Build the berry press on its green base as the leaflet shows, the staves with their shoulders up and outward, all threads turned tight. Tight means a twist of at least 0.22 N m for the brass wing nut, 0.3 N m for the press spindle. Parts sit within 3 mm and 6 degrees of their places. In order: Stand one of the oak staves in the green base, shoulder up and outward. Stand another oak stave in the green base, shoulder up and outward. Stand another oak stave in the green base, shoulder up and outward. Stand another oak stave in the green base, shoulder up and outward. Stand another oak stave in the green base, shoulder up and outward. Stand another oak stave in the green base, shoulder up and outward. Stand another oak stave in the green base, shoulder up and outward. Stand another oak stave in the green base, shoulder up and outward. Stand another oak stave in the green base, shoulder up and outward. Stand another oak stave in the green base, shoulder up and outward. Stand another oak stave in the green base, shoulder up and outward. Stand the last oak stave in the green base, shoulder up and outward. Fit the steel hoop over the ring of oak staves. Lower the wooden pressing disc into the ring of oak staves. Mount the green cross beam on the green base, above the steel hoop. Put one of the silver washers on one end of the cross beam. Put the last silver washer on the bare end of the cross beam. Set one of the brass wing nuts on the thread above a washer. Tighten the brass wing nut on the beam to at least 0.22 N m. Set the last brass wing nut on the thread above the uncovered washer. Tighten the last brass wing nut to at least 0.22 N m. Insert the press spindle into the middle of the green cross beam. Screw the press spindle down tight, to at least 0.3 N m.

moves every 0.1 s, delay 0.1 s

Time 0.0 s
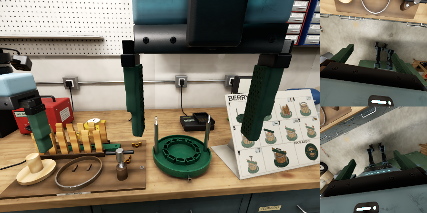C520 R510521283499600500600501495110e579496267 L434541302499600500600501494110e384498247 E504520

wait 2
R500501500 L500501500
Re502497501 Le499496500
Re503494501 Le498492500
Re504492501 L500501501e498491500
R500502501e504492501 Le498490501
Re504490501 Le498488500
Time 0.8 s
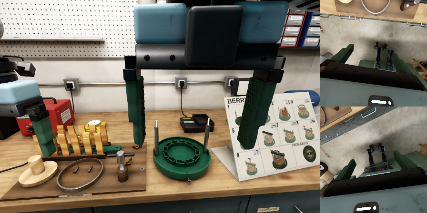C520 R510525285499600500600501494110e581498269 L434546304499600500600501494110e383499248 E504520

R500501500e505488500 L500501500e498486500
Re505487500 Le498485501
Re505486500 Le499483501
Re505485499 Le500481501
Re504485498 Le501481501
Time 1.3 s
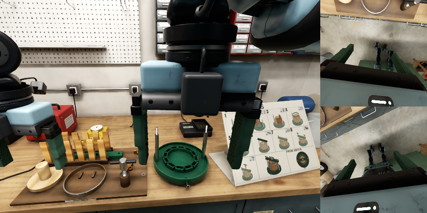C520 R510537289499600500600501494110e584502273 L435557309499600500600501494110e383502253 E504520

R500501500e503485498 Le501481501
Re503484497 L500501500e502480501
Re502483495 Le504479500
R501501500e502485494 Le505480500
Re501486493 Le505482500
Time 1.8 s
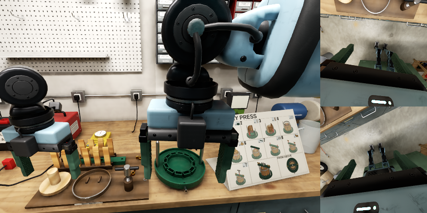C520 R511550297499600500600501494110e585508279 L435570316499600500600501494110e384506260 E504520

Re500486492 Le505483499
R500500500e499489493 L500500500e505486499
Re499490493 Le504488498
Re499493494 Le504492499
R500499499e499494494 L500498500e503493498
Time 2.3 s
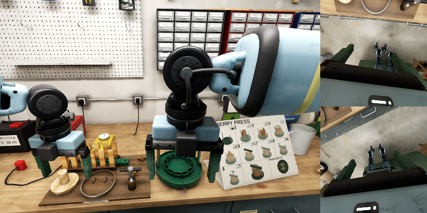C520 R512562308499600500600501494110e586512286 L436582327499600499600501494110e388508271 E504520

R500498499e499495496 Le502494499
hold
hold
hold
hold
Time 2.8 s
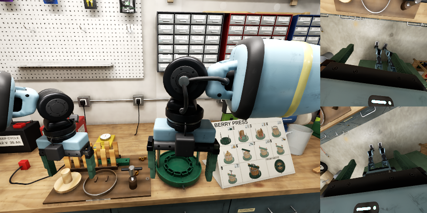C520 R512563310499600500600501494110e586512287 L436584329499600499600501494110e389508273 E504520

hold
hold
L499499500
L497498501
L493496501501500501500
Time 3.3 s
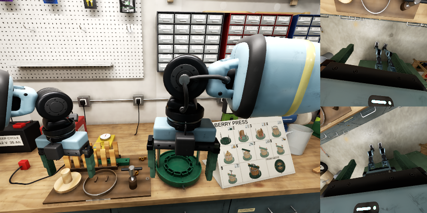C520 R512563310499600500600501494110e586512287 L435583329499600499600501494110e388508273 E504520

L489495502502500501500
L485493503502500501500e495497491
L481492504502500501500e494496489
L477490503503500502500e492497487
L473487503504500502500e491496484
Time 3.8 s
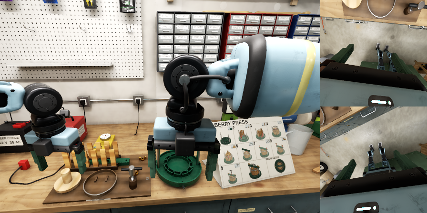C520 R512563310499600500600501494110e586512287 L428580331498600503600503494110e386508269 E504520

L469489502503500502500e490498484
L466487502503500502500e489498481
L463486501504500502500e489499481
L461487499503500502500e487501479
L459486496504501502500e486501475
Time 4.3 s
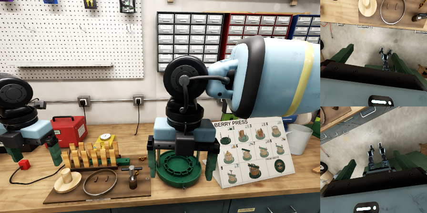C520 R512563311499600500600501494110e586512287 L407572332494599510600507494110e379507257 E504520

L457489494503501502500e486504476
L455490492503501502500e486506476
L454492490502501502500e485508474
L455494487502502501500e485511475
L456497486502503500500e485513476
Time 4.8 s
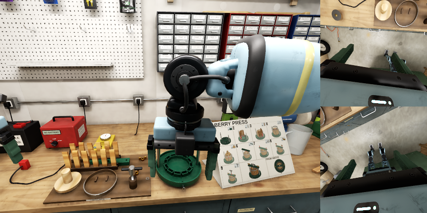C520 R512563311499600500600501494110e586512287 L386568327492599515599509492110e372510246 E504520

L459502485501503500500e486516478
L460504484501504500500e486518478
L463510483499505499500e486522481
L467511484500506499500e487522483
L471517485499508499500e489523486
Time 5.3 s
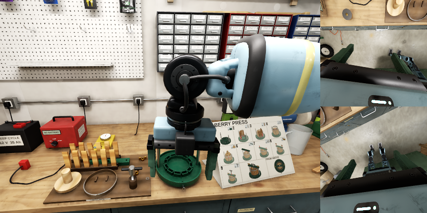C520 R512563311499600500600501494110e586512287 L363572318496598517598507482110e363523232 E504520

L475519487499509498500e490525489
L480522490499510497500e490528492
L485522492499511498500e491528496
L489524494499512498500e493526497
L494526497499513498500e494526502
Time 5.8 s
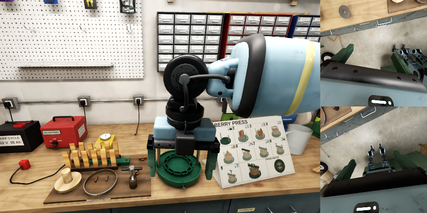C520 R512563311499600500600501494110e586512287 L353584313505599515593501462110e358537228 E504520

L497524501499515498500e495526506
L500523504499516498500e497524508
L504523506498516499500e498523512
L507520509499517499500e499521513
L508514511500517500500e499517514
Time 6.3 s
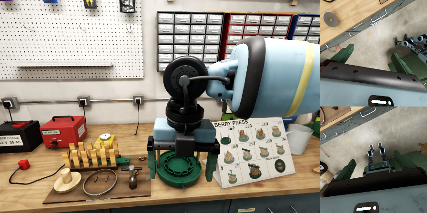C520 R512562310499600501600501494110e586512287 L354596315512599511577498436110e356550232 E504520

L510517511499517500500e502516518
L510513513499517501500
L511508514500517502500
L512508514500517502500e503508519
L511504514500517502500e504505518
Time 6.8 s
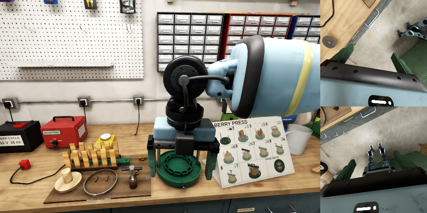C520 R512563311499600500600501494110e586512287 L360603322513599505552498415110e357557242 E504520

L510501515500516503500e504501518
L509501514499515503500
L509499513500515504500
L508496512500513504500e505498515
L506496510500512503500e504495512
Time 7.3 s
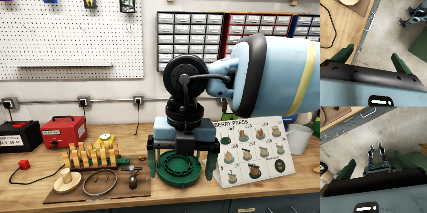C520 R512563310499600500600501494110e586512287 L365602330508600502526500403110e359558252 E504520

L506495510500511503500e504495512
L505496508499509504500e504497511
L504493508500508503500e504496509
L503496506500507503500e503496507
L502497505500506502500
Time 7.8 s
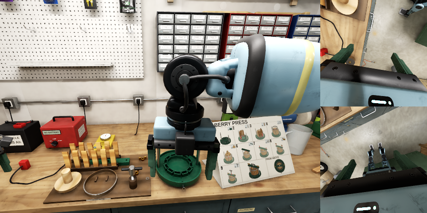C520 R512563311499600500600501494110e586512287 L367599334502600500509500400110e361555258 E504520

L502497504500505502500
L501496504
L501498502500502501500
hold
hold
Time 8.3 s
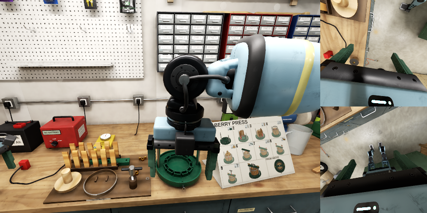C520 R512563311499600500600501494110e586512287 L368598336500600500503500400110e362555259 E504520

hold
B504499500
B513496502
B525493503
B537489504
B547486505
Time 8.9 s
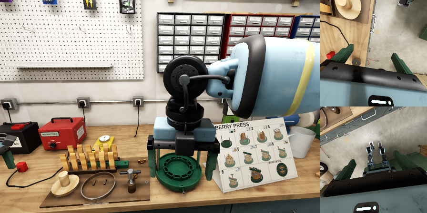C520 R512563311499600501600501494110e586512288 L368598336500600501503501400110e362555260 E504520

B555485507
B559484507
B561483507
B560482507
B558483507
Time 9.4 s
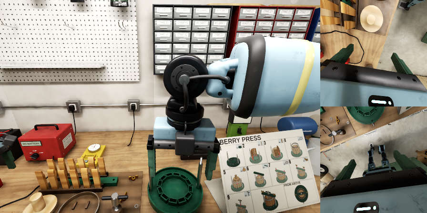C520 R512563310499600500600501494110e586512287 L368598336500600500503500400110e362555259 E504520

B553485507
B545487506
B535490504
B525493503
B513496502
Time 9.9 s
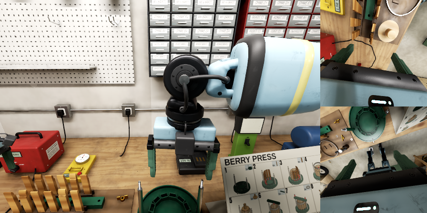C520 R512563310499600500600501494110e585512286 L368598335500600500503500400110e362555258 E504520

hold
hold
hold
hold
hold
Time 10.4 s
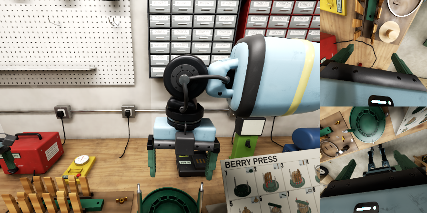C520 R512563311499600501600501494110e586512287 L368598336500600500503500400110e362555259 E504520

hold
hold
hold
E509504
E532516
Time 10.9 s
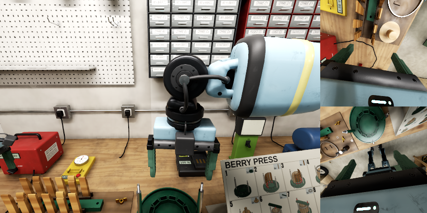C520 R512563310499600500600501494110e586512287 L368598337500600500502500400110e362555260 E504520

E561530
E581540
E581540
E558529
hold
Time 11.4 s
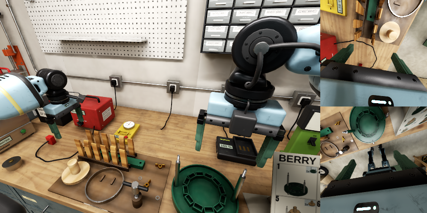C530 R541559302499600501591501459110e602508254 L416593377500600500467500406110e383550308 E525530

hold
hold
hold
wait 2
R502501498 L500508500500500500460
R505501494 L500515501500499500460
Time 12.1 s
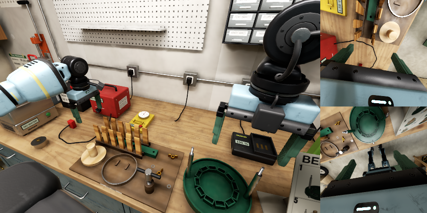C532 R545558300499600501589501455110e604507249 L423593381500600500463500407110e387550313 E527532

R510501490 L499517501500499500460
R514501486 L499515501500500500460
R518502481 L500510500500500500460
R521502477 L501503500500500500466
R525502473e523502473
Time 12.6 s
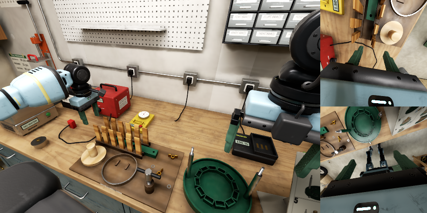C532 R552559293499600501589501455110e613509241 L422601381500600500464500407044e387552313 E527532

R527502470e526505468
R530503468e526507465
R531503467e525509462
R532504465e525513460
R533502465e523514456
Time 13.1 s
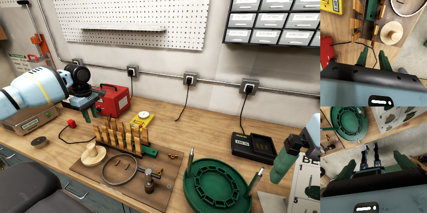C532 R568561276500600501589501455110e627513221 L423601381500600500463500407032e387552313 E527532

R534504464499500500500e521518455
R533503465e517519455
R532503466e514521456
R532503466499500500500e511524457
R530502468e508523456
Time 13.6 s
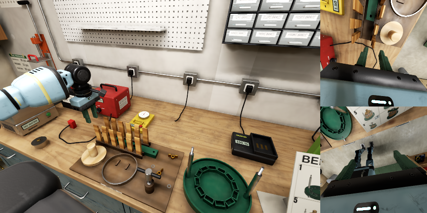C532 R587563257499600501589501455110e636525196 L422601381500600500463500407032e387552313 E527532

R528502470
R525502473
R523502476
R519502480
R515502484
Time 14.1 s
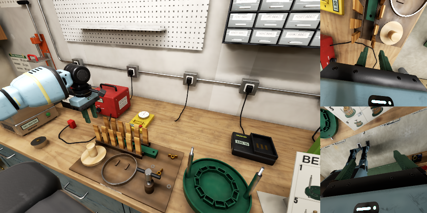C532 R601564242499600501589501455110e637536177 L422600381500600500463500407032e387552313 E527532

R510501489
R507500493
R504500497
hold
hold
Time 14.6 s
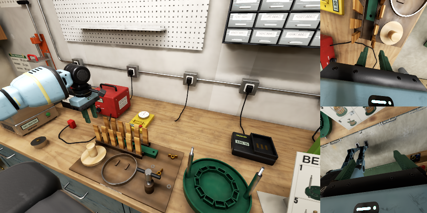C532 R605564237500600501589501455110e637539173 L422600381500600500463500407032e387552313 E527532

hold
L503508500
L506518500500501500500
L505530500500502500500
L502536500
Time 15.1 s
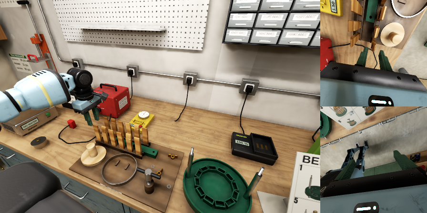C532 R605564238500600501589501455110e637539173 L424608381500600500462500408032e387553313 E527532

L501532500
L500523500
L500512500
hold
hold
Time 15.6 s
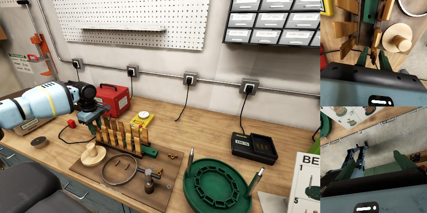C532 R605564237500600501589501455110e637539173 L424618381500600500462500408032e388556313 E527532

L500499500500500500468
hold
hold
L500500500
hold
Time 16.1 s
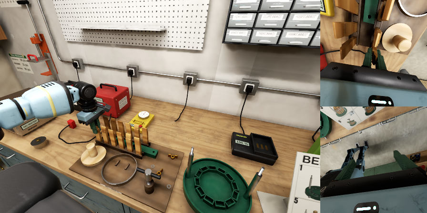C532 R605564238500600501589501455110e637539173 L424618381500600500462500408011e388556313 E527532

hold
L500492500
L500482500
L500469500500499500500
L500460499
L500450500500498500500e501486501
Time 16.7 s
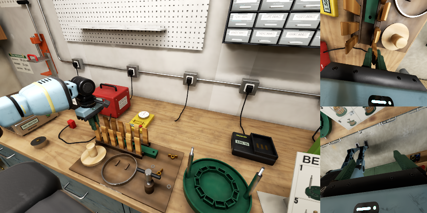C532 R605564237500600501589501455110e637539173 L424611381500600500462500407011e387554313 E527532

L501445500500497500500e504484504
L507448498499497500500
L516458495499498500500
L531471490500498500500
L544482486500497500500
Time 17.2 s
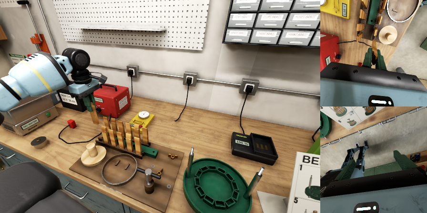C532 R605564238500600501589501455110e637539173 L428584380500600500466500406011e390548315 E527532

L552489483499497500500
R500500500 L556491482499497500500e520494514
L557492481499497499500
L557492481499497499500
L558492481500497499500
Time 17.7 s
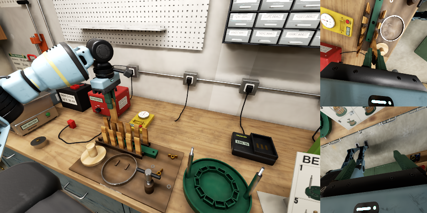C532 R605564237500600501589501455110e637539173 L455577371500600500472500404011e399545322 E527532

L558492481500497500500
L558492481499498500500e537488514
L558491481499498499500e538481511
L557491481500497499500e540483510
L558493481500497500500e545489509
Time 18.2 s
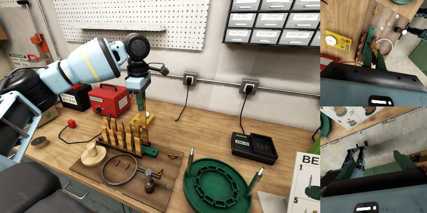C532 R605564238500600501589500455110e637539173 L490572360501600500478500403011e424538332 E527532

L557492482500497500500e547491507
L557490481500497499500e548490503
L557493481500497499500e550492500
L557491481500497499500e552491496
L557492481500497500500e553491493
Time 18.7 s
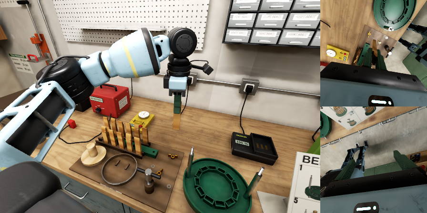C532 R605564238500600501589500455110e637539173 L519568351501600500483500401011e445534334 E527532

L557493481500497500500e554491489
L553493483500497499500e551492485
L546491485
L533495488500499499500
L521499493500499500500
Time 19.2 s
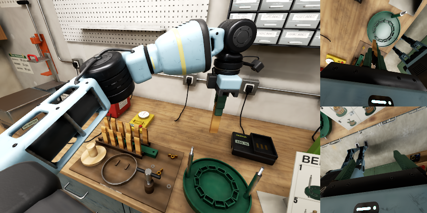C532 R605564238500600501589500455110e637539173 L548563342501600499488500401011e474529327 E527532

L510498498
hold
L500500500
hold
L500501500
L500507500
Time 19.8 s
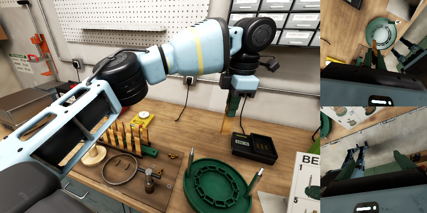C532 R605564238500600501589501455110e637539173 L554563340501600500489500401011e480529325 E527532

L500515501501500500500
L499526502501500501500
L499536502501500501500
L499546502501501501500e494521508
L499551502e494522507
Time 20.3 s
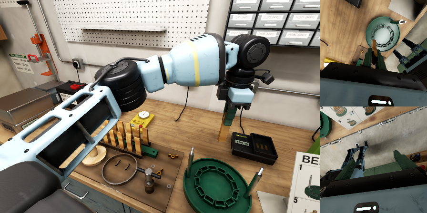C532 R605564238500600501589501455110e637539173 L554574340500600501489501401011e479535327 E527532

L499551501
L499548501
L499542501
L499533500
L500523500
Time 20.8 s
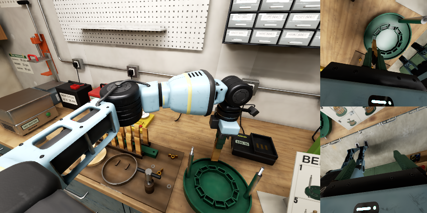C532 R605564238500600501589501455110e637539173 L553602341500600501488501401011e476550329 E527532

L500517500
L500509500
hold
hold
L500500500
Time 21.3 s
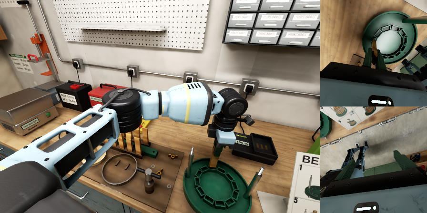C532 R605564238500600501589501455110e637539173 L553608341500600501488501401011e476552330 E527532

L501501499501500500500
L502502497
L501504498
L500505499
L500505500
L500505500
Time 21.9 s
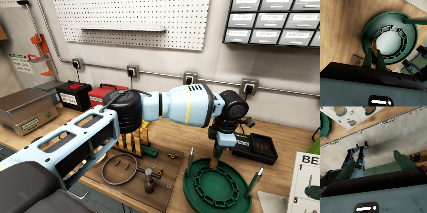C532 R605564238500600501589501455110e637539173 L553610340500600502488502401011e477553329 E527532

L500505500
L500505500
L500505500
L500505500e501499500
L500505500
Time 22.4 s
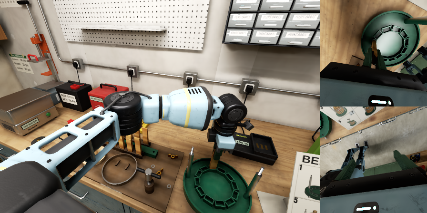C532 R605564238500600501589501455110e637539173 L553613340500600502488502401011e477554329 E527532

L500505500
hold
hold
L500500500
hold
hold
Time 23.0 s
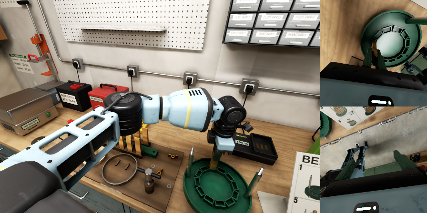C532 R605564238500600501589501455110e637539173 L554614340500600502488502401011e477555329 E527532

hold
L500500500500500500517
hold
hold
hold
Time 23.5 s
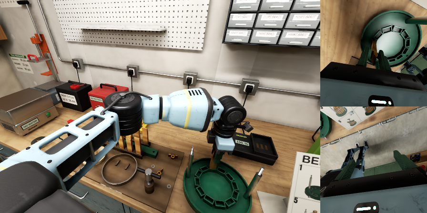C532 R605564238500600501589501455110e637539173 L553614340500600502488502401028e477555329 E527532

L500497500
L500490500
L500480500
L500468500500501500500
L496463501500502501500
L489468503500502501500
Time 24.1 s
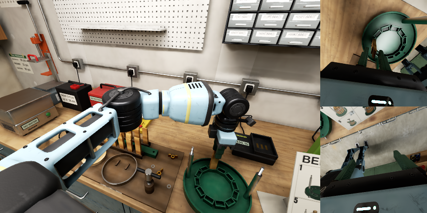C532 R605564238500600501589501455110e637539173 L553605340500600502487502401028e476551329 E527532

L477478507500502500504
L462491512500503500500e462493512
L450500516500503500500e451497513
L444503518499503500500e445501511
L442504518499504500500
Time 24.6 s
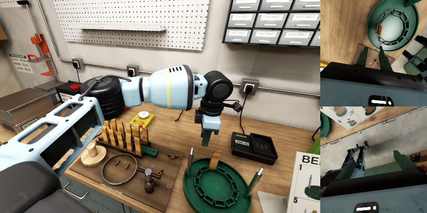C532 R605564238500600501589501455110e637539173 L534596346500600503482503402032e455546335 E527532

L442504518500504500500
L442503518500504500500
L441503517500504501500e448501495
L440504518500503501500e449500491
L441504518499503501500e452502488
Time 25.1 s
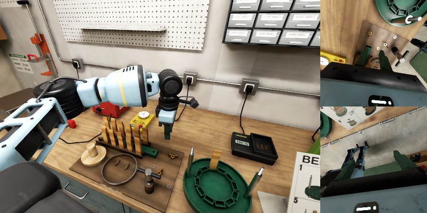C532 R605564238500600501589501455110e637539173 L505598354500600502475502403032e430547334 E527532

L442503518499504500500e454503486
L442504518500504500500e457503484
L441504518500503501500
L441502518500504501500
L443503518500504500500
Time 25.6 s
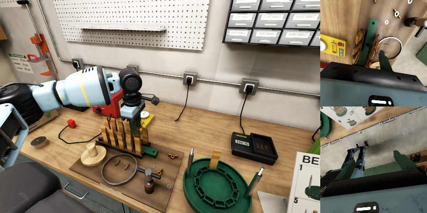C532 R605564238500600501589501455110e637539173 L470600365500600501468501405032e401549324 E527532

L447503517500503500500
L455503514500502501500
L467502510500502501500
L481501506
L492501502
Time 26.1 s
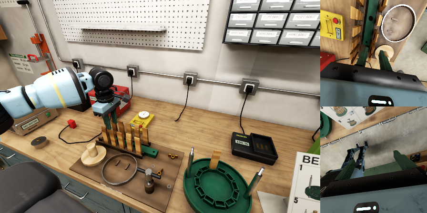C532 R605564238500600501589501455110e637539173 L446601372500600500463500407032e391551317 E527532

hold
L500500500
hold
L501503501
L501510501
L501520501
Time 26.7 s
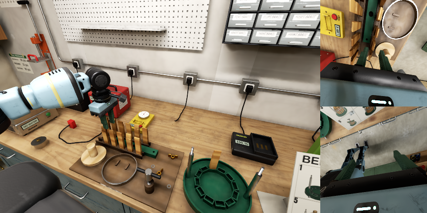C532 R605564238500600501589501455110e637539173 L445603373500600500463500407032e391551317 E527532

L501530501e500504500
L500534501500501500500
L500527501
L500518500
L500509500
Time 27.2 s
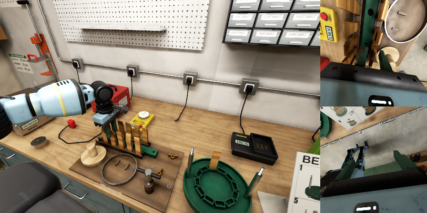C532 R605564238500600501589501455110e637539173 L445617373500600500462500408032e392554317 E527532

hold
hold
L500500500500500500468
hold
hold
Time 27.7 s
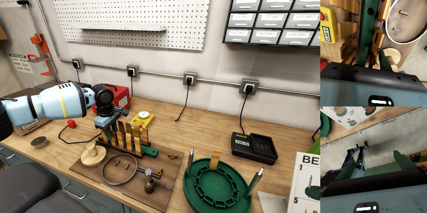C532 R605564238500600501589501455110e637539173 L445618373500600500462500408018e392554317 E527532

hold
hold
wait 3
L500491500
L500481500500499500500
L500471499500497500500
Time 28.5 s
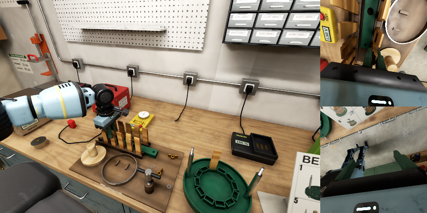C532 R605564238500600501589501455110e637539173 L445616373500600500462500408011e392553317 E527532

L500462499500495500500
L500451500500493500500
L501445500500492500500e503484502
L506449498500492500500e506483504
L513457496500492500500
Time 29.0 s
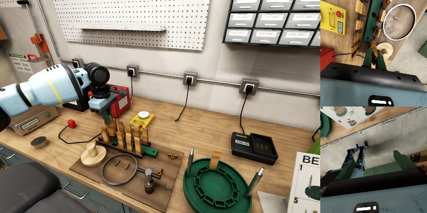C532 R605564238500600501589501455110e637539173 L446591373500600501473501404011e392546317 E527532

L527470491500491500500
L541481486499491500500
L550489482499491500500
L555491481500491500500
L556492480500490500500e533490516
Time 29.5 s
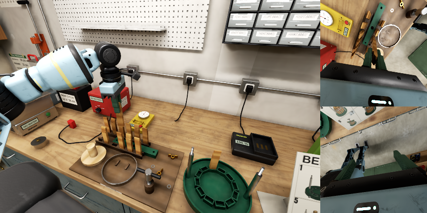C532 R605564238500600501589500455110e637539173 L465578366499600501490501400011e404542325 E527532

L556492480500490499500e536488515
L556492480500490499500e539490514
L556493480499490500500e543491513
L556492481500490500500e545490510
L556492480500490499500e547490507
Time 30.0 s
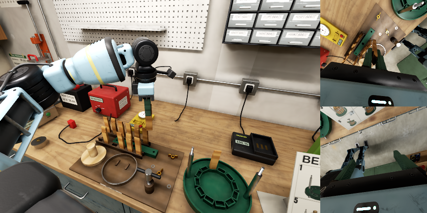C532 R605564238500600501589500455110e637539173 L496574355499600501509501400011e427536333 E527532

L556492480500490499500e548490504
L556493480500490500500
L556493480500490500500
L554492480500491499500
L550492482500491499500
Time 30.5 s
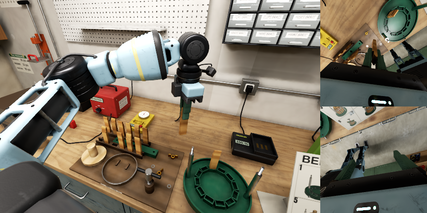C532 R605564238500600501589500455110e637539173 L527570345499600502528502404011e455532333 E527532

L544493484500492500500e543491489
L533496488500494500500e532492490
L521498493501496500500
L510498497
hold
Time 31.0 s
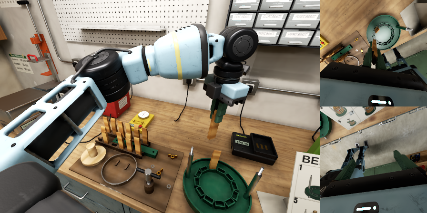C532 R605564238500600501589501455110e636539173 L545567338499600502539503408011e471529328 E527532

hold
hold
L500508500
L499519501
L498534502
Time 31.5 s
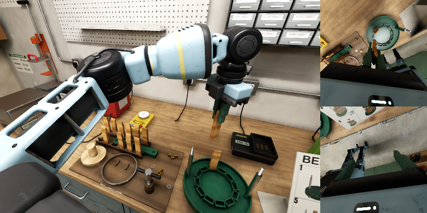C532 R605564238500600501589501455110e637539173 L545570338499600503539503408011e470531329 E527532

L498544502
L498553502500499501500e496524506
L499556501e497525504
L500549500e498524503
L500540500e498520502
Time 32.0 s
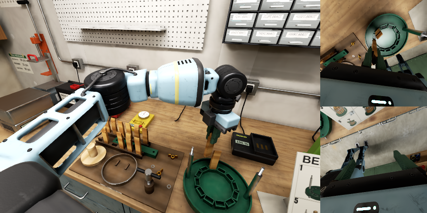C532 R605564238500600501589501455110e637539173 L544596339498600502539503408011e468544332 E527532

L499530500
L500520500
L500510500
L500504500
hold
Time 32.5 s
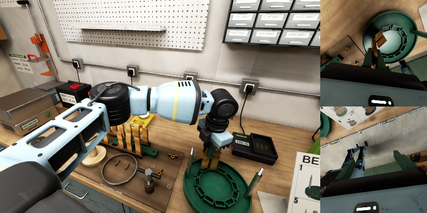C532 R605564238500600501589501455110e637539173 L544608339498600502539503408011e468549332 E527532

hold
hold
L501501499500501499500
L501502499
L500503499
L500505500
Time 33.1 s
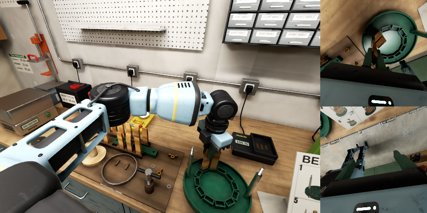C532 R605564238500600501589501455110e637539173 L545609339499600502539503408011e468550332 E527532

L500506500
L500506500
L500506500
L500506500
L500505500
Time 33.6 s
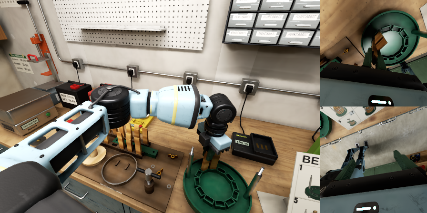C532 R605564238500600501589501455110e637539173 L545612339499600502539503408011e468552332 E527532

L500505500
L500505500
L500505500
L500503500
hold
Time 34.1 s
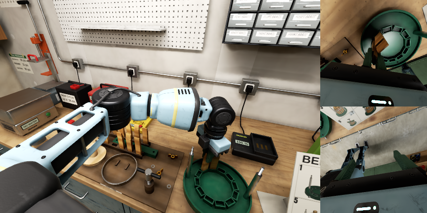C532 R605564238500600501589501455110e637539173 L545614339499600502539503408011e468553332 E527532

hold
L500502500500500500517
hold
hold
hold
L500495500
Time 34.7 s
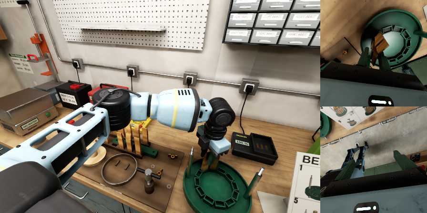C532 R605564238500600501589501455110e637539173 L545615339499600502539503408028e468553332 E527532

L500487500
L500476500500502500500
L500466500500504500500
L496464503500506500504e495479500
L489468508500507500500
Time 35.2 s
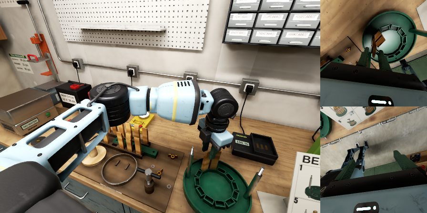C532 R605564238500600501589501455110e637539173 L545603339499600503535503406029e467546332 E527532

L479479516500508500500
L467491524499510500500
L457497532500512500500
L453500535500512499500e457500505
L451501534500512500500e457500503
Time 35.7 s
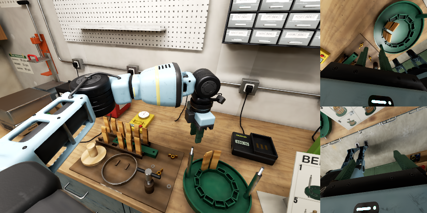C532 R605564238500600501589501455110e637539173 L531595349500600502519502402032e454544335 E527532

L448501532500513500500e457501501
L446503528500513500500
L444502523500512500500
L443505517500512501500
L441506512500513501500
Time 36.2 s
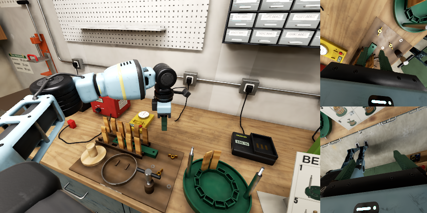C532 R605564238500600501589501455110e637539173 L499596366501600501493501400032e425546333 E527532

L440506507500513500500e452502485
L440507503500512500500e452502481
L443507501500512500500e457504480
L446508501500511501500e462504480
L457506501500509501500
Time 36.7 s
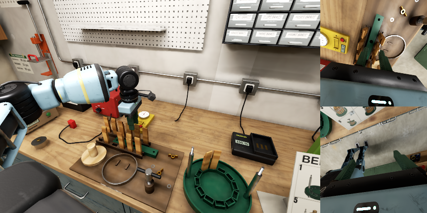C532 R606564238500600501589501455110e637539173 L470600369501600501472501404032e404548326 E527532

L471503501499506500500
L483502500499503500500
L493501500500501501500
hold
L501500500
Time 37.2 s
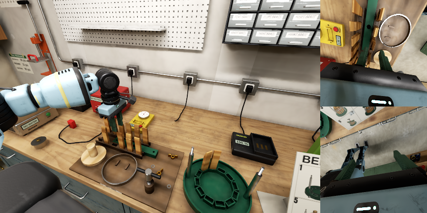C532 R605564238500600501589501455110e637539173 L455601369500600500462500408032e395549319 E527532

hold
L501504500
L501510501
L501519501
L501527501
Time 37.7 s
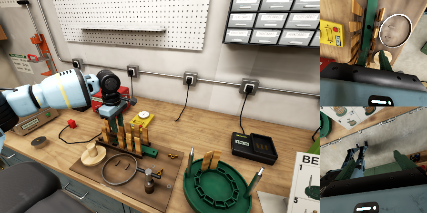C532 R605564238500600501589501455110e637539173 L455605369500600500462500407032e395550320 E527532

L500529500
L500523500
L500513500
L500505500
L500501500
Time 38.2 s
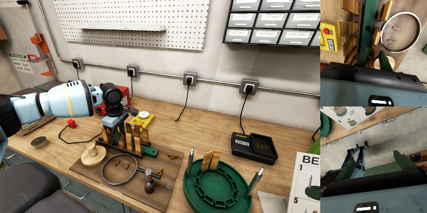C532 R605564238500600501589501455110e637539173 L456616369500600500462500407032e396553320 E527532

hold
L500500500500500500468
hold
hold
hold
hold
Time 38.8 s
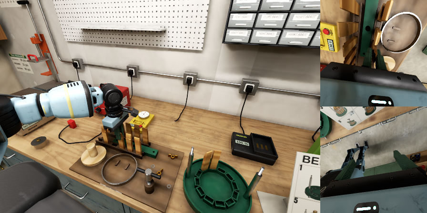C532 R605564238500600501589501455110e637539173 L456616369500600500462500407011e396553320 E527532

hold
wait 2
L500492500
L500483500
L500471500500496500500
L500462500500492500500e499487499
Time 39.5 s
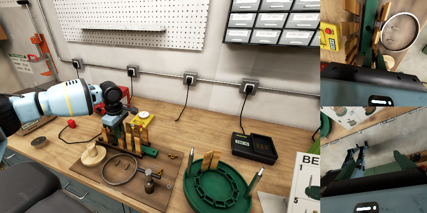C532 R605564238500600501589501455110e637539173 L456611369500600500463500407011e395552320 E527532

L500453500500487500500e501483500
L501446500499484500500
L505448498499484499500
L512455495500484500500
L525469489500485500500
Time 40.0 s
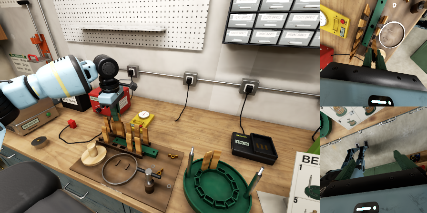C532 R606564238500600501589501455110e637539173 L457585368501600501489501401011e398543321 E527532

L538480483499485500500
L547487480499483500500e526488513
L552490478500482500500e530487514
L553491477500482500500e534488514
L554492476500481499500e538490513
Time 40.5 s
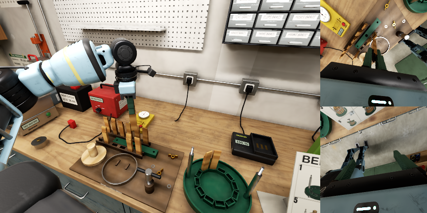C532 R605564238500600501589500455110e637539173 L477575360500600501517501401011e409538327 E527532

L554489477500481499500e540488511
L554491476499481499500e544488509
L553493477499481500500e545489507
L554490477500482500500e547486503
L553492477500482500500
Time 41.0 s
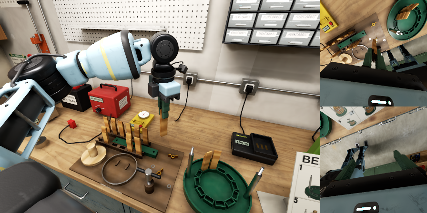C532 R605564238500600501589500455110e637539173 L509570346500600502553501415011e437530333 E527532

L552490477501481499500
L548492478500483500500
L542493481500486500500
L531495486500489499500
L520496492500493499500e518493494
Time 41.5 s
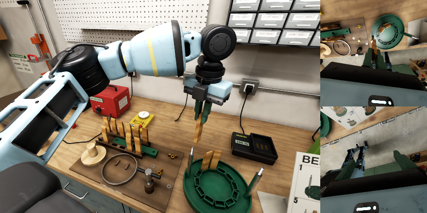C532 R605564238500600501589500455110e636539173 L535566335499600503576502436011e460526330 E527532

L509498496
L502499499500499500500
hold
hold
L500509500
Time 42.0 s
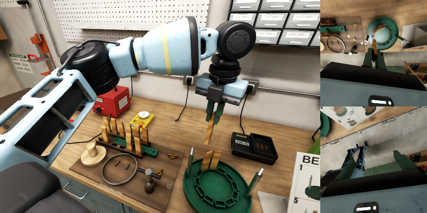C532 R605564238500600501589501455110e637539173 L539565333500600503580502439011e463524329 E527532

L499519501
L498533501501499501500
L498544501
L499553501500499501500e498524506
L500557501e498525505
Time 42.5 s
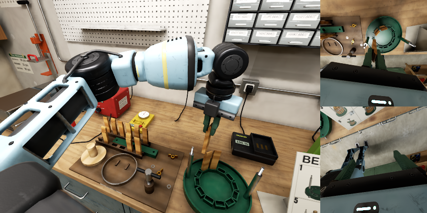C532 R605564238500600501589501455110e637539173 L538578333499600504580503440011e462531331 E527532

L500549500
L499541500
L500530500
L500521500
L500510500
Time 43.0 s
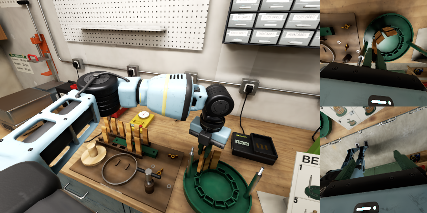C532 R605564238500600501589501455110e637539173 L538604334498600503580503440011e462544334 E527532

hold
L500500500
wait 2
L500500499
L501502499500500499500
L501504500
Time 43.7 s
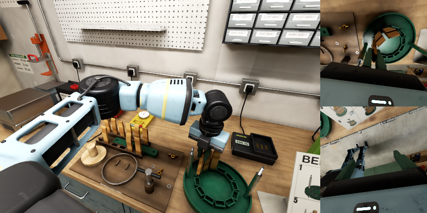C532 R605564238500600501589501455110e637539173 L538606334499600503580503440011e462545334 E527532

L500505500
L500505500
L500505500
L500506500
L500506500
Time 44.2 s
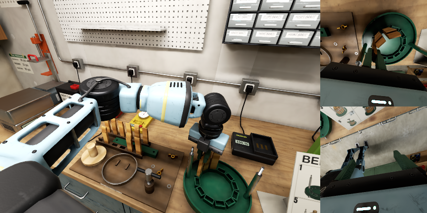C532 R605564238500600501589501455110e637539173 L538609334499600503580502440011e462547334 E527532

L500505500
L500505500
L500505500
L500505500
L500503500
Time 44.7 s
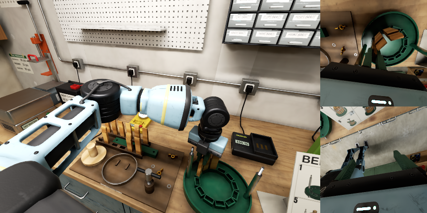C532 R605564238500600501589501455110e637539173 L538612334499600503580502440011e462548334 E527532

hold
hold
L500502500500500500517
hold
hold
hold
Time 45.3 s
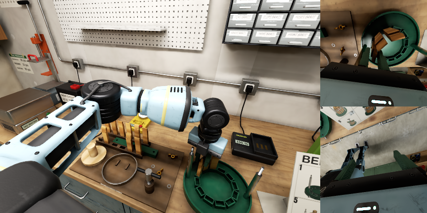C532 R605564238500600501589501455110e637539173 L538612334499600503580503440028e462548334 E527532

L500495500
L500487500
L500477500500503500500e499485499
L500467500500509500500e499480499
L496461502500515500504e494480499
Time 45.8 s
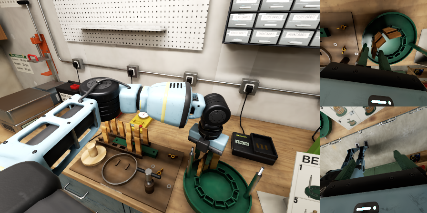C532 R605564238500600501589501455110e637539173 L538605334499600503578503437028e461543334 E527532

L488462505499518500500e486483501
L475466511499521500500e474486502
L461477517500524500500e462493503
L452487522500526500500e453498503
L448501523500526500500e450506501
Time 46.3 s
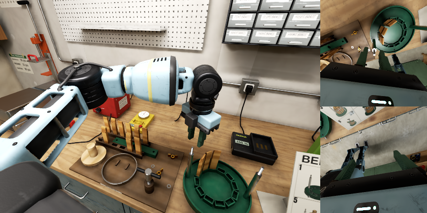C532 R606564238500600501589501455110e637539174 L525588340501600503548502412032e445537335 E527532

L447511523500527500500e449511499
L448514523500528500500e452511495
L447519523499527501500e455514493
L448518523500527501500e457512490
L450518522500526501500
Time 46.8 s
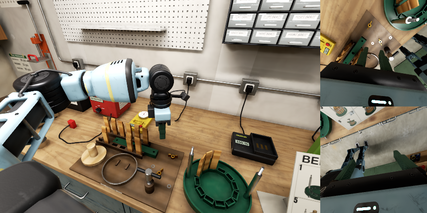C532 R605564238500600501589501455110e637539173 L496595352501600500499500400032e418544331 E527532

L456515519500523501500
L464512516501519500500
L475509511501514500500
L486505506500508501500
L494502503500503501500
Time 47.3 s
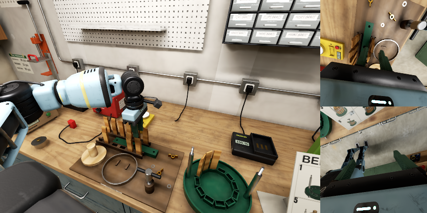C532 R606564238500600501589501455110e637539173 L477601360501600500464500407032e407548327 E527532

hold
hold
hold
L501507500
L502515501
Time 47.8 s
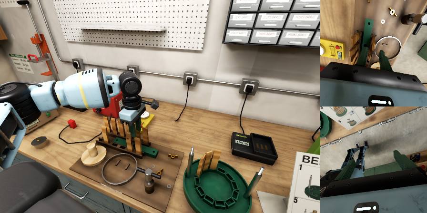C532 R605564238500600501589501455110e637539174 L476603361500600500462500407032e406548327 E527532

L501524501
L501528501e501507501
L500526500
L500518500
L500509500
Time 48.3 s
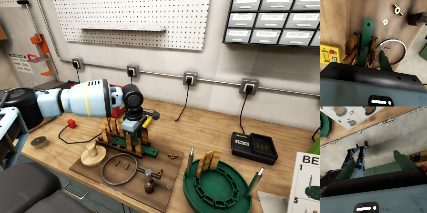C532 R605564238500600501589501455110e637539173 L477615360500600500462500407032e407552327 E527532

hold
hold
L500500500500500500468
hold
hold
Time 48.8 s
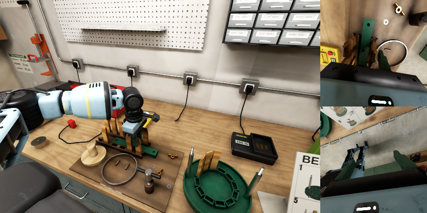C532 R605564238500600501589501455110e637539173 L476616361500600500462500407020e407552327 E527532

hold
hold
hold
L500492500
L500481500500499500500
L500469500500493500500
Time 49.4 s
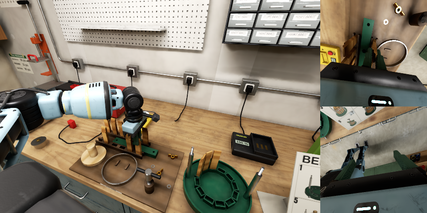C532 R605564238500600501589501455110e637539173 L477614360500600500463500407011e407551327 E527532

L500461500499485500500
L500450500499476499500e500480499
L502444499500471499500
L506446496500471500500
L514455491499473500500
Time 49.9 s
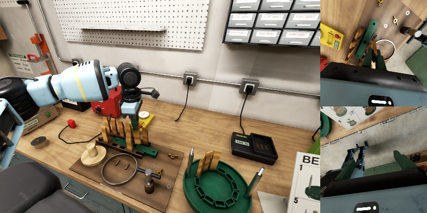C532 R605564238500600501589501455110e637539173 L477588360501600501501501400011e407541327 E527532

L528466484499472500500
L540477477499470500500e529482508
L547482472500469500500e534480508
L550483470500468500500
L550486469499468500500
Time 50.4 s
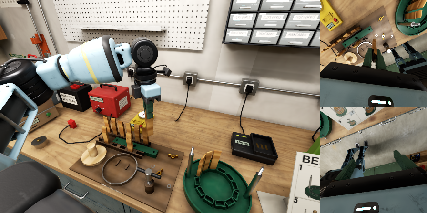C532 R606564238500600501589500455110e637539174 L496573349501600502554501416011e424532331 E527532

L551485469500467499500
L551487469500467500500e546481500
L550490470500468500500e548481496
L546493472500471500500e545485494
L542494474500474499500e540487492
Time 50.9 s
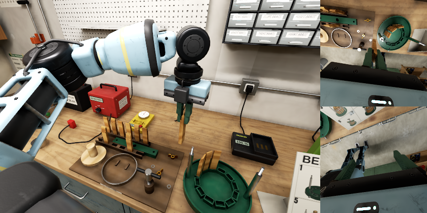C532 R605564238500600501589500455110e637539173 L523566333499600503592502462011e450522330 E527532

L531499481500480500500
L520499488500487500500
L509500494500493499500
hold
hold
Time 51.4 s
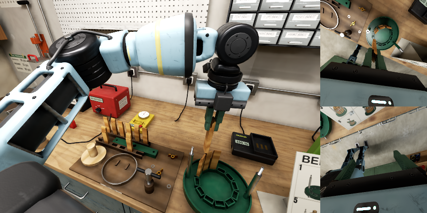C532 R605564238500600501589501455110e637539173 L536565325499600503599501488011e459520328 E527532

hold
L500508501
L500519501500500501500
L499534501500499501500
L499544501500499501500
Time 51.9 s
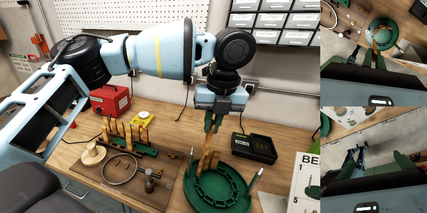C532 R605564238500600501589501455110e637539173 L536571326498600503599502488011e459524330 E527532

L499553500e500522507
L500556500e501523506
L500550500e501523505
L500540500e501519504
L500529500
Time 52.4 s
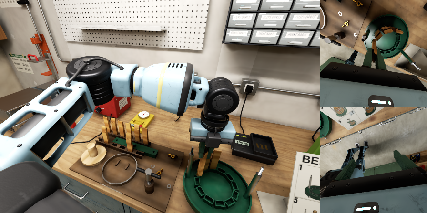C532 R605564238500600501589501455110e637539173 L535599326498600503599503489011e460536333 E527532

L500521500
L500510500
hold
hold
hold
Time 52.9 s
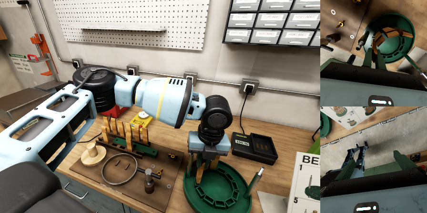C532 R605564238500600501589501455110e637539173 L535606326498600503599502489011e461539333 E527532

L499501500500499500500
L499502500
L500504500
L500505500
L500506500
L500506500
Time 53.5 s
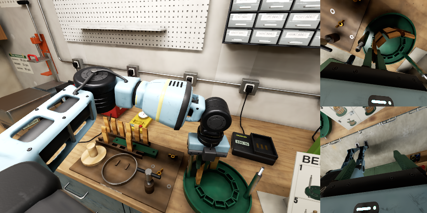C532 R605564238500600501589501455110e637539173 L535608326498600503599502490011e460540333 E527532

L500505500
L500505500
L500505500
L500505500
L500505500
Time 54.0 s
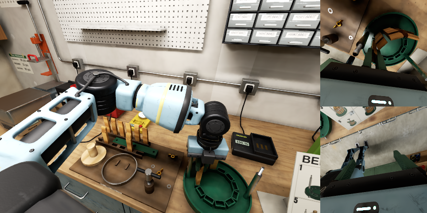C532 R605564238500600501589501455110e637539173 L535611326498600503599502490011e461542334 E527532

L500506500
hold
L500500500
hold
hold
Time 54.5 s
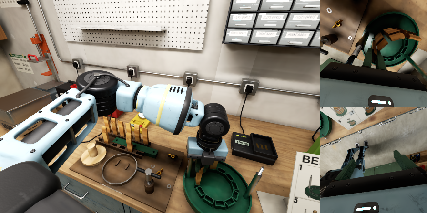C532 R605564238500600501589501455110e637539173 L535612326498600503599502490011e461542334 E527532

hold
hold
hold
L500500500500500500517
hold
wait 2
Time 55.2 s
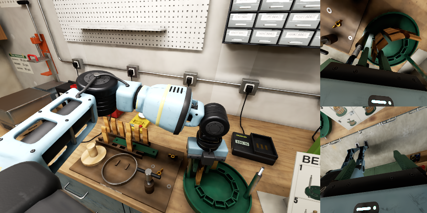C532 R605564238500600501589501455110e637539173 L535612326498600503599502490028e461542334 E527532

L500499500
L500492500
L500482500500501500500
L500470500500506500500
L499462500500511500504
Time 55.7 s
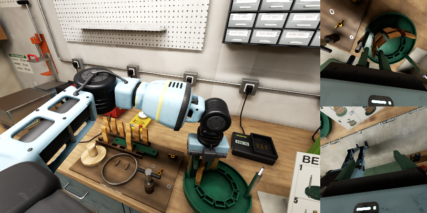C532 R605564238500600501589501455110e637539173 L535604326498600503599502486028e460539333 E527532

L500460500500514500500
L500464500500514500500e497482497
L499472500499511500500e497485497
L496480502499509500500
L487489507500510500500
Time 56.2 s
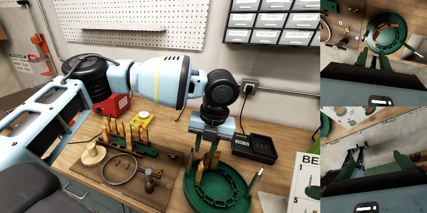C532 R605564238500600501589501455110e637539173 L534587326499600503593502464032e458531332 E527532

L477497513500512500500
L465502519500516500500
L454506524500520500500
L449509527500523500500e447509501
L447509528500524500500e447509497
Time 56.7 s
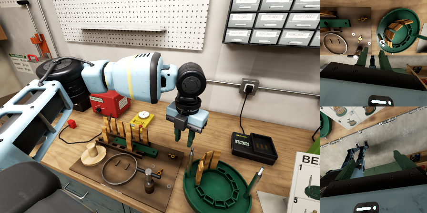C532 R605564238500600501589501455110e637539173 L514588336500600502576501435032e437534334 E527532

L446508528500524500500e448511493
L446508529500524500500e451511490
L447509529500524500500
L447510528500525501500
L446508528501525501500
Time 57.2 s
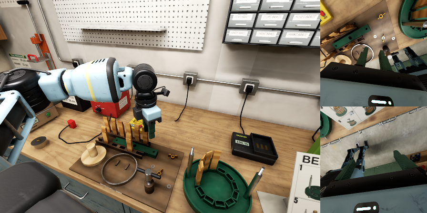C532 R605564238500600501589501455110e637539173 L485593352501600501539500408032e410541328 E527532

L447507528501524501500
L446508528500524501500e470506483
L447509528500524501500e474505484
L447508528500525500500e477506485
L447509528500525501500e482505487
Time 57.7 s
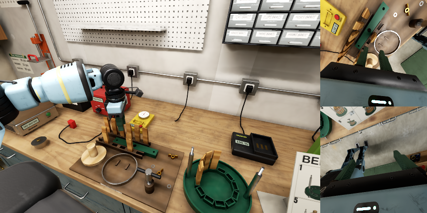C532 R605564238500600501589501455110e637539173 L458597365501600500500500400032e397544320 E527532

L451507526501522501500
L457506522501519501500
L467506517501515501500
L480503511501510500500
L490501506500505500500
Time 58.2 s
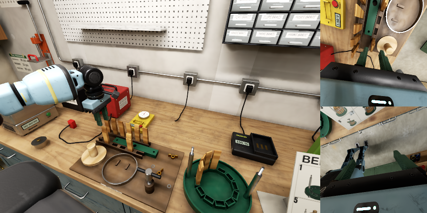C532 R606564238500600501589501455110e637539173 L436601377500600500465500406032e390547315 E527532

L497500502
hold
hold
L501508499
L502518498501501500500
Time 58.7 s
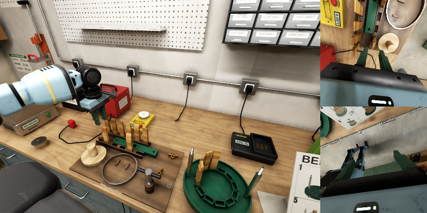C532 R605564238500600501589501455110e637539173 L434602378500600500462500407032e389548315 E527532

L501529498
L500535499
L500531500
L500522501
L500512500
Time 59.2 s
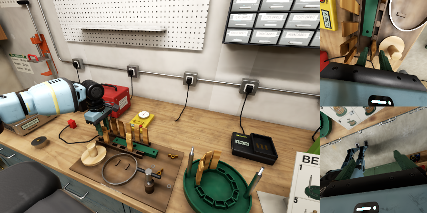C532 R605564238500600501589501455110e637539173 L435617377500600500461500408032e389552315 E527532

hold
hold
hold
L500500500500500500468
hold
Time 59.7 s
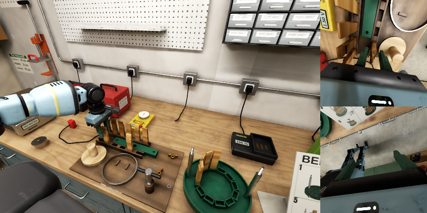C532 R605564238500600501589501455110e637539173 L435618377500600500461500408022e389552315 E527532

hold
hold
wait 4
L500492500
L500482500
L500470500500502500500
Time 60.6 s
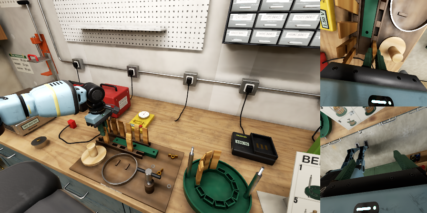C532 R605564238500600501589501455110e637539173 L435617377500600500461500408011e389552315 E527532

L501461500500505500500e500488500
L501452500499507500500e501485500
L502446500499508500500
L505448497500508500500
L511456493500507501500
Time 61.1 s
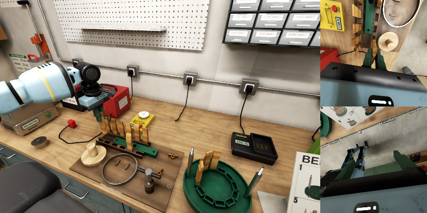C532 R605564238500600501589501455110e637539173 L435591377501600500452500412011e390545315 E527532

L524470486500507501500
L537482479499508500500
L545490473499509500500e511493508
L549492470500509500500e514490509
L551493469500509500500e518491511
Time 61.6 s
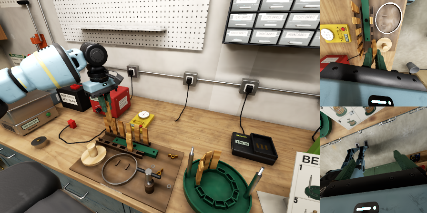C532 R605564238500600501589501455110e637539173 L450579368500600500440500420011e394541318 E527532

L551493470499509499500e522491513
L551495470499509499500e527491515
L551493470499509500500e530491515
L551492469500509500500e533489514
L550494469499509500500e536489513
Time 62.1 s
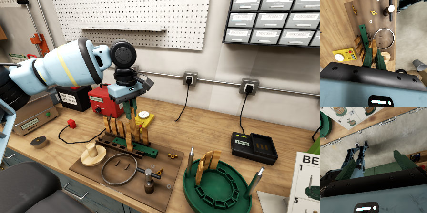C532 R605564238500600501589500455110e637539173 L478575352499600500427499431011e407536325 E527532

L550494470499509499500e539489512
L551493470500509499500e542489510
L551493469500509500500e546489508
L550492469500508500500e548489505
L550494469499508500500e549491502
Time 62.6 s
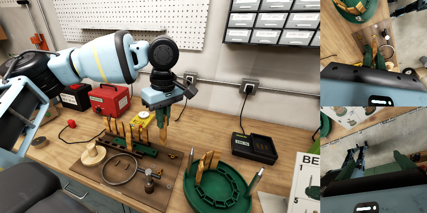C532 R605564238500600501589500455110e637539173 L508571333499600500416499446011e435528332 E527532

L550494470499509499500e550491499
L547494473500509499500e547492496
L540495476500507500500e542494494
L530495481500505499500e530495493
L519497488500504499500
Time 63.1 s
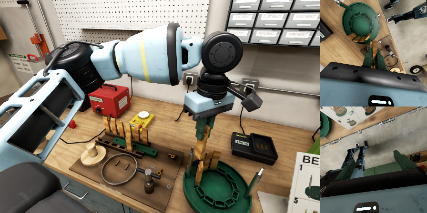C532 R605564238500600501589500455110e636539173 L533568319499600500409499459011e459524330 E527532

L509499495
hold
hold
hold
L500508500
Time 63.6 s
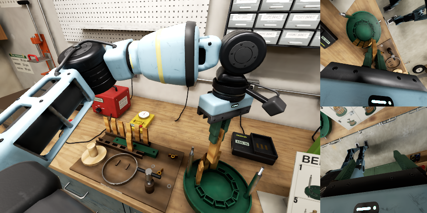C532 R606565238500600501589501455110e637539173 L537568317500600500408499461011e461524330 E527532

L500519501
L499533503500499501500
L499544503
L500553502e500523506
L500555500e501523505
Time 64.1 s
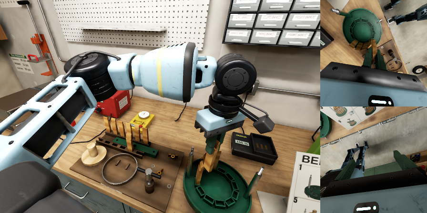C532 R606565238500600501589501455110e637539173 L537585318499600499408498461011e461534332 E527532

L500548499
L499540499
L500530500
L500521500
L500511500
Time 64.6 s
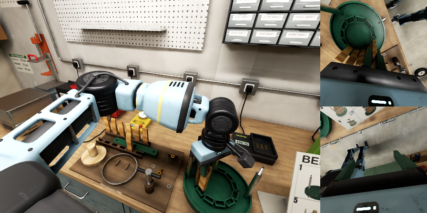C532 R605564238500600501589501455110e637539173 L536606318499600499408499461011e462543334 E527532

hold
hold
hold
L500500501500500501500
L500502501
L500504501
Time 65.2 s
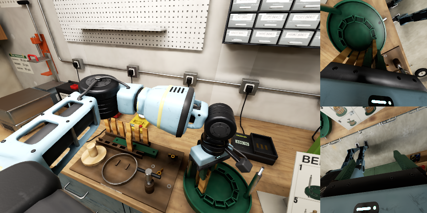C532 R605564238500600501589501455110e637539173 L536609318498600499408498461011e462545334 E527532

L500505500
L500505500
L500505500
L500505500
L500505500
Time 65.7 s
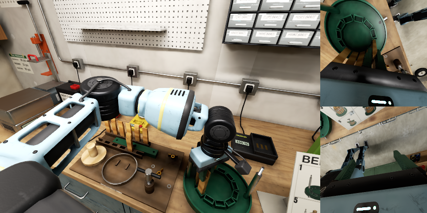C532 R605564238500600501589501455110e637539173 L536611318498600499408498461011e462546334 E527532

L500505500
L500505500
L500506500
L499505500
L499503500
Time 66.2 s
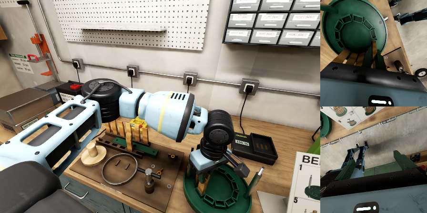C532 R605564238500600501589501455110e637539173 L537614318498600499408498461011e463548334 E527532

hold
hold
L500501500500500500517
hold
hold
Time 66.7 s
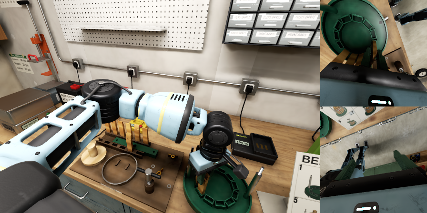C532 R605564238500600501589501455110e637539173 L536615318498600500408498461028e462548334 E527532

hold
L500495500
L500487500e500489500
L500475501500498500500
L500464500500495500500
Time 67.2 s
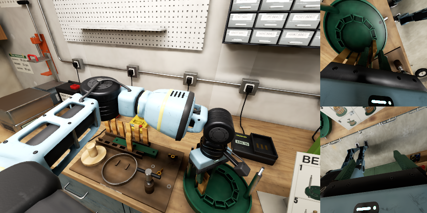C532 R605564238500600501589501455110e637539173 L536609318498600500408498460028e462544334 E527532

L495462501500493500504
L485469503500492500500
L471481507500491500500
L457491512500489500500e456493503
L446498515500487500500e445496502
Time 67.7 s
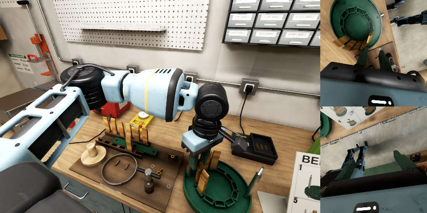C532 R605564238500600501589501455110e636539173 L524595321499600500417499445032e448537335 E527532

L442500517500486500500e440500498
L441503520500486501500e440505494
L444501526500486500500e441505489
L447505531499486501500e447509487
L450506537500486501500e454509485
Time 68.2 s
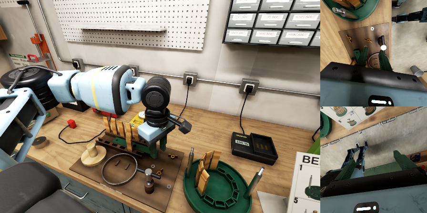C532 R605564238500600501589501455110e637539173 L493596333499600499434499425032e416539330 E527532

L454507543501486500500e463509485
L458508546500486500500e471508487
L463509546500487501500e480507490
L467507544501488501500e487505493
L473506536501490500500e492503496
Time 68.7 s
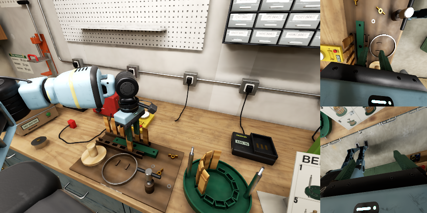C532 R606564238500600501589501455110e637539173 L471600357499600499455499411032e402544324 E527532

L481506525500493500500
L490502515501496500500
L496500506501498500500
hold
hold
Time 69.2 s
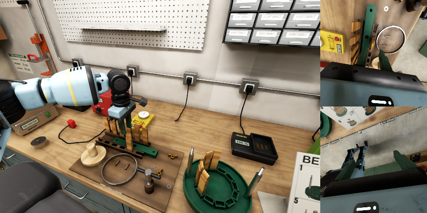C532 R605564238500600501589501455110e637539173 L465601364500600500462500407032e400544323 E527532

L501508501
L502517502
L501528502
L501534501
L500530500
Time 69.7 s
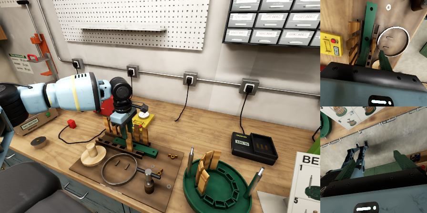C532 R605564238500600501589501455110e637539173 L466612365500600500462499407032e401548324 E527532

L500520500
L500510500
hold
hold
L500500500500500500468
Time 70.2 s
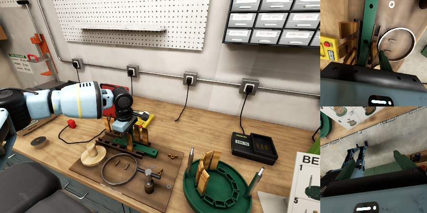C532 R605564238500600501589501455110e637539173 L466618365500600500462500407032e401550324 E527532

hold
hold
hold
hold
hold
L500492500
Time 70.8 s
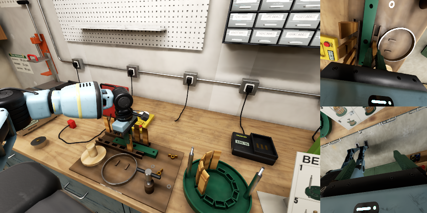C532 R605564238500600501589501455110e637539173 L466618365500600500462500407011e401550324 E527532

L500482500
L500470500500501500500e498488498
L500461500500502500500e499484498
L501451500500503500500
L501446499500503500500
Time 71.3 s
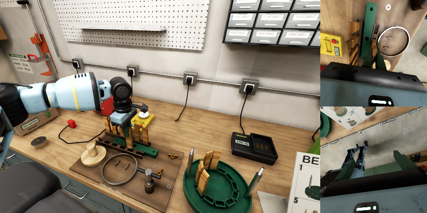C532 R605564238500600501589501455110e637539173 L466603365500600500460500408011e401544323 E527532

L505449496500503501500
L512456491499503501500
L524469483499503500500e514484505
L535481475500503500500e518486507
L543488469500504500500e524488510
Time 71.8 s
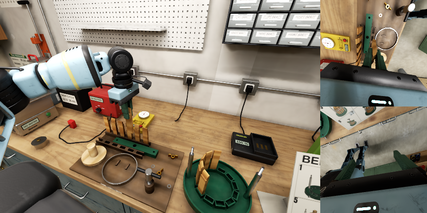C532 R606564238500600501589500455110e637539173 L472581361499600500456499410011e405537324 E527532

L548490466500504500500e530489511
L548491465499503499500e533488510
L549490464499504499500
L548493465499504500500
L548491465500504500500
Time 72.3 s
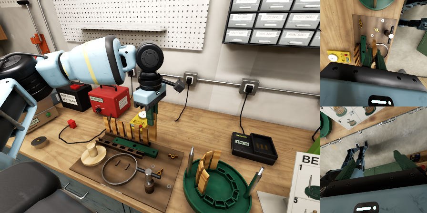C532 R605564238500600501589500455110e637539173 L499575341499600500449499414011e426529331 E527532

L548491465500504499500e545486503
L548491465500503499500e547486500
L547491465500503500500e548488497
L548490465500504500500e550489493
L544492468499504499500e546491491
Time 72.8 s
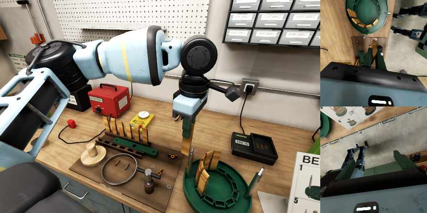C532 R605564238500600501589500455110e637539173 L526570322499600500443500418011e453522330 E527532

L538494473499503499500e539493490
L528496480
L518496487500501499500
L509498494
hold
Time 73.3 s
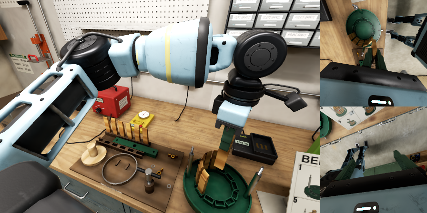C532 R606565238500600501589501455110e637539174 L542568311500600500440500420011e467520327 E527532

L500500500
hold
L500501500
L499508500
L499519501500500501500
L499533502
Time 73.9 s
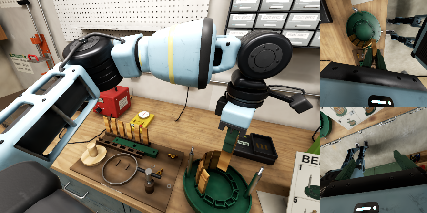C532 R606565238500600501589501455110e637539174 L542570311500600500440500420011e467522328 E527532

L499545502e501519507
L499552501e501522507
L500555500e503526507
L500549500e503524505
L500540500
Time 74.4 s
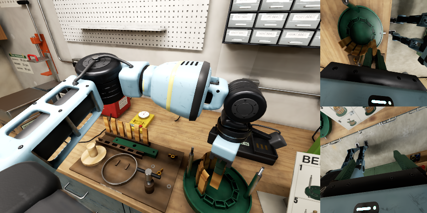C532 R605564238500600501589501455110e637539173 L542593311499600500440499420011e467532330 E527532

L500529500
L500522500
L500511500
hold
hold
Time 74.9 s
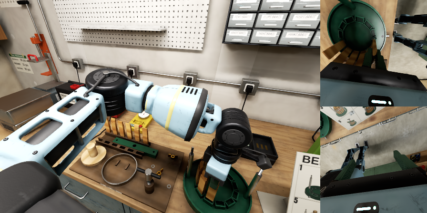C532 R605564238500600501589501455110e637539173 L542608311499600500440499420011e468540332 E527532

hold
L500501500500501500500
L499502500
L499503500
L500504500501500500500
L500506500
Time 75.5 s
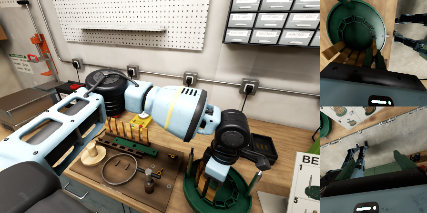C532 R605564238500600501589501455110e637539173 L541609311499600500439500421011e468541332 E527532

L500506500
L500505500
L500505500
L500506500
L500506500
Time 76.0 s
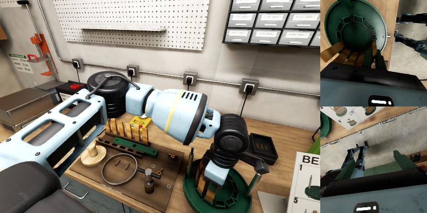C532 R605564238500600501589501455110e637539173 L541612311500600500439500421011e469543332 E527532

L500505500
L500504500
L500503500
hold
hold
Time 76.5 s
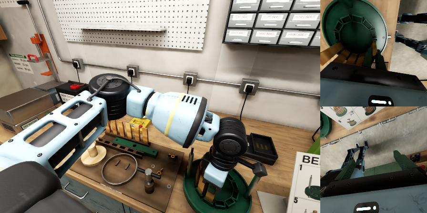C532 R605564238500600501589501455110e637539173 L541614311500600500439500421011e469544332 E527532

L500501500500500500517
hold
L500501500
hold
L500495500
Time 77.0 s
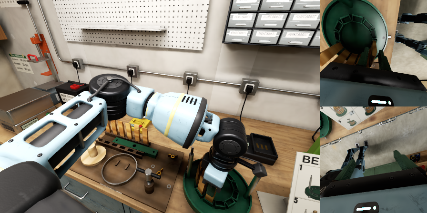C532 R605564238500600501589501455110e637539173 L541614311500600500439500421028e469544332 E527532

L500486500
L500475501e498484499
L500464500500499500500e497478498
L495463502500498500504e492480499
L486469507e483484501
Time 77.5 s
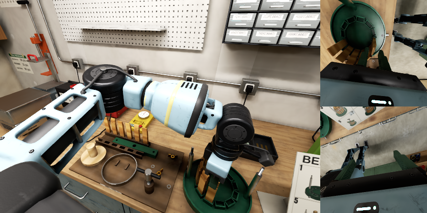C532 R605564238500600501589501455110e637539173 L541600311500600501440500420028e466536331 E527532

L473481514499498501500e471490505
L460491521499497500500e457496507
L450499525500497500500e447501507
L446499527501497500500e442502503
L444501528500497501500e441504499
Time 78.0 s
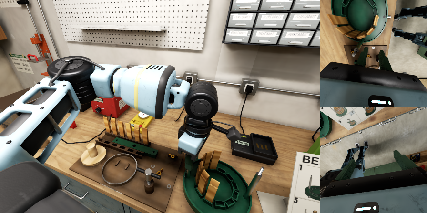C532 R605564238500600501589501455110e637539173 L518595322500600500444500417032e442534334 E527532

L443500528500497501500e441505495
L444501528500497500500e442508491
L445501529500497500500e445508487
L445500532500497501500e450507483
L447501534500497501500e456509482
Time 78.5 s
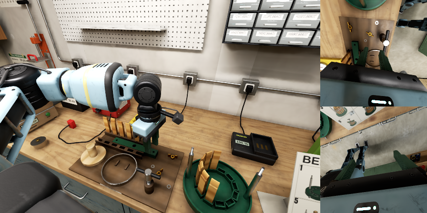C532 R605564237500600501589501455110e637539173 L491595336500600500448500414032e416536329 E527532

L450502537501497500500e462509482
L452504540500497501500e471509485
L455503544500496501500e479507488
L458505546501496500500e487506492
L459505547501497500500e492504495
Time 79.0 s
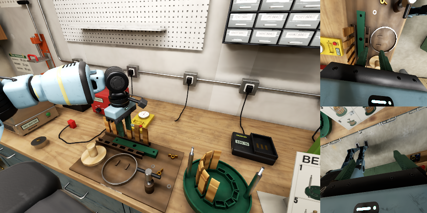C532 R605564238500600501589501455110e637539173 L462597360500600500454500411032e396542320 E527532

L460505548501497500500
L461505549501497500500
L461505549501497501500
L463505547501497501500
L466505543501497500500
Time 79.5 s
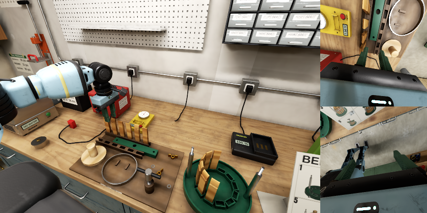C532 R605564238500600501589501455110e637539173 L442599384500600500459500409032e397544320 E527532

L472504535501498500500
L481502526501498501500e515498508
L490501515
L497500507
hold
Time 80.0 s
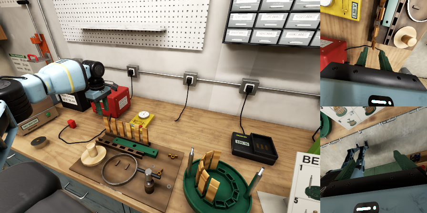C532 R605564238500600501589501455110e637539173 L430601398499600500462500408032e404544325 E527532

hold
hold
L501508500
L502518499500501500500
L502529499
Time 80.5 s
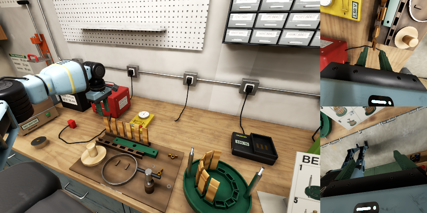C532 R605564238500600501589501455110e637539173 L431604398499600500461500408032e404546325 E527532

L501536500
L500532500
L500522500
L501510500
L501504500
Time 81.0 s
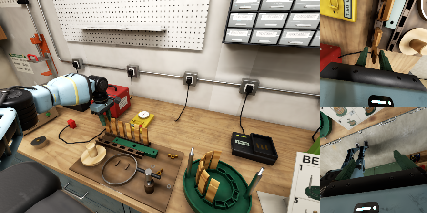C532 R605564238500600501589501455110e637539173 L431618398499600500461500408032e405551326 E527532

hold
hold
L500500500500500500468
hold
hold
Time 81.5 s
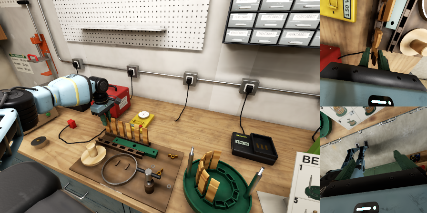C532 R605564238500600501589501455110e637539173 L431619398499600500461500408015e405551326 E527532

hold
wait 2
L500490500
L500479500
L500467500500501500500e498485498
L500458500500502500500e499481498
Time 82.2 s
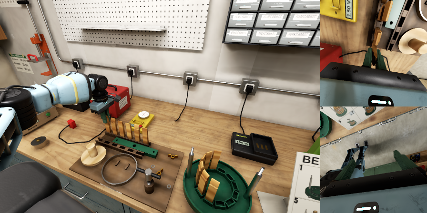C532 R605564238500600501589501455110e637539173 L431612398499600500461500408011e404548325 E527532

L500447500500502500500e500480498
L501443499500502500500e502480499
L509449496500503500500e504481500
L519460491
L535475484499502500500
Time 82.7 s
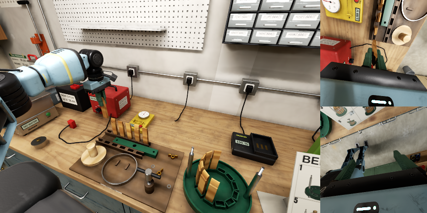C532 R605564238500600501589501455110e637539173 L432587397500600501457501410011e405539325 E527532

L547486478499503500500
L554492475499503500500e509492502
L557493474500502500500
L558493473500502500500
L557495472499503500500
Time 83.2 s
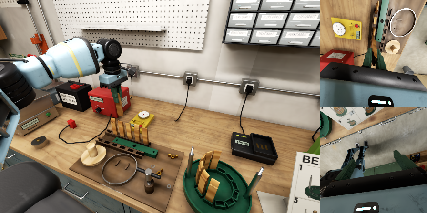C532 R605564238500600501589501455110e637539173 L461578384499600501453500412011e411534327 E527532

L557494473499503499500e525492508
L558494473500503499500e529491508
L558494472500503500500e533491507
L557494472500503500500e536491506
L557494473e539491505
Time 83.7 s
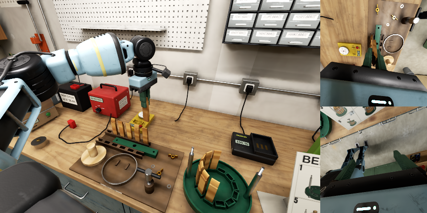C532 R605564238500600501589500455110e637539173 L492575369499600501448500414011e428530331 E527532

L556495474499502500500e542492504
L557493474499503499500e544493501
L557493473500503499500e546493498
L557493472500503500500e549493494
L556495473500503500500e551496492
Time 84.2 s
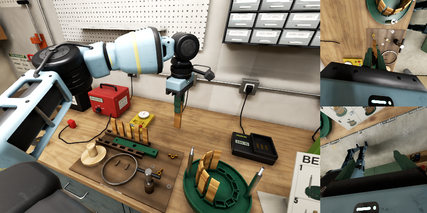C532 R605564238500600501589500455110e637539173 L523571355499600501444500417011e454525331 E527532

L558494473500503500500e552496487
L556494473500503500500e553497483
L553494474e551499480
L547494477501502499500e545499478
L534497484e534501482
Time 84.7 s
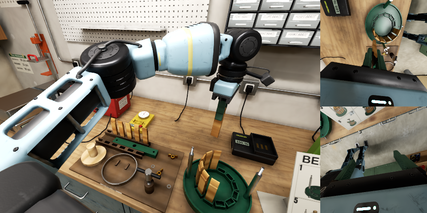C532 R605564238500600501589500455110e637539173 L551568342498600500441499419011e477524324 E527532

L522498490500501499500e523500487
L510500496
L503499499
hold
hold
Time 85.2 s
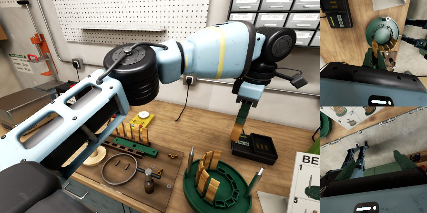C532 R605564238500600501589501455110e637539173 L562567336499600501440500420011e488524318 E527532

L500509500
L499520501
L498533503501500500500
L498543503
L499552501e496523510
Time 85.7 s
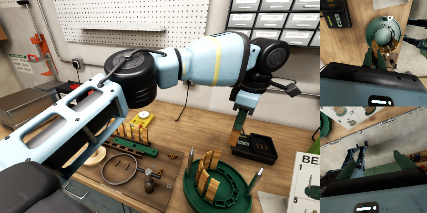C532 R605564238500600501589501455110e637539173 L562576337499600501439501420011e487528321 E527532

L500555500e498524508
L500550500e499524505
L500539500e500520503
L500528500e500514501
L500522499
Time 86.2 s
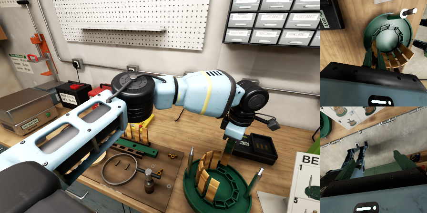C532 R605564238500600501589501455110e637539173 L561604337499600502439501421011e486542324 E527532

L500511500
hold
L500500500
hold
hold
L500501499500499500500
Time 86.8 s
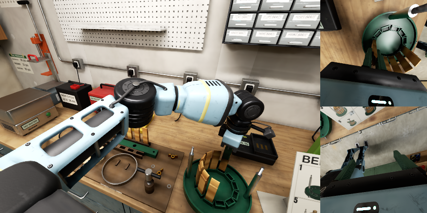C532 R605564238500600501589501455110e637539173 L562608337500600502439501421011e486544325 E527532

L500502499
L499503499
L499504500
L500506500501500500500
L500506500
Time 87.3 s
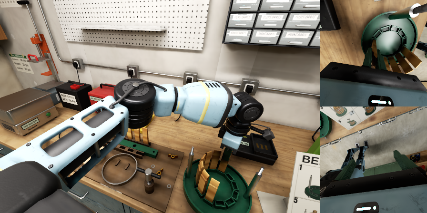C532 R605564238500600501589501455110e637539173 L561610337500600502440501420011e486545325 E527532

L500505500
L500505500
L500505500
L500505500
L500505500
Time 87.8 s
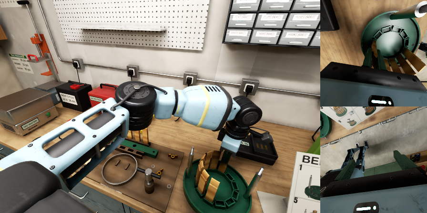C532 R605564238500600501589501455110e637539173 L561613337500600502440502420011e486546325 E527532

L500505500
L500503500
hold
hold
L500500500500500500517
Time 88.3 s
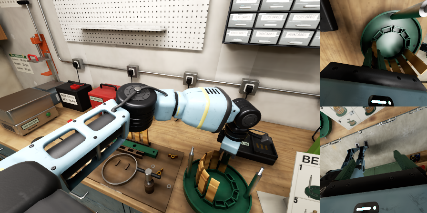C532 R605564238500600501589501455110e637539173 L561614337500600502440502420011e486547325 E527532

hold
hold
hold
L500496500
L500488500
L500477500500499500500
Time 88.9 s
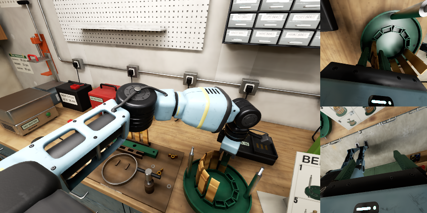C532 R605564238500600501589501455110e637539173 L561614337500600502440502420028e486547325 E527532

L499467500e498480499
L496464502500499500500
L490468505499498500500
L479479510499497500504
L465491517500497500500
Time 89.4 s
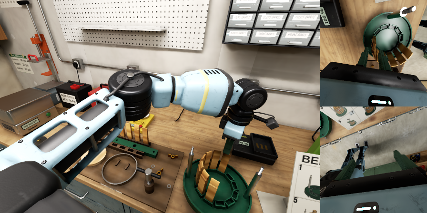C532 R605564238500600501589501455110e637539174 L558597339500600502442502418029e480537327 E527532

L455500522500497500500e456495517
L449503525500497500500e452496515
L447503526499497500500e450499513
L447503526499497500500e451501509
L446504526500497501500e452502506
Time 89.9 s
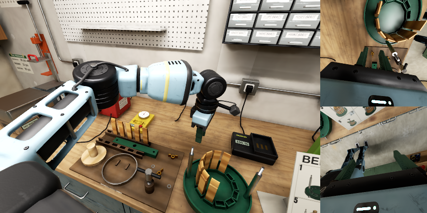C532 R605564238500600501589501455110e637539173 L532597351500600501447501415032e454536334 E527532

L446502526500497501500e453502503
L445505526499496500500e455504501
L446503526500497500500e457504498
L446502526500497500500e459503495
L446504525500497501500e463505494
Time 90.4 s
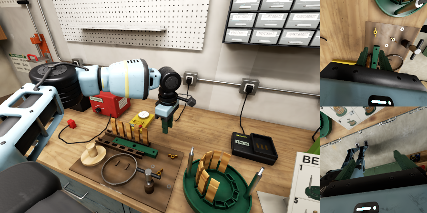C532 R605564238500600501589501455110e637539173 L505598363500600501452501412032e433537334 E527532

L446504526500496501500e465504492
L446504526500496500500
L446503526500497500500
L446504526500497500500
L449503525500497500500
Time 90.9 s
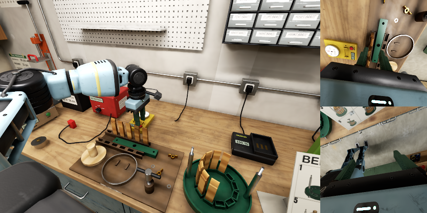C532 R605564238500600501589501455110e637539173 L473600379500600500458500409032e412541329 E527532

L453503523500497501500e485502493
L463503518500497501500e490500495
L474501513e493500497
L485501507
L494499503
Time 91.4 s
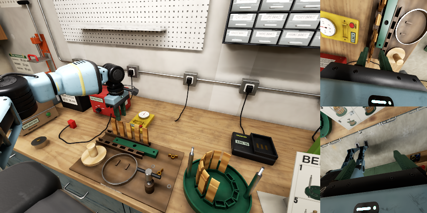C532 R605564238500600501589501455110e637539173 L452602388500600500462500408032e406542326 E527532

hold
hold
L501508501
L501517502
L500528501
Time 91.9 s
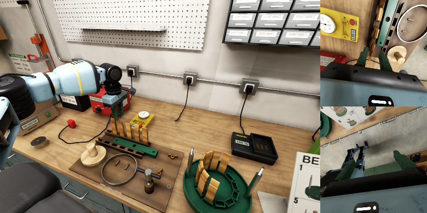C532 R605564237500600501589501455110e637539173 L451604389500600500462500408032e406544326 E527532

L500533501
L500530500
L500521500
L500510500
hold
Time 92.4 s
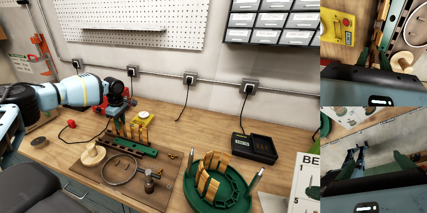C532 R605564237500600501589501455110e637539173 L451618389500600500462500408032e407549327 E527532

hold
L500500500500500500468
hold
hold
hold
hold
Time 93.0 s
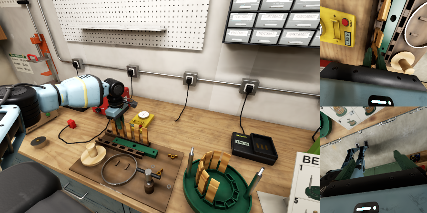C532 R605564237500600501589501455110e637539173 L451618389500600500462500408011e407549327 E527532

hold
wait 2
L500491500
L500480500
L500467500500502500500e499486498
L500458500500505500500e499482498
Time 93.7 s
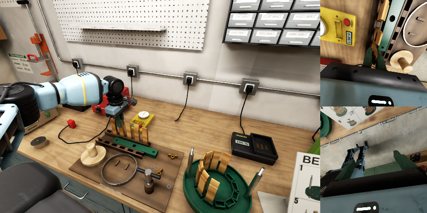C532 R605564237500600501589501455110e637539173 L451612389500600500462500408011e407546326 E527532

L501447500500507500500e500480498
L502444499499508500500e503480499
L509447496500508500500
L518460490500507500500
L533475483500507500500
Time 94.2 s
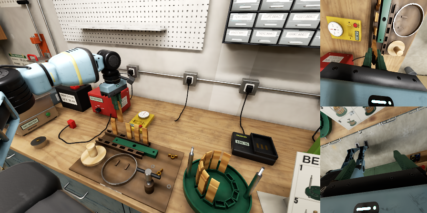C532 R605564238500600501589501455110e637539173 L454585388500600501450501414011e408536326 E527532

L545486477499508501500
L553491473499509501500e521490506
L556493471500509500500e523489506
L556493470500509499500e527491507
L556494470499509499500e531492507
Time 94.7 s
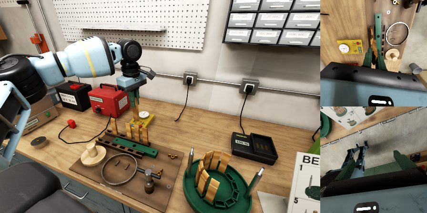C532 R605564238500600501589501455110e637539173 L477578376499600501438500422011e417532328 E527532

L555493471500509500500e534491506
L555494471500509500500e538492505
L556493470500509500500e541492503
L556492471500508499500e543492501
L556494471499509500500e546494499
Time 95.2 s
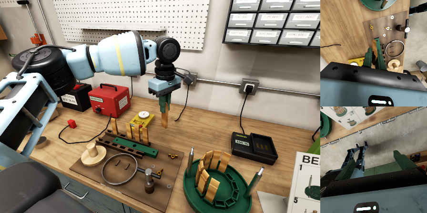C532 R606564238500600501589500455110e637539174 L511574359499600501424500435011e442526332 E527532

L556494471499509500500e548494496
L556493470500509499500e549496493
L556492470500509499500e550496489
L555493471500509500500e552496484
L554494471501509500500e553498480
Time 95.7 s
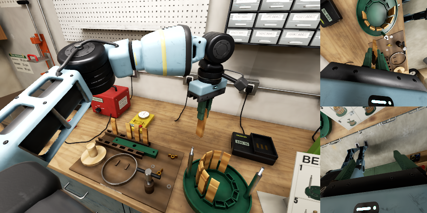C532 R605564238500600501589500455110e637539173 L542570343499600500414499448011e470524327 E527532

L552493473501508499500e550499477
L546495476500507499500e545501475
L533498482500505500500e535502479
L522497488500504500500
L510499495
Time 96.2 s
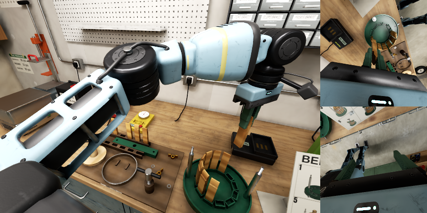C532 R605564238500600501589501455110e637539174 L564568331499600500409499459011e490524317 E527532

hold
hold
hold
L500508500
L500519501501500499500
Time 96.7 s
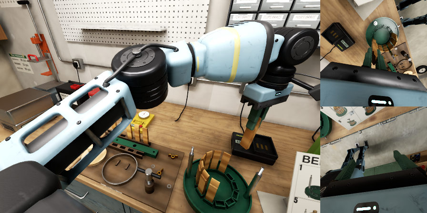C532 R606564238500600501589501455110e637539173 L567567330499600500408499461011e493524315 E527532

L500533502
L499544503
L499553502e496523510
L500556501e498523508
L500548500
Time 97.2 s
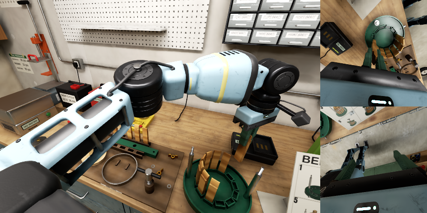C532 R605564238500600501589501455110e637539173 L567590330500600501408500461011e490536321 E527532

L500540499
L500529500
L499521500
L500511500
hold
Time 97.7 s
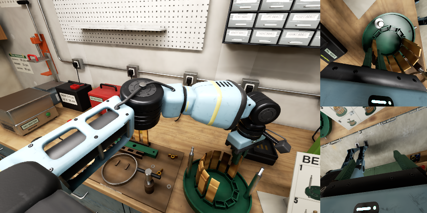C532 R605564238500600501589501455110e637539173 L567607330500600501408500461011e490543322 E527532

hold
hold
hold
L499501500501500500500
L499503500
L500504501
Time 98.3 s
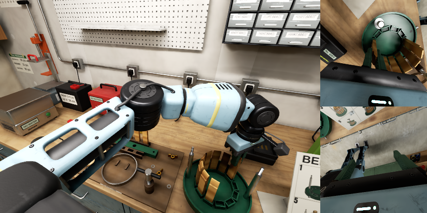C532 R605564238500600501589501455110e637539173 L567608330500600502408501461011e490544322 E527532

L500505501
L500506500
L500506500
L500505500
L500505500
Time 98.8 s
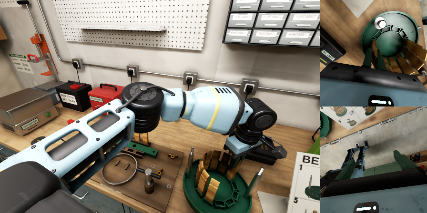C532 R605564238500600501589501455110e637539173 L567611330500600502408501461011e490546322 E527532

L500505500
L500506500
L500506500
L500504500
hold
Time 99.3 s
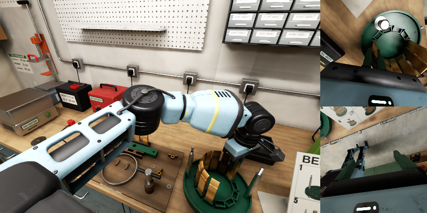C532 R605564238500600501589501455110e637539173 L567614330500600502408501461011e490547322 E527532

L500501500
hold
hold
L500501500500500500517
hold
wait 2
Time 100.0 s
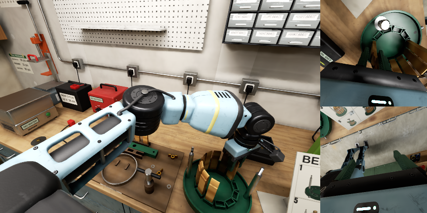C532 R605564238500600501589501455110e637539173 L567614330500600502408501461028e490548322 E527532

L500494500e500493499
L500486500
L500475500500499500500
L499465500500496500500
L495463503500494500504
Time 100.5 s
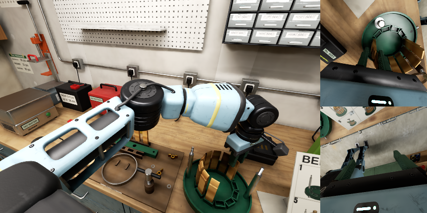C532 R605564238500600501589501455110e637539173 L566604330500600502409501459028e490542322 E527532

L486470508500494500500
L473483515499493500500e474485513
L459494522499491500500
L449501527500490500500
L445503529500489501500e449498518
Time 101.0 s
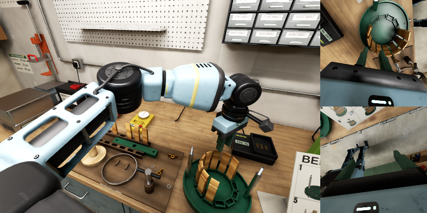C532 R605564238500600501589501455110e637539173 L549596339500600502416501445032e472535329 E527532

L444503530499489501500e449497514
L444503529499489500500e449499510
L444504529500489500500e449502507
L444504530500489500500e452502503
L443505530499489501500e454504501
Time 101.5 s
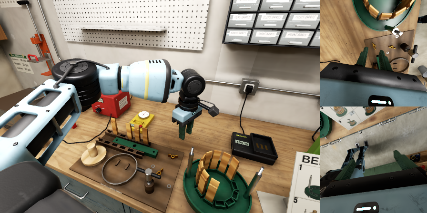C532 R606565238500600501589501455110e637539173 L519598356500600501430501429032e444536334 E527532

L444503530500489501500e456504498
L445504529500489501500e459505496
L444503530500489500500e461504494
L443504530500489500500e464505493
L444503530500489500500e467505492
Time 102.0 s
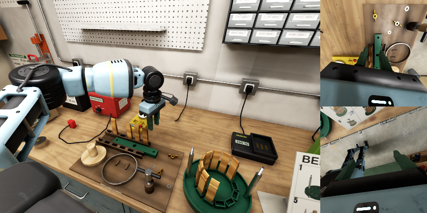C532 R605564238500600501589501455110e637539173 L487600371500600501446500416032e421538331 E527532

L446503529500489500500e473505492
L450504526500490500500e477505492
L459503521500492501500
L470503515500494501500
L484500509500497500500
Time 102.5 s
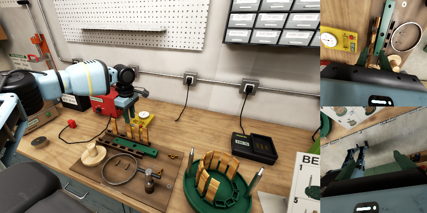C532 R605564238500600501589501455110e637539173 L463601384500600500461500408032e410541328 E527532

hold
hold
L501500500
hold
L501504500
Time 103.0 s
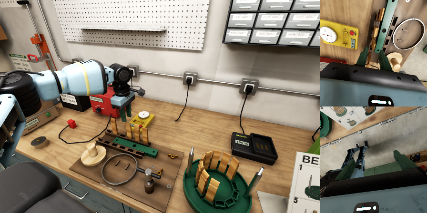C532 R605564238500600501589501455110e637539173 L461601385500600500462500408032e410541328 E527532

L502511501
L502520501
L501528500
L500529500
L499523500
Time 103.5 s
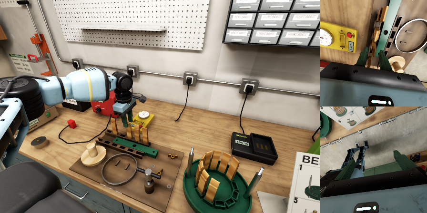C532 R605564238500600501589501455110e637539173 L462613385500600500462500408032e411545328 E527532

L500514500
hold
L500501500
L499500500500500500468
hold
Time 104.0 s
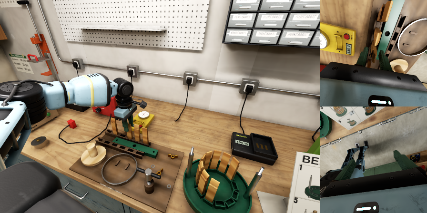C532 R605564238500600501589501455110e637539173 L462616385500600500462500408028e411547329 E527532

L500500500
Le501496500
hold
hold
hold
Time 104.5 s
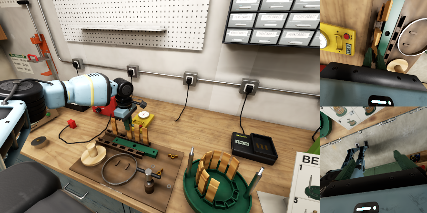C532 R605564238500600501589501455110e637539173 L462616385500600500462500408011e411546329 E527532

L500491500
L500481500
L500469500500504500500
L500460500500508500500
L500449500500511500500
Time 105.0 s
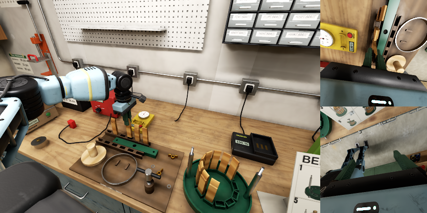C532 R605564238500600501589501455110e637539173 L462604385500600500457500410011e410542328 E527532

L501444499500513500500e503477498
L507449496500513500500
L514457491500512501500
L528472483499513501500
L540484476500513500500
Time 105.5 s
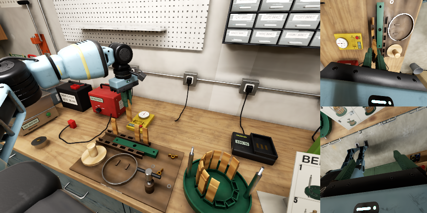C532 R606564238500600501589501455110e637539174 L469579381500600500436500423011e414533328 E527532

L548491471500514500500e520490505
L551492468500515500500e524488505
L553492467500515500500e528490506
L552493468499515500500e531492505
L552493469499515500500e535492504
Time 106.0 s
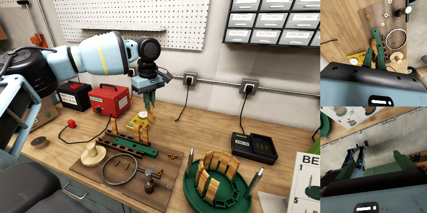C532 R605564237500600501589501455110e637539173 L493575366499600500419499441011e424528330 E527532

L552492468500515499500e537492503
L552495468500515499500e539494502
L552494468500515500500e542493499
L552492468500515500500e545493496
L552493468500515500500e547494494
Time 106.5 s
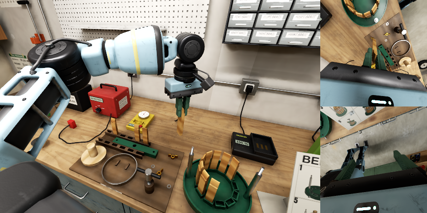C532 R605564238500600501589500455110e637539173 L525571347499600500405499469011e450523331 E527532

L552493468499515499500e547496491
L552493468499515499500e549497488
L552492468500515500500e550496483
L550494469501514500500e550499480
L547493471501513499500e546500478
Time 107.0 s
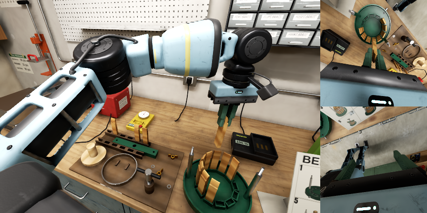C532 R605564238500600500589500455110e637539173 L553567330498600500400498497011e477522323 E527532

L542493474500512499500e541500476
L531498481500509500500e532502480
L520497488500506500500
L510498494500503499500
hold
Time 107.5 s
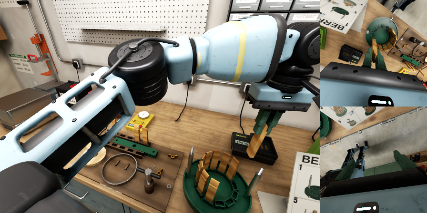C532 R605564238500600501589501455110e637539173 L568565321499600500401499512011e493522314 E527532

hold
hold
L500508501
L499519502
L499533503
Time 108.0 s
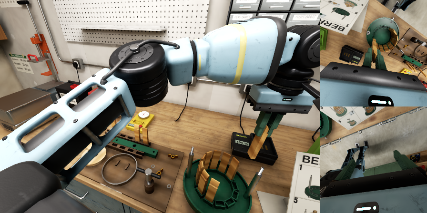C532 R605564238500600501589501455110e637539173 L568569321499600500401499512011e492524315 E527532

L499544504500500499500e494519512
L499553503e495523511
L499556501e498526509
L500550500e500524506
L500541499e501521504
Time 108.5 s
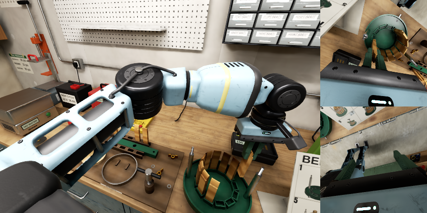C532 R605564238500600501589501455110e637539173 L568596322500600500401500512011e491537320 E527532

L500529500e501515502
L500520500e500510501
L500511500
hold
hold
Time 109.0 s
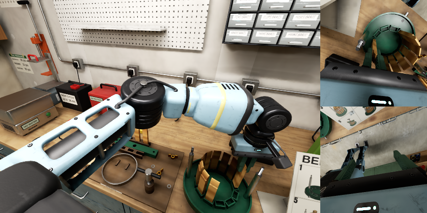C532 R605564238500600501589501455110e637539173 L568606322500600500401500512011e491542321 E527532

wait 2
L500501500
L500504500
L500506500
L500506500500501500500
L500505500
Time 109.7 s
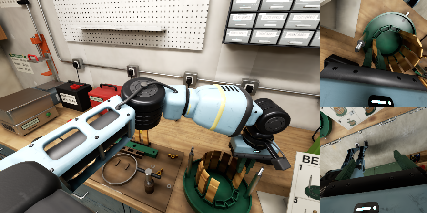C532 R605564238500600501589501455110e637539173 L568608322500600500401500513011e491543321 E527532

L500505500
L499506500
L499506500
L500506500
L500505500
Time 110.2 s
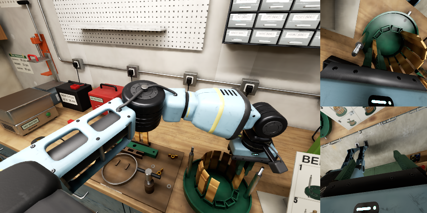C532 R605564238500600501589501455110e637539173 L568611322500600500401500513011e491545321 E527532

L500505500
hold
L499502500
hold
hold
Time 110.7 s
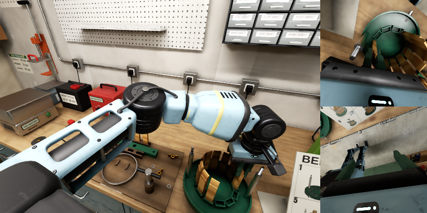C532 R605564238500600501589501455110e637539173 L568612322500600500401500513011e491546321 E527532

L500500500500500501517
hold
L500500500500500500500
hold
L500496501
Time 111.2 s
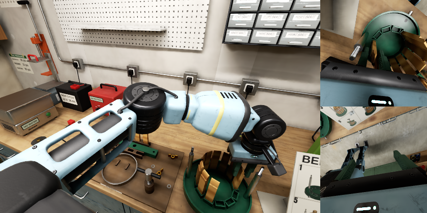C532 R605564238500600501589501455110e637539173 L568612322500600500401500513028e491546321 E527532

L500488500
L500478500500498500500
L500467500500493500500e498480499
L496461502500489500504e495475500
L487462508500487500500e487477504
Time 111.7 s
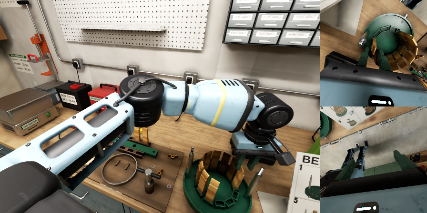C532 R605564238500600501589501455110e637539173 L567598323500600500400500504032e490537321 E527532

L476469515499486500500e477481510
L463478524499483500500e465485516
L454486530499481501500e456489519
L450491533500480501500e452491517
L448498534500479501500e450497515
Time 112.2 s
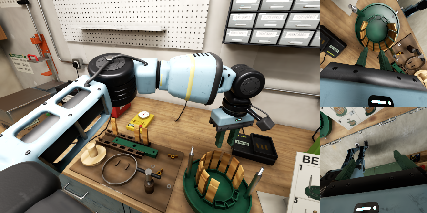C532 R605564238500600501589501455110e637539173 L549588334500600500403500475032e475530327 E527532

L448505534500480500500e451501512
L449512533499480500500e453505509
L449513533499480501500e455506507
L448514534500479501500e457507504
L449514533500480501500e459508502
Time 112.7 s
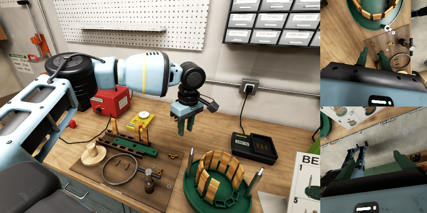C532 R605564238500600501589501455110e637539173 L518593354500600500423500436032e443532334 E527532

L449512533500480500500e461507499
L449514533500480500500e464509498
L451512532500480500500e467507496
L454513530500481501500
L461511525500484501500
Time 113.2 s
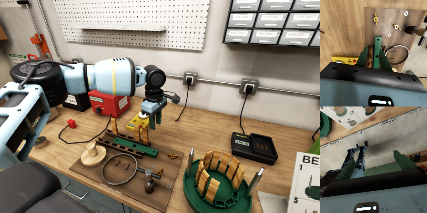C532 R605564238500600501589501455110e637539173 L491600371500600500452500412032e424537332 E527532

L472506518500489500500
L482504511500494500500
L492502505
hold
hold
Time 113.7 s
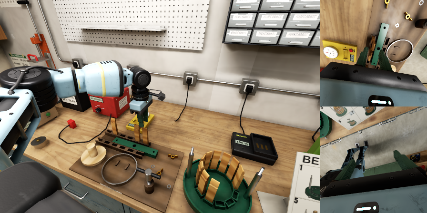C532 R605564238500600501589501455110e637539173 L482602376501600499462500408032e420539331 E527532

L501500500
hold
L501506501
L502513501
L502522501
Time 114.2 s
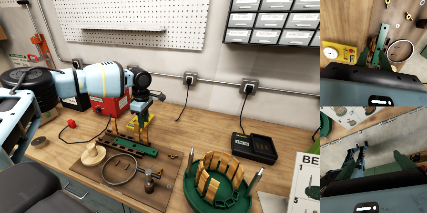C532 R605564238500600501589501455110e637539173 L483605377500600499462500408032e421540332 E527532

L501528501e503508502
L500527500
L500520500
L500511500
L500504500
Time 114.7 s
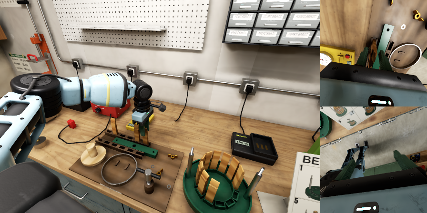C532 R605564237500600501589501455110e637539173 L483616377500600499462500408032e422544332 E527532

hold
L500500500500500500468
hold
hold
hold
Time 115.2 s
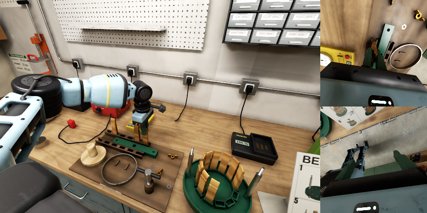C532 R605564237500600501589501455110e637539173 L483616377500600500462500408011e422544332 E527532

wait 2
L500491500
L500480500
L500467500500506500500
L500456499500514500500e498481496
L500446500500520500500e499476495
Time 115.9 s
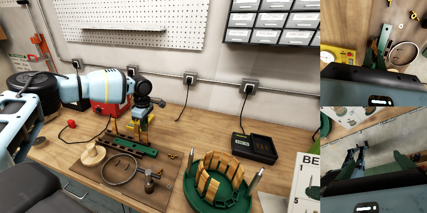C532 R605564237500600501589501455110e637539173 L483606377501600500456500410011e421539331 E527532

L502441499500523500500
L508448493500522500500
L518455486500521500500
L531468475499522501500
L542478467500524500500e524485501
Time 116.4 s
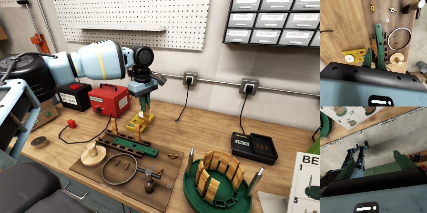C532 R605564238500600501589501455110e637539173 L487580374501600499426500432011e423530330 E527532

L548482463500525500500e528485501
L549482462500525500500e533487501
L549486462499524500500e536491501
L549485462499524499500e537490498
L549489461499525500500e542493497
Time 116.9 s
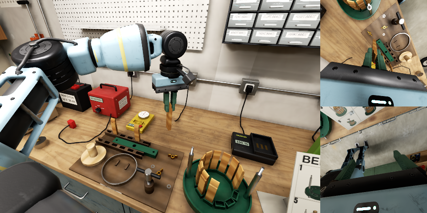C532 R605564238500600501589500455110e637539173 L514569352499600499403499477011e443522330 E527532

L549491461500525500500e543493494
L550494460500525500500e545495492
L550496461500525499500e546497490
L550499461500525499500e548500487
L549499462500524500500e548499482
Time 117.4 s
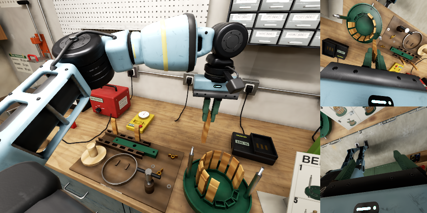C532 R605564238500600501589500455110e637539173 L539565333498600499402498521011e464520327 E527532

L546500464500523500500
L541501468500520500500
L531500476500515499500
L520500484500510499500
L509500493500505500500
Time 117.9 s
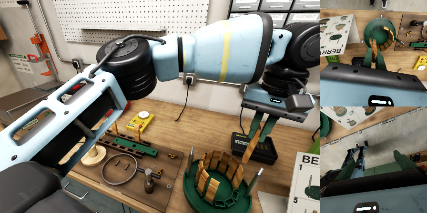C532 R605564238500600501589501455110e636539173 L562565315497600499418498557011e487521317 E527532

hold
hold
hold
hold
L500508500500500499500
L500519501e496506505
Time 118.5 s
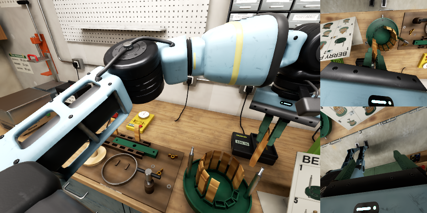C532 R605564238500600501589501455110e637539173 L565566313497600500420498561011e490522316 E527532

L499533502499499500500e497513508
L499544503e497520510
L500554502e498526510
L500556501500500499500e499527508
L500550500e500525506
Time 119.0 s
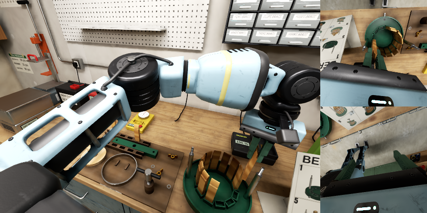C532 R605564238500600501589501455110e637539173 L565588314497600498420499560011e489533321 E527532

L499540500e501520504
L500530500
L500520500
L500511499
hold
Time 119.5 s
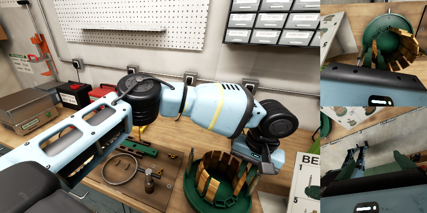C532 R605564238500600501589501455110e637539173 L565606314498600498420500560011e489541322 E527532

hold
hold
L500500501
L501501501
L501503501
L500505500
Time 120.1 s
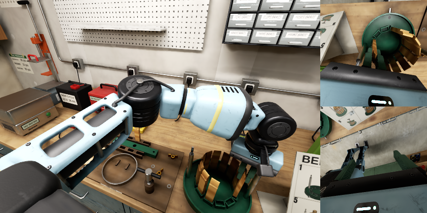C532 R605564238500600501589501455110e637539173 L565606315498600498420500560011e489542322 E527532

L500505500
L500505500
L500505500
L500506500
L500506500
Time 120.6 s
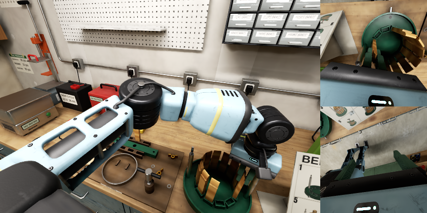C532 R605564238500600501589501455110e637539173 L565609315498600498420500560011e489544322 E527532

L500506500
L500505501
L500505501501500500500
L499504500
hold
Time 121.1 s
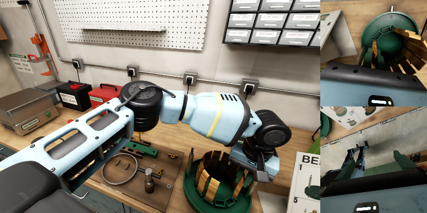C532 R605564238500600501589501455110e637539174 L565612315498600499420500560011e490545323 E527532

L500500501
hold
hold
L500501501500500500517
hold
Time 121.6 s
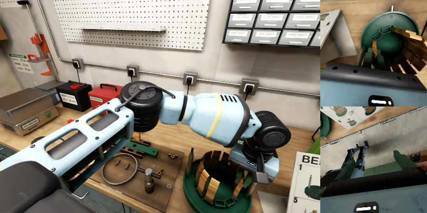C532 R605564238500600501589501455110e637539174 L565612315498600499420500560013e490545323 E527532

L500500500
hold
L500494499
L500486500
L500474501500497500500e499483499
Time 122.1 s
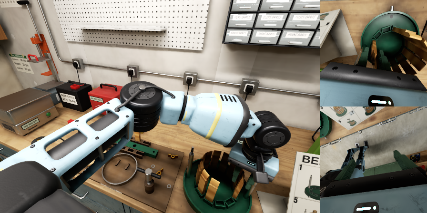C532 R605564238500600501589501455110e637539173 L565611315498600499420500560028e489544322 E527532

L499464500500492500500e498477498
L494461503500488500504e492477501
L485466509500486500500e484480506
L472475518500485501500e472484513
L459482528500482500500e458487518
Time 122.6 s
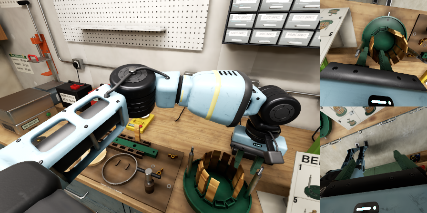C532 R605564238500600501589501455110e637539174 L560593318499600499410499544032e482532325 E527532

L450488533500480500500e449490519
L447490534500480500500e447492515
L446495535499479501500e447496512
L447497535500479501500e449498509
L447502535500479501500e449502506
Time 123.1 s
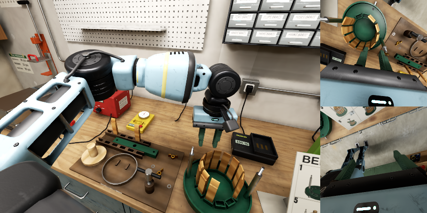C532 R605564238500600501589501455110e637539173 L533587335500600499400500507032e453529333 E527532

L447505535500479500500e451504503
L447506535500479500500e453504499
L447510534500480501500e457507498
L447509534500480501500e459508495
L447510535500479501500e461509494
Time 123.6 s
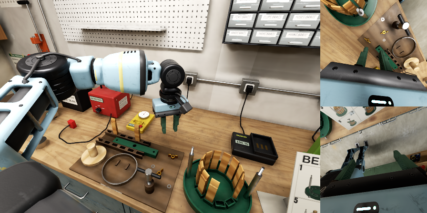C532 R605564238500600501589501455110e637539173 L503591354500600499405500468032e427532332 E527532

L447508535501479500500e464507492
L447511534500479501500e469510492
L447507535500479500500e472508491
L447509534500479501500e477508492
L446511535500479501500e480509493
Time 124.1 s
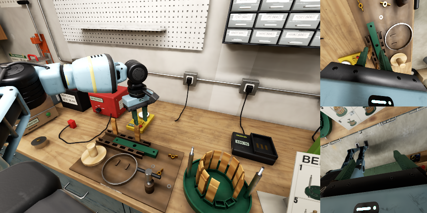C532 R605564238500600501589501455110e637539173 L474596373501600499426500433032e410537327 E527532

L447509535501479500500e484507494
L449509533501480501500e490505496
L452507531500482501500
L462507525500485500500
L473505518501489500500
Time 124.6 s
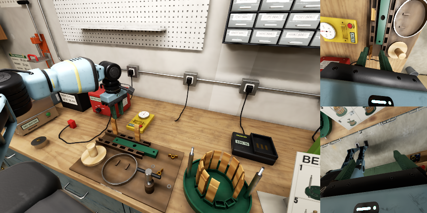C532 R605564238500600501589501455110e637539173 L446600390500600499455499411032e405541325 E527532

L484502510501494501500
L494501504
hold
L501500500500500500500
hold
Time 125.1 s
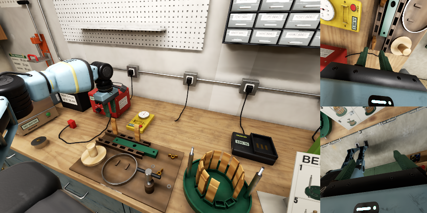C532 R605564238500600501589501455110e637539173 L440601394500600499462499407032e405542325 E527532

L500504500
L501512499
L501522499
L501531499
L500533500
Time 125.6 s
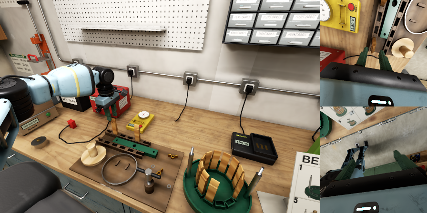C532 R605564238500600501589501455110e637539173 L441610394500600499462499407032e405545326 E527532

L500526500e503506502
L500516500
hold
hold
hold
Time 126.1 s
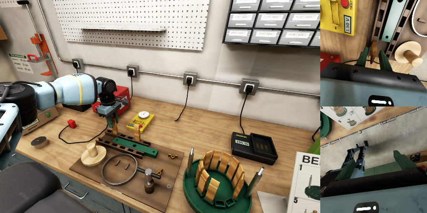C532 R605564238500600501589501455110e637539173 L441618394500600499462499407032e406547327 E527532

L500500500500500500468
hold
hold
hold
hold
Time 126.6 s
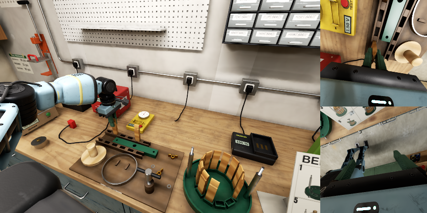C532 R605564238500600501589501455110e637539173 L441618394500600499462499407011e406547327 E527532

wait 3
L500491500
L500480500
L500467500500498500500
L500458500500496500500
L501447500500494500500
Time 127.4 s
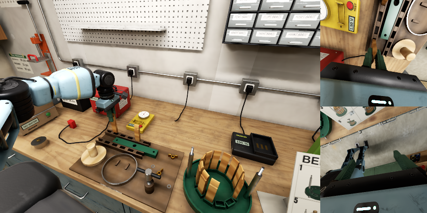C532 R605564238500600501589501455110e637539173 L441605394500600500465500406011e405543325 E527532

L502442499500493500500e502477497
L508447494500493500500
L517458487500493500500
L531472477499493500500
L543482470499493500500
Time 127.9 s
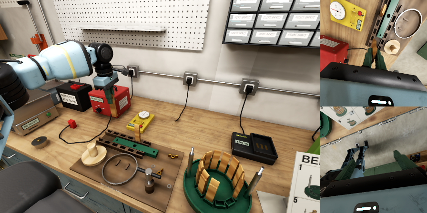C532 R606565238500600501589501455110e637539174 L449580388500600500478500402011e406534324 E527532

L549486465499492500500e506488500
L551487463500492499500e509486501
L551488463499492499500e514488503
L552488462499492499500e519488505
L550490463499492500500e522487505
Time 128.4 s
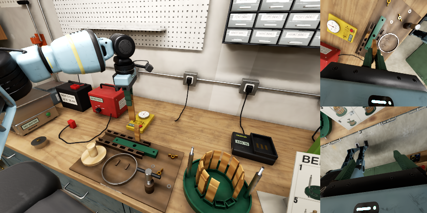C532 R605564238500600501589501455110e637539173 L476573368500600501493501400011e412527325 E527532

L551490463499491500500e526486505
L552489463500491499500e530484504
L551492463500492499500e533485504
L551494462499492500500e537486503
L551496463499492500500e540487502
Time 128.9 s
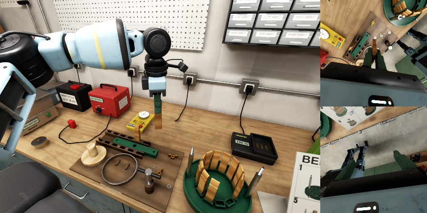C532 R605564238500600501589500455110e637539173 L504568348500600501509501400011e429519328 E527532

L552496463500492499500e542487499
L552499462500492499500e545490498
L551498462500492499500e547489494
L550501462499492500500e549491492
L551499463499492500500e550492488
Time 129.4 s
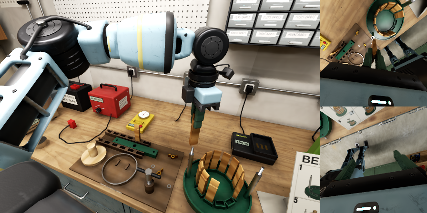C532 R605564238500600501589500455110e637539173 L532567328500600501525501403011e455512325 E527532

L551500463500492500500e551495485
L547499465500492499500e546495482
L542501468500493499500
L531500477500495500500
L520500485500497500500
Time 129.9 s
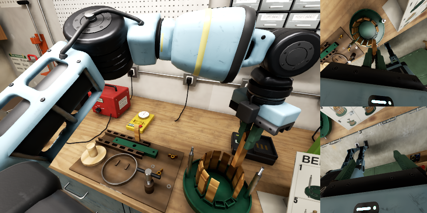C532 R605564238500600501589501455110e637539174 L556567310500600501538501407011e479511317 E527532

L510500494
hold
hold
L499500500
L500501500
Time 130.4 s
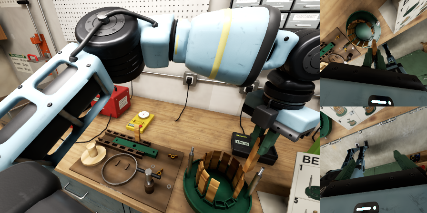C532 R605564238500600501589501455110e637539173 L559567309500600501539501408011e481511316 E527532

L499508500500499500500
L499518500
L498533501e500511507
L498544502e501516508
L499553501499499500500e503522509
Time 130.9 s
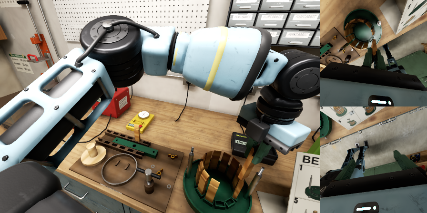C532 R605564238500600501589501455110e637539173 L558578309500600501539501408011e481514317 E527532

L500556500e505524508
L500551500e506523507
L500540500
L500528500
L499520499
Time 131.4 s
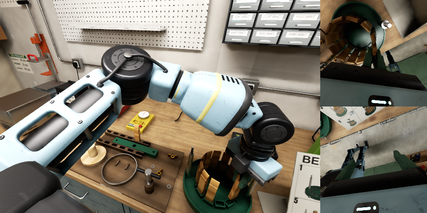C532 R605564238500600501589501455110e637539173 L558605309500600500540500408011e485528321 E527532

L499511500
hold
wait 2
L500500500
L500501499501501500500
L501503499
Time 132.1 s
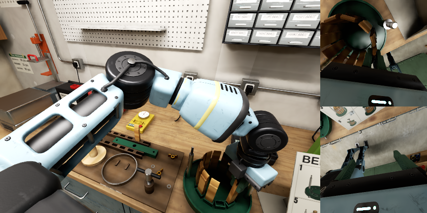C532 R605564238500600501589501455110e637539173 L558608309500600501540501408011e485529322 E527532

L501504499
L500505500
L500506500
L500506500
L500505500
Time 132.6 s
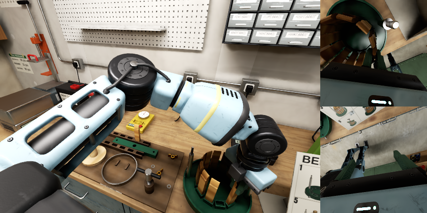C532 R605564238500600501589501455110e637539173 L558611309500600501539501408011e486531322 E527532

L500505500
L500505500
L500505500
L500506501
L500505501
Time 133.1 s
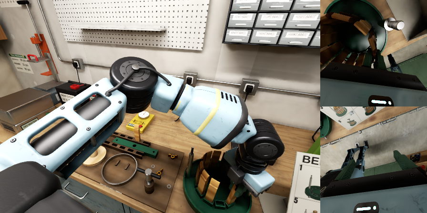C532 R605564238500600501589501455110e637539173 L558614309500600501539501408011e486532322 E527532

L500502500
L500500500
hold
hold
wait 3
L500500500500500500517
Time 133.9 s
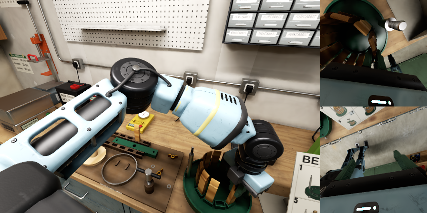C532 R605564238500600501589501455110e637539173 L558614309500600501539501408011e486532322 E527532

hold
hold
hold
L500495500
L500487500
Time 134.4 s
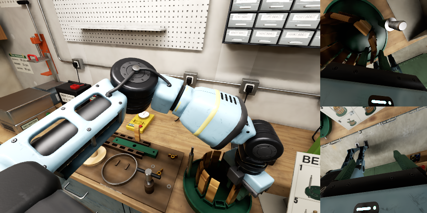C532 R605564238500600501589501455110e637539173 L558613309500600501539501408028e486532322 E527532

L500476500500502500500
L500465500500504500500
L494462501500506500504e488480500
L485469503500507500500e481480503
L471480506500507500500e470485509
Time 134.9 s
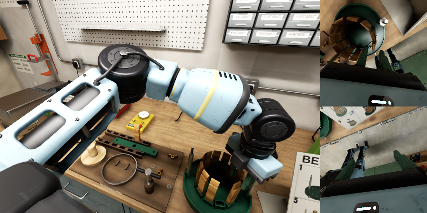C532 R605564238500600501589501455110e636539173 L556598309501600501533501405032e483525322 E527532

L457491510500509500500e458491514
L447498515500510500500e449495516
L443501520500510500500e444499515
L444503527500511501500e443504513
L449503535500511501500e445508509
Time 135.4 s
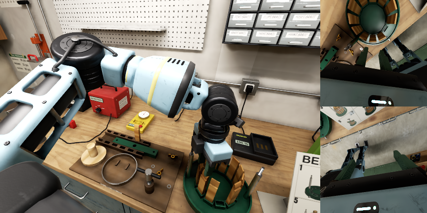C532 R605564238500600501589501455110e637539173 L530595317501600501515501401032e459521329 E527532

L454505541500511501500e450511505
L457505546500511500500e454512502
L459506548500511500500e459513500
L460506549500511501500e465513499
L460505549501512501500e469512497
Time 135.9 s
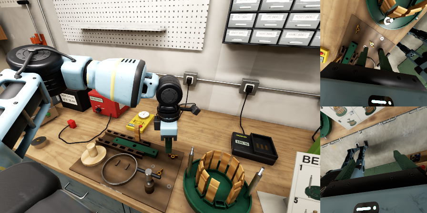C532 R605564238500600501589501455110e637539173 L506597340501600500494500400032e432527331 E527532

L460506548501511501500e472511496
L461505548501511500500e477510496
L460506548500511500500e482511497
L461505547500511500500e486510498
L464504543501510500500e491508499
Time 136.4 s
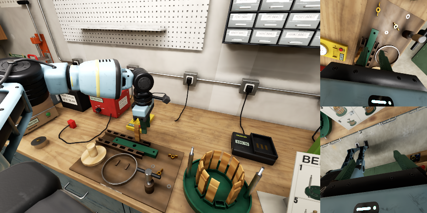C532 R605564238500600501589501455110e637539173 L481600369501600499471500404032e416534329 E527532

L471505534501508501500
L480502525501506501500
L489501514501504500500
hold
L500500501
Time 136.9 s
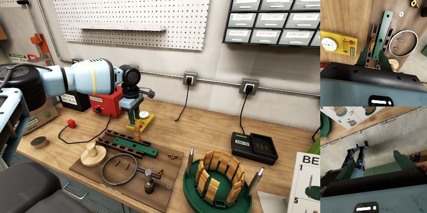C532 R605564238500600501589501455110e637539173 L471601380501600500462500408032e414537329 E527532

hold
hold
hold
L501508501
L502518502
L501529502500501501500
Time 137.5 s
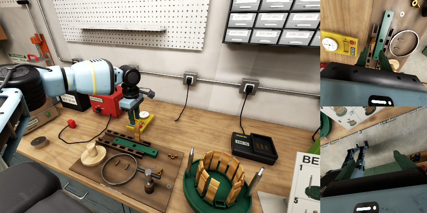C532 R605564238500600501589501455110e637539173 L472604381501600500462500408032e415538329 E527532

L501535501
L500531500500500500500e504510502
L500522500e503506501
L500510500
hold
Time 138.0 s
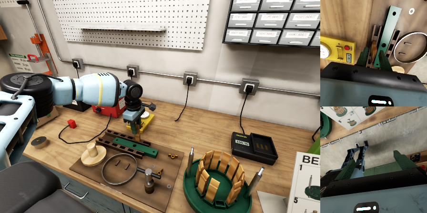C532 R606564238500600501589501455110e637539174 L473619381500600500461500408032e417544331 E527532

hold
hold
L500500500500500500468
hold
hold
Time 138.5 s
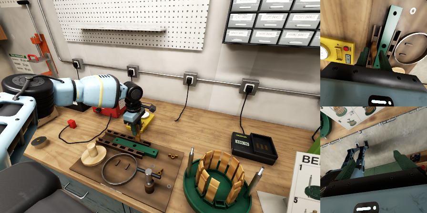C532 R605564238500600501589501455110e637539173 L472619381500600500461500408021e417543331 E527532

hold
hold
hold
L500492500
L500482500
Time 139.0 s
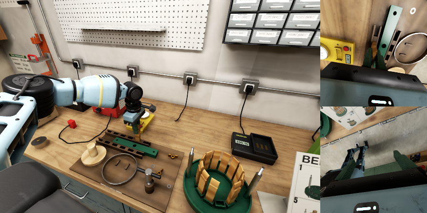C532 R605564238500600501589501455110e637539173 L472618381500600500461500408011e417543331 E527532

L500470500500499500500
L500461500
L500452500500498500500e498479496
L501445499500497500500e499476495
L505447495500497500500e502478496
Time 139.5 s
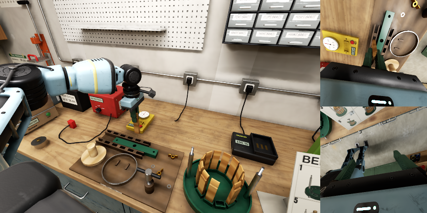C532 R605564238500600501589501455110e637539173 L472595381500600500464501407011e415534329 E527532

L511453490500497500500e504481497
L522465479499497500500e507484498
L532476469499497500500e510486499
L539481463500497500500e513485499
L542485460500497500500e517486500
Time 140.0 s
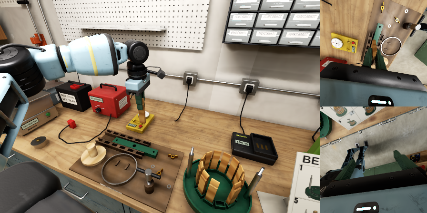C532 R605564238500600501589501455110e637539173 L486577368500600501470501405011e420525327 E527532

L542486459499497500500e521486501
L542485460499496499500e523485500
L542488460499496499500e526486500
L542488459500497499500e529485498
L542492458500497500500e533487498
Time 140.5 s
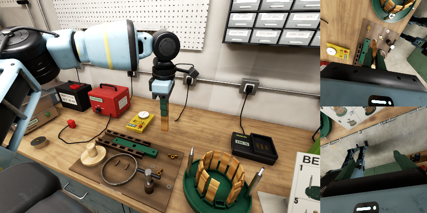C532 R605564237500600501589500455110e637539173 L507570348501600501476501403011e430518327 E527532

L543493459500497500500e536486496
L543498458499497500500e539488495
L544497458499497499500e540489493
L543498458500497499500e541491491
L542500459500497500500e542493489
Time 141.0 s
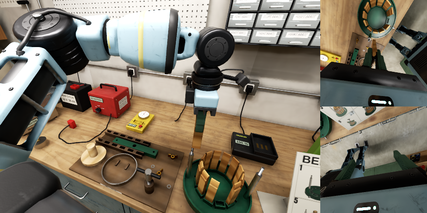C532 R605564238500600501589500455110e637539173 L533568323501600501483501402011e455510324 E527532

L540499461500497499500e540493487
L535500466499497499500e536496487
L526500475499498500500e527498489
L516499484500499500500
L507501493
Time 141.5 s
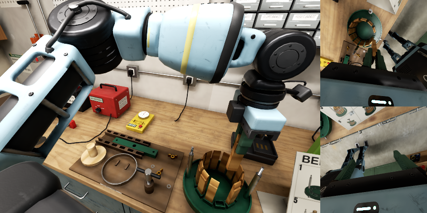C532 R605564238500600501589501455110e637539173 L549568308501600501487501401011e472508318 E527532

L502500498
hold
hold
L499508501
L499519502500499500500
L499533502
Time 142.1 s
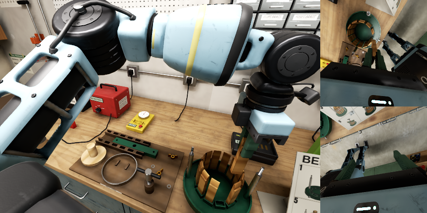C532 R605564238500600501589501455110e637539173 L550570307501600501487501401011e473510319 E527532

L499544502499499500500e504517508
L499553501e506520508
L500556500e509523508
L499551499e509523507
L500540500e507518505
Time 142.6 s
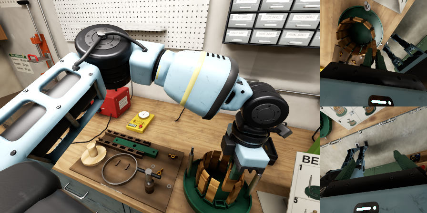C532 R605564238500600501589501455110e637539173 L549597308501600500488500401011e476521323 E527532

L500528500
L500522499
L500510500
hold
hold
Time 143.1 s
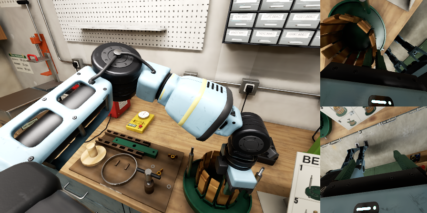C532 R605564237500600501589501455110e637539173 L549608307501600500488500401011e478525324 E527532

hold
L500501501
L500502501500500501500
L500503501
L500504500
L500505500
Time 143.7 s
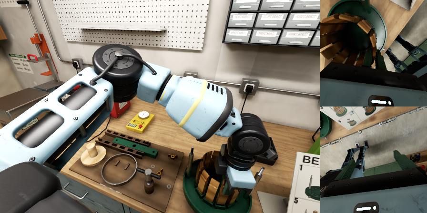C532 R605564237500600501589501455110e637539173 L549610308500600500488500401011e479526324 E527532

L500505500
L500505500
L499506500
L499506500
L500505500
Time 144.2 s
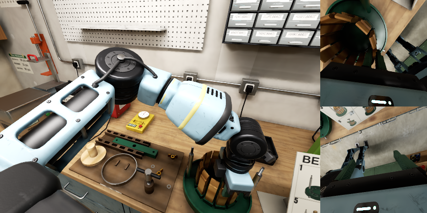C532 R605564237500600501589501455110e637539173 L549612308501600500488500401011e479528325 E527532

L500505500
L500506500
L499505500
hold
hold
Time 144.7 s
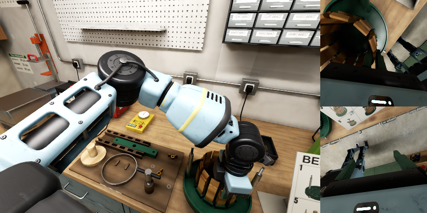C532 R605564238500600501589501455110e637539173 L549615308501600500488500401011e479529325 E527532

L500500500500500501517
hold
L500500500
hold
L500495500
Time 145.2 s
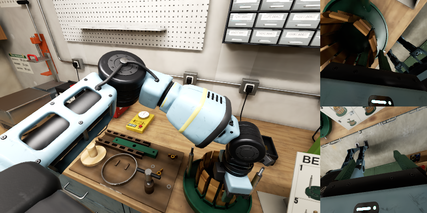C532 R605564237500600501589501455110e637539173 L549615308500600500488500401028e480529325 E527532

L500487500
L500476500e494485497
L500465500500502500500e492480496
L496463502e488480498
L487473506499502500500e483486502
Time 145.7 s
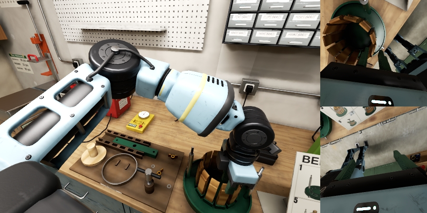C532 R605564238500600501589501455110e637539174 L548601308500600500486500401028e476522324 E527532

L476484512500502500485
L464497519500502500500
L453508524500503500500
L448511526500503500500e449503512
L445511527500503501500e447503508
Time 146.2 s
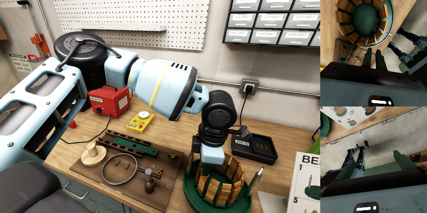C532 R605564238500600501589501455110e637539173 L528600318501600500482500402013e455521329 E527532

L444511527500504501500e445506505
L445511527500504500500e444509502
L445512527501503500500e445511498
L445512528501503501500e446512494
L445510528501504501500e448513490
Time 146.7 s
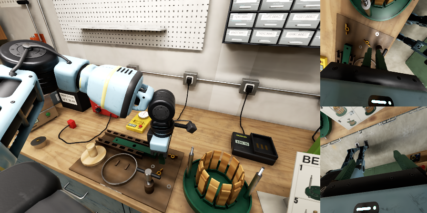C532 R605564238500600501589501455110e637539173 L497606333501600500475500403013e424526329 E527532

L444511527500504501500e447523488
L445511527500503501500e448527485
L447511526500503501500e455520482
L451510524500503501500e462520482
L460508520501502500500e470520484
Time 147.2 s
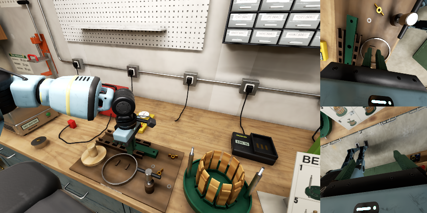C532 R605564238500600501589501455110e637539173 L468611347500600500468500405013e398538320 E527532

L471506514
L484503508501501501500
L494501503
hold
hold
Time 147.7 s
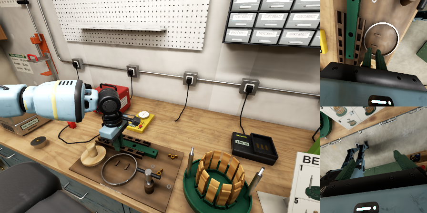C532 R605564237500600501589501455110e637539173 L459613351500600500467500406013e392541316 E527532

hold
B500498502
B500493509
B500486518
B499479526
B499473532
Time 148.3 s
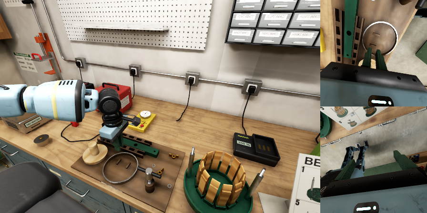C532 R605564237500600501589500455110e639539174 L460613350500600500467500406013e393541314 E527532

B499469537
B500468540
B500468540
B500470537
B500474532
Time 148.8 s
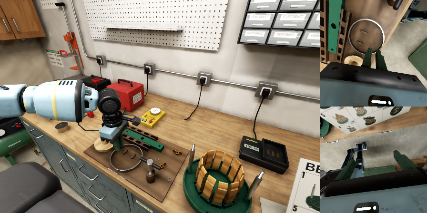C532 R605564237500600501589501455110e638539174 L459613350499600501467500406013e392541314 E527532

B500480526
B499486518
B499493509
hold
hold
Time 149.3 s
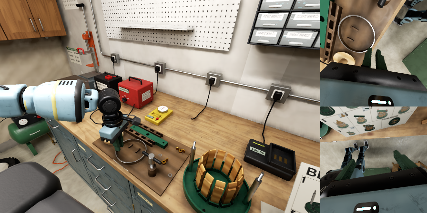C532 R605564237500600501589501455110e636539173 L459613351499600501467500406013e392541317 E527532

hold
hold
hold
hold
hold
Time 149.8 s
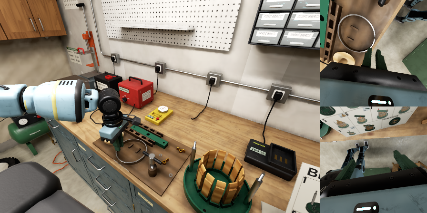C532 R605564237500600501589501455110e636539173 L459613351499600501467500406013e392541316 E527532

L501507499
L502515498
L502526498
L502534499499500499500
L501537499
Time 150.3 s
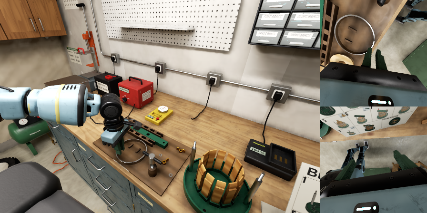C532 R605564237500600501589501455110e637539173 L460621350499600500467500406013e394544318 E527532

L500534500e504515504
L499525500
L500516500
L500508500
hold
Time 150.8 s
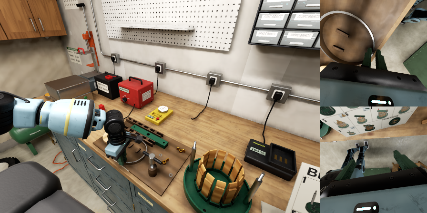C532 R605564238500600501589501455110e637539173 L460635350500600499467500406013e396549320 E527532

hold
L500499500500500500487
hold
L500500500
hold
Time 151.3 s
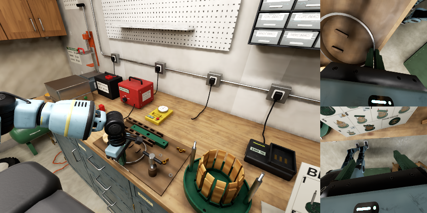C532 R605564238500600501589501455110e637539173 L460636350500600500467500406004e396549320 E527532

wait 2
L500492500
L501482500
L501469501
L500460500
L502454499
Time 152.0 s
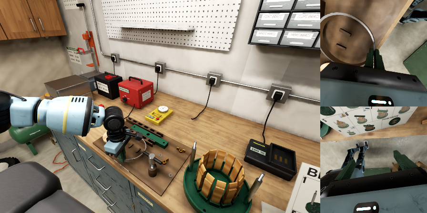C532 R605564237500600501589501455110e637539173 L460626350500600499467499406004e393546318 E527532

L506453497e498485497
L517458492e507481503
L530463486
L539465482
L543465479500501500500
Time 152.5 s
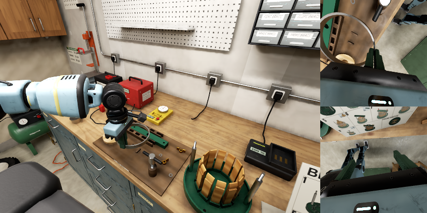C532 R605564237500600501589500455110e637539173 L469603345500600500467499406004e399537321 E527532

L544464478
L544466478e535477512
L546467478e539474510
L547471477500500499500e542476508
L549477476e545479506
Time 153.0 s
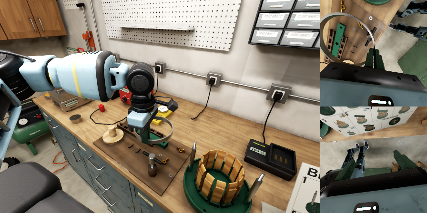C532 R605564237500600501589500455110e637539173 L494585333499600500467499406004e420524327 E527532

L551484475e550482505
L553492474e553486503
L554499473e555491501
L553502474e555494497
L552507474e554499495
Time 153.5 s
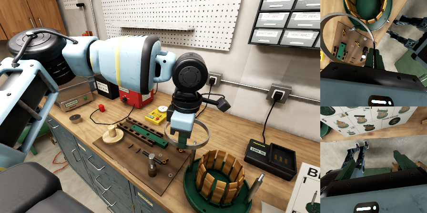C532 R605564237500600501589500455110e636539173 L522580320499600500467500406004e449518328 E527532

L548507477e550501493
L542507480e543502491
L531506485e532503492
L520502490e520501493
L509502496e509501497
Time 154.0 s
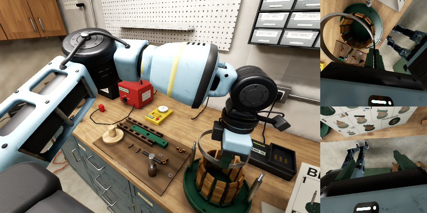C532 R605564238500600501589501455110e636539173 L545583309500600500467500406004e470519325 E527532

Le501500500
hold
hold
hold
hold
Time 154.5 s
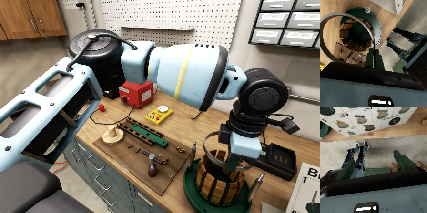C532 R605564237500600501589501455110e637539173 L546584308500600500467500406004e471519324 E527532

L500509500501500500500
L500518500502500499500
L499526500502500499500
L499529501502500499500e503509502
L500528500e504509502
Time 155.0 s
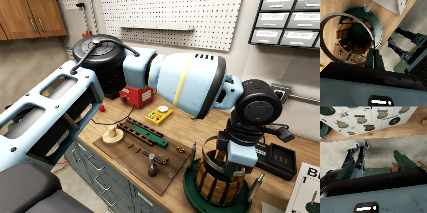C532 R605564237500600501589501455110e637539173 L546593308501600502467502406004e472523326 E527532

L500520500e504508502
L500512500e502506501
Le501501500
hold
L499501500
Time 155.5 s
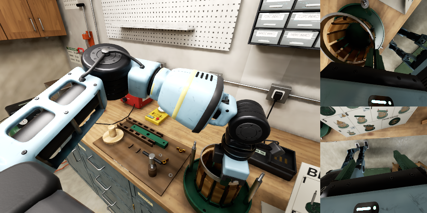C532 R605564237500600501589501455110e637539173 L546600308501600502466503406004e473526327 E527532

hold
L500501500501499500500
L500504500
L500505500
L500505500501500500500
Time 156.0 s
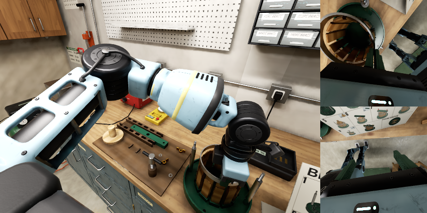C532 R605564237500600501589501455110e637539173 L546601308501600503467503406004e473527327 E527532

L500505500
L500503500
hold
hold
L500500500500500500510
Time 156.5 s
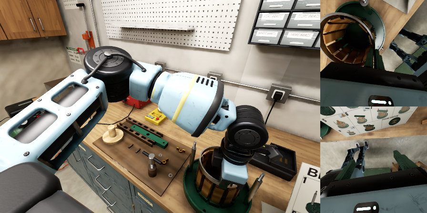C532 R605564237500600501589501455110e637539173 L546603308501600503467503406004e473527327 E527532

L500500500500500500509
hold
hold
L500499500
L500491500
L500482500
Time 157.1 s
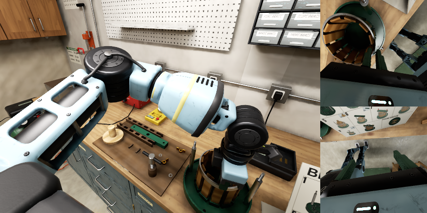C532 R605564237500600501589501455110e637539173 L546603308501600503467503406013e473527326 E527532

L500470501e495484496
L499463501e494480494
L494466504e489483497
L488475509499500500540e484489501
L476490519
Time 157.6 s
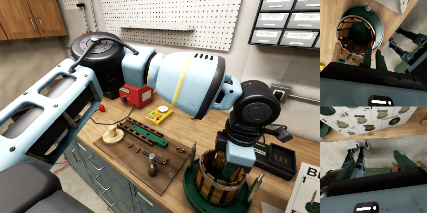C532 R605564238500600501589501455110e637539173 L545588309501600503467504406013e470520325 E527532

L466501528
L458509533
L453511536e452508509
L452512537e451508506
L452511538e452510503
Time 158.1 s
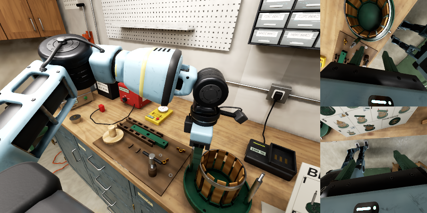C532 R605564238500600501589501455110e637539173 L523589326501600502467502406053e444523331 E527532

L452512538500500501500e454513501
L452510538e456512498
L452513537e458514496
L452512537e461514494
L453510538e465512492
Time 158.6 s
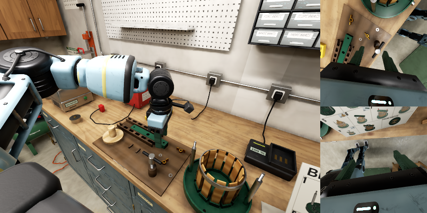C532 R605564237500600500589501455110e637539173 L499594344501600501467501406053e423529330 E527532

L452512537e470513492
L452511537
L452510538
L452512537500500501500
L452511537e486507494
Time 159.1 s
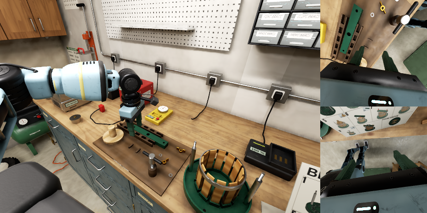C532 R605564237500600501589501455110e637539173 L473600365501600501467501406053e406536325 E527532

L453511537
L453511538
L456511534
L461509531
L471506523
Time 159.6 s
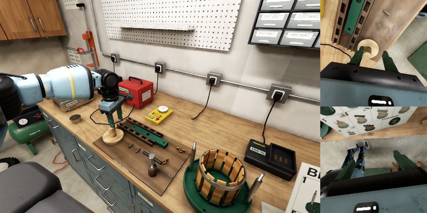C532 R605564237500600501589501455110e637539173 L445607386500600500467500406053e401542323 E527532

L481504515
L492502507
L498501502
hold
hold
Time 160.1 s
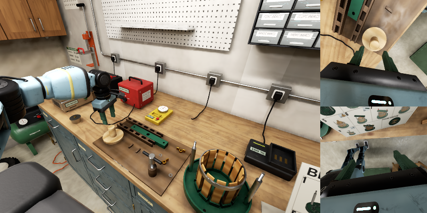C532 R605564237500600501589501455110e637539173 L438609391500600501467501406053e401543323 E527532

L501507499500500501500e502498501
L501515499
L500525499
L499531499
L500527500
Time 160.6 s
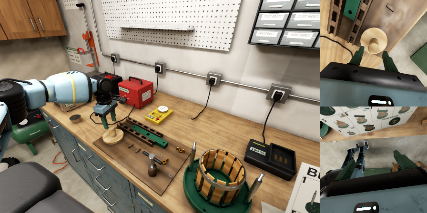C532 R605564237500600501589501455110e637539173 L438619391499600500467500406053e402546324 E527532

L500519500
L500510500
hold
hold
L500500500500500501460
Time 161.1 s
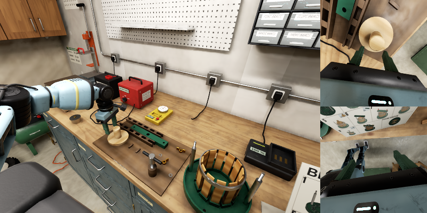C532 R605564237500600501589501455110e637539173 L438624391499600501467500406053e403548325 E527532

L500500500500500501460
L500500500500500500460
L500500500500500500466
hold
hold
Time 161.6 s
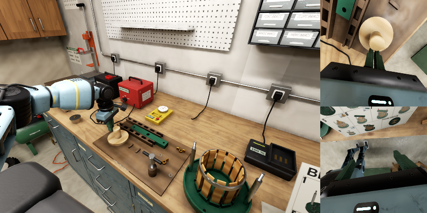C532 R605564237500600501589501455110e637539173 L438624391499600501467500406000e403548325 E527532

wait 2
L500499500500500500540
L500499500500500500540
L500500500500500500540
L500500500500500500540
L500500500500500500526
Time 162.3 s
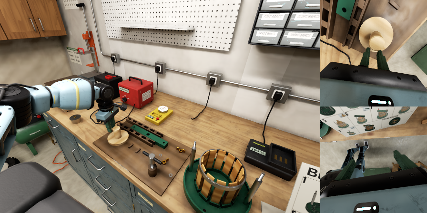C532 R605564237500600501589501455110e637539173 L438624391499600501467500406035e404548325 E527532

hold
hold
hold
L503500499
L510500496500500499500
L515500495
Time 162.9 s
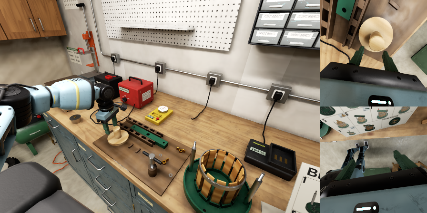C532 R605564237500600501589501455110e637539173 L439624391499600501467500406054e404548325 E527532

L517501494e505496502
L513500495
L506500498500500499500
hold
L500500500
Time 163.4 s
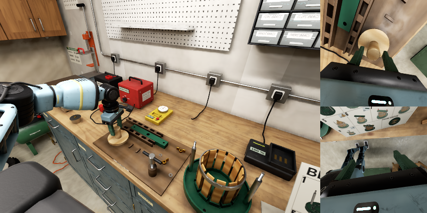C532 R605564238500600501589501455110e637539173 L445624389500600501467501406054e405547326 E527532

hold
L500500500500500500460
L500500500500500500460
L500500500500500500460
L500500500500500500463
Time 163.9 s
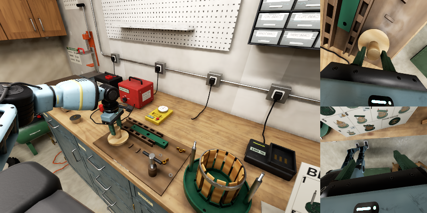C532 R605564238500600501589501455110e637539173 L445624389500600501467501406036e405547326 E527532

hold
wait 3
L500491500
L500481500
L502472500500499500500
L505467497500498500500
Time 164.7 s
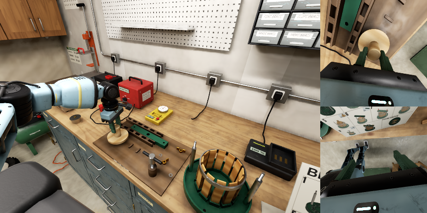C532 R605564237500600501589501455110e637539173 L445619388500600501467501406035e404545325 E527532

L515468490500497500500
L526472484500497500500e503484500
L537472478499497500500
L544468474500496500500
L545468473500495500500
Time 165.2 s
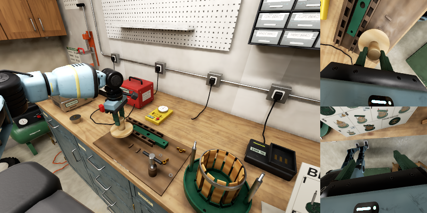C532 R605564237500600501589501455110e637539173 L456604382500600501472501404035e405538324 E527532

L545468472499495500500
L545468472499496500500e521481505
L546468473500496500500e524478504
L547469472500496500500e527479504
L547473471499496500500e529482504
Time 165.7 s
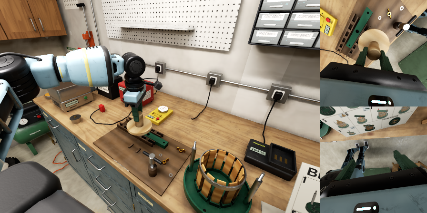C532 R605564238500600501589500455110e637539173 L483585366499600502482501402035e418527327 E527532

L549477470500496499500e533483504
L550481470500496499500e536482502
L551486469500495500500
L551491469500495500500
L552496468500496500500e545491499
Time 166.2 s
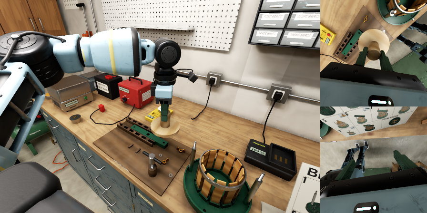C532 R605564237500600501589500455110e637539173 L508574351499600502489502401035e434519329 E527532

L553498468500496500500e547492496
L553499468500496500500e548493493
L552500468500496499500e548495490
L548500470500496499500e545498489
L543499474500496500500e541499487
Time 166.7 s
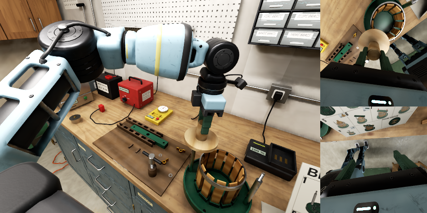C532 R605564237500600501589500455110e636539173 L539574332499600502498502400035e465515325 E527532

L531501481e532501489
L521499487500499499500e519500492
L510499494500499499500
hold
hold
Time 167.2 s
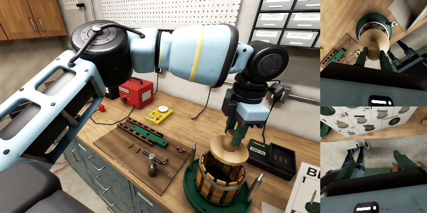C532 R605564238500600501589501455110e637539173 L552574325499600502502502400035e475516321 E527532

hold
L499506500
L499516501
L499528501
L499536501e501513506
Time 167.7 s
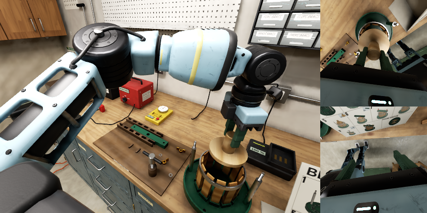C532 R605564238500600501589501455110e637539173 L552579325499600502502502400035e475519323 E527532

L499538500
L499538500
L500536500
L500535500
L500535500501500500500e505514502
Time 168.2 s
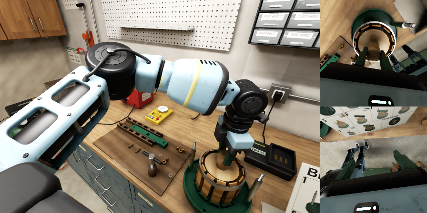C532 R605564237500600501589501455110e637539173 L551597325499600502502502400035e476526325 E527532

L499533500e505513501
L499527500e503512501
L500519499
L500509500
L500502500
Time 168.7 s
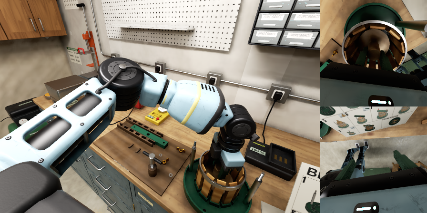C532 R605564238500600501589501455110e637539173 L551614325499600503502503400035e478534327 E527532

hold
hold
hold
L501500499499500499500
L501501499
L500503500
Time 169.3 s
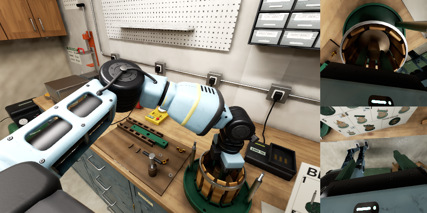C532 R605564238500600501589501455110e637539173 L551615325500600502502502400035e478535327 E527532

L500505500
L500506500
L500505500
L500505500
L500505500
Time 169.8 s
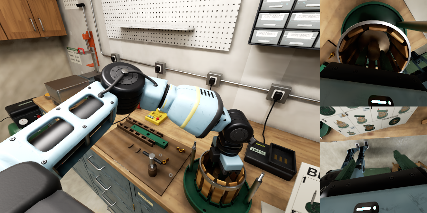C532 R605564238500600501589501455110e637539173 L551617325500600502502502400035e479536327 E527532

L500505500
L500505500
L500505500
L500504500
hold
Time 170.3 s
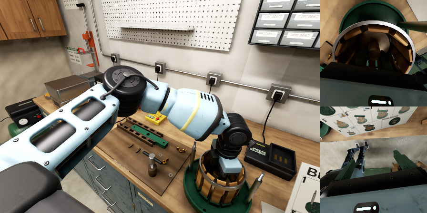C532 R605564238500600501589501455110e637539173 L551620325500600502502502400035e479538327 E527532

hold
L499502500500500500513
hold
hold
hold
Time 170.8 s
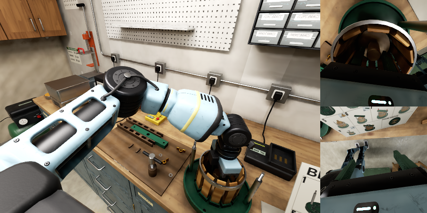C532 R605564238500600501589501455110e637539173 L551621325500600502502502400048e479538327 E527532

L501494500
L501486500
L500475500500501500500e496485499
L500465500500504500500e494479498
L500457500500506500500e493478497
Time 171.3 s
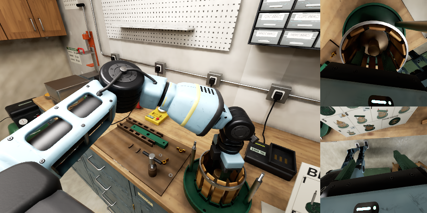C532 R605564237500600501589501455110e637539173 L551610325500600502499502400048e477532326 E527532

L500452500499508500500e493478497
L500457506499508500500e494482497
L499472515500507500500
L497485529500507500500
L495496544500508500500
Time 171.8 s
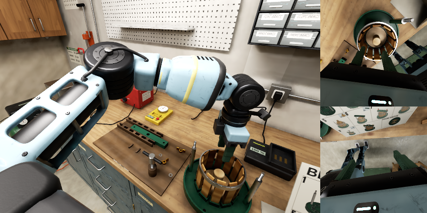C532 R605564237500600501589501455110e637539173 L551592332500600501485501401048e474526326 E527532

L488505552500509500500
L478511552500510500500e486513509
L467517546500511500500e477511511
L458522537501511500500e468512513
L454526532501510500500e463513512
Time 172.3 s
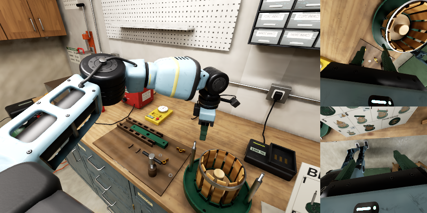C532 R605564237500600501589501455110e636539173 L537598356500600500466500406048e464533331 E527532

L453526530500510500500e463513510
L453526529500511500500e465514508
L453527529500511500500e467515506
L456524528500510500500e471514503
L459523526500509500500e476514502
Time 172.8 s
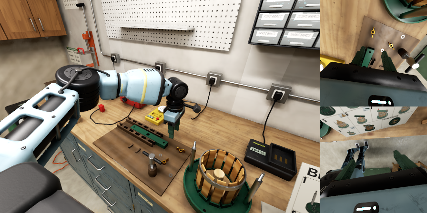C532 R605564237500600501589501455110e637539173 L511613372500600500448500415048e445541335 E527532

L467518521501507500500
L475514515500505501500
L486508509500503501500
hold
hold
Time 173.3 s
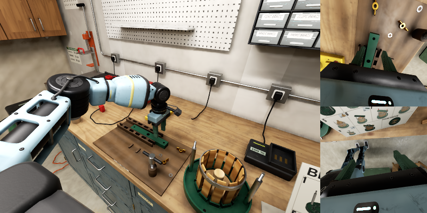C532 R605564237500600501589501455110e637539173 L500619379500600499441499419048e440545335 E527532

L500499500
hold
L500504501
L500512502
L500523503501500501500
L500532502
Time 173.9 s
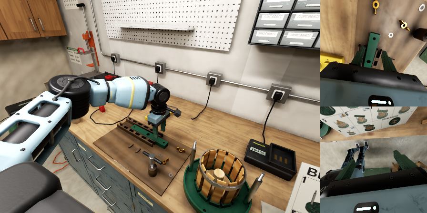C532 R605564237500600501589501455110e637539173 L500623380499600500441500419048e441548336 E527532

L500534501e507515501
L500527501e506511500
L500516500
hold
hold
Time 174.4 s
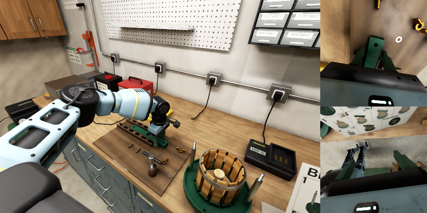C532 R605564237500600501589501455110e637539173 L500636380499600500441500419048e443554336 E527532

hold
L500500500500500500460
L500500500500500500460
L500500500500500500460
hold
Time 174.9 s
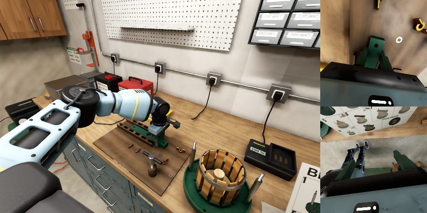C532 R605564237500600501589501455110e637539173 L500636380499600501441500419034e443554336 E527532

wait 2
L505500496
L511500492
L516500488
L517500487
L516500488
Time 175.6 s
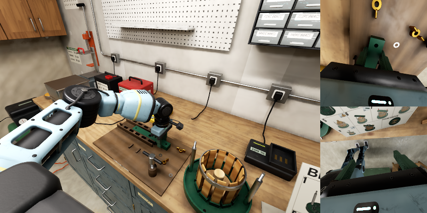C532 R605564237500600501589501455110e637539173 L504636377499600501441500419034e446553336 E527532

L514500490
L508500495
L503500498
hold
hold
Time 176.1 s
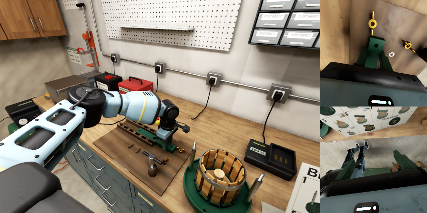C532 R605564237500600501589501455110e637539173 L509636373499600500441500419034e448554336 E527532

L500500500500500500510
hold
hold
hold
L497500502
L492500506
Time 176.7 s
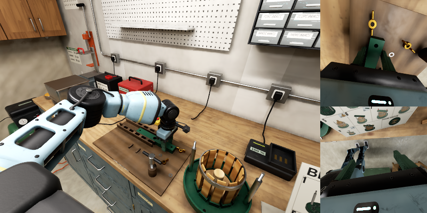C532 R605564237500600501589501455110e637539173 L509636373499600500441500419044e448554336 E527532

L487500510
L483500512e492498500
L483501512
L485500511
L489501508
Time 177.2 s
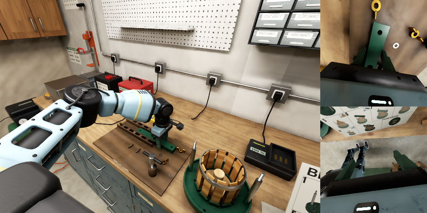C532 R605564237500600501589501455110e637539173 L502636379499600500441500419044e444554336 E527532

hold
hold
hold
L500499500500500500460
L500500500500500500460
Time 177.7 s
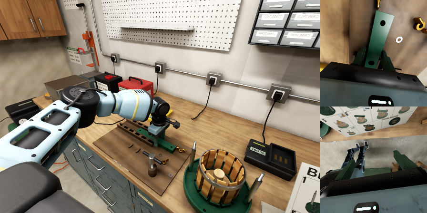C532 R605564237500600501589501455110e637539173 L499636381499600500441499419037e443554336 E527532

L500500500500500500463
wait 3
L500492500
L500482500
L501469499500496500500
L504463496500493500500e496478499
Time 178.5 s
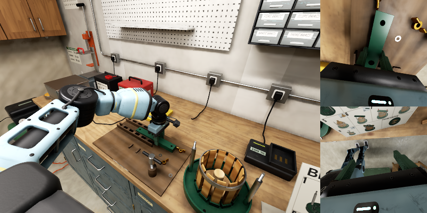C532 R605564237500600501589501455110e637539173 L499633380499600500441499419034e442552335 E527532

L512461488500488501500e501476499
L522461481500487501500e506477498
L529460474500486500500e510476498
L532457471500484500500e513474496
L533458470500483501500e517475495
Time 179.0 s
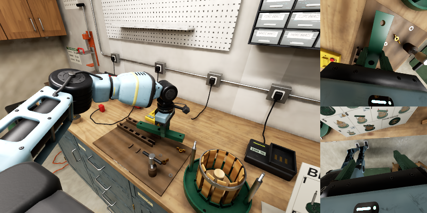C532 R605564237500600501589501455110e637539173 L510610371499600500463500407034e445537334 E527532

L533458470500483501500e520476494
L535462467500484500500e523478493
L538464465500484500500e526478491
L540473463500484501500e531482490
L542480462500483500500e535486489
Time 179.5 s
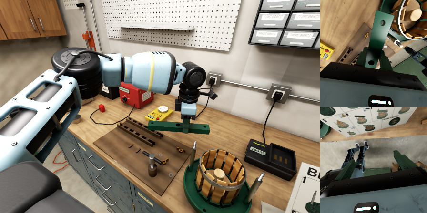C532 R605564238500600501589500455110e637539173 L527591356499600501491501400034e455527332 E527532

L543486461500483500500e537489487
L543491460499484500500e539492485
L540497462499485501500e538496485
L536497466500487500500e535497484
L527499475500490500500e526499487
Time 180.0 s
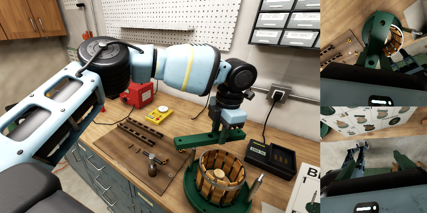C532 R605564237500600501589500455110e636539173 L552585333498600500525501403034e478522323 E527532

L518498484500493500500e517499490
L507501492e509501496
Le502499498
hold
hold
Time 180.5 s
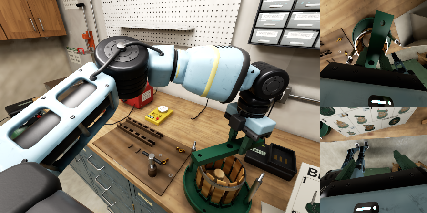C532 R605564237500600501589501455110e637539173 L559585327498600500533501406034e483522320 E527532

L500500499500505501500
L500500498500511500500
L499500496500518500500
L498500495500524500500
L498501494500529500500e498502502
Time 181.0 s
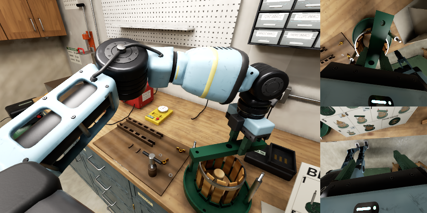C532 R605564238500600501589501455110e637539173 L559586326499600501513501401034e482524321 E527532

L498502493500532500500e498502502
L498502493500533500500e498503503
L498501493500531500500e498504503
L499501494500526500500e499504502
L499500495500520500500e500502500
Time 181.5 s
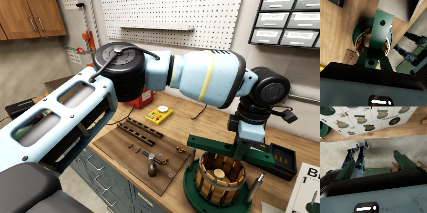C532 R605564237500600501589501455110e636539173 L558587322499600501455500411034e481525322 E527532

L499503496500511501500
L499504497500505501500
L500504499
L500500500501500500500
L500498500501500500500
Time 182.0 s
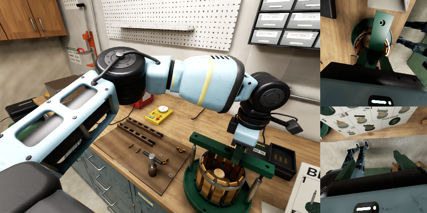C532 R605564238500600501589501455110e637539173 L558590321499600500441499419034e481527323 E527532

hold
hold
L500500500
L499501500501501500500
L499503500
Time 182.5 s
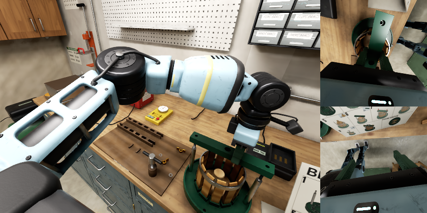C532 R605564238500600501589501455110e637539173 L558590321499600501441500419034e481527323 E527532

L499503500
L500504500
L500504500
L500504500
L500503500
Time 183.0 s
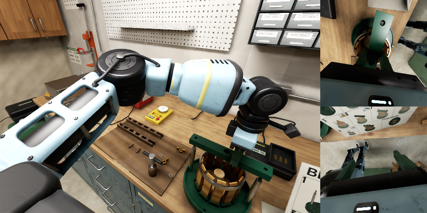C532 R605564238500600501589501455110e637539173 L558593321499600501440501420034e481528324 E527532

L500503500
L500504500
L499504500
L499504500
L500504500
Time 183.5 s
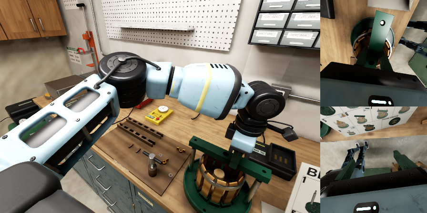C532 R605564238500600501589501455110e637539173 L557595321499600501440501420034e481530324 E527532

L500504500
L500503500
L499503500
L499504500
L500504500
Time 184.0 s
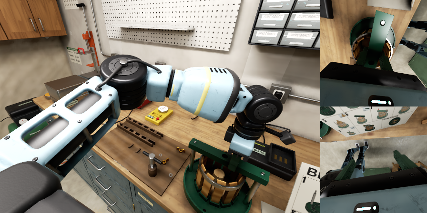C532 R605564238500600501589501455110e637539173 L557598321499600501440501420034e481532325 E527532

hold
hold
hold
L500500500500500499516
hold
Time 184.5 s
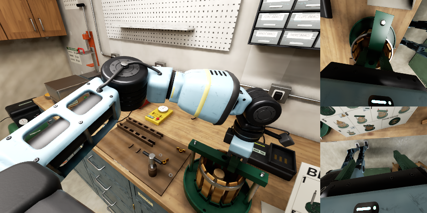C532 R605564238500600501589501455110e637539173 L557599321499600502440501420034e481532325 E527532

hold
hold
L500496499
L499487499e499491498
L499477500e498485497
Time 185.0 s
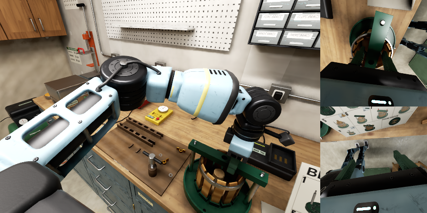C532 R605564238500600501589501455110e637539173 L557598321500600501441501420050e481532325 E527532

L499470501e497484497
L493473505499499500478e492487500
L484482512
L472492521500499500500
L461498529500498500500
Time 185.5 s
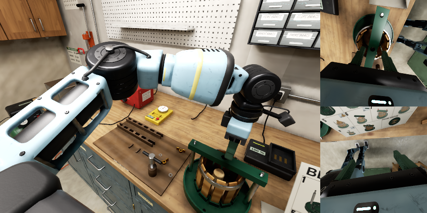C532 R605564238500600501589501455110e636539173 L552586325500600501441501419050e477525325 E527532

L454503534500498500500e456500514
L451508536500498500500e454502512
L456513533500498500500e459507510
L462518528500498501500e466511508
L471519521500498501500e475509505
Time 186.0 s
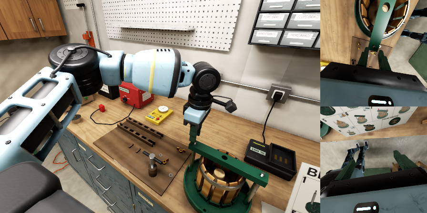C532 R605564237500600501589501455110e637539173 L526591343500600501445500417028e450528332 E527532

L480515515e482508503
L482517514500499500500e484509503
L478523516500498500500
L473532520500498500500
L469540523500498500500
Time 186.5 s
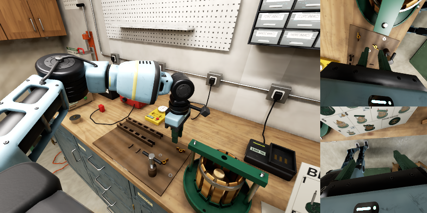C532 R605564237500600501589501455110e636539173 L514603352500600500447500415028e439534334 E527532

L470545522500498500500
L474544519500498500500e486520501
L480537515500498500500e491515500
L487526510
L492516505
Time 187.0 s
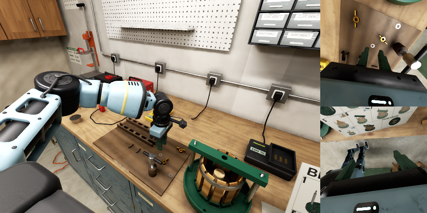C532 R605564238500600501589501455110e637539173 L501624362500600499450500413028e433545335 E527532

L497506502501499500500
hold
hold
L500505500
L501511500
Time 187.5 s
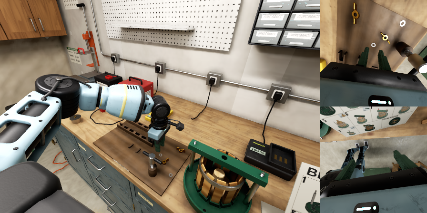C532 R605564238500600501589501455110e637539173 L500626362500600500451500413028e432546335 E527532

L501518500
L501521501
L500519500
L500513500
L499507500
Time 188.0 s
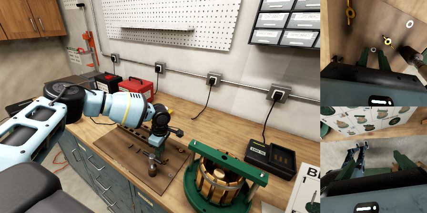C532 R605564238500600501589501455110e637539173 L501635362500600500451500413028e434550335 E527532

hold
L500500500
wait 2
L500502500
L500504500
L501505500
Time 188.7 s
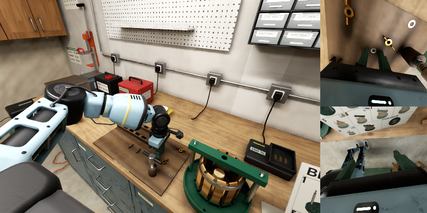C532 R605564238500600501589501455110e637539173 L501637362500600500451500413028e435552335 E527532

L501505500
L500500500
hold
hold
hold
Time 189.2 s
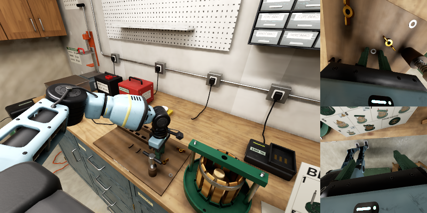C532 R605564238500600501589501455110e637539173 L501637362500600500451500413028e435552335 E527532

hold
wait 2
L500501500500500500497
hold
L500501501500500500497
L501501501500500500497
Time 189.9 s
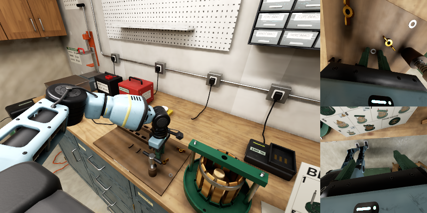C532 R605564238500600501589501455110e637539173 L501637362500600500451500413024e435552335 E527532

L501501501500500500497
L500501500500500500497
L500501500500500500497
L500501500500500500497
L500501500500500500497
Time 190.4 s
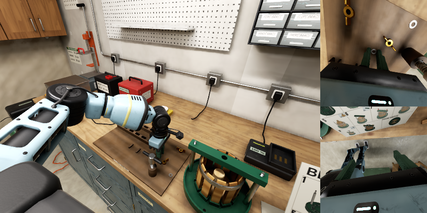C532 R605564238500600501589501455110e637539173 L501637362500600500451500413016e435552335 E527532

L500501500500500500497
hold
L500501500500501500497
hold
L500501500500500500497
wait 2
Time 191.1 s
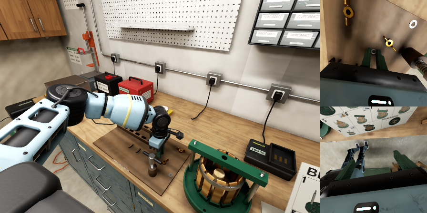C532 R605564238500600501589501455110e637539173 L501637362500600500451500413015e435552335 E527532

L500492500
L500482500
L503472500
L507467500
L518464501e512482500
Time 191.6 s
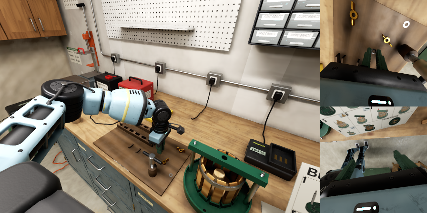C532 R605564238500600501589501455110e637539173 L502627362500600500451500413015e434547335 E527532

L531464501e525483501
L541461500e534484500
L544460498e538484498
L546458493e539482495
L545462485e539484493
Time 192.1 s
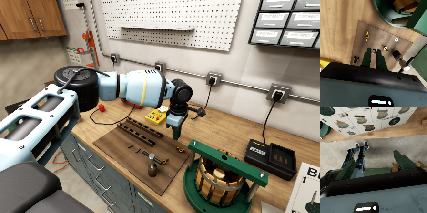C532 R605564238500600501589500455110e637539173 L523605362500600500451500413015e452538334 E527532

L545464477e537484491
L544467472e536484489
L542472467e535486487
L542476462e534487485
L540482457e533489484
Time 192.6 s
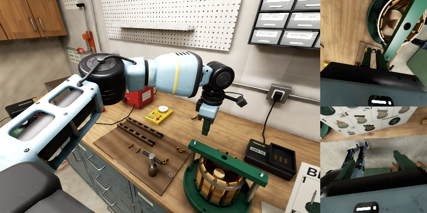C532 R605564238500600501589500455110e637539173 L547588346500600501451500413015e472530328 E527532

L538488454499501500500e533493484
L537492451e532495482
L535498449e532497481
L532499452e529497480
L527501458
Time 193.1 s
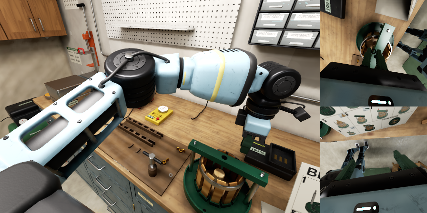C532 R605564238500600501589501455110e637539173 L567585319499600500450500413015e490527318 E527532

L520500468
L513500480
L507500490
hold
hold
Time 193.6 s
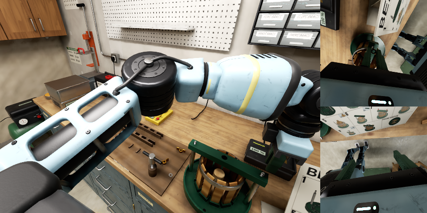C532 R605564238500600501589501455110e637539173 L574585309500600500450500413015e496527313 E527532

hold
L498507502
L497513503
L497516503499501500500
L499513502
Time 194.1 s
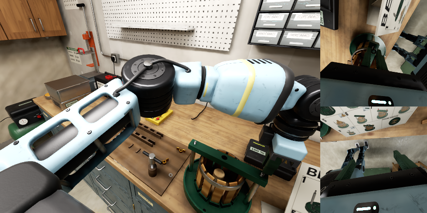C532 R605564238500600501589501455110e637539173 L573589310500600499450499414015e495530315 E527532

L499508501500500500500
hold
L500501500
hold
hold
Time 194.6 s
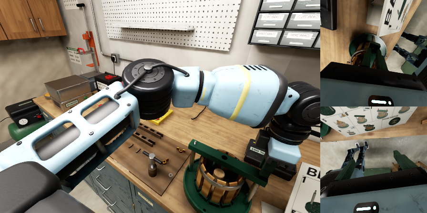C532 R605564238500600501589501455110e637539173 L572591311500600499450499414015e495531315 E527532

L500501500
L500502499
L500504499
L500505500e500498500
L500505500e500498500
L500504500e500501500
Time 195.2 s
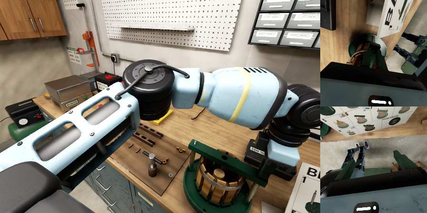C532 R605564237500600501589501455110e637539173 L572593310500600499450499414015e495531315 E527532

L500503500
L500504501
hold
L500501500
hold
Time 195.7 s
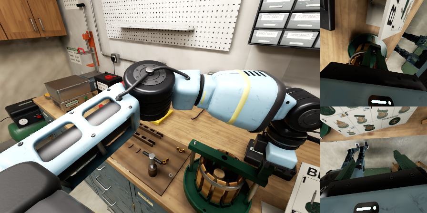C532 R605564238500600501589501455110e637539173 L572595310500600499450499414015e496532315 E527532

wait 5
L500500500500500500511
hold
hold
hold
L500497500500499500500
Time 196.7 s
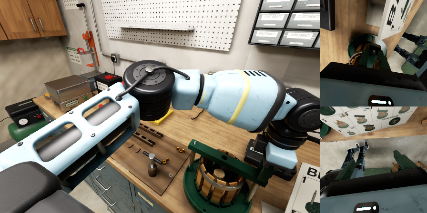C532 R605564238500600501589501455110e637539173 L572595310500600500450500414026e496532315 E527532

L500490500500498500500
L497484500500496500500
L490483500500495500500
L479486499500494500500
L465493498500492500500
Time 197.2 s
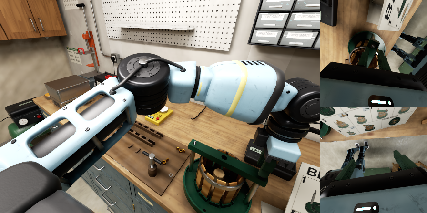C532 R605564238500600501589501455110e636539173 L568588310500600500457500410026e491527318 E527532

L453498498500490500500e458484520
L446502499500488500500e452484519
L444505500500487500500e450489518
L446511504499488501500e452496516
L452516508499489501500e457502513
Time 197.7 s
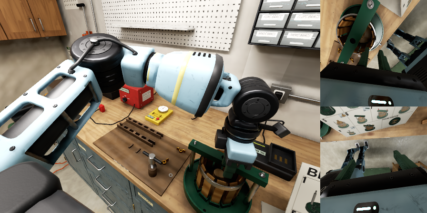C532 R605564237500600501589501455110e637539173 L540590310501600500477500403026e465521327 E527532

L464516509500491501500e467503508
L474515508500494501500
L480515509500495501500
L480519512500493500500
L476526517500491500500
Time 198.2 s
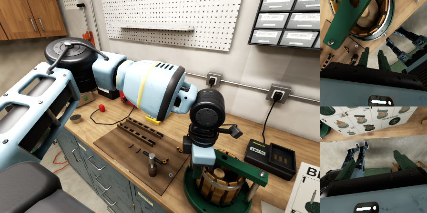C532 R605564238500600501589501455110e637539173 L524599315500600501491501400026e451524331 E527532

L474533524500490500500
L477539531500489500500e480519506
L481541534500488501500e486519505
L486538532500489500500e491520505
L491531527500491500500
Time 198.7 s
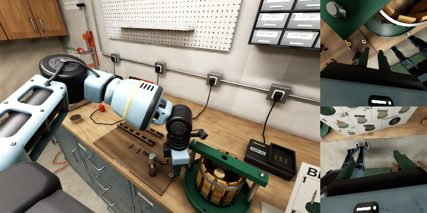C532 R605564237500600501589501455110e637539173 L513619331500600500511500401026e441535334 E527532

L494523520500493500500
L496513512501496500500
L498506505501498500500
hold
hold
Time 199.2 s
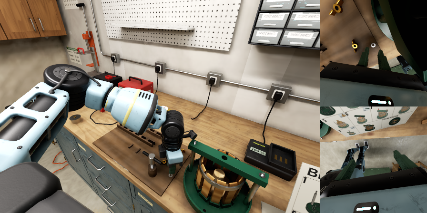C532 R605564237500600501589501455110e637539173 L511626336500600500519500402026e440539335 E527532

L500505500500499500500
L500511501500497500500
L500517501500496500500
L500520501500497500500
L499519500
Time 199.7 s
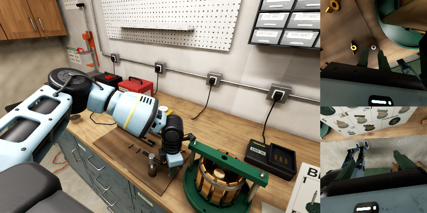C532 R605564237500600501589501455110e637539173 L511632337500600500523500403026e442543335 E527532

L500514500
L500507500
hold
hold
L500501500
L500503500
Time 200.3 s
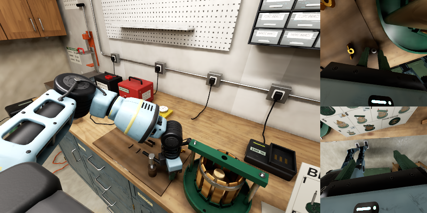C532 R605564237500600501589501455110e637539173 L511636337500600501523501403026e442545335 E527532

L501504500499499500500
L501504500
L500503500
L500500500500500500503
L500500500500500500503
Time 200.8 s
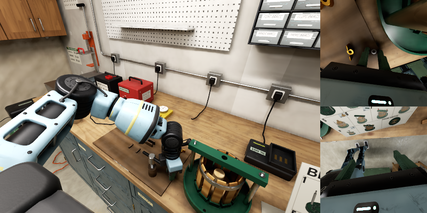C532 R605564237500600501589501455110e637539173 L511637337500600500524500403026e443546336 E527532

hold
hold
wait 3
L500501500500500500497
hold
L500501500500500500497
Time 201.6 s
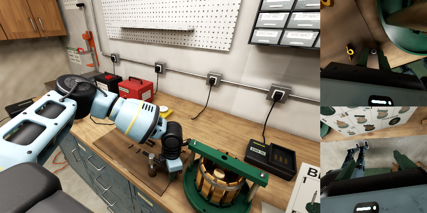C532 R605564237500600501589501455110e637539173 L511637337500600500524500403026e443546335 E527532

hold
L500501499500501500497
hold
L500501499499500500497
hold
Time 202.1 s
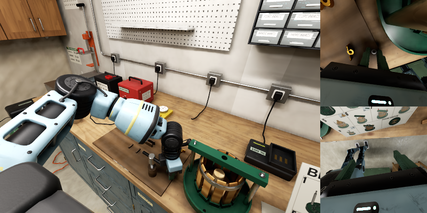C532 R605564237500600501589501455110e637539173 L511637337500600500524500403018e443546335 E527532

L500501500500500500497
hold
L500501500500500499497
hold
L500501500500500500497
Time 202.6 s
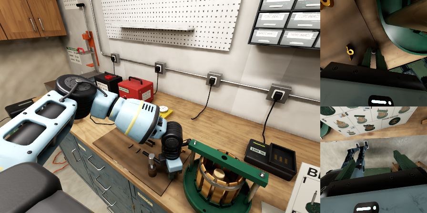C532 R605564237500600501589501455110e637539173 L511637337500600500524500403015e442546336 E527532

hold
hold
L500494500
L500485500
L501473500
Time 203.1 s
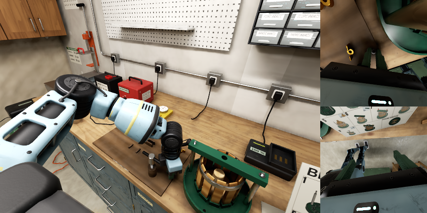C532 R605564237500600501589501455110e637539173 L511636337500600500524500403014e442546335 E527532

L501465500
L504455501e494476496
L507450501e497473495
L511446501499501499500e500473495
L513447502e504476495
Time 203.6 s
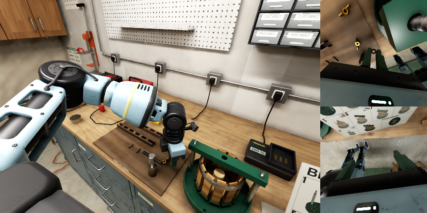C532 R605564237500600501589501455110e637539173 L513613338501600500524500403014e440532333 E527532

L520449504e512479495
L527452505e521480494
L530464505500501500500
L531472506
L525483505
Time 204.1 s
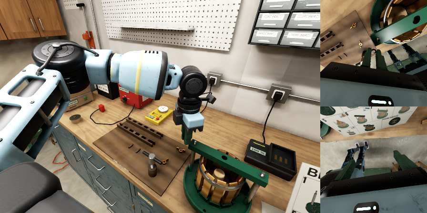C532 R605564237500600501589501455110e637539173 L526588340501600500522500403014e451523331 E527532

L518490504
L509496502
hold
hold
hold
L497507498
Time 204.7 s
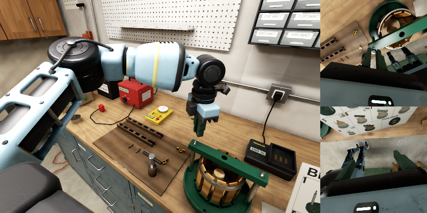C532 R605564237500600501589501455110e637539173 L533584341501600500522500403014e456523330 E527532

L495514496500500501500
L495517497
L497515499
L499509499
hold
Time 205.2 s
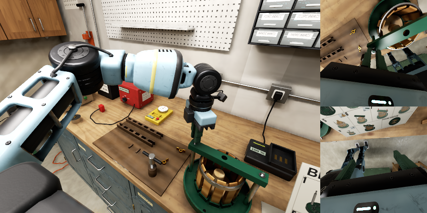C532 R605564237500600501589501455110e637539173 L531591340500600500522500403014e454526331 E527532

hold
hold
L500501500
L499502501499499501500
L499503501e502498499
L499504501
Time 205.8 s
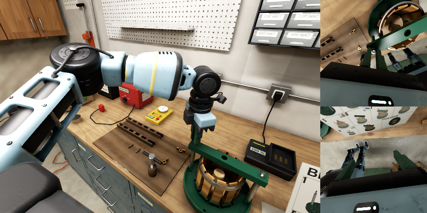C532 R605564237500600501589501455110e637539173 L531592340500600499523499403014e455526331 E527532

L500504500
L500506500
L500499500
hold
L500498500500500500497
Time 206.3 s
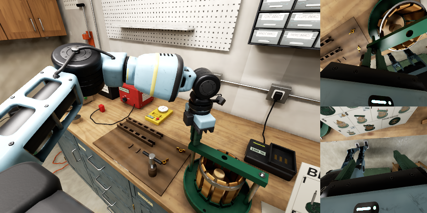C532 R605564237500600501589501455110e637539173 L531593340500600499523499403014e455526331 E527532

hold
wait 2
L501500499500500500497
hold
L501500499
hold
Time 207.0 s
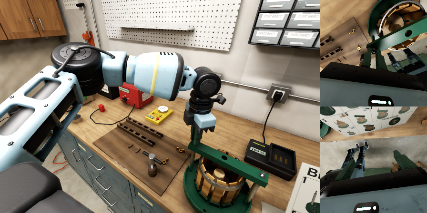C532 R605564237500600501589501455110e637539173 L531592340499600499523499403014e455526331 E527532

hold
hold
L500501500
L500503500
L499505500
L499506500
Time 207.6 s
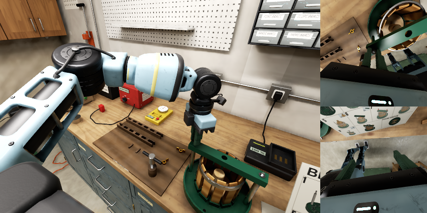C532 R605564237500600501589501455110e637539173 L531593340500600499523499403014e455526331 E527532

L500506500
hold
hold
L500500500500500500512
hold
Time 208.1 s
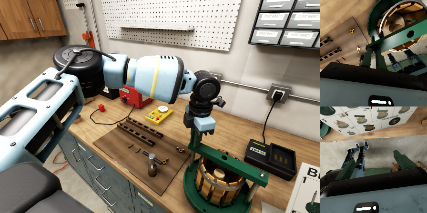C532 R605564237500600501589501455110e637539173 L531595340500600499523499403021e455527331 E527532

hold
hold
hold
L499497501500503500500
L499493501500508500500
L499488500500515500500
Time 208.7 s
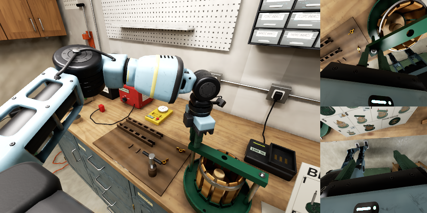C532 R605564237500600501589501455110e637539173 L531593340499600499518499402026e455527331 E527532

L498483501501523499508
L490485504501528499500e489495500
L482491508500532500500e483498501
L476499511500534500500e478504503
L475504512501535500500e476508503
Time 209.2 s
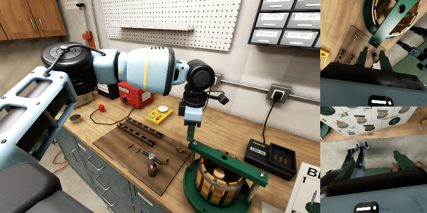C532 R605564237500600501589501455110e636539173 L525587342500600499471499404034e450526332 E527532

L477511511501535500500e479511504
L481517508500536500500e482513503
L485524507500536500500e486516504
L489524506501535499500e489514503
L490528504501535500500e492516503
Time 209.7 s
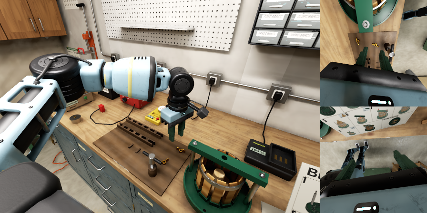C532 R605564237500600501589501455110e637539173 L515596347500600500418500443034e439532333 E527532

L491526504501536500500e492515502
L491526505500536500500e492515502
L490528505500536500500e493516502
L490527505501535499500e492514501
L490526504501536499500
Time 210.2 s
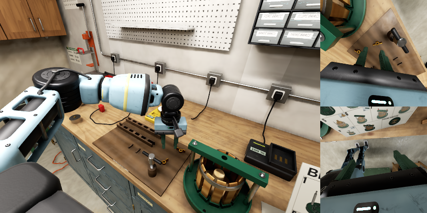C532 R605564237500600501589501455110e636539173 L509612350500600500401500515034e434542334 E527532

L491525503500533500500
L492522504500529500500
L494517503501523500500
L496512502500516500500
L498506501500509500500
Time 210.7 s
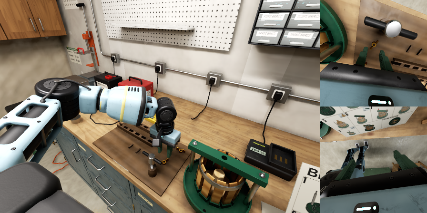C532 R605564237500600501589501455110e637539173 L505623351500600500420500560034e432548335 E527532

L499502500
hold
hold
L500506500
L501513500e503503500
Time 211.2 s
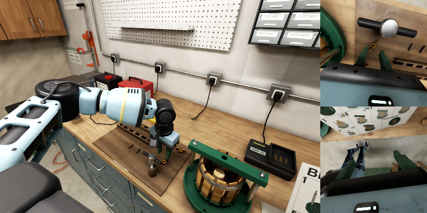C532 R605564237500600501589501455110e637539173 L505624351500600500422500562034e432549335 E527532

L501521500501500500500e505506501
L501525500e505510501
L500524499
L500516500
L500508500
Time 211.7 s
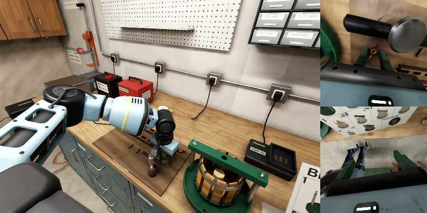C532 R605564237500600501589501455110e636539173 L505635351500600501422499562034e434553335 E527532

hold
hold
L500500500
L500502501
L500504501
L501505500
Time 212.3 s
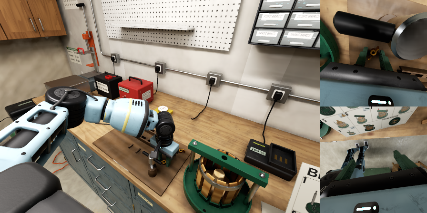C532 R605564237500600501589501455110e637539173 L505637351500600501422499562034e434554335 E527532

L501504500
L500500500
hold
hold
hold
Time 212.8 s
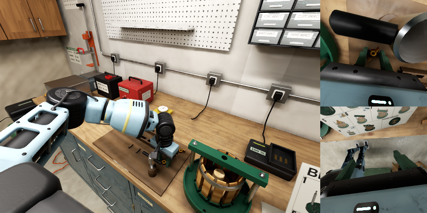C532 R605564237500600501589501455110e637539173 L505637351500600501422499562034e435555335 E527532

hold
hold
hold
L500499500500500500466
hold
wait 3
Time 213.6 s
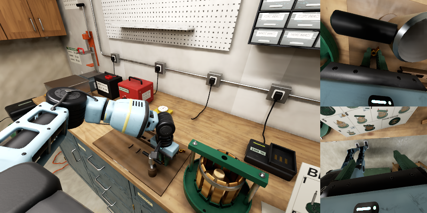C532 R605564237500600501589501455110e637539173 L505637351500600501422499562016e434554335 E527532

hold
L500491500
L501483500
L500479500500496500500
L500479499500489500500
L503473499500480500500
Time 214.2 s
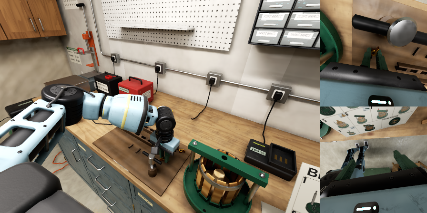C532 R605564237500600501589501455110e637539173 L505629351500600501417499556016e433551335 E527532

L506467497499471500500
L509463495499465500500e505480499
L511461493499463500500e507477499
L512459492499462500500e508478499
L512460493499462501500e508480499
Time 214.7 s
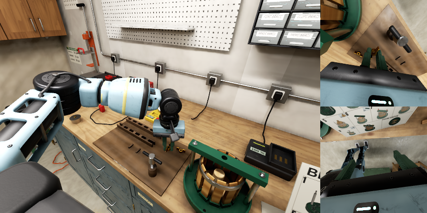C532 R605564237500600501589501455110e637539173 L510608348500600501400500495016e435540334 E527532

L512459493499461500500e510478497
L513459492499461500500
L516461490499462500500
L520467488499462500500
L526470486500461500500e524478495
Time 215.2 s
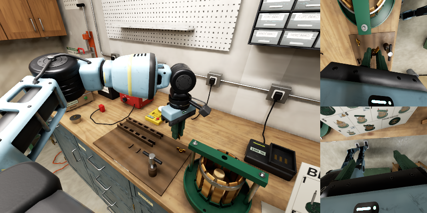C532 R605564237500600501589501455110e637539173 L518587343500600500429500430016e442530333 E527532

L530474484500461501500e529477493
L533481481499462501500e532482492
L535485479499462500500e533486491
L536492479500461500500e534489490
L537498479500461500500e536491488
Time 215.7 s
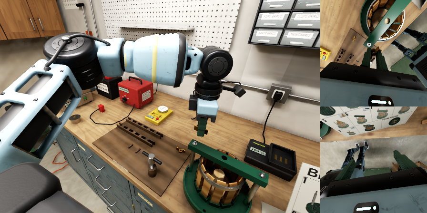C532 R605564237500600501589500455110e636539173 L534577334499600500487500401016e455521329 E527532

L537499478500461500500e536492486
L537499479500462500500e535493484
L534501480500464500500e534496484
L531500482500468500500e530498485
L522500487500476500500e522498488
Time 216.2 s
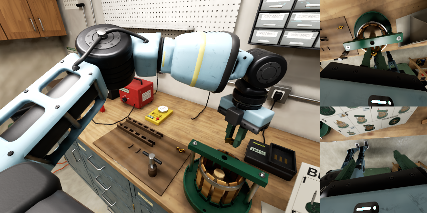C532 R605564237500600501589501455110e637539173 L554577323499600501555501417016e476517322 E527532

L514501491499484500500e514499492
L507499496500492499500
hold
hold
hold
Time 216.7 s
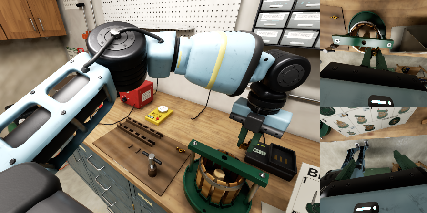C532 R605564237500600501589501455110e637539173 L559577320499600501571501430016e483516317 E527532

B499495500
B498487500
B497479500
B496474500
B495472500
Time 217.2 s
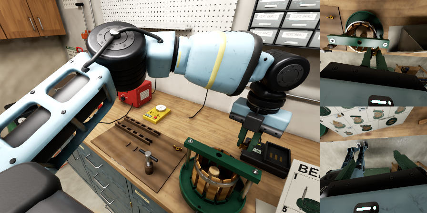C532 R605564237500600501589500455110e637539173 L559577320499600501571501430016e483516317 E527532

B496476500
B497482500
B499491500
hold
hold
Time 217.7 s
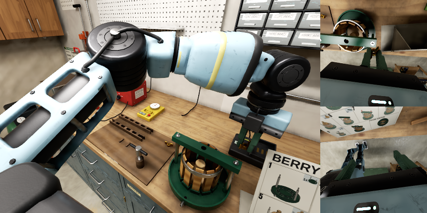C532 R605564237500600501589501455110e636539173 L559577320499600501571501430016e482516318 E527532

hold
hold
hold
hold
hold
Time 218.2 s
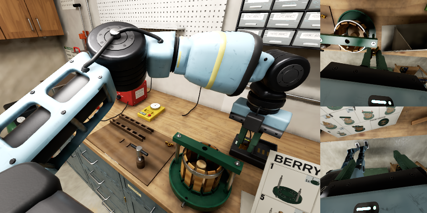C532 R605564237500600501589501455110e636539173 L559577320499600501571501430016e483516318 E527532

hold
hold
L500507499
L499515499
L499523499
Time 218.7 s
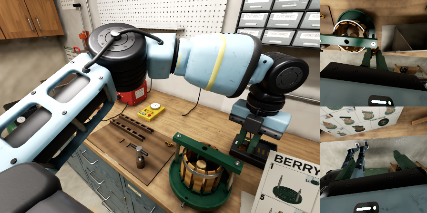C532 R605564237500600501589501455110e636539173 L559580320499600501571501430016e483517318 E527532

L499525499
L499522499
L500515499
L500508499
hold
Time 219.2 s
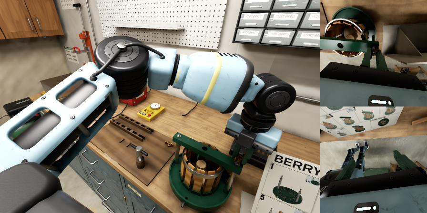C532 R605564237500600501589501455110e636539173 L559590319499600501571501430016e483522320 E527532

hold
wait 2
L500501501501499500500
L500503501
L500504500
L500505499e501499499
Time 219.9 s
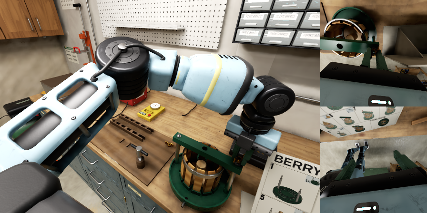C532 R605564237500600501589501455110e636539173 L559591319499600502572502430016e483522320 E527532

L500506500
L500504500
L500500500
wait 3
L499500500
hold
hold
L499500500500506500500
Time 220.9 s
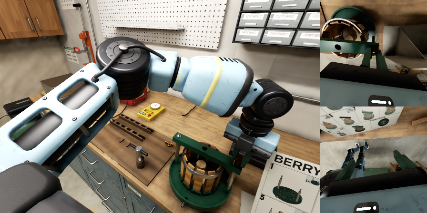C532 R605564237500600501589501455110e636539173 L559593319499600502572502430016e483522320 E527532

L499500500500515500500
L499501500500526500500
L499501500500536500500e499506503
L499501501500541500500
L499501501500542500500
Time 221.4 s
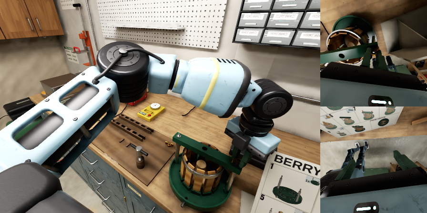C532 R605564237500600501589501455110e636539173 L559593319500600501541501409016e483524321 E527532

L499501501500542500500e499507503
L499501500500542500500
L499501500501538500500
L499501500501530500500
L499501500500518500500
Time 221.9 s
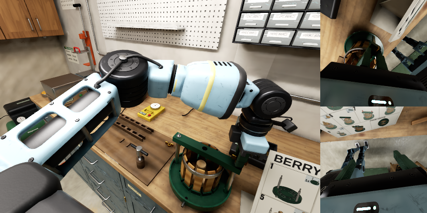C532 R605564237500600501589501455110e636539173 L559593319500600501461501408016e482529323 E527532

L499501500500507500500
hold
hold
L499501500500500500534
hold
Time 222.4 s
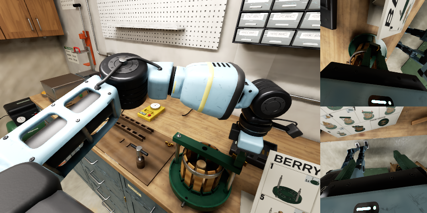C532 R605564237500600501589501455110e636539173 L559593319500600501451501413016e482530324 E527532

hold
hold
hold
hold
L500498501
L502493504500500501500
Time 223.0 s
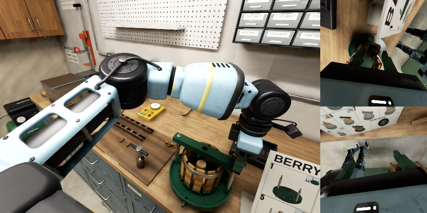C532 R605564237500600501589501455110e637539173 L559593319500600501451501413050e482530324 E527532

L502489507500499501500e503493496
L496492511500495501500e496493500
L490497516500490500500e490497505
L491500519500489500500e491500505
L498499520500489500500
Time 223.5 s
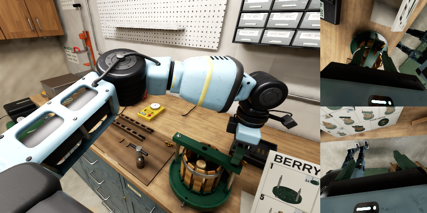C532 R605564237500600501589501455110e636539173 L557590325499600501460500408050e480528324 E527532

L505501517500488500500
L511501512500488500500
L515500507500488500500
L516501500500489500500
L514501493501489500500
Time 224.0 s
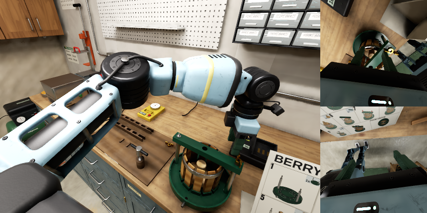C532 R605564237500600501589500455110e637539173 L561589331499600500481500402050e486530321 E527532

L510501486500489500500
L504500482500488500500
L497500481500488499500e495491500
L490500482500489499500e489489503
L484500485499489500500e484490506
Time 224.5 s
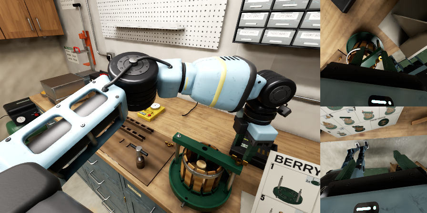C532 R605564237500600501589501455110e636539173 L563590324499600502503502400049e486527320 E527532

L479500491499489500500
L477500499499489500500
L479499508500488501500
L484500514500488501500
L491500517500489500500
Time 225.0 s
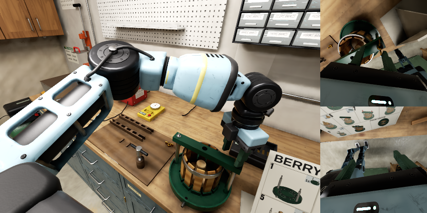C532 R605564237500600501589501455110e637539173 L553590323499600501525501403050e476524324 E527532

L497500518500489500500
L504500517500488500500
L510500514500488500500
L515501506500489500500
L517501498500489500500e517499491
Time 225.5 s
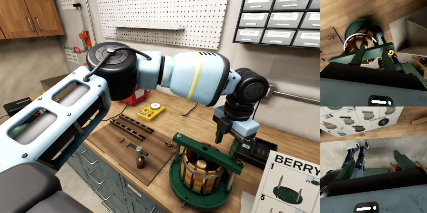C532 R605564237500600501589500455110e637539173 L554590331499600501545501411050e479526324 E527532

L515500491500489500500
L511499485500488500500
L505500480500488500500
L499500478500489500500
L492500479500489500500
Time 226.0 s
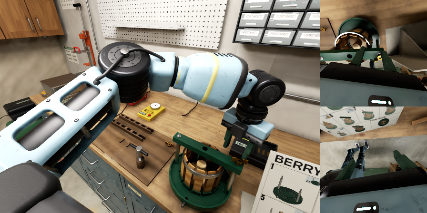C532 R605564237500600501589500455110e637539173 L559590324499600501564502423049e483523320 E527532

L485500483499489499500
L480500489499489500500
L478500497499489500500e482489504
L481500505500488500500
L485500511500488500500
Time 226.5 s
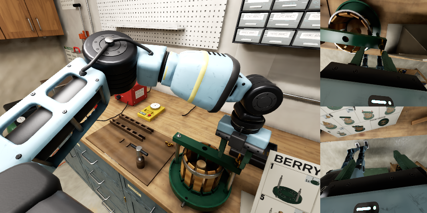C532 R605564237500600501589501455110e636539173 L550590319500600501579501438051e475518323 E527532

L490500516500489501500
L497500518500489500500
L505500515500488500500
L511501512500488500500
L516501505500489500500
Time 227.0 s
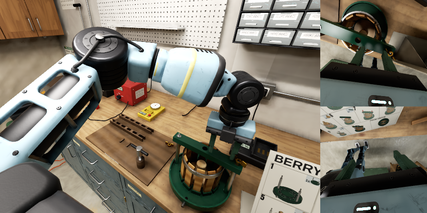C532 R605564237500600501589501455110e637539173 L549590326499600501590501457050e475519323 E527532

L518500498500489500500
L517500490500488500500
L514500484500488500500
L509500479500489500500e508493492
L502500478500489499500e502488493
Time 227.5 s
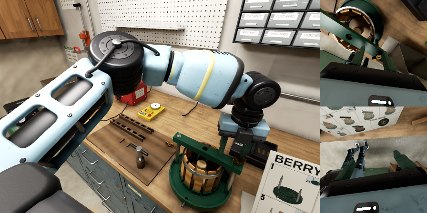C532 R605564237500600501589500455110e637539173 L556590322499600500598502478049e482519319 E527532

L493500478500489499500
L487500481500489500500
L483500489500488500500
L481500497499488500500
L482500504499489501500
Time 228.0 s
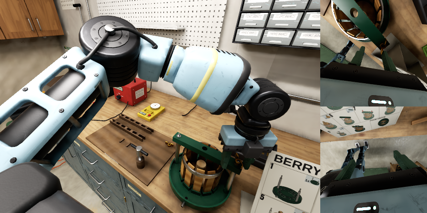C532 R605564237500600501589501455110e636539173 L551591314500600501600500500051e476513319 E527532

L485500510500489501500
L491500514500489500500
L498500516500488500500
L507500516500488500500
L513500512500489500500
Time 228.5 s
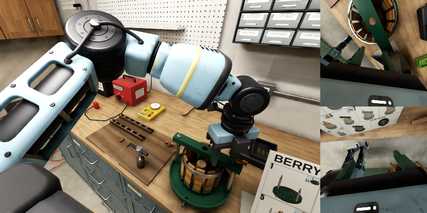C532 R605564237500600501589501455110e637539173 L547591320499600500598501522050e474513320 E527532

L518500505500489500500e517502493
L520501499500488500500e520500490
L520501492500488500500
L517501485500489500500
L510500480500489499500
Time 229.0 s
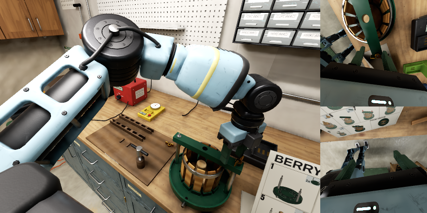C532 R605564237500600501589500455110e637539173 L555591320499600500591501542049e483514316 E527532

L504500479500490499500
L499499483500494500500
L497500490
L497500496
L499500501
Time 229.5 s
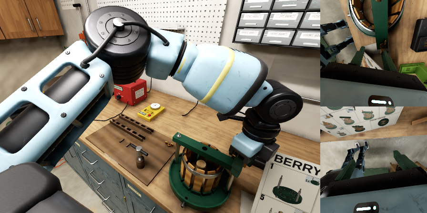C532 R605564237500600501589501455110e636539173 L557591312500600500585500553050e484511314 E527532

L501500508
L504500514
L505502517
L505504516
L503505510
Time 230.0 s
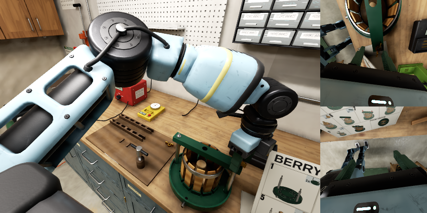C532 R605564237500600501589501455110e637539173 L558591317499600500585501553050e484514315 E527532

L501506503
hold
hold
hold
L500500500501500500460
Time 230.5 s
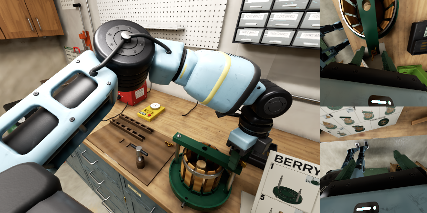C532 R605564237500600501589501455110e636539173 L559593319499600500585500553050e485516316 E527532

L500500500501500500460
L500500500500500500460
L500500500500500500473
hold
hold
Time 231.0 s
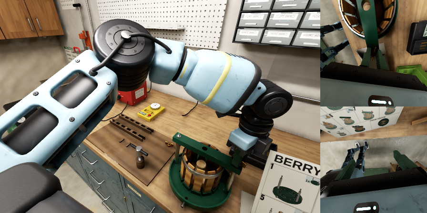C532 R605564237500600501589501455110e636539173 L559593319500600501585500553017e485516315 E527532

L500500499500502500500
L499500499500510500500e500500500
L499500499500521500500
L499500500500535500500
L499500500500546500500e498509507
L499500500500550500500
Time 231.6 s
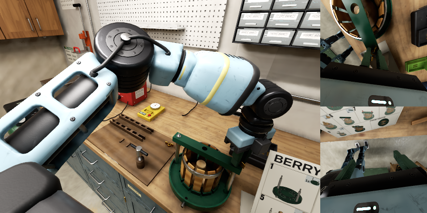C532 R605564237500600501589501455110e636539173 L559593319499600501599500515017e484518318 E527532

L499500500500550500500
L499500500500549500500e498509505
L499500500500549500500
L499500500500549500500
L499500500500549500500e498508504
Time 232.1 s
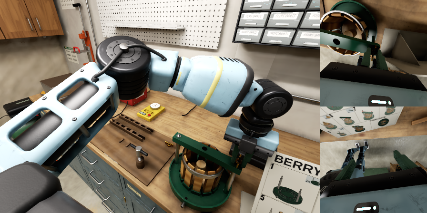C532 R605564237500600501589501455110e636539173 L559593319499600501577501436017e483523320 E527532

L498500500500550500500
L498500500501548500500
L499500500501540500500e499505502
L500500501500531500500
L500500500500527500500
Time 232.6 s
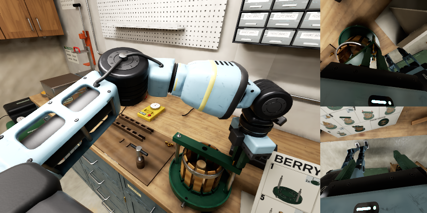C532 R605564237500600501589501455110e637539173 L559593319499600501494501400016e483528322 E527532

L500500500500527500500
L500500500500527500500e500502501
L500500500500526500500
L500500500500520500500
L500500500500513500500
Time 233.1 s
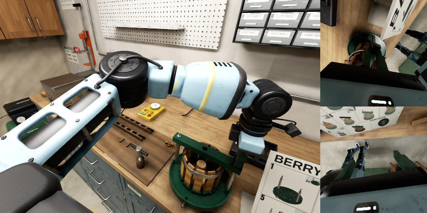C532 R605564237500600501589501455110e636539173 L559593319499600501450500414016e482529323 E527532

L500500500500497500500
hold
hold
hold
hold
L500500500500500500524
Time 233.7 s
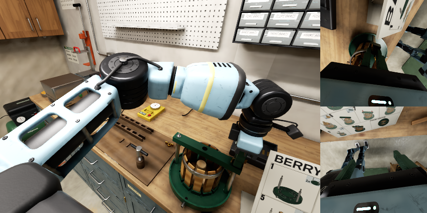C532 R605564237500600501589501455110e636539173 L559593319499600501450501414016e482530323 E527532

hold
hold
hold
L500498500
L500491500
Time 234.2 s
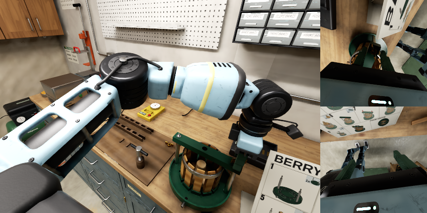C532 R605564237500600501589501455110e636539173 L559593319499600501450501414040e482530323 E527532

L500483501
L499477504
L497477509500499500494
L494485522e493493501
L491495536e491499504
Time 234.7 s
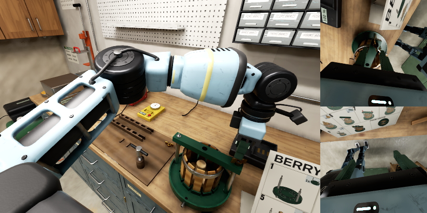C532 R605564237500600501589501455110e636539173 L557583324499600501450500413034e480525323 E527532

L488499548500499500500e490506507
L485501555e490509507
L481503557500499499500e491509507
L479505554500498499500e492509507
L478507546
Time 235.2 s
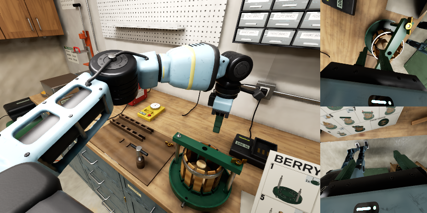C532 R605564237500600501589501455110e637539173 L548583353500600500452500412034e476530327 E527532

L479509538
L482505528
L484507520
L482511519500499500500
L477518522
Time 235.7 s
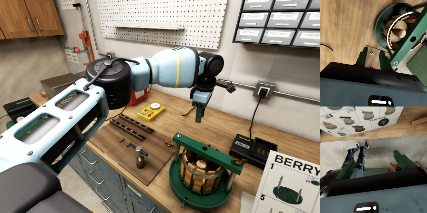C532 R605564237500600501589501455110e636539173 L538588368500600500453500412034e471534330 E527532

L470529522501499500500e478511509
L466539518501499500500e472514510
L466545511500498500500e469518510
L468549505e471521509
L471547503500499500500e473519506
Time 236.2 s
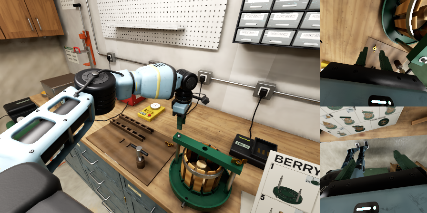C532 R605564237500600501589501455110e637539173 L520610375500600500455500411034e456544334 E527532

L476538503
L482529501500499500500
L488519501
L495508500
hold
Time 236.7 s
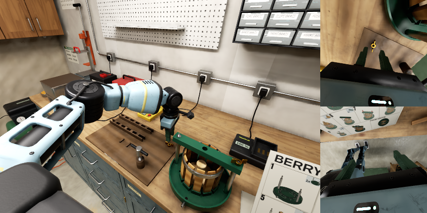C532 R605564237500600501589501455110e636539173 L512623376500600500456500410034e449550335 E527532

hold
L500500501
hold
L500502500
L500506500
L500513500500501501500
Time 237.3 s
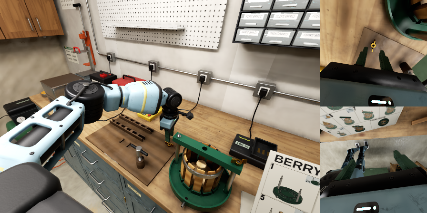C532 R605564237500600501589501455110e636539173 L512624376500600500456500410034e449550335 E527532

L500520501501501501500
L500524501501501501500
L499521501
L500515500
L500507500
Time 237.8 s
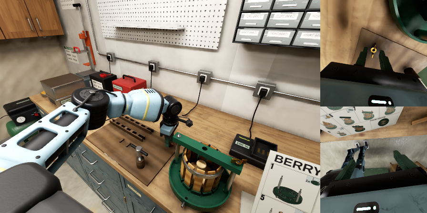C532 R605564237500600501589501455110e636539173 L512634377498600501455500411034e451556335 E527532

hold
hold
L500501500
L500503500
L500504500e501498500
L500504500
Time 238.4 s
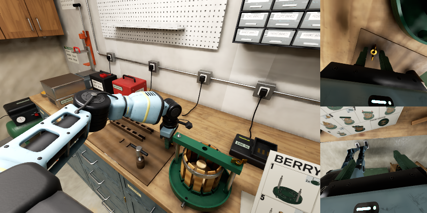C532 R605564237500600501589501455110e636539173 L512636376499600501455500411034e452557335 E527532

L500504501
hold
L500500500
hold
hold
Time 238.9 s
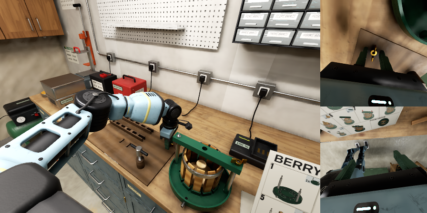C532 R605564237500600501589501455110e636539173 L512637376498600501455500411034e452556335 E527532

hold
hold
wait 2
L500499500500500499466
hold
hold
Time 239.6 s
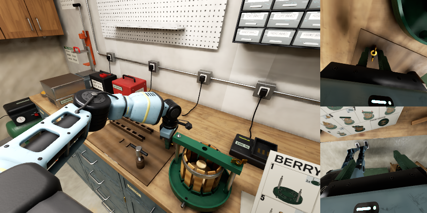C532 R605564237500600501589501455110e636539173 L512636376499600501455501411018e451556335 E527532

hold
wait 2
L500492500
L500482500
L500470499
L501461497
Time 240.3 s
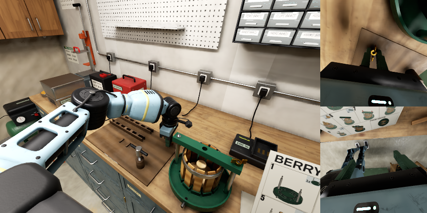C532 R605564237500600501589501455110e636539173 L512631376499600501455501411017e449552335 E527532

L502451494500499500500e492472500
L504444489e492468498
L505443484e493469497
L507444480499499500500e494471496
L509450472e495473495
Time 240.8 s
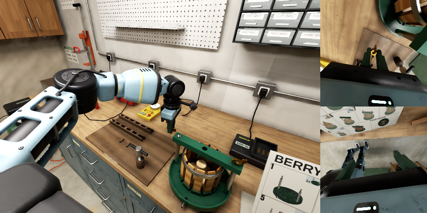C532 R605564237500600501589501455110e636539173 L513603371500600502456501410017e445537334 E527532

L512455464e496475494
L513465460500499499500e498479495
L513476461e501484496
L510485469499500500500e502489497
L507490480
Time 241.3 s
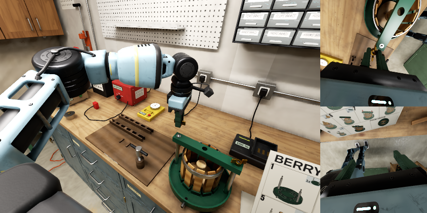C532 R605563237500600501589501455110e636539173 L520583351501600502457502410017e444526332 E527532

L503496490
hold
L500500500
hold
L500501501
L498505501
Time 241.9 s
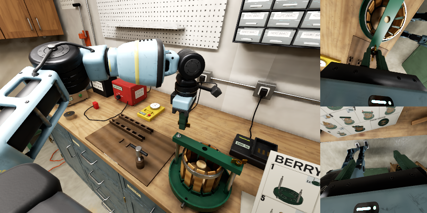C532 R605563236500600501589501455110e636539173 L521582347500600501457501410017e445525331 E527532

L494509502
L491513503
L491515503
L494514502
L498511501
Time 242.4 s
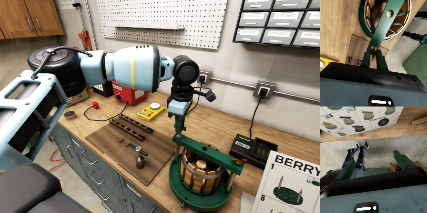C532 R605563236500600501589501455110e636539173 L517588348500600501457501410017e441529332 E527532

L500506500
hold
hold
L500500500500501500500
L500501500
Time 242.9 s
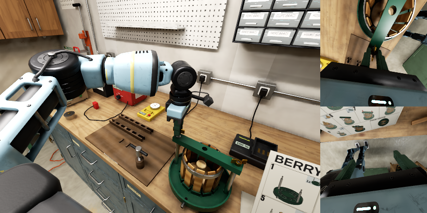C532 R605563236500600501589501455110e636539173 L517590348500600501457501410017e441529332 E527532

L501502499499501500500
L501504499
L500505500
L500506500
L500506500
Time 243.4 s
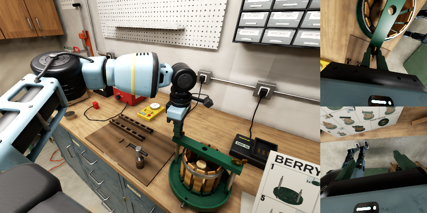C532 R605563236500600501589501455110e636539173 L517592348500600500456500410017e441530333 E527532

hold
L500500500
hold
hold
hold
hold
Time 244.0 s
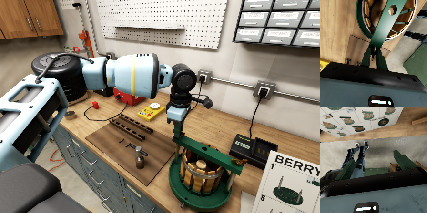C532 R605563236500600501589501455110e636539173 L517592348500600500456500410017e441531333 E527532

hold
L500500500500510500500
L500501500500521500500
L500501500500531500500
L500501500500538500500e500503501
L500501500500541500500
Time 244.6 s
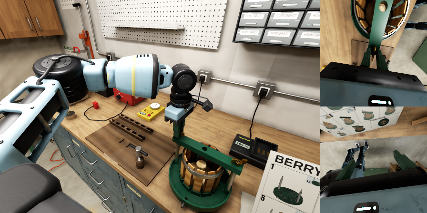C532 R605563236500600501589501455110e636539173 L517592348500600500427500432017e442532333 E527532

L500501500501542500500
L500501500500542500500e500504500
L500501500500541500500
L500501500500534500500
L499501500500526500500
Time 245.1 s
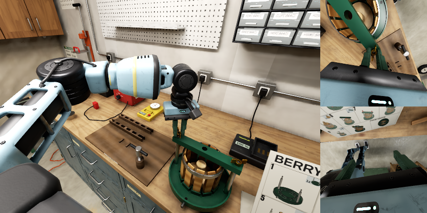C532 R605564237500600501589501455110e636539173 L518592349499600499400499502017e442535334 E527532

L499501500500514500500
hold
hold
L499501500500500500533
hold
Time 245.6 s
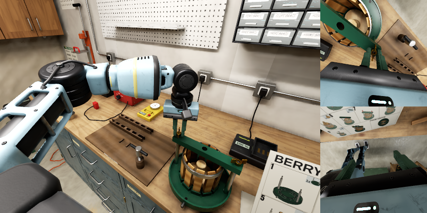C532 R605564237500600501589501455110e636539173 L518592349499600499402499520017e442536334 E527532

hold
hold
hold
hold
L500499500
L496493500501500500500
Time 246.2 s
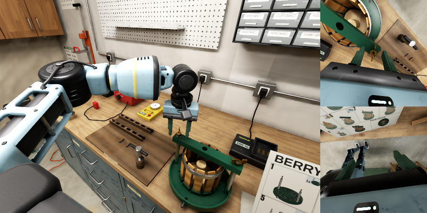C532 R605563237500600501589501455110e636539173 L518593349499600499402499520050e442536334 E527532

L493489499501499500500e491491498
L490491492501494500500
L488498484500489500500
L485499486500487500500
L482500492500486500500
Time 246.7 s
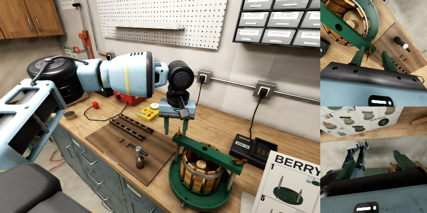C532 R605563236500600501589501455110e636539173 L513589344499600501400499509050e435533333 E527532

L482500499500486500500
L483500505499486500500
L488500512499486500500
L495501516500486500500e499497499
L503501516500486501500
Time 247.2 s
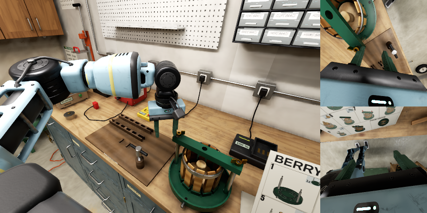C532 R605563236500600501589501455110e636539173 L505589346500600500402500482050e429533332 E527532

L511500513500486500500
L517501507500486500500
L520500501500486500500
L520500495500486500500
L519500488501487500500
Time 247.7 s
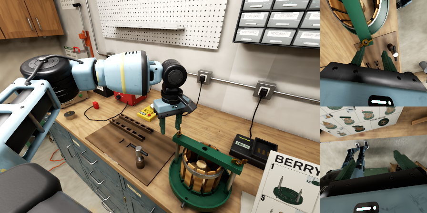C532 R605563236500600501589500455110e637539173 L512589350499600500410499457049e438532333 E527532

L514500481501487500500
L508500477500487499500
L500500477499486499500e496494498
L492500481499486500500
L487500487500487500500
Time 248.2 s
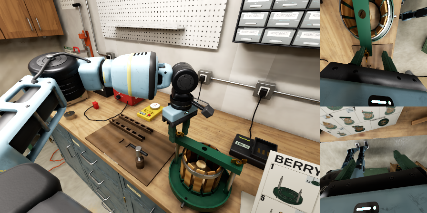C532 R605563237500600501589501455110e636539173 L516590341499600501423500437050e440530333 E527532

L483501492500487500500
L483500501500486500500
L486500508499486501500
L492500514499486501500
L499501517500486500500
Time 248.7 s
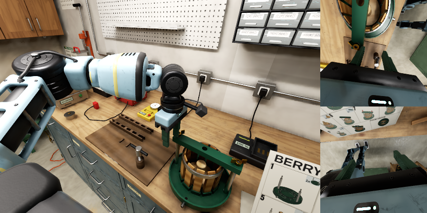C532 R605564237500600501589501455110e636539173 L509590340499600500443500418050e432530332 E527532

L507501517500486500500
L513500515500486500500e516496501
L519500510500486500500
L523500504501486500500
L522500495501487500500
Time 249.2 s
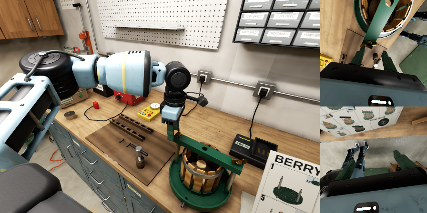C532 R605563237500600501589500455110e637539173 L515590346499600500468500405049e441529332 E527532

L520500488500487500500
L515500483500486500500
L508500481500486500500
L499500481500487500500
L493500482499487500500
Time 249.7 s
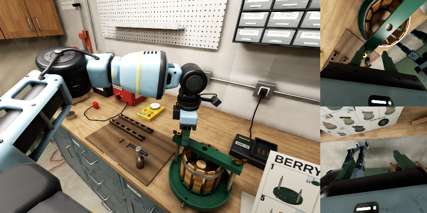C532 R605563236500600501589501455110e636539172 L522590339499600501493501400051e445527332 E527532

L487500488499486500500e487494498
L484500496500486500500
L484500505500486500500
L487501512499486500500
L494500518499486500500
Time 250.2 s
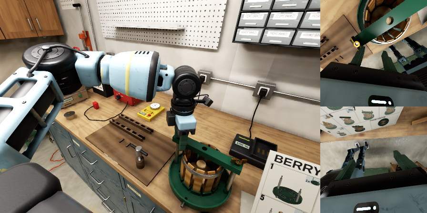C532 R605564237500600501589501455110e636539173 L516590337499600501517501401050e440526332 E527532

L500500520500486500500
L507501520500486501500
L514501518500486501500
L520501512501486500500
L523500505501487500500e523497499
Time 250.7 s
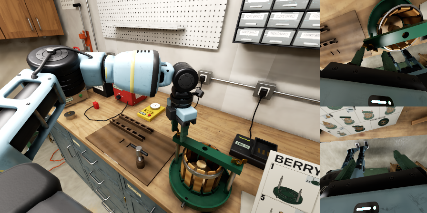C532 R605564237500600501589500455110e637539173 L519590346499600500545500411050e445527332 E527532

L522500497500487500500e521495498
L518500490500486499500e516494497
L512499485501487499500e509495497
L507499482500487500500e504496498
L498501482499486500500e497496499
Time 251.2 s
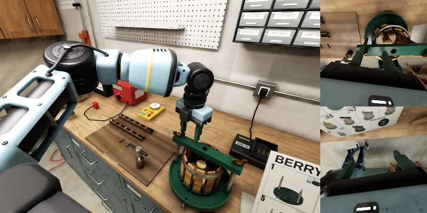C532 R605563237500600501589500455110e637539173 L528590343499600501566501425050e453525330 E527532

L491501487500486500500
L485499493500486500500
L482500500499486500500
L484500509499486500500
L487500515500487500500
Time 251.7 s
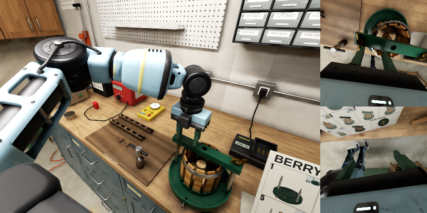C532 R605564237500600501589501455110e636539173 L522590339500600501583501445049e446523331 E527532

L492501520500487500500
L498500523500486500500
L506501522500485501500e512500500
L513501518500487500500e518499499
L514500511501493500500
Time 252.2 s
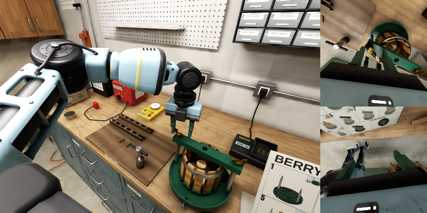C532 R605563236500600501589500455110e637539173 L520590348499600500594501466050e447524331 E527532

L511499505501498500500
hold
L501500500
L494500497
L487500494
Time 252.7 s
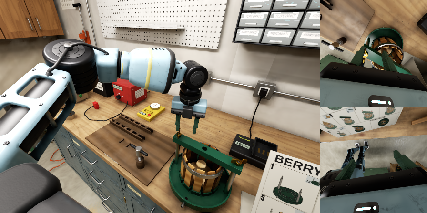C532 R605564237500600501589501455110e636539173 L524591351499600501596501473050e450524331 E527532

L484501493
L484503493
L490506496
L497507499
L500505500
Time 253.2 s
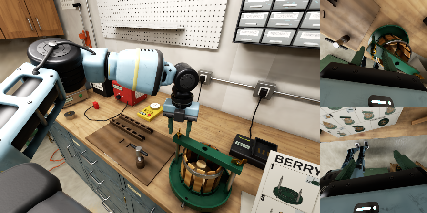C532 R605564237500600501589501455110e637539173 L518592348499600501596501472050e444524331 E527532

hold
hold
L500500500500500500460
L501500500500500500460
L501500500500500500460
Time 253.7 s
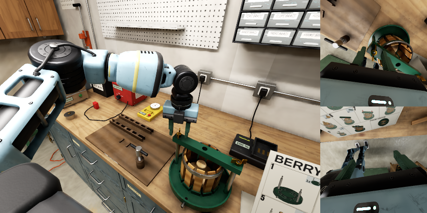C532 R605564237500600501589501455110e636539173 L518593348499600501596501472030e444524331 E527532

L500500500500500500470
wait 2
L500500500500501500500
L500500500500509500500
L500500500500520500500
L500500500500534500500e499503501
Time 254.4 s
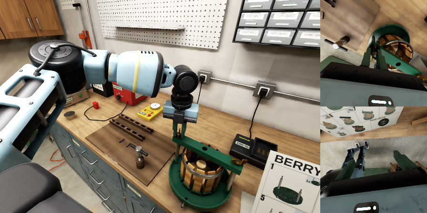C532 R605564237500600501589501455110e636539173 L518593348499600501593501463017e444525331 E527532

L499500500500545500500
L499500500500549500500
L499500500500550500500e498506502
L499500500501550500500
L499500500501551500500e498505502
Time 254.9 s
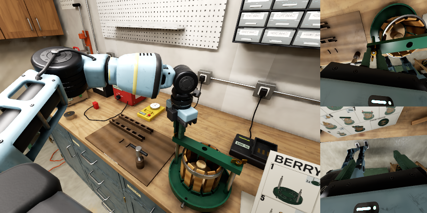C532 R605563236500600501589501455110e636539173 L518593348499600500533501406017e443529332 E527532

L499500500500551500500
L499500500500550500500e499505501
L499500500500550500500
L499500500501548500500
L499500500501540500500e499503501
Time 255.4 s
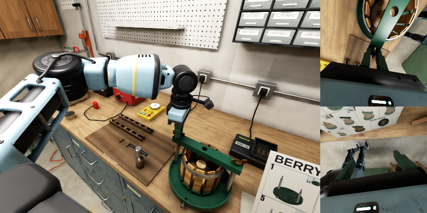C532 R605563236500600501589501455110e636539173 L517593348499600500443500418017e442532333 E527532

L500500500500533500500
L501500499500528500500
L500500498500527500500
L500500498500527500500e500501500
L500500498500527500500
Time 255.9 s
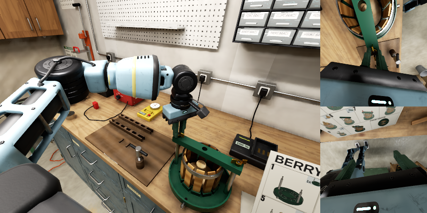C532 R605563236500600501589501455110e636539172 L517593348500600501407500463016e442533333 E527532

L500500499500521500500
L499500499500514500500
L500500500500498500500
hold
hold
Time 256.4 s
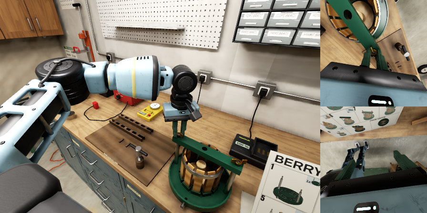C532 R605563236500600501589501455110e636539173 L518593348500600501402500482016e442534333 E527532

hold
hold
L500500499500500500524
hold
hold
hold
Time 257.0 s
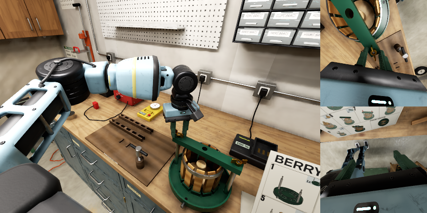C532 R605563236500600501589501455110e636539173 L518593348500600501402500482040e442534334 E527532

L500499501
L500493501500497500500
L500486500500494500504
L498479499500492500500
L495476499499490500500
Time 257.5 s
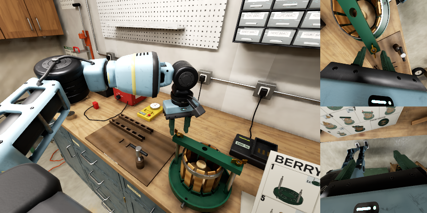C532 R605563236500600501589501455110e636539173 L517587348500600501403500474044e441532333 E527532

L485483500499488500500e486489497
L473493500500487500500
L462507500500484500500
L456518500500480500500
L454526500499478500500
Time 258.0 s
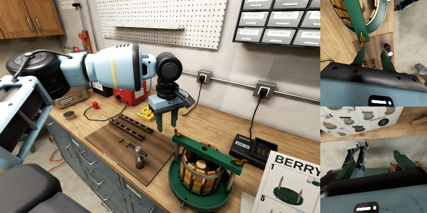C532 R605563236500600501589501455110e636539172 L501586348500600501415500448044e426531331 E527532

L454528500499479500500e458513490
L459527499499481500500e463511489
L464523499500483500500
L473519499500487501500
L482510500500491500500
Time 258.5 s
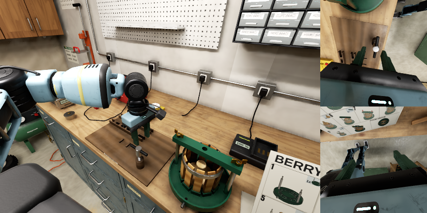C532 R605563236500600501589501455110e636539173 L481600347500600500437500422044e407538325 E527532

L491505501
L497502500
hold
hold
L501507499500500501500
L502516499
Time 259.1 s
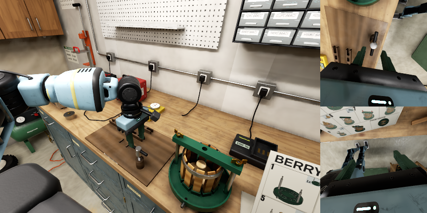C532 R605563236500600501589501455110e636539173 L478601347500600500440500420044e405539324 E527532

L502526499500500501500
L500531500
L500528500
L500520500e503504502
L500510500
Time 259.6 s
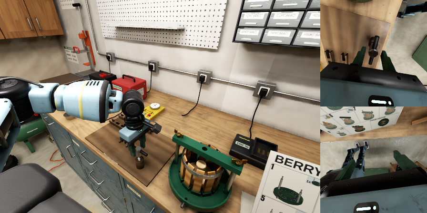C532 R605563236500600501589501455110e636539172 L479615347499600500440499420044e407544326 E527532

hold
hold
L500500500500500500460
L500500500500500500460
L500500500500500500461
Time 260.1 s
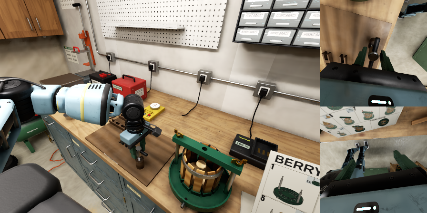C532 R605563236500600501589501455110e636539172 L479617347499600500440500420026e407544326 E527532

hold
hold
hold
L500492500
L500483500500499500500
L500475500500494500500
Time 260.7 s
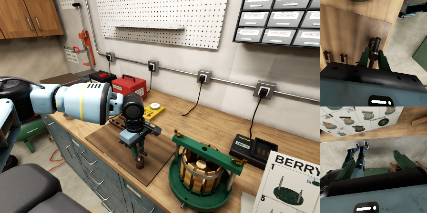C532 R605563236500600501589501455110e636539172 L479613347499600500441500419026e406543326 E527532

L500471499500487500500
L502464498500478500500
L505460496499470500500e502482498
L513462490499466500500e509480500
L522466482500465500500e515481503
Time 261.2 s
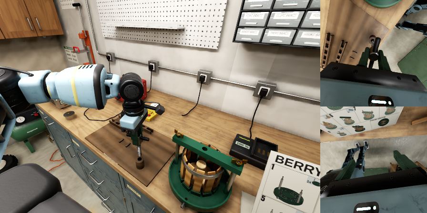C532 R605563236500600501589500455110e636539173 L482595345499600500482500402026e407535325 E527532

L528470477500465500500e519480504
L530474475499465500500e524481505
L532473477500464499500e526478503
L533476478499464500500e530479503
L535476482499464500500e534479502
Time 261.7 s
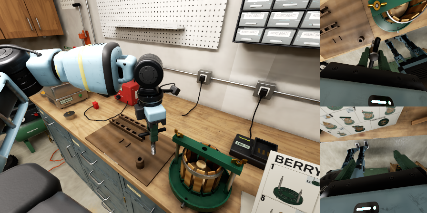C532 R605563236500600501589500455110e636539173 L498580332499600500547500412026e421524327 E527532

L539478487500464500500e537478500
L542481492500464500500e540478498
L543483497500464500500e542480496
L544486502500464500500e543485495
L544487506501464499500e544488493
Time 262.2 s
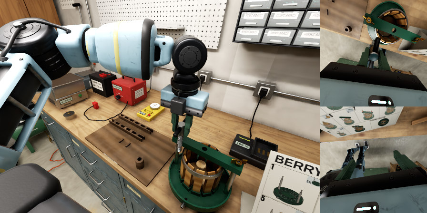C532 R605563236500600501589500455110e636539172 L518571329499600500590501455026e439514326 E527532

L540490508500467500500e540491492
L534493508500472500500
L526496506500479500500
L517495504501487500500
L508497502500493500500
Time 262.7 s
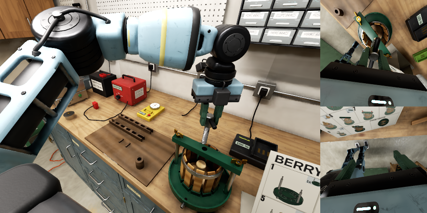C532 R605563236500600501589500455110e636539172 L537566333498600501600501508026e461510322 E527532

L502499500
hold
hold
L499506501
L499513501
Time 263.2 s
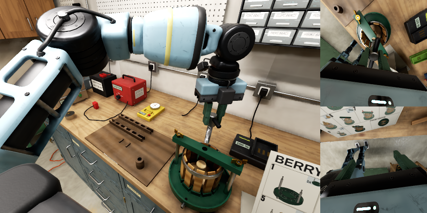C532 R605563236500600501589501455110e636539172 L538567333499600501600501510026e462511323 E527532

L499516501
L499513501
L500507500
hold
L500499499
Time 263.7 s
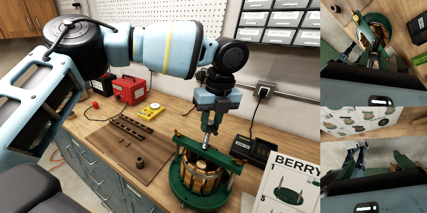C532 R605563236500600501589501455110e636539172 L538573333499600501600501510026e462513324 E527532

hold
hold
L500501501501501500500
L500502501
L500503500
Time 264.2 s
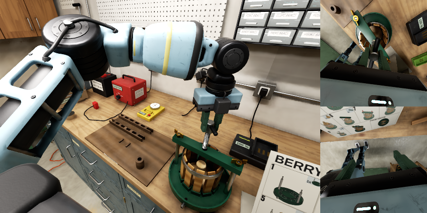C532 R605563236500600501589501455110e636539172 L538573333499600502600501509026e462513324 E527532

L500504500
L500505500
L500505500e500499499
hold
hold
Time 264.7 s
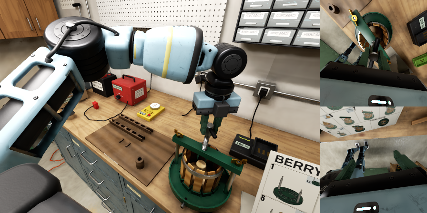C532 R605563236500600501589501455110e636539173 L538576334499600501600501509026e462514324 E527532

hold
hold
L500505500
L500512500
L499518500
L500520501
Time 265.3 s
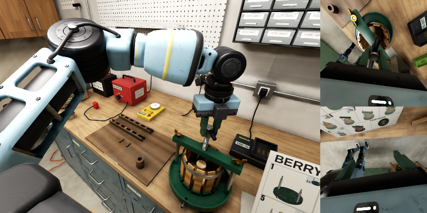C532 R605563236500600501589501455110e636539173 L538580333499600501600501509026e462516326 E527532

L500518501
L499515500
L499508500
hold
hold
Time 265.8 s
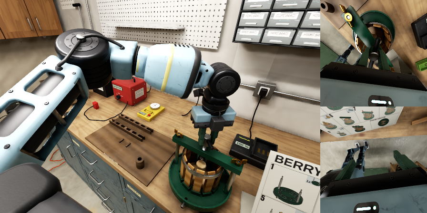C532 R605563236500600501589501455110e636539173 L538588333499600501600501509026e462519327 E527532

hold
L499501501
L499503501500499501500
L499505501
L499498500500500500500
hold
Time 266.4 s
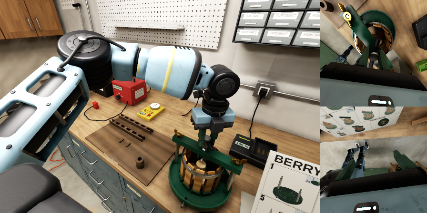C532 R605564237500600501589501455110e636539173 L538589334499600501600501509026e463520327 E527532

hold
hold
hold
L499498501
L499499501500504501500
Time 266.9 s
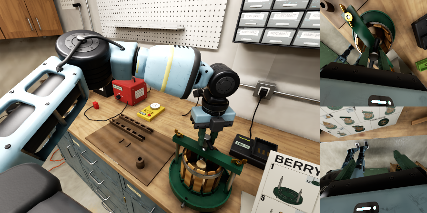C532 R605563236500600501589501455110e636539173 L538588334499600501600501509026e462520327 E527532

L499500501500513501500
L499500502501526500500
L499500502501539500500e498506503
L499500501501547500500
L499500501501551500500e498508503
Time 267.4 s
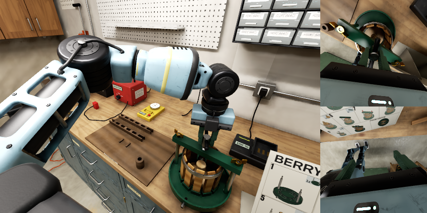C532 R605563236500600501589501455110e636539173 L538588334499600501589501455026e461523329 E527532

L499499501501551500500
L499499501500551500500e499507503
L499501501500551501500
L499500501501551500500e499508503
L499499502501551500500
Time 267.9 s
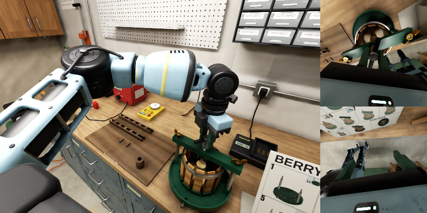C532 R605563236500600501589501455110e636539173 L538589333499600501513501401026e461528330 E527532

L499498502500550500500e498505501
L499498502500545500500
L499498501500535500500
L498498501500521500500
L498498501500509499500
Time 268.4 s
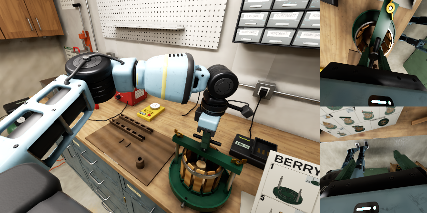C532 R605564237500600501589501455110e636539173 L538589334499600501445500417026e461531331 E527532

hold
hold
L499499500500500500500
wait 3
L500499500500500500500
hold
hold
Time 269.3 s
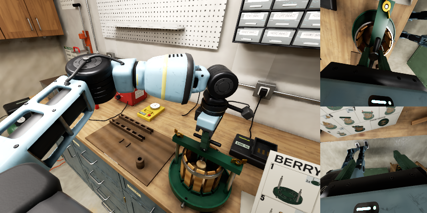C532 R605564237500600501589501455110e636539173 L538589334499600501443500418026e461531331 E527532

hold
hold
L500500500500500500515
hold
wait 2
L499495500
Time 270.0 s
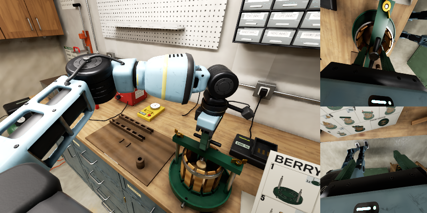C532 R605564237500600501589501455110e636539173 L538589334499600501443500418041e461531331 E527532

L499486500500499500500
L499479501
L500477500
L504482509
L512491525
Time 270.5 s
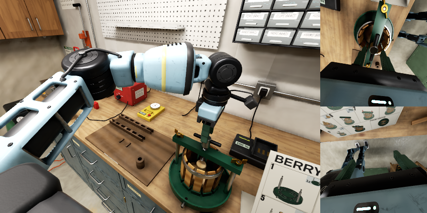C532 R605563237500600501589501455110e636539173 L538579336499600501443500418041e462528330 E527532

L513499527
L507501514
hold
hold
L499500500501500499460
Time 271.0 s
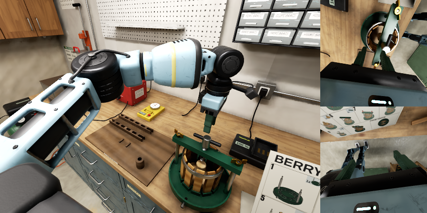C532 R605563237500600501589501455110e636539173 L542579342499600500443500418041e466529330 E527532

hold
L501501501500500500500
L501500500e501497499
Le500496499
hold
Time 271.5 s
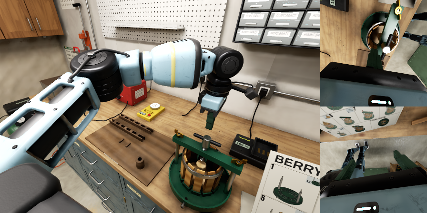C532 R605563236500600501589501455110e636539173 L542579342500600501443501418000e466528329 E527532

L502503498
L506510496
L509515493
L511514489
L509510481
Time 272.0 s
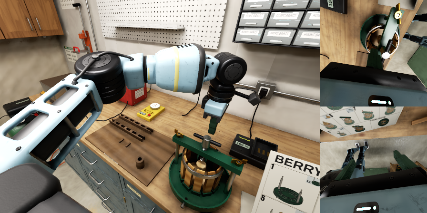C532 R605563236500600501589501455110e636539173 L545584339500600501443500418000e469531329 E527532

L505504473
L496501470
L486500473e486493502
L477500479e478493504
L470500489e472496506
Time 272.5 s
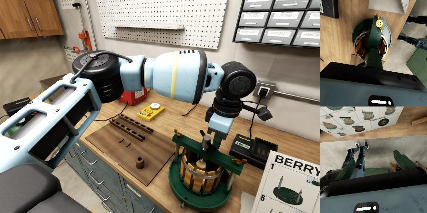C532 R605563237500600501589501455110e636539173 L541585326500600502443501418000e464529330 E527532

L469501501e470500506
L471500514e472502505
L478499524e478503504
L489501531e490504503
L502500532
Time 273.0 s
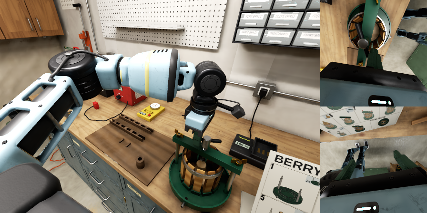C532 R605564237500600501589501455110e636539173 L529586332500600501443501418000e452529332 E527532

L514500529
L523501521
L530501511
L531501498
L529501486e527498492
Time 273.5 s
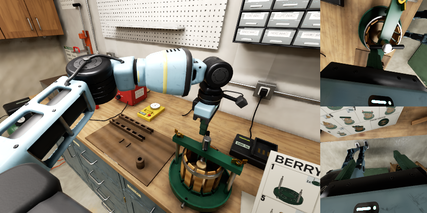C532 R605563236500600501589500455110e636539173 L541586342499600500443500418000e465532330 E527532

L521501476
L511500469
L499500468
L487500471
L477500478
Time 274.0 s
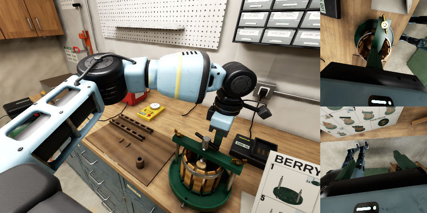C532 R605564237500600501589501455110e636539173 L544586328500600501443501418000e466530329 E527532

L470500489e472495506
L468500502e470496505
L470501514e471500505
L478501524
L489501531
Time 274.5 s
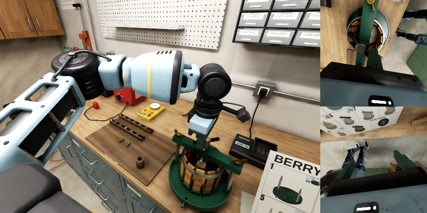C532 R605563237500600501589501455110e636539173 L530586329500600501443501418000e454529332 E527532

L502500532
L514501528
L523501521
L530501511
L531501499e531499492
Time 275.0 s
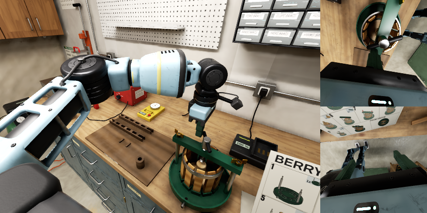C532 R605563236500600501589500455110e636539173 L538587343499600500443500418000e461533331 E527532

L529501486e527497492
L521500476e518497494
L512501469e508498497
L499500468e497495500
L487501471e486495503
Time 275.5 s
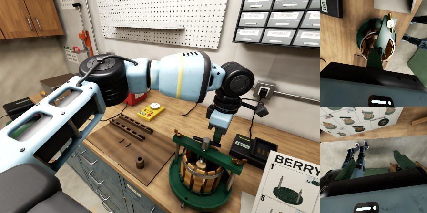C532 R605564237500600501589501455110e636539173 L546587331500600502443501418000e468531329 E527532

L477500478
L470499489
L468501502
L471501514
L479501524
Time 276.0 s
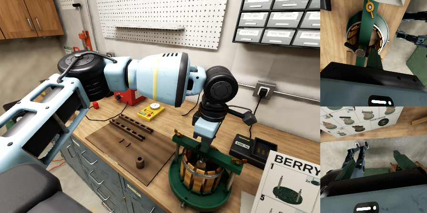C532 R605564237500600501589501455110e636539173 L532587328500600501443501418000e454530332 E527532

L488501531e489501502
L501501532
L513500529
L523500521
L530501511
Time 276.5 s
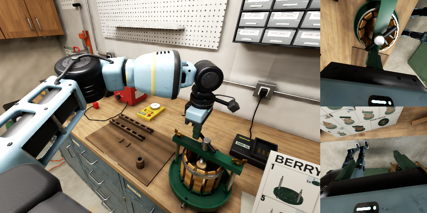C532 R605563236500600501589500455110e636539173 L534587342499600500443500418000e457532332 E527532

L532501499
L529501486
L521501476e518496493
L512501470
L500500468
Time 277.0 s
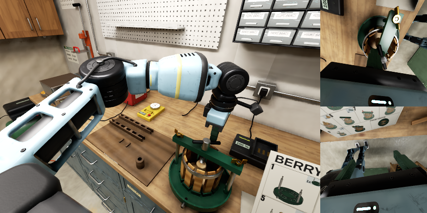C532 R605563237500600501589501455110e636539173 L547588334499600501443501418000e470532329 E527532

L487501470
L477500478
L469500488e471495506
L468500501e469496506
L471500514e472500505
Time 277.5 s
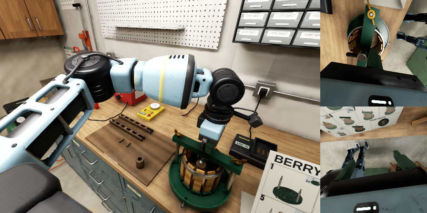C532 R605564237500600501589501455110e636539173 L535588326500600501443501418000e457530332 E527532

L478501519
L487500516
L495497509
L500491501
L502486497
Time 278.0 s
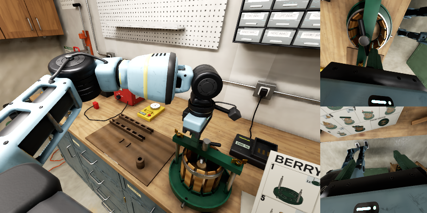C532 R605563237500600501589501455110e636539173 L529587331500600501443500418000e451530332 E527532

L501484498
L509488503500500500540
L526495509500500500540
L529501509500500500540
L516501505500500500529
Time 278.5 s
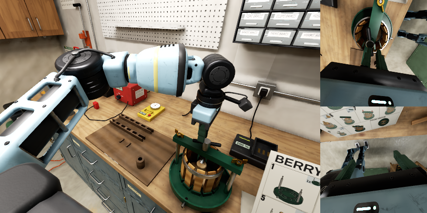C532 R605563237500600501589500455110e637539173 L536582333500600501443500418022e457529331 E527532

hold
hold
hold
hold
hold
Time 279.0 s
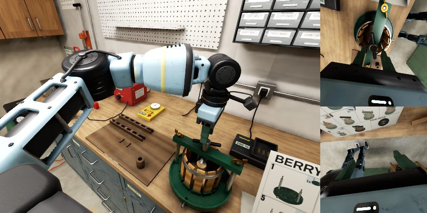C532 R605563237500600501589500455110e637539173 L538582334500600501443500418044e461529331 E527532

hold
L500506500
L501512500e501502500
L501516500
L500515500
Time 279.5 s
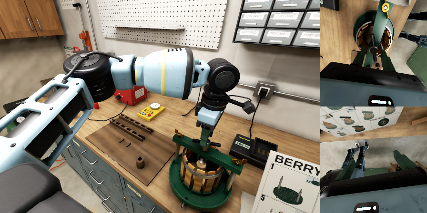C532 R605564237500600501589501455110e636539173 L538586334500600501443501418044e461530331 E527532

L499511500
L500505501500500500460
L500502501500500500460
L500501500500500500460
hold
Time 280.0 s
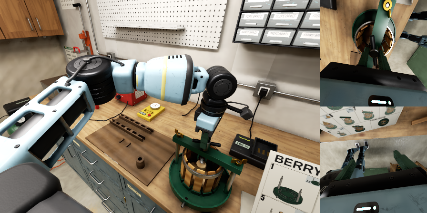C532 R605564237500600501589501455110e636539173 L538590334500600500443500418025e461532332 E527532

L501500500500502500500
L501500500500510500500
L501500500500520500500
L501500500500531500500
L500500500500541500500e499503501
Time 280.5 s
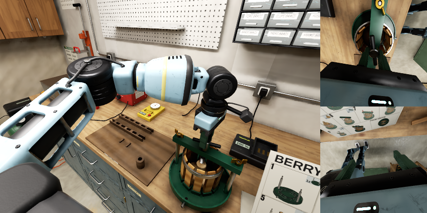C532 R605564237500600501589501455110e636539173 L538590334499600500422500437025e461534332 E527532

L500500500500545499500
L500500499500543499500
L499500499500536499500e499502501
L499500499500529499500
L499500499500526499500
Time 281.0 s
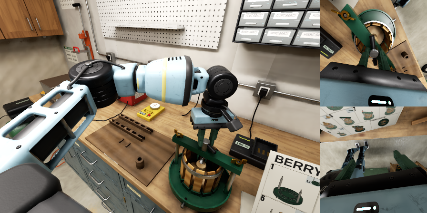C532 R605563236500600501589501455110e636539172 L538590334499600500400499504025e461535332 E527532

L498500499500526499500
L498500499500525499500
L498500499500525500500
L497500499500525500500e498500500
L497500499500525500500
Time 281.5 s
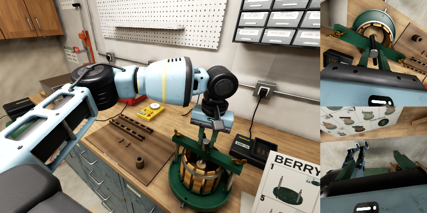C532 R605563236500600501589501455110e636539172 L538590334499600500413499550025e461537332 E527532

L497500499500525500500
L497500500500525500500
L496500500500525500500
L496500500500525500500e497500501
L496500500499525500500e497499500
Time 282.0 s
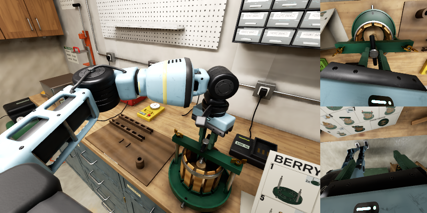C532 R605564237500600501589501455110e636539173 L538590334499600500442499582025e461538332 E527532

L496500500499525500500
L496500501500525500500
L495499501500523500500
L495499501500515500500
hold
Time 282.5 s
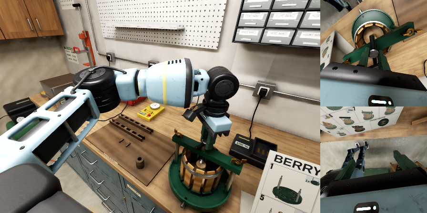C532 R605564237500600501589501455110e636539173 L538590334499600500484499599026e461539333 E527532

hold
L499500500500500500500
hold
hold
hold
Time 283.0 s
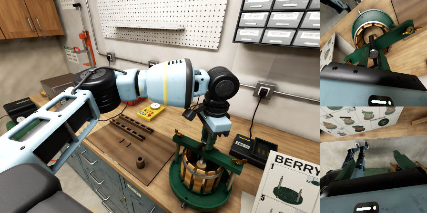C532 R605564237500600501589501455110e636539173 L539590334499600500485499599025e462539333 E527532

L500500500
hold
hold
hold
L500500500500500500519
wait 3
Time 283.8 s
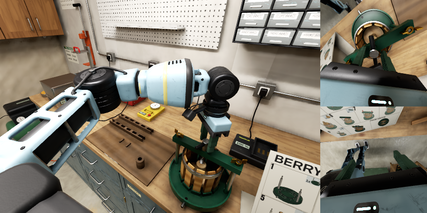C532 R605564237500600501589501455110e636539173 L539590334499600500485499599044e462539333 E527532

hold
L499496500
L497489501
L496485502500500501500
L498484501
L500488499499494500500
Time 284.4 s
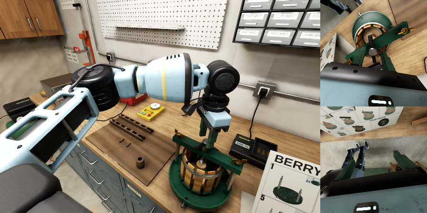C532 R605564237500600501589501455110e636539173 L538585334498600500485499599044e462538333 E527532

L500494500499484500500
L500499501500471500500e499495499
L500500500500459500500
L500500499499451501500
L500501499499449501500e500495499
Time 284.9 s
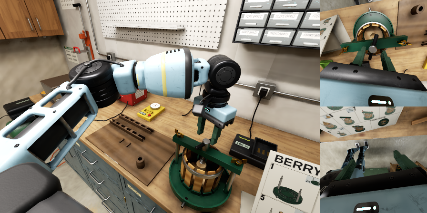C532 R605564237500600501589501455110e637539173 L538583334499600499431500572044e462535332 E527532

L501500500500448501500
L500499500500448500500
L500500500499448500500e498494499
L500500500499448500500
L501499500499449501500
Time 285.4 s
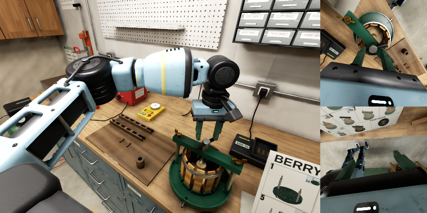C532 R605564237500600501589501455110e637539173 L538583334501600499401500483044e461532332 E527532

L500500500499448501500e499493499
L501500500500449501500
L500500500500449501500e499492498
L500499500499449500500
L500499500499448500500e498491498
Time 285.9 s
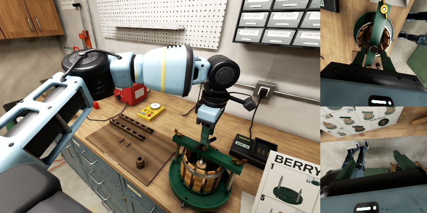C532 R605564237500600501589501455110e636539173 L538583334501600499459500409044e460528331 E527532

L500500500499456500500
L500500500500468500500
L500500500500481500500
hold
hold
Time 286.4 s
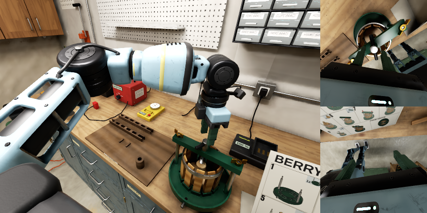C532 R605563236500600501589501455110e636539173 L538583334502600500510500400044e460526330 E527532

hold
L500500500500496500500
L500500500500492500500
L500500500500487501500
L500500500500483501500e501494497
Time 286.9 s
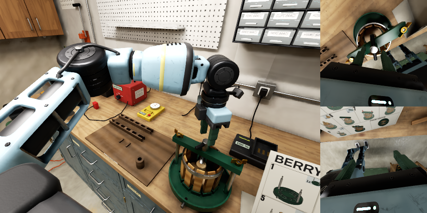C532 R605563236500600501589501455110e636539173 L538583334501600500522500402044e460525330 E527532

L500499500500481500500
L500499500499481500500
L500501500499485500500
L500500501500490500500
L500499500500495500500
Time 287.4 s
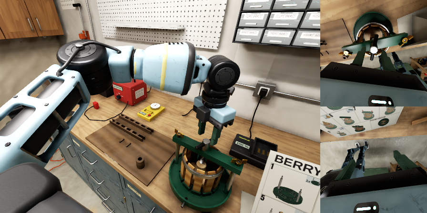C532 R605564237500600501589501455110e636539173 L538583334501600501549500413044e460524329 E527532

L500500500
L500500500
hold
L500501500
L500506500
L499512499
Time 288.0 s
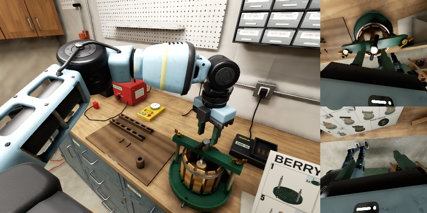C532 R605564237500600501589501455110e636539173 L538583334501600500550500414044e460524329 E527532

L499515500
L500515500
L500510500
L500505500500500500460
L500502500500500500460e500497499
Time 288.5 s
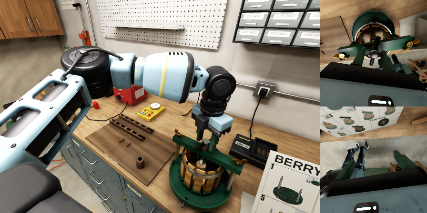C532 R605564237500600501589501455110e636539173 L538590334501600500550500414040e460527330 E527532

L500501500500500500460
hold
L499500502500501500500
L499500501500509500500
L499500501500519500500
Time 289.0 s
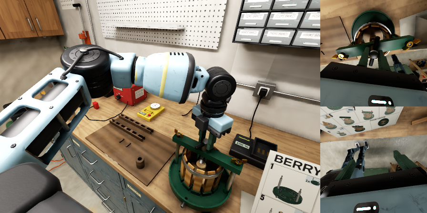C532 R605564237500600501589501455110e636539173 L538590334501600500546500411026e460527330 E527532

L499500501500523499500
L499500501500523499500
L498500501500518499500
L499500501500513499500
L499500501499511500500
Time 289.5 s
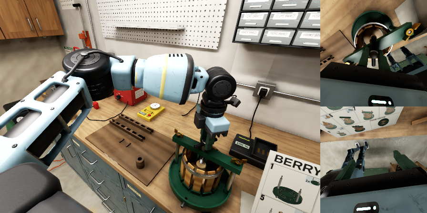C532 R605564237500600501589501455110e636539173 L538590334501600501516500401025e460529331 E527532

L499500501499511500500e500499500
L499500501500511500500
L500500500500500500500
hold
hold
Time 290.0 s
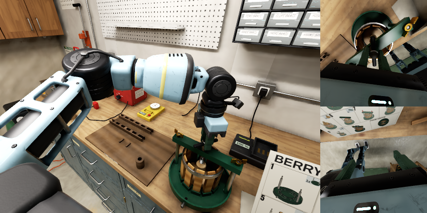C532 R605563237500600501589501455110e636539173 L538590334501600500507500400025e460529331 E527532

hold
hold
L500500500500499500519
hold
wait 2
L500500500
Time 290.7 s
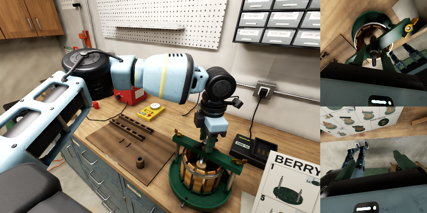C532 R605563237500600501589501455110e636539173 L538590334502600500508500400044e460529331 E527532

L500493500
L500484500
L498474496
L496468489
L492468477
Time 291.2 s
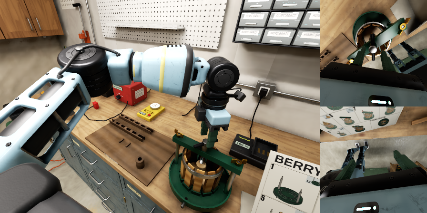C532 R605563237500600501589501455110e636539173 L537580331502600500508500400044e459524329 E527532

L488474466e490481494
L488481467e491483495
L491486475499500500500e494488496
L495494486
hold
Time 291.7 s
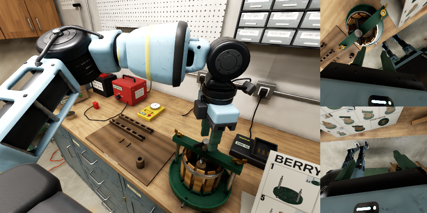C532 R605564237500600501589501455110e636539173 L533571318502600500508500400044e455517328 E527532

hold
L500501500
hold
hold
hold
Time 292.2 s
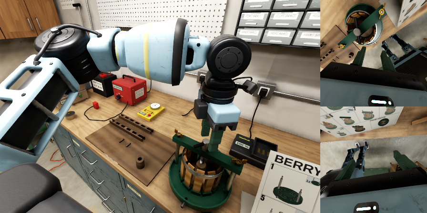C532 R605564237500600501589501455110e636539173 L532570317502600500508500400044e455517327 E527532

hold
hold
hold
hold
hold
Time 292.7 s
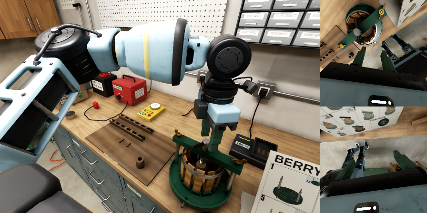C532 R605564237500600501589501455110e636539173 L532570317502600500508500400044e455517327 E527532

done
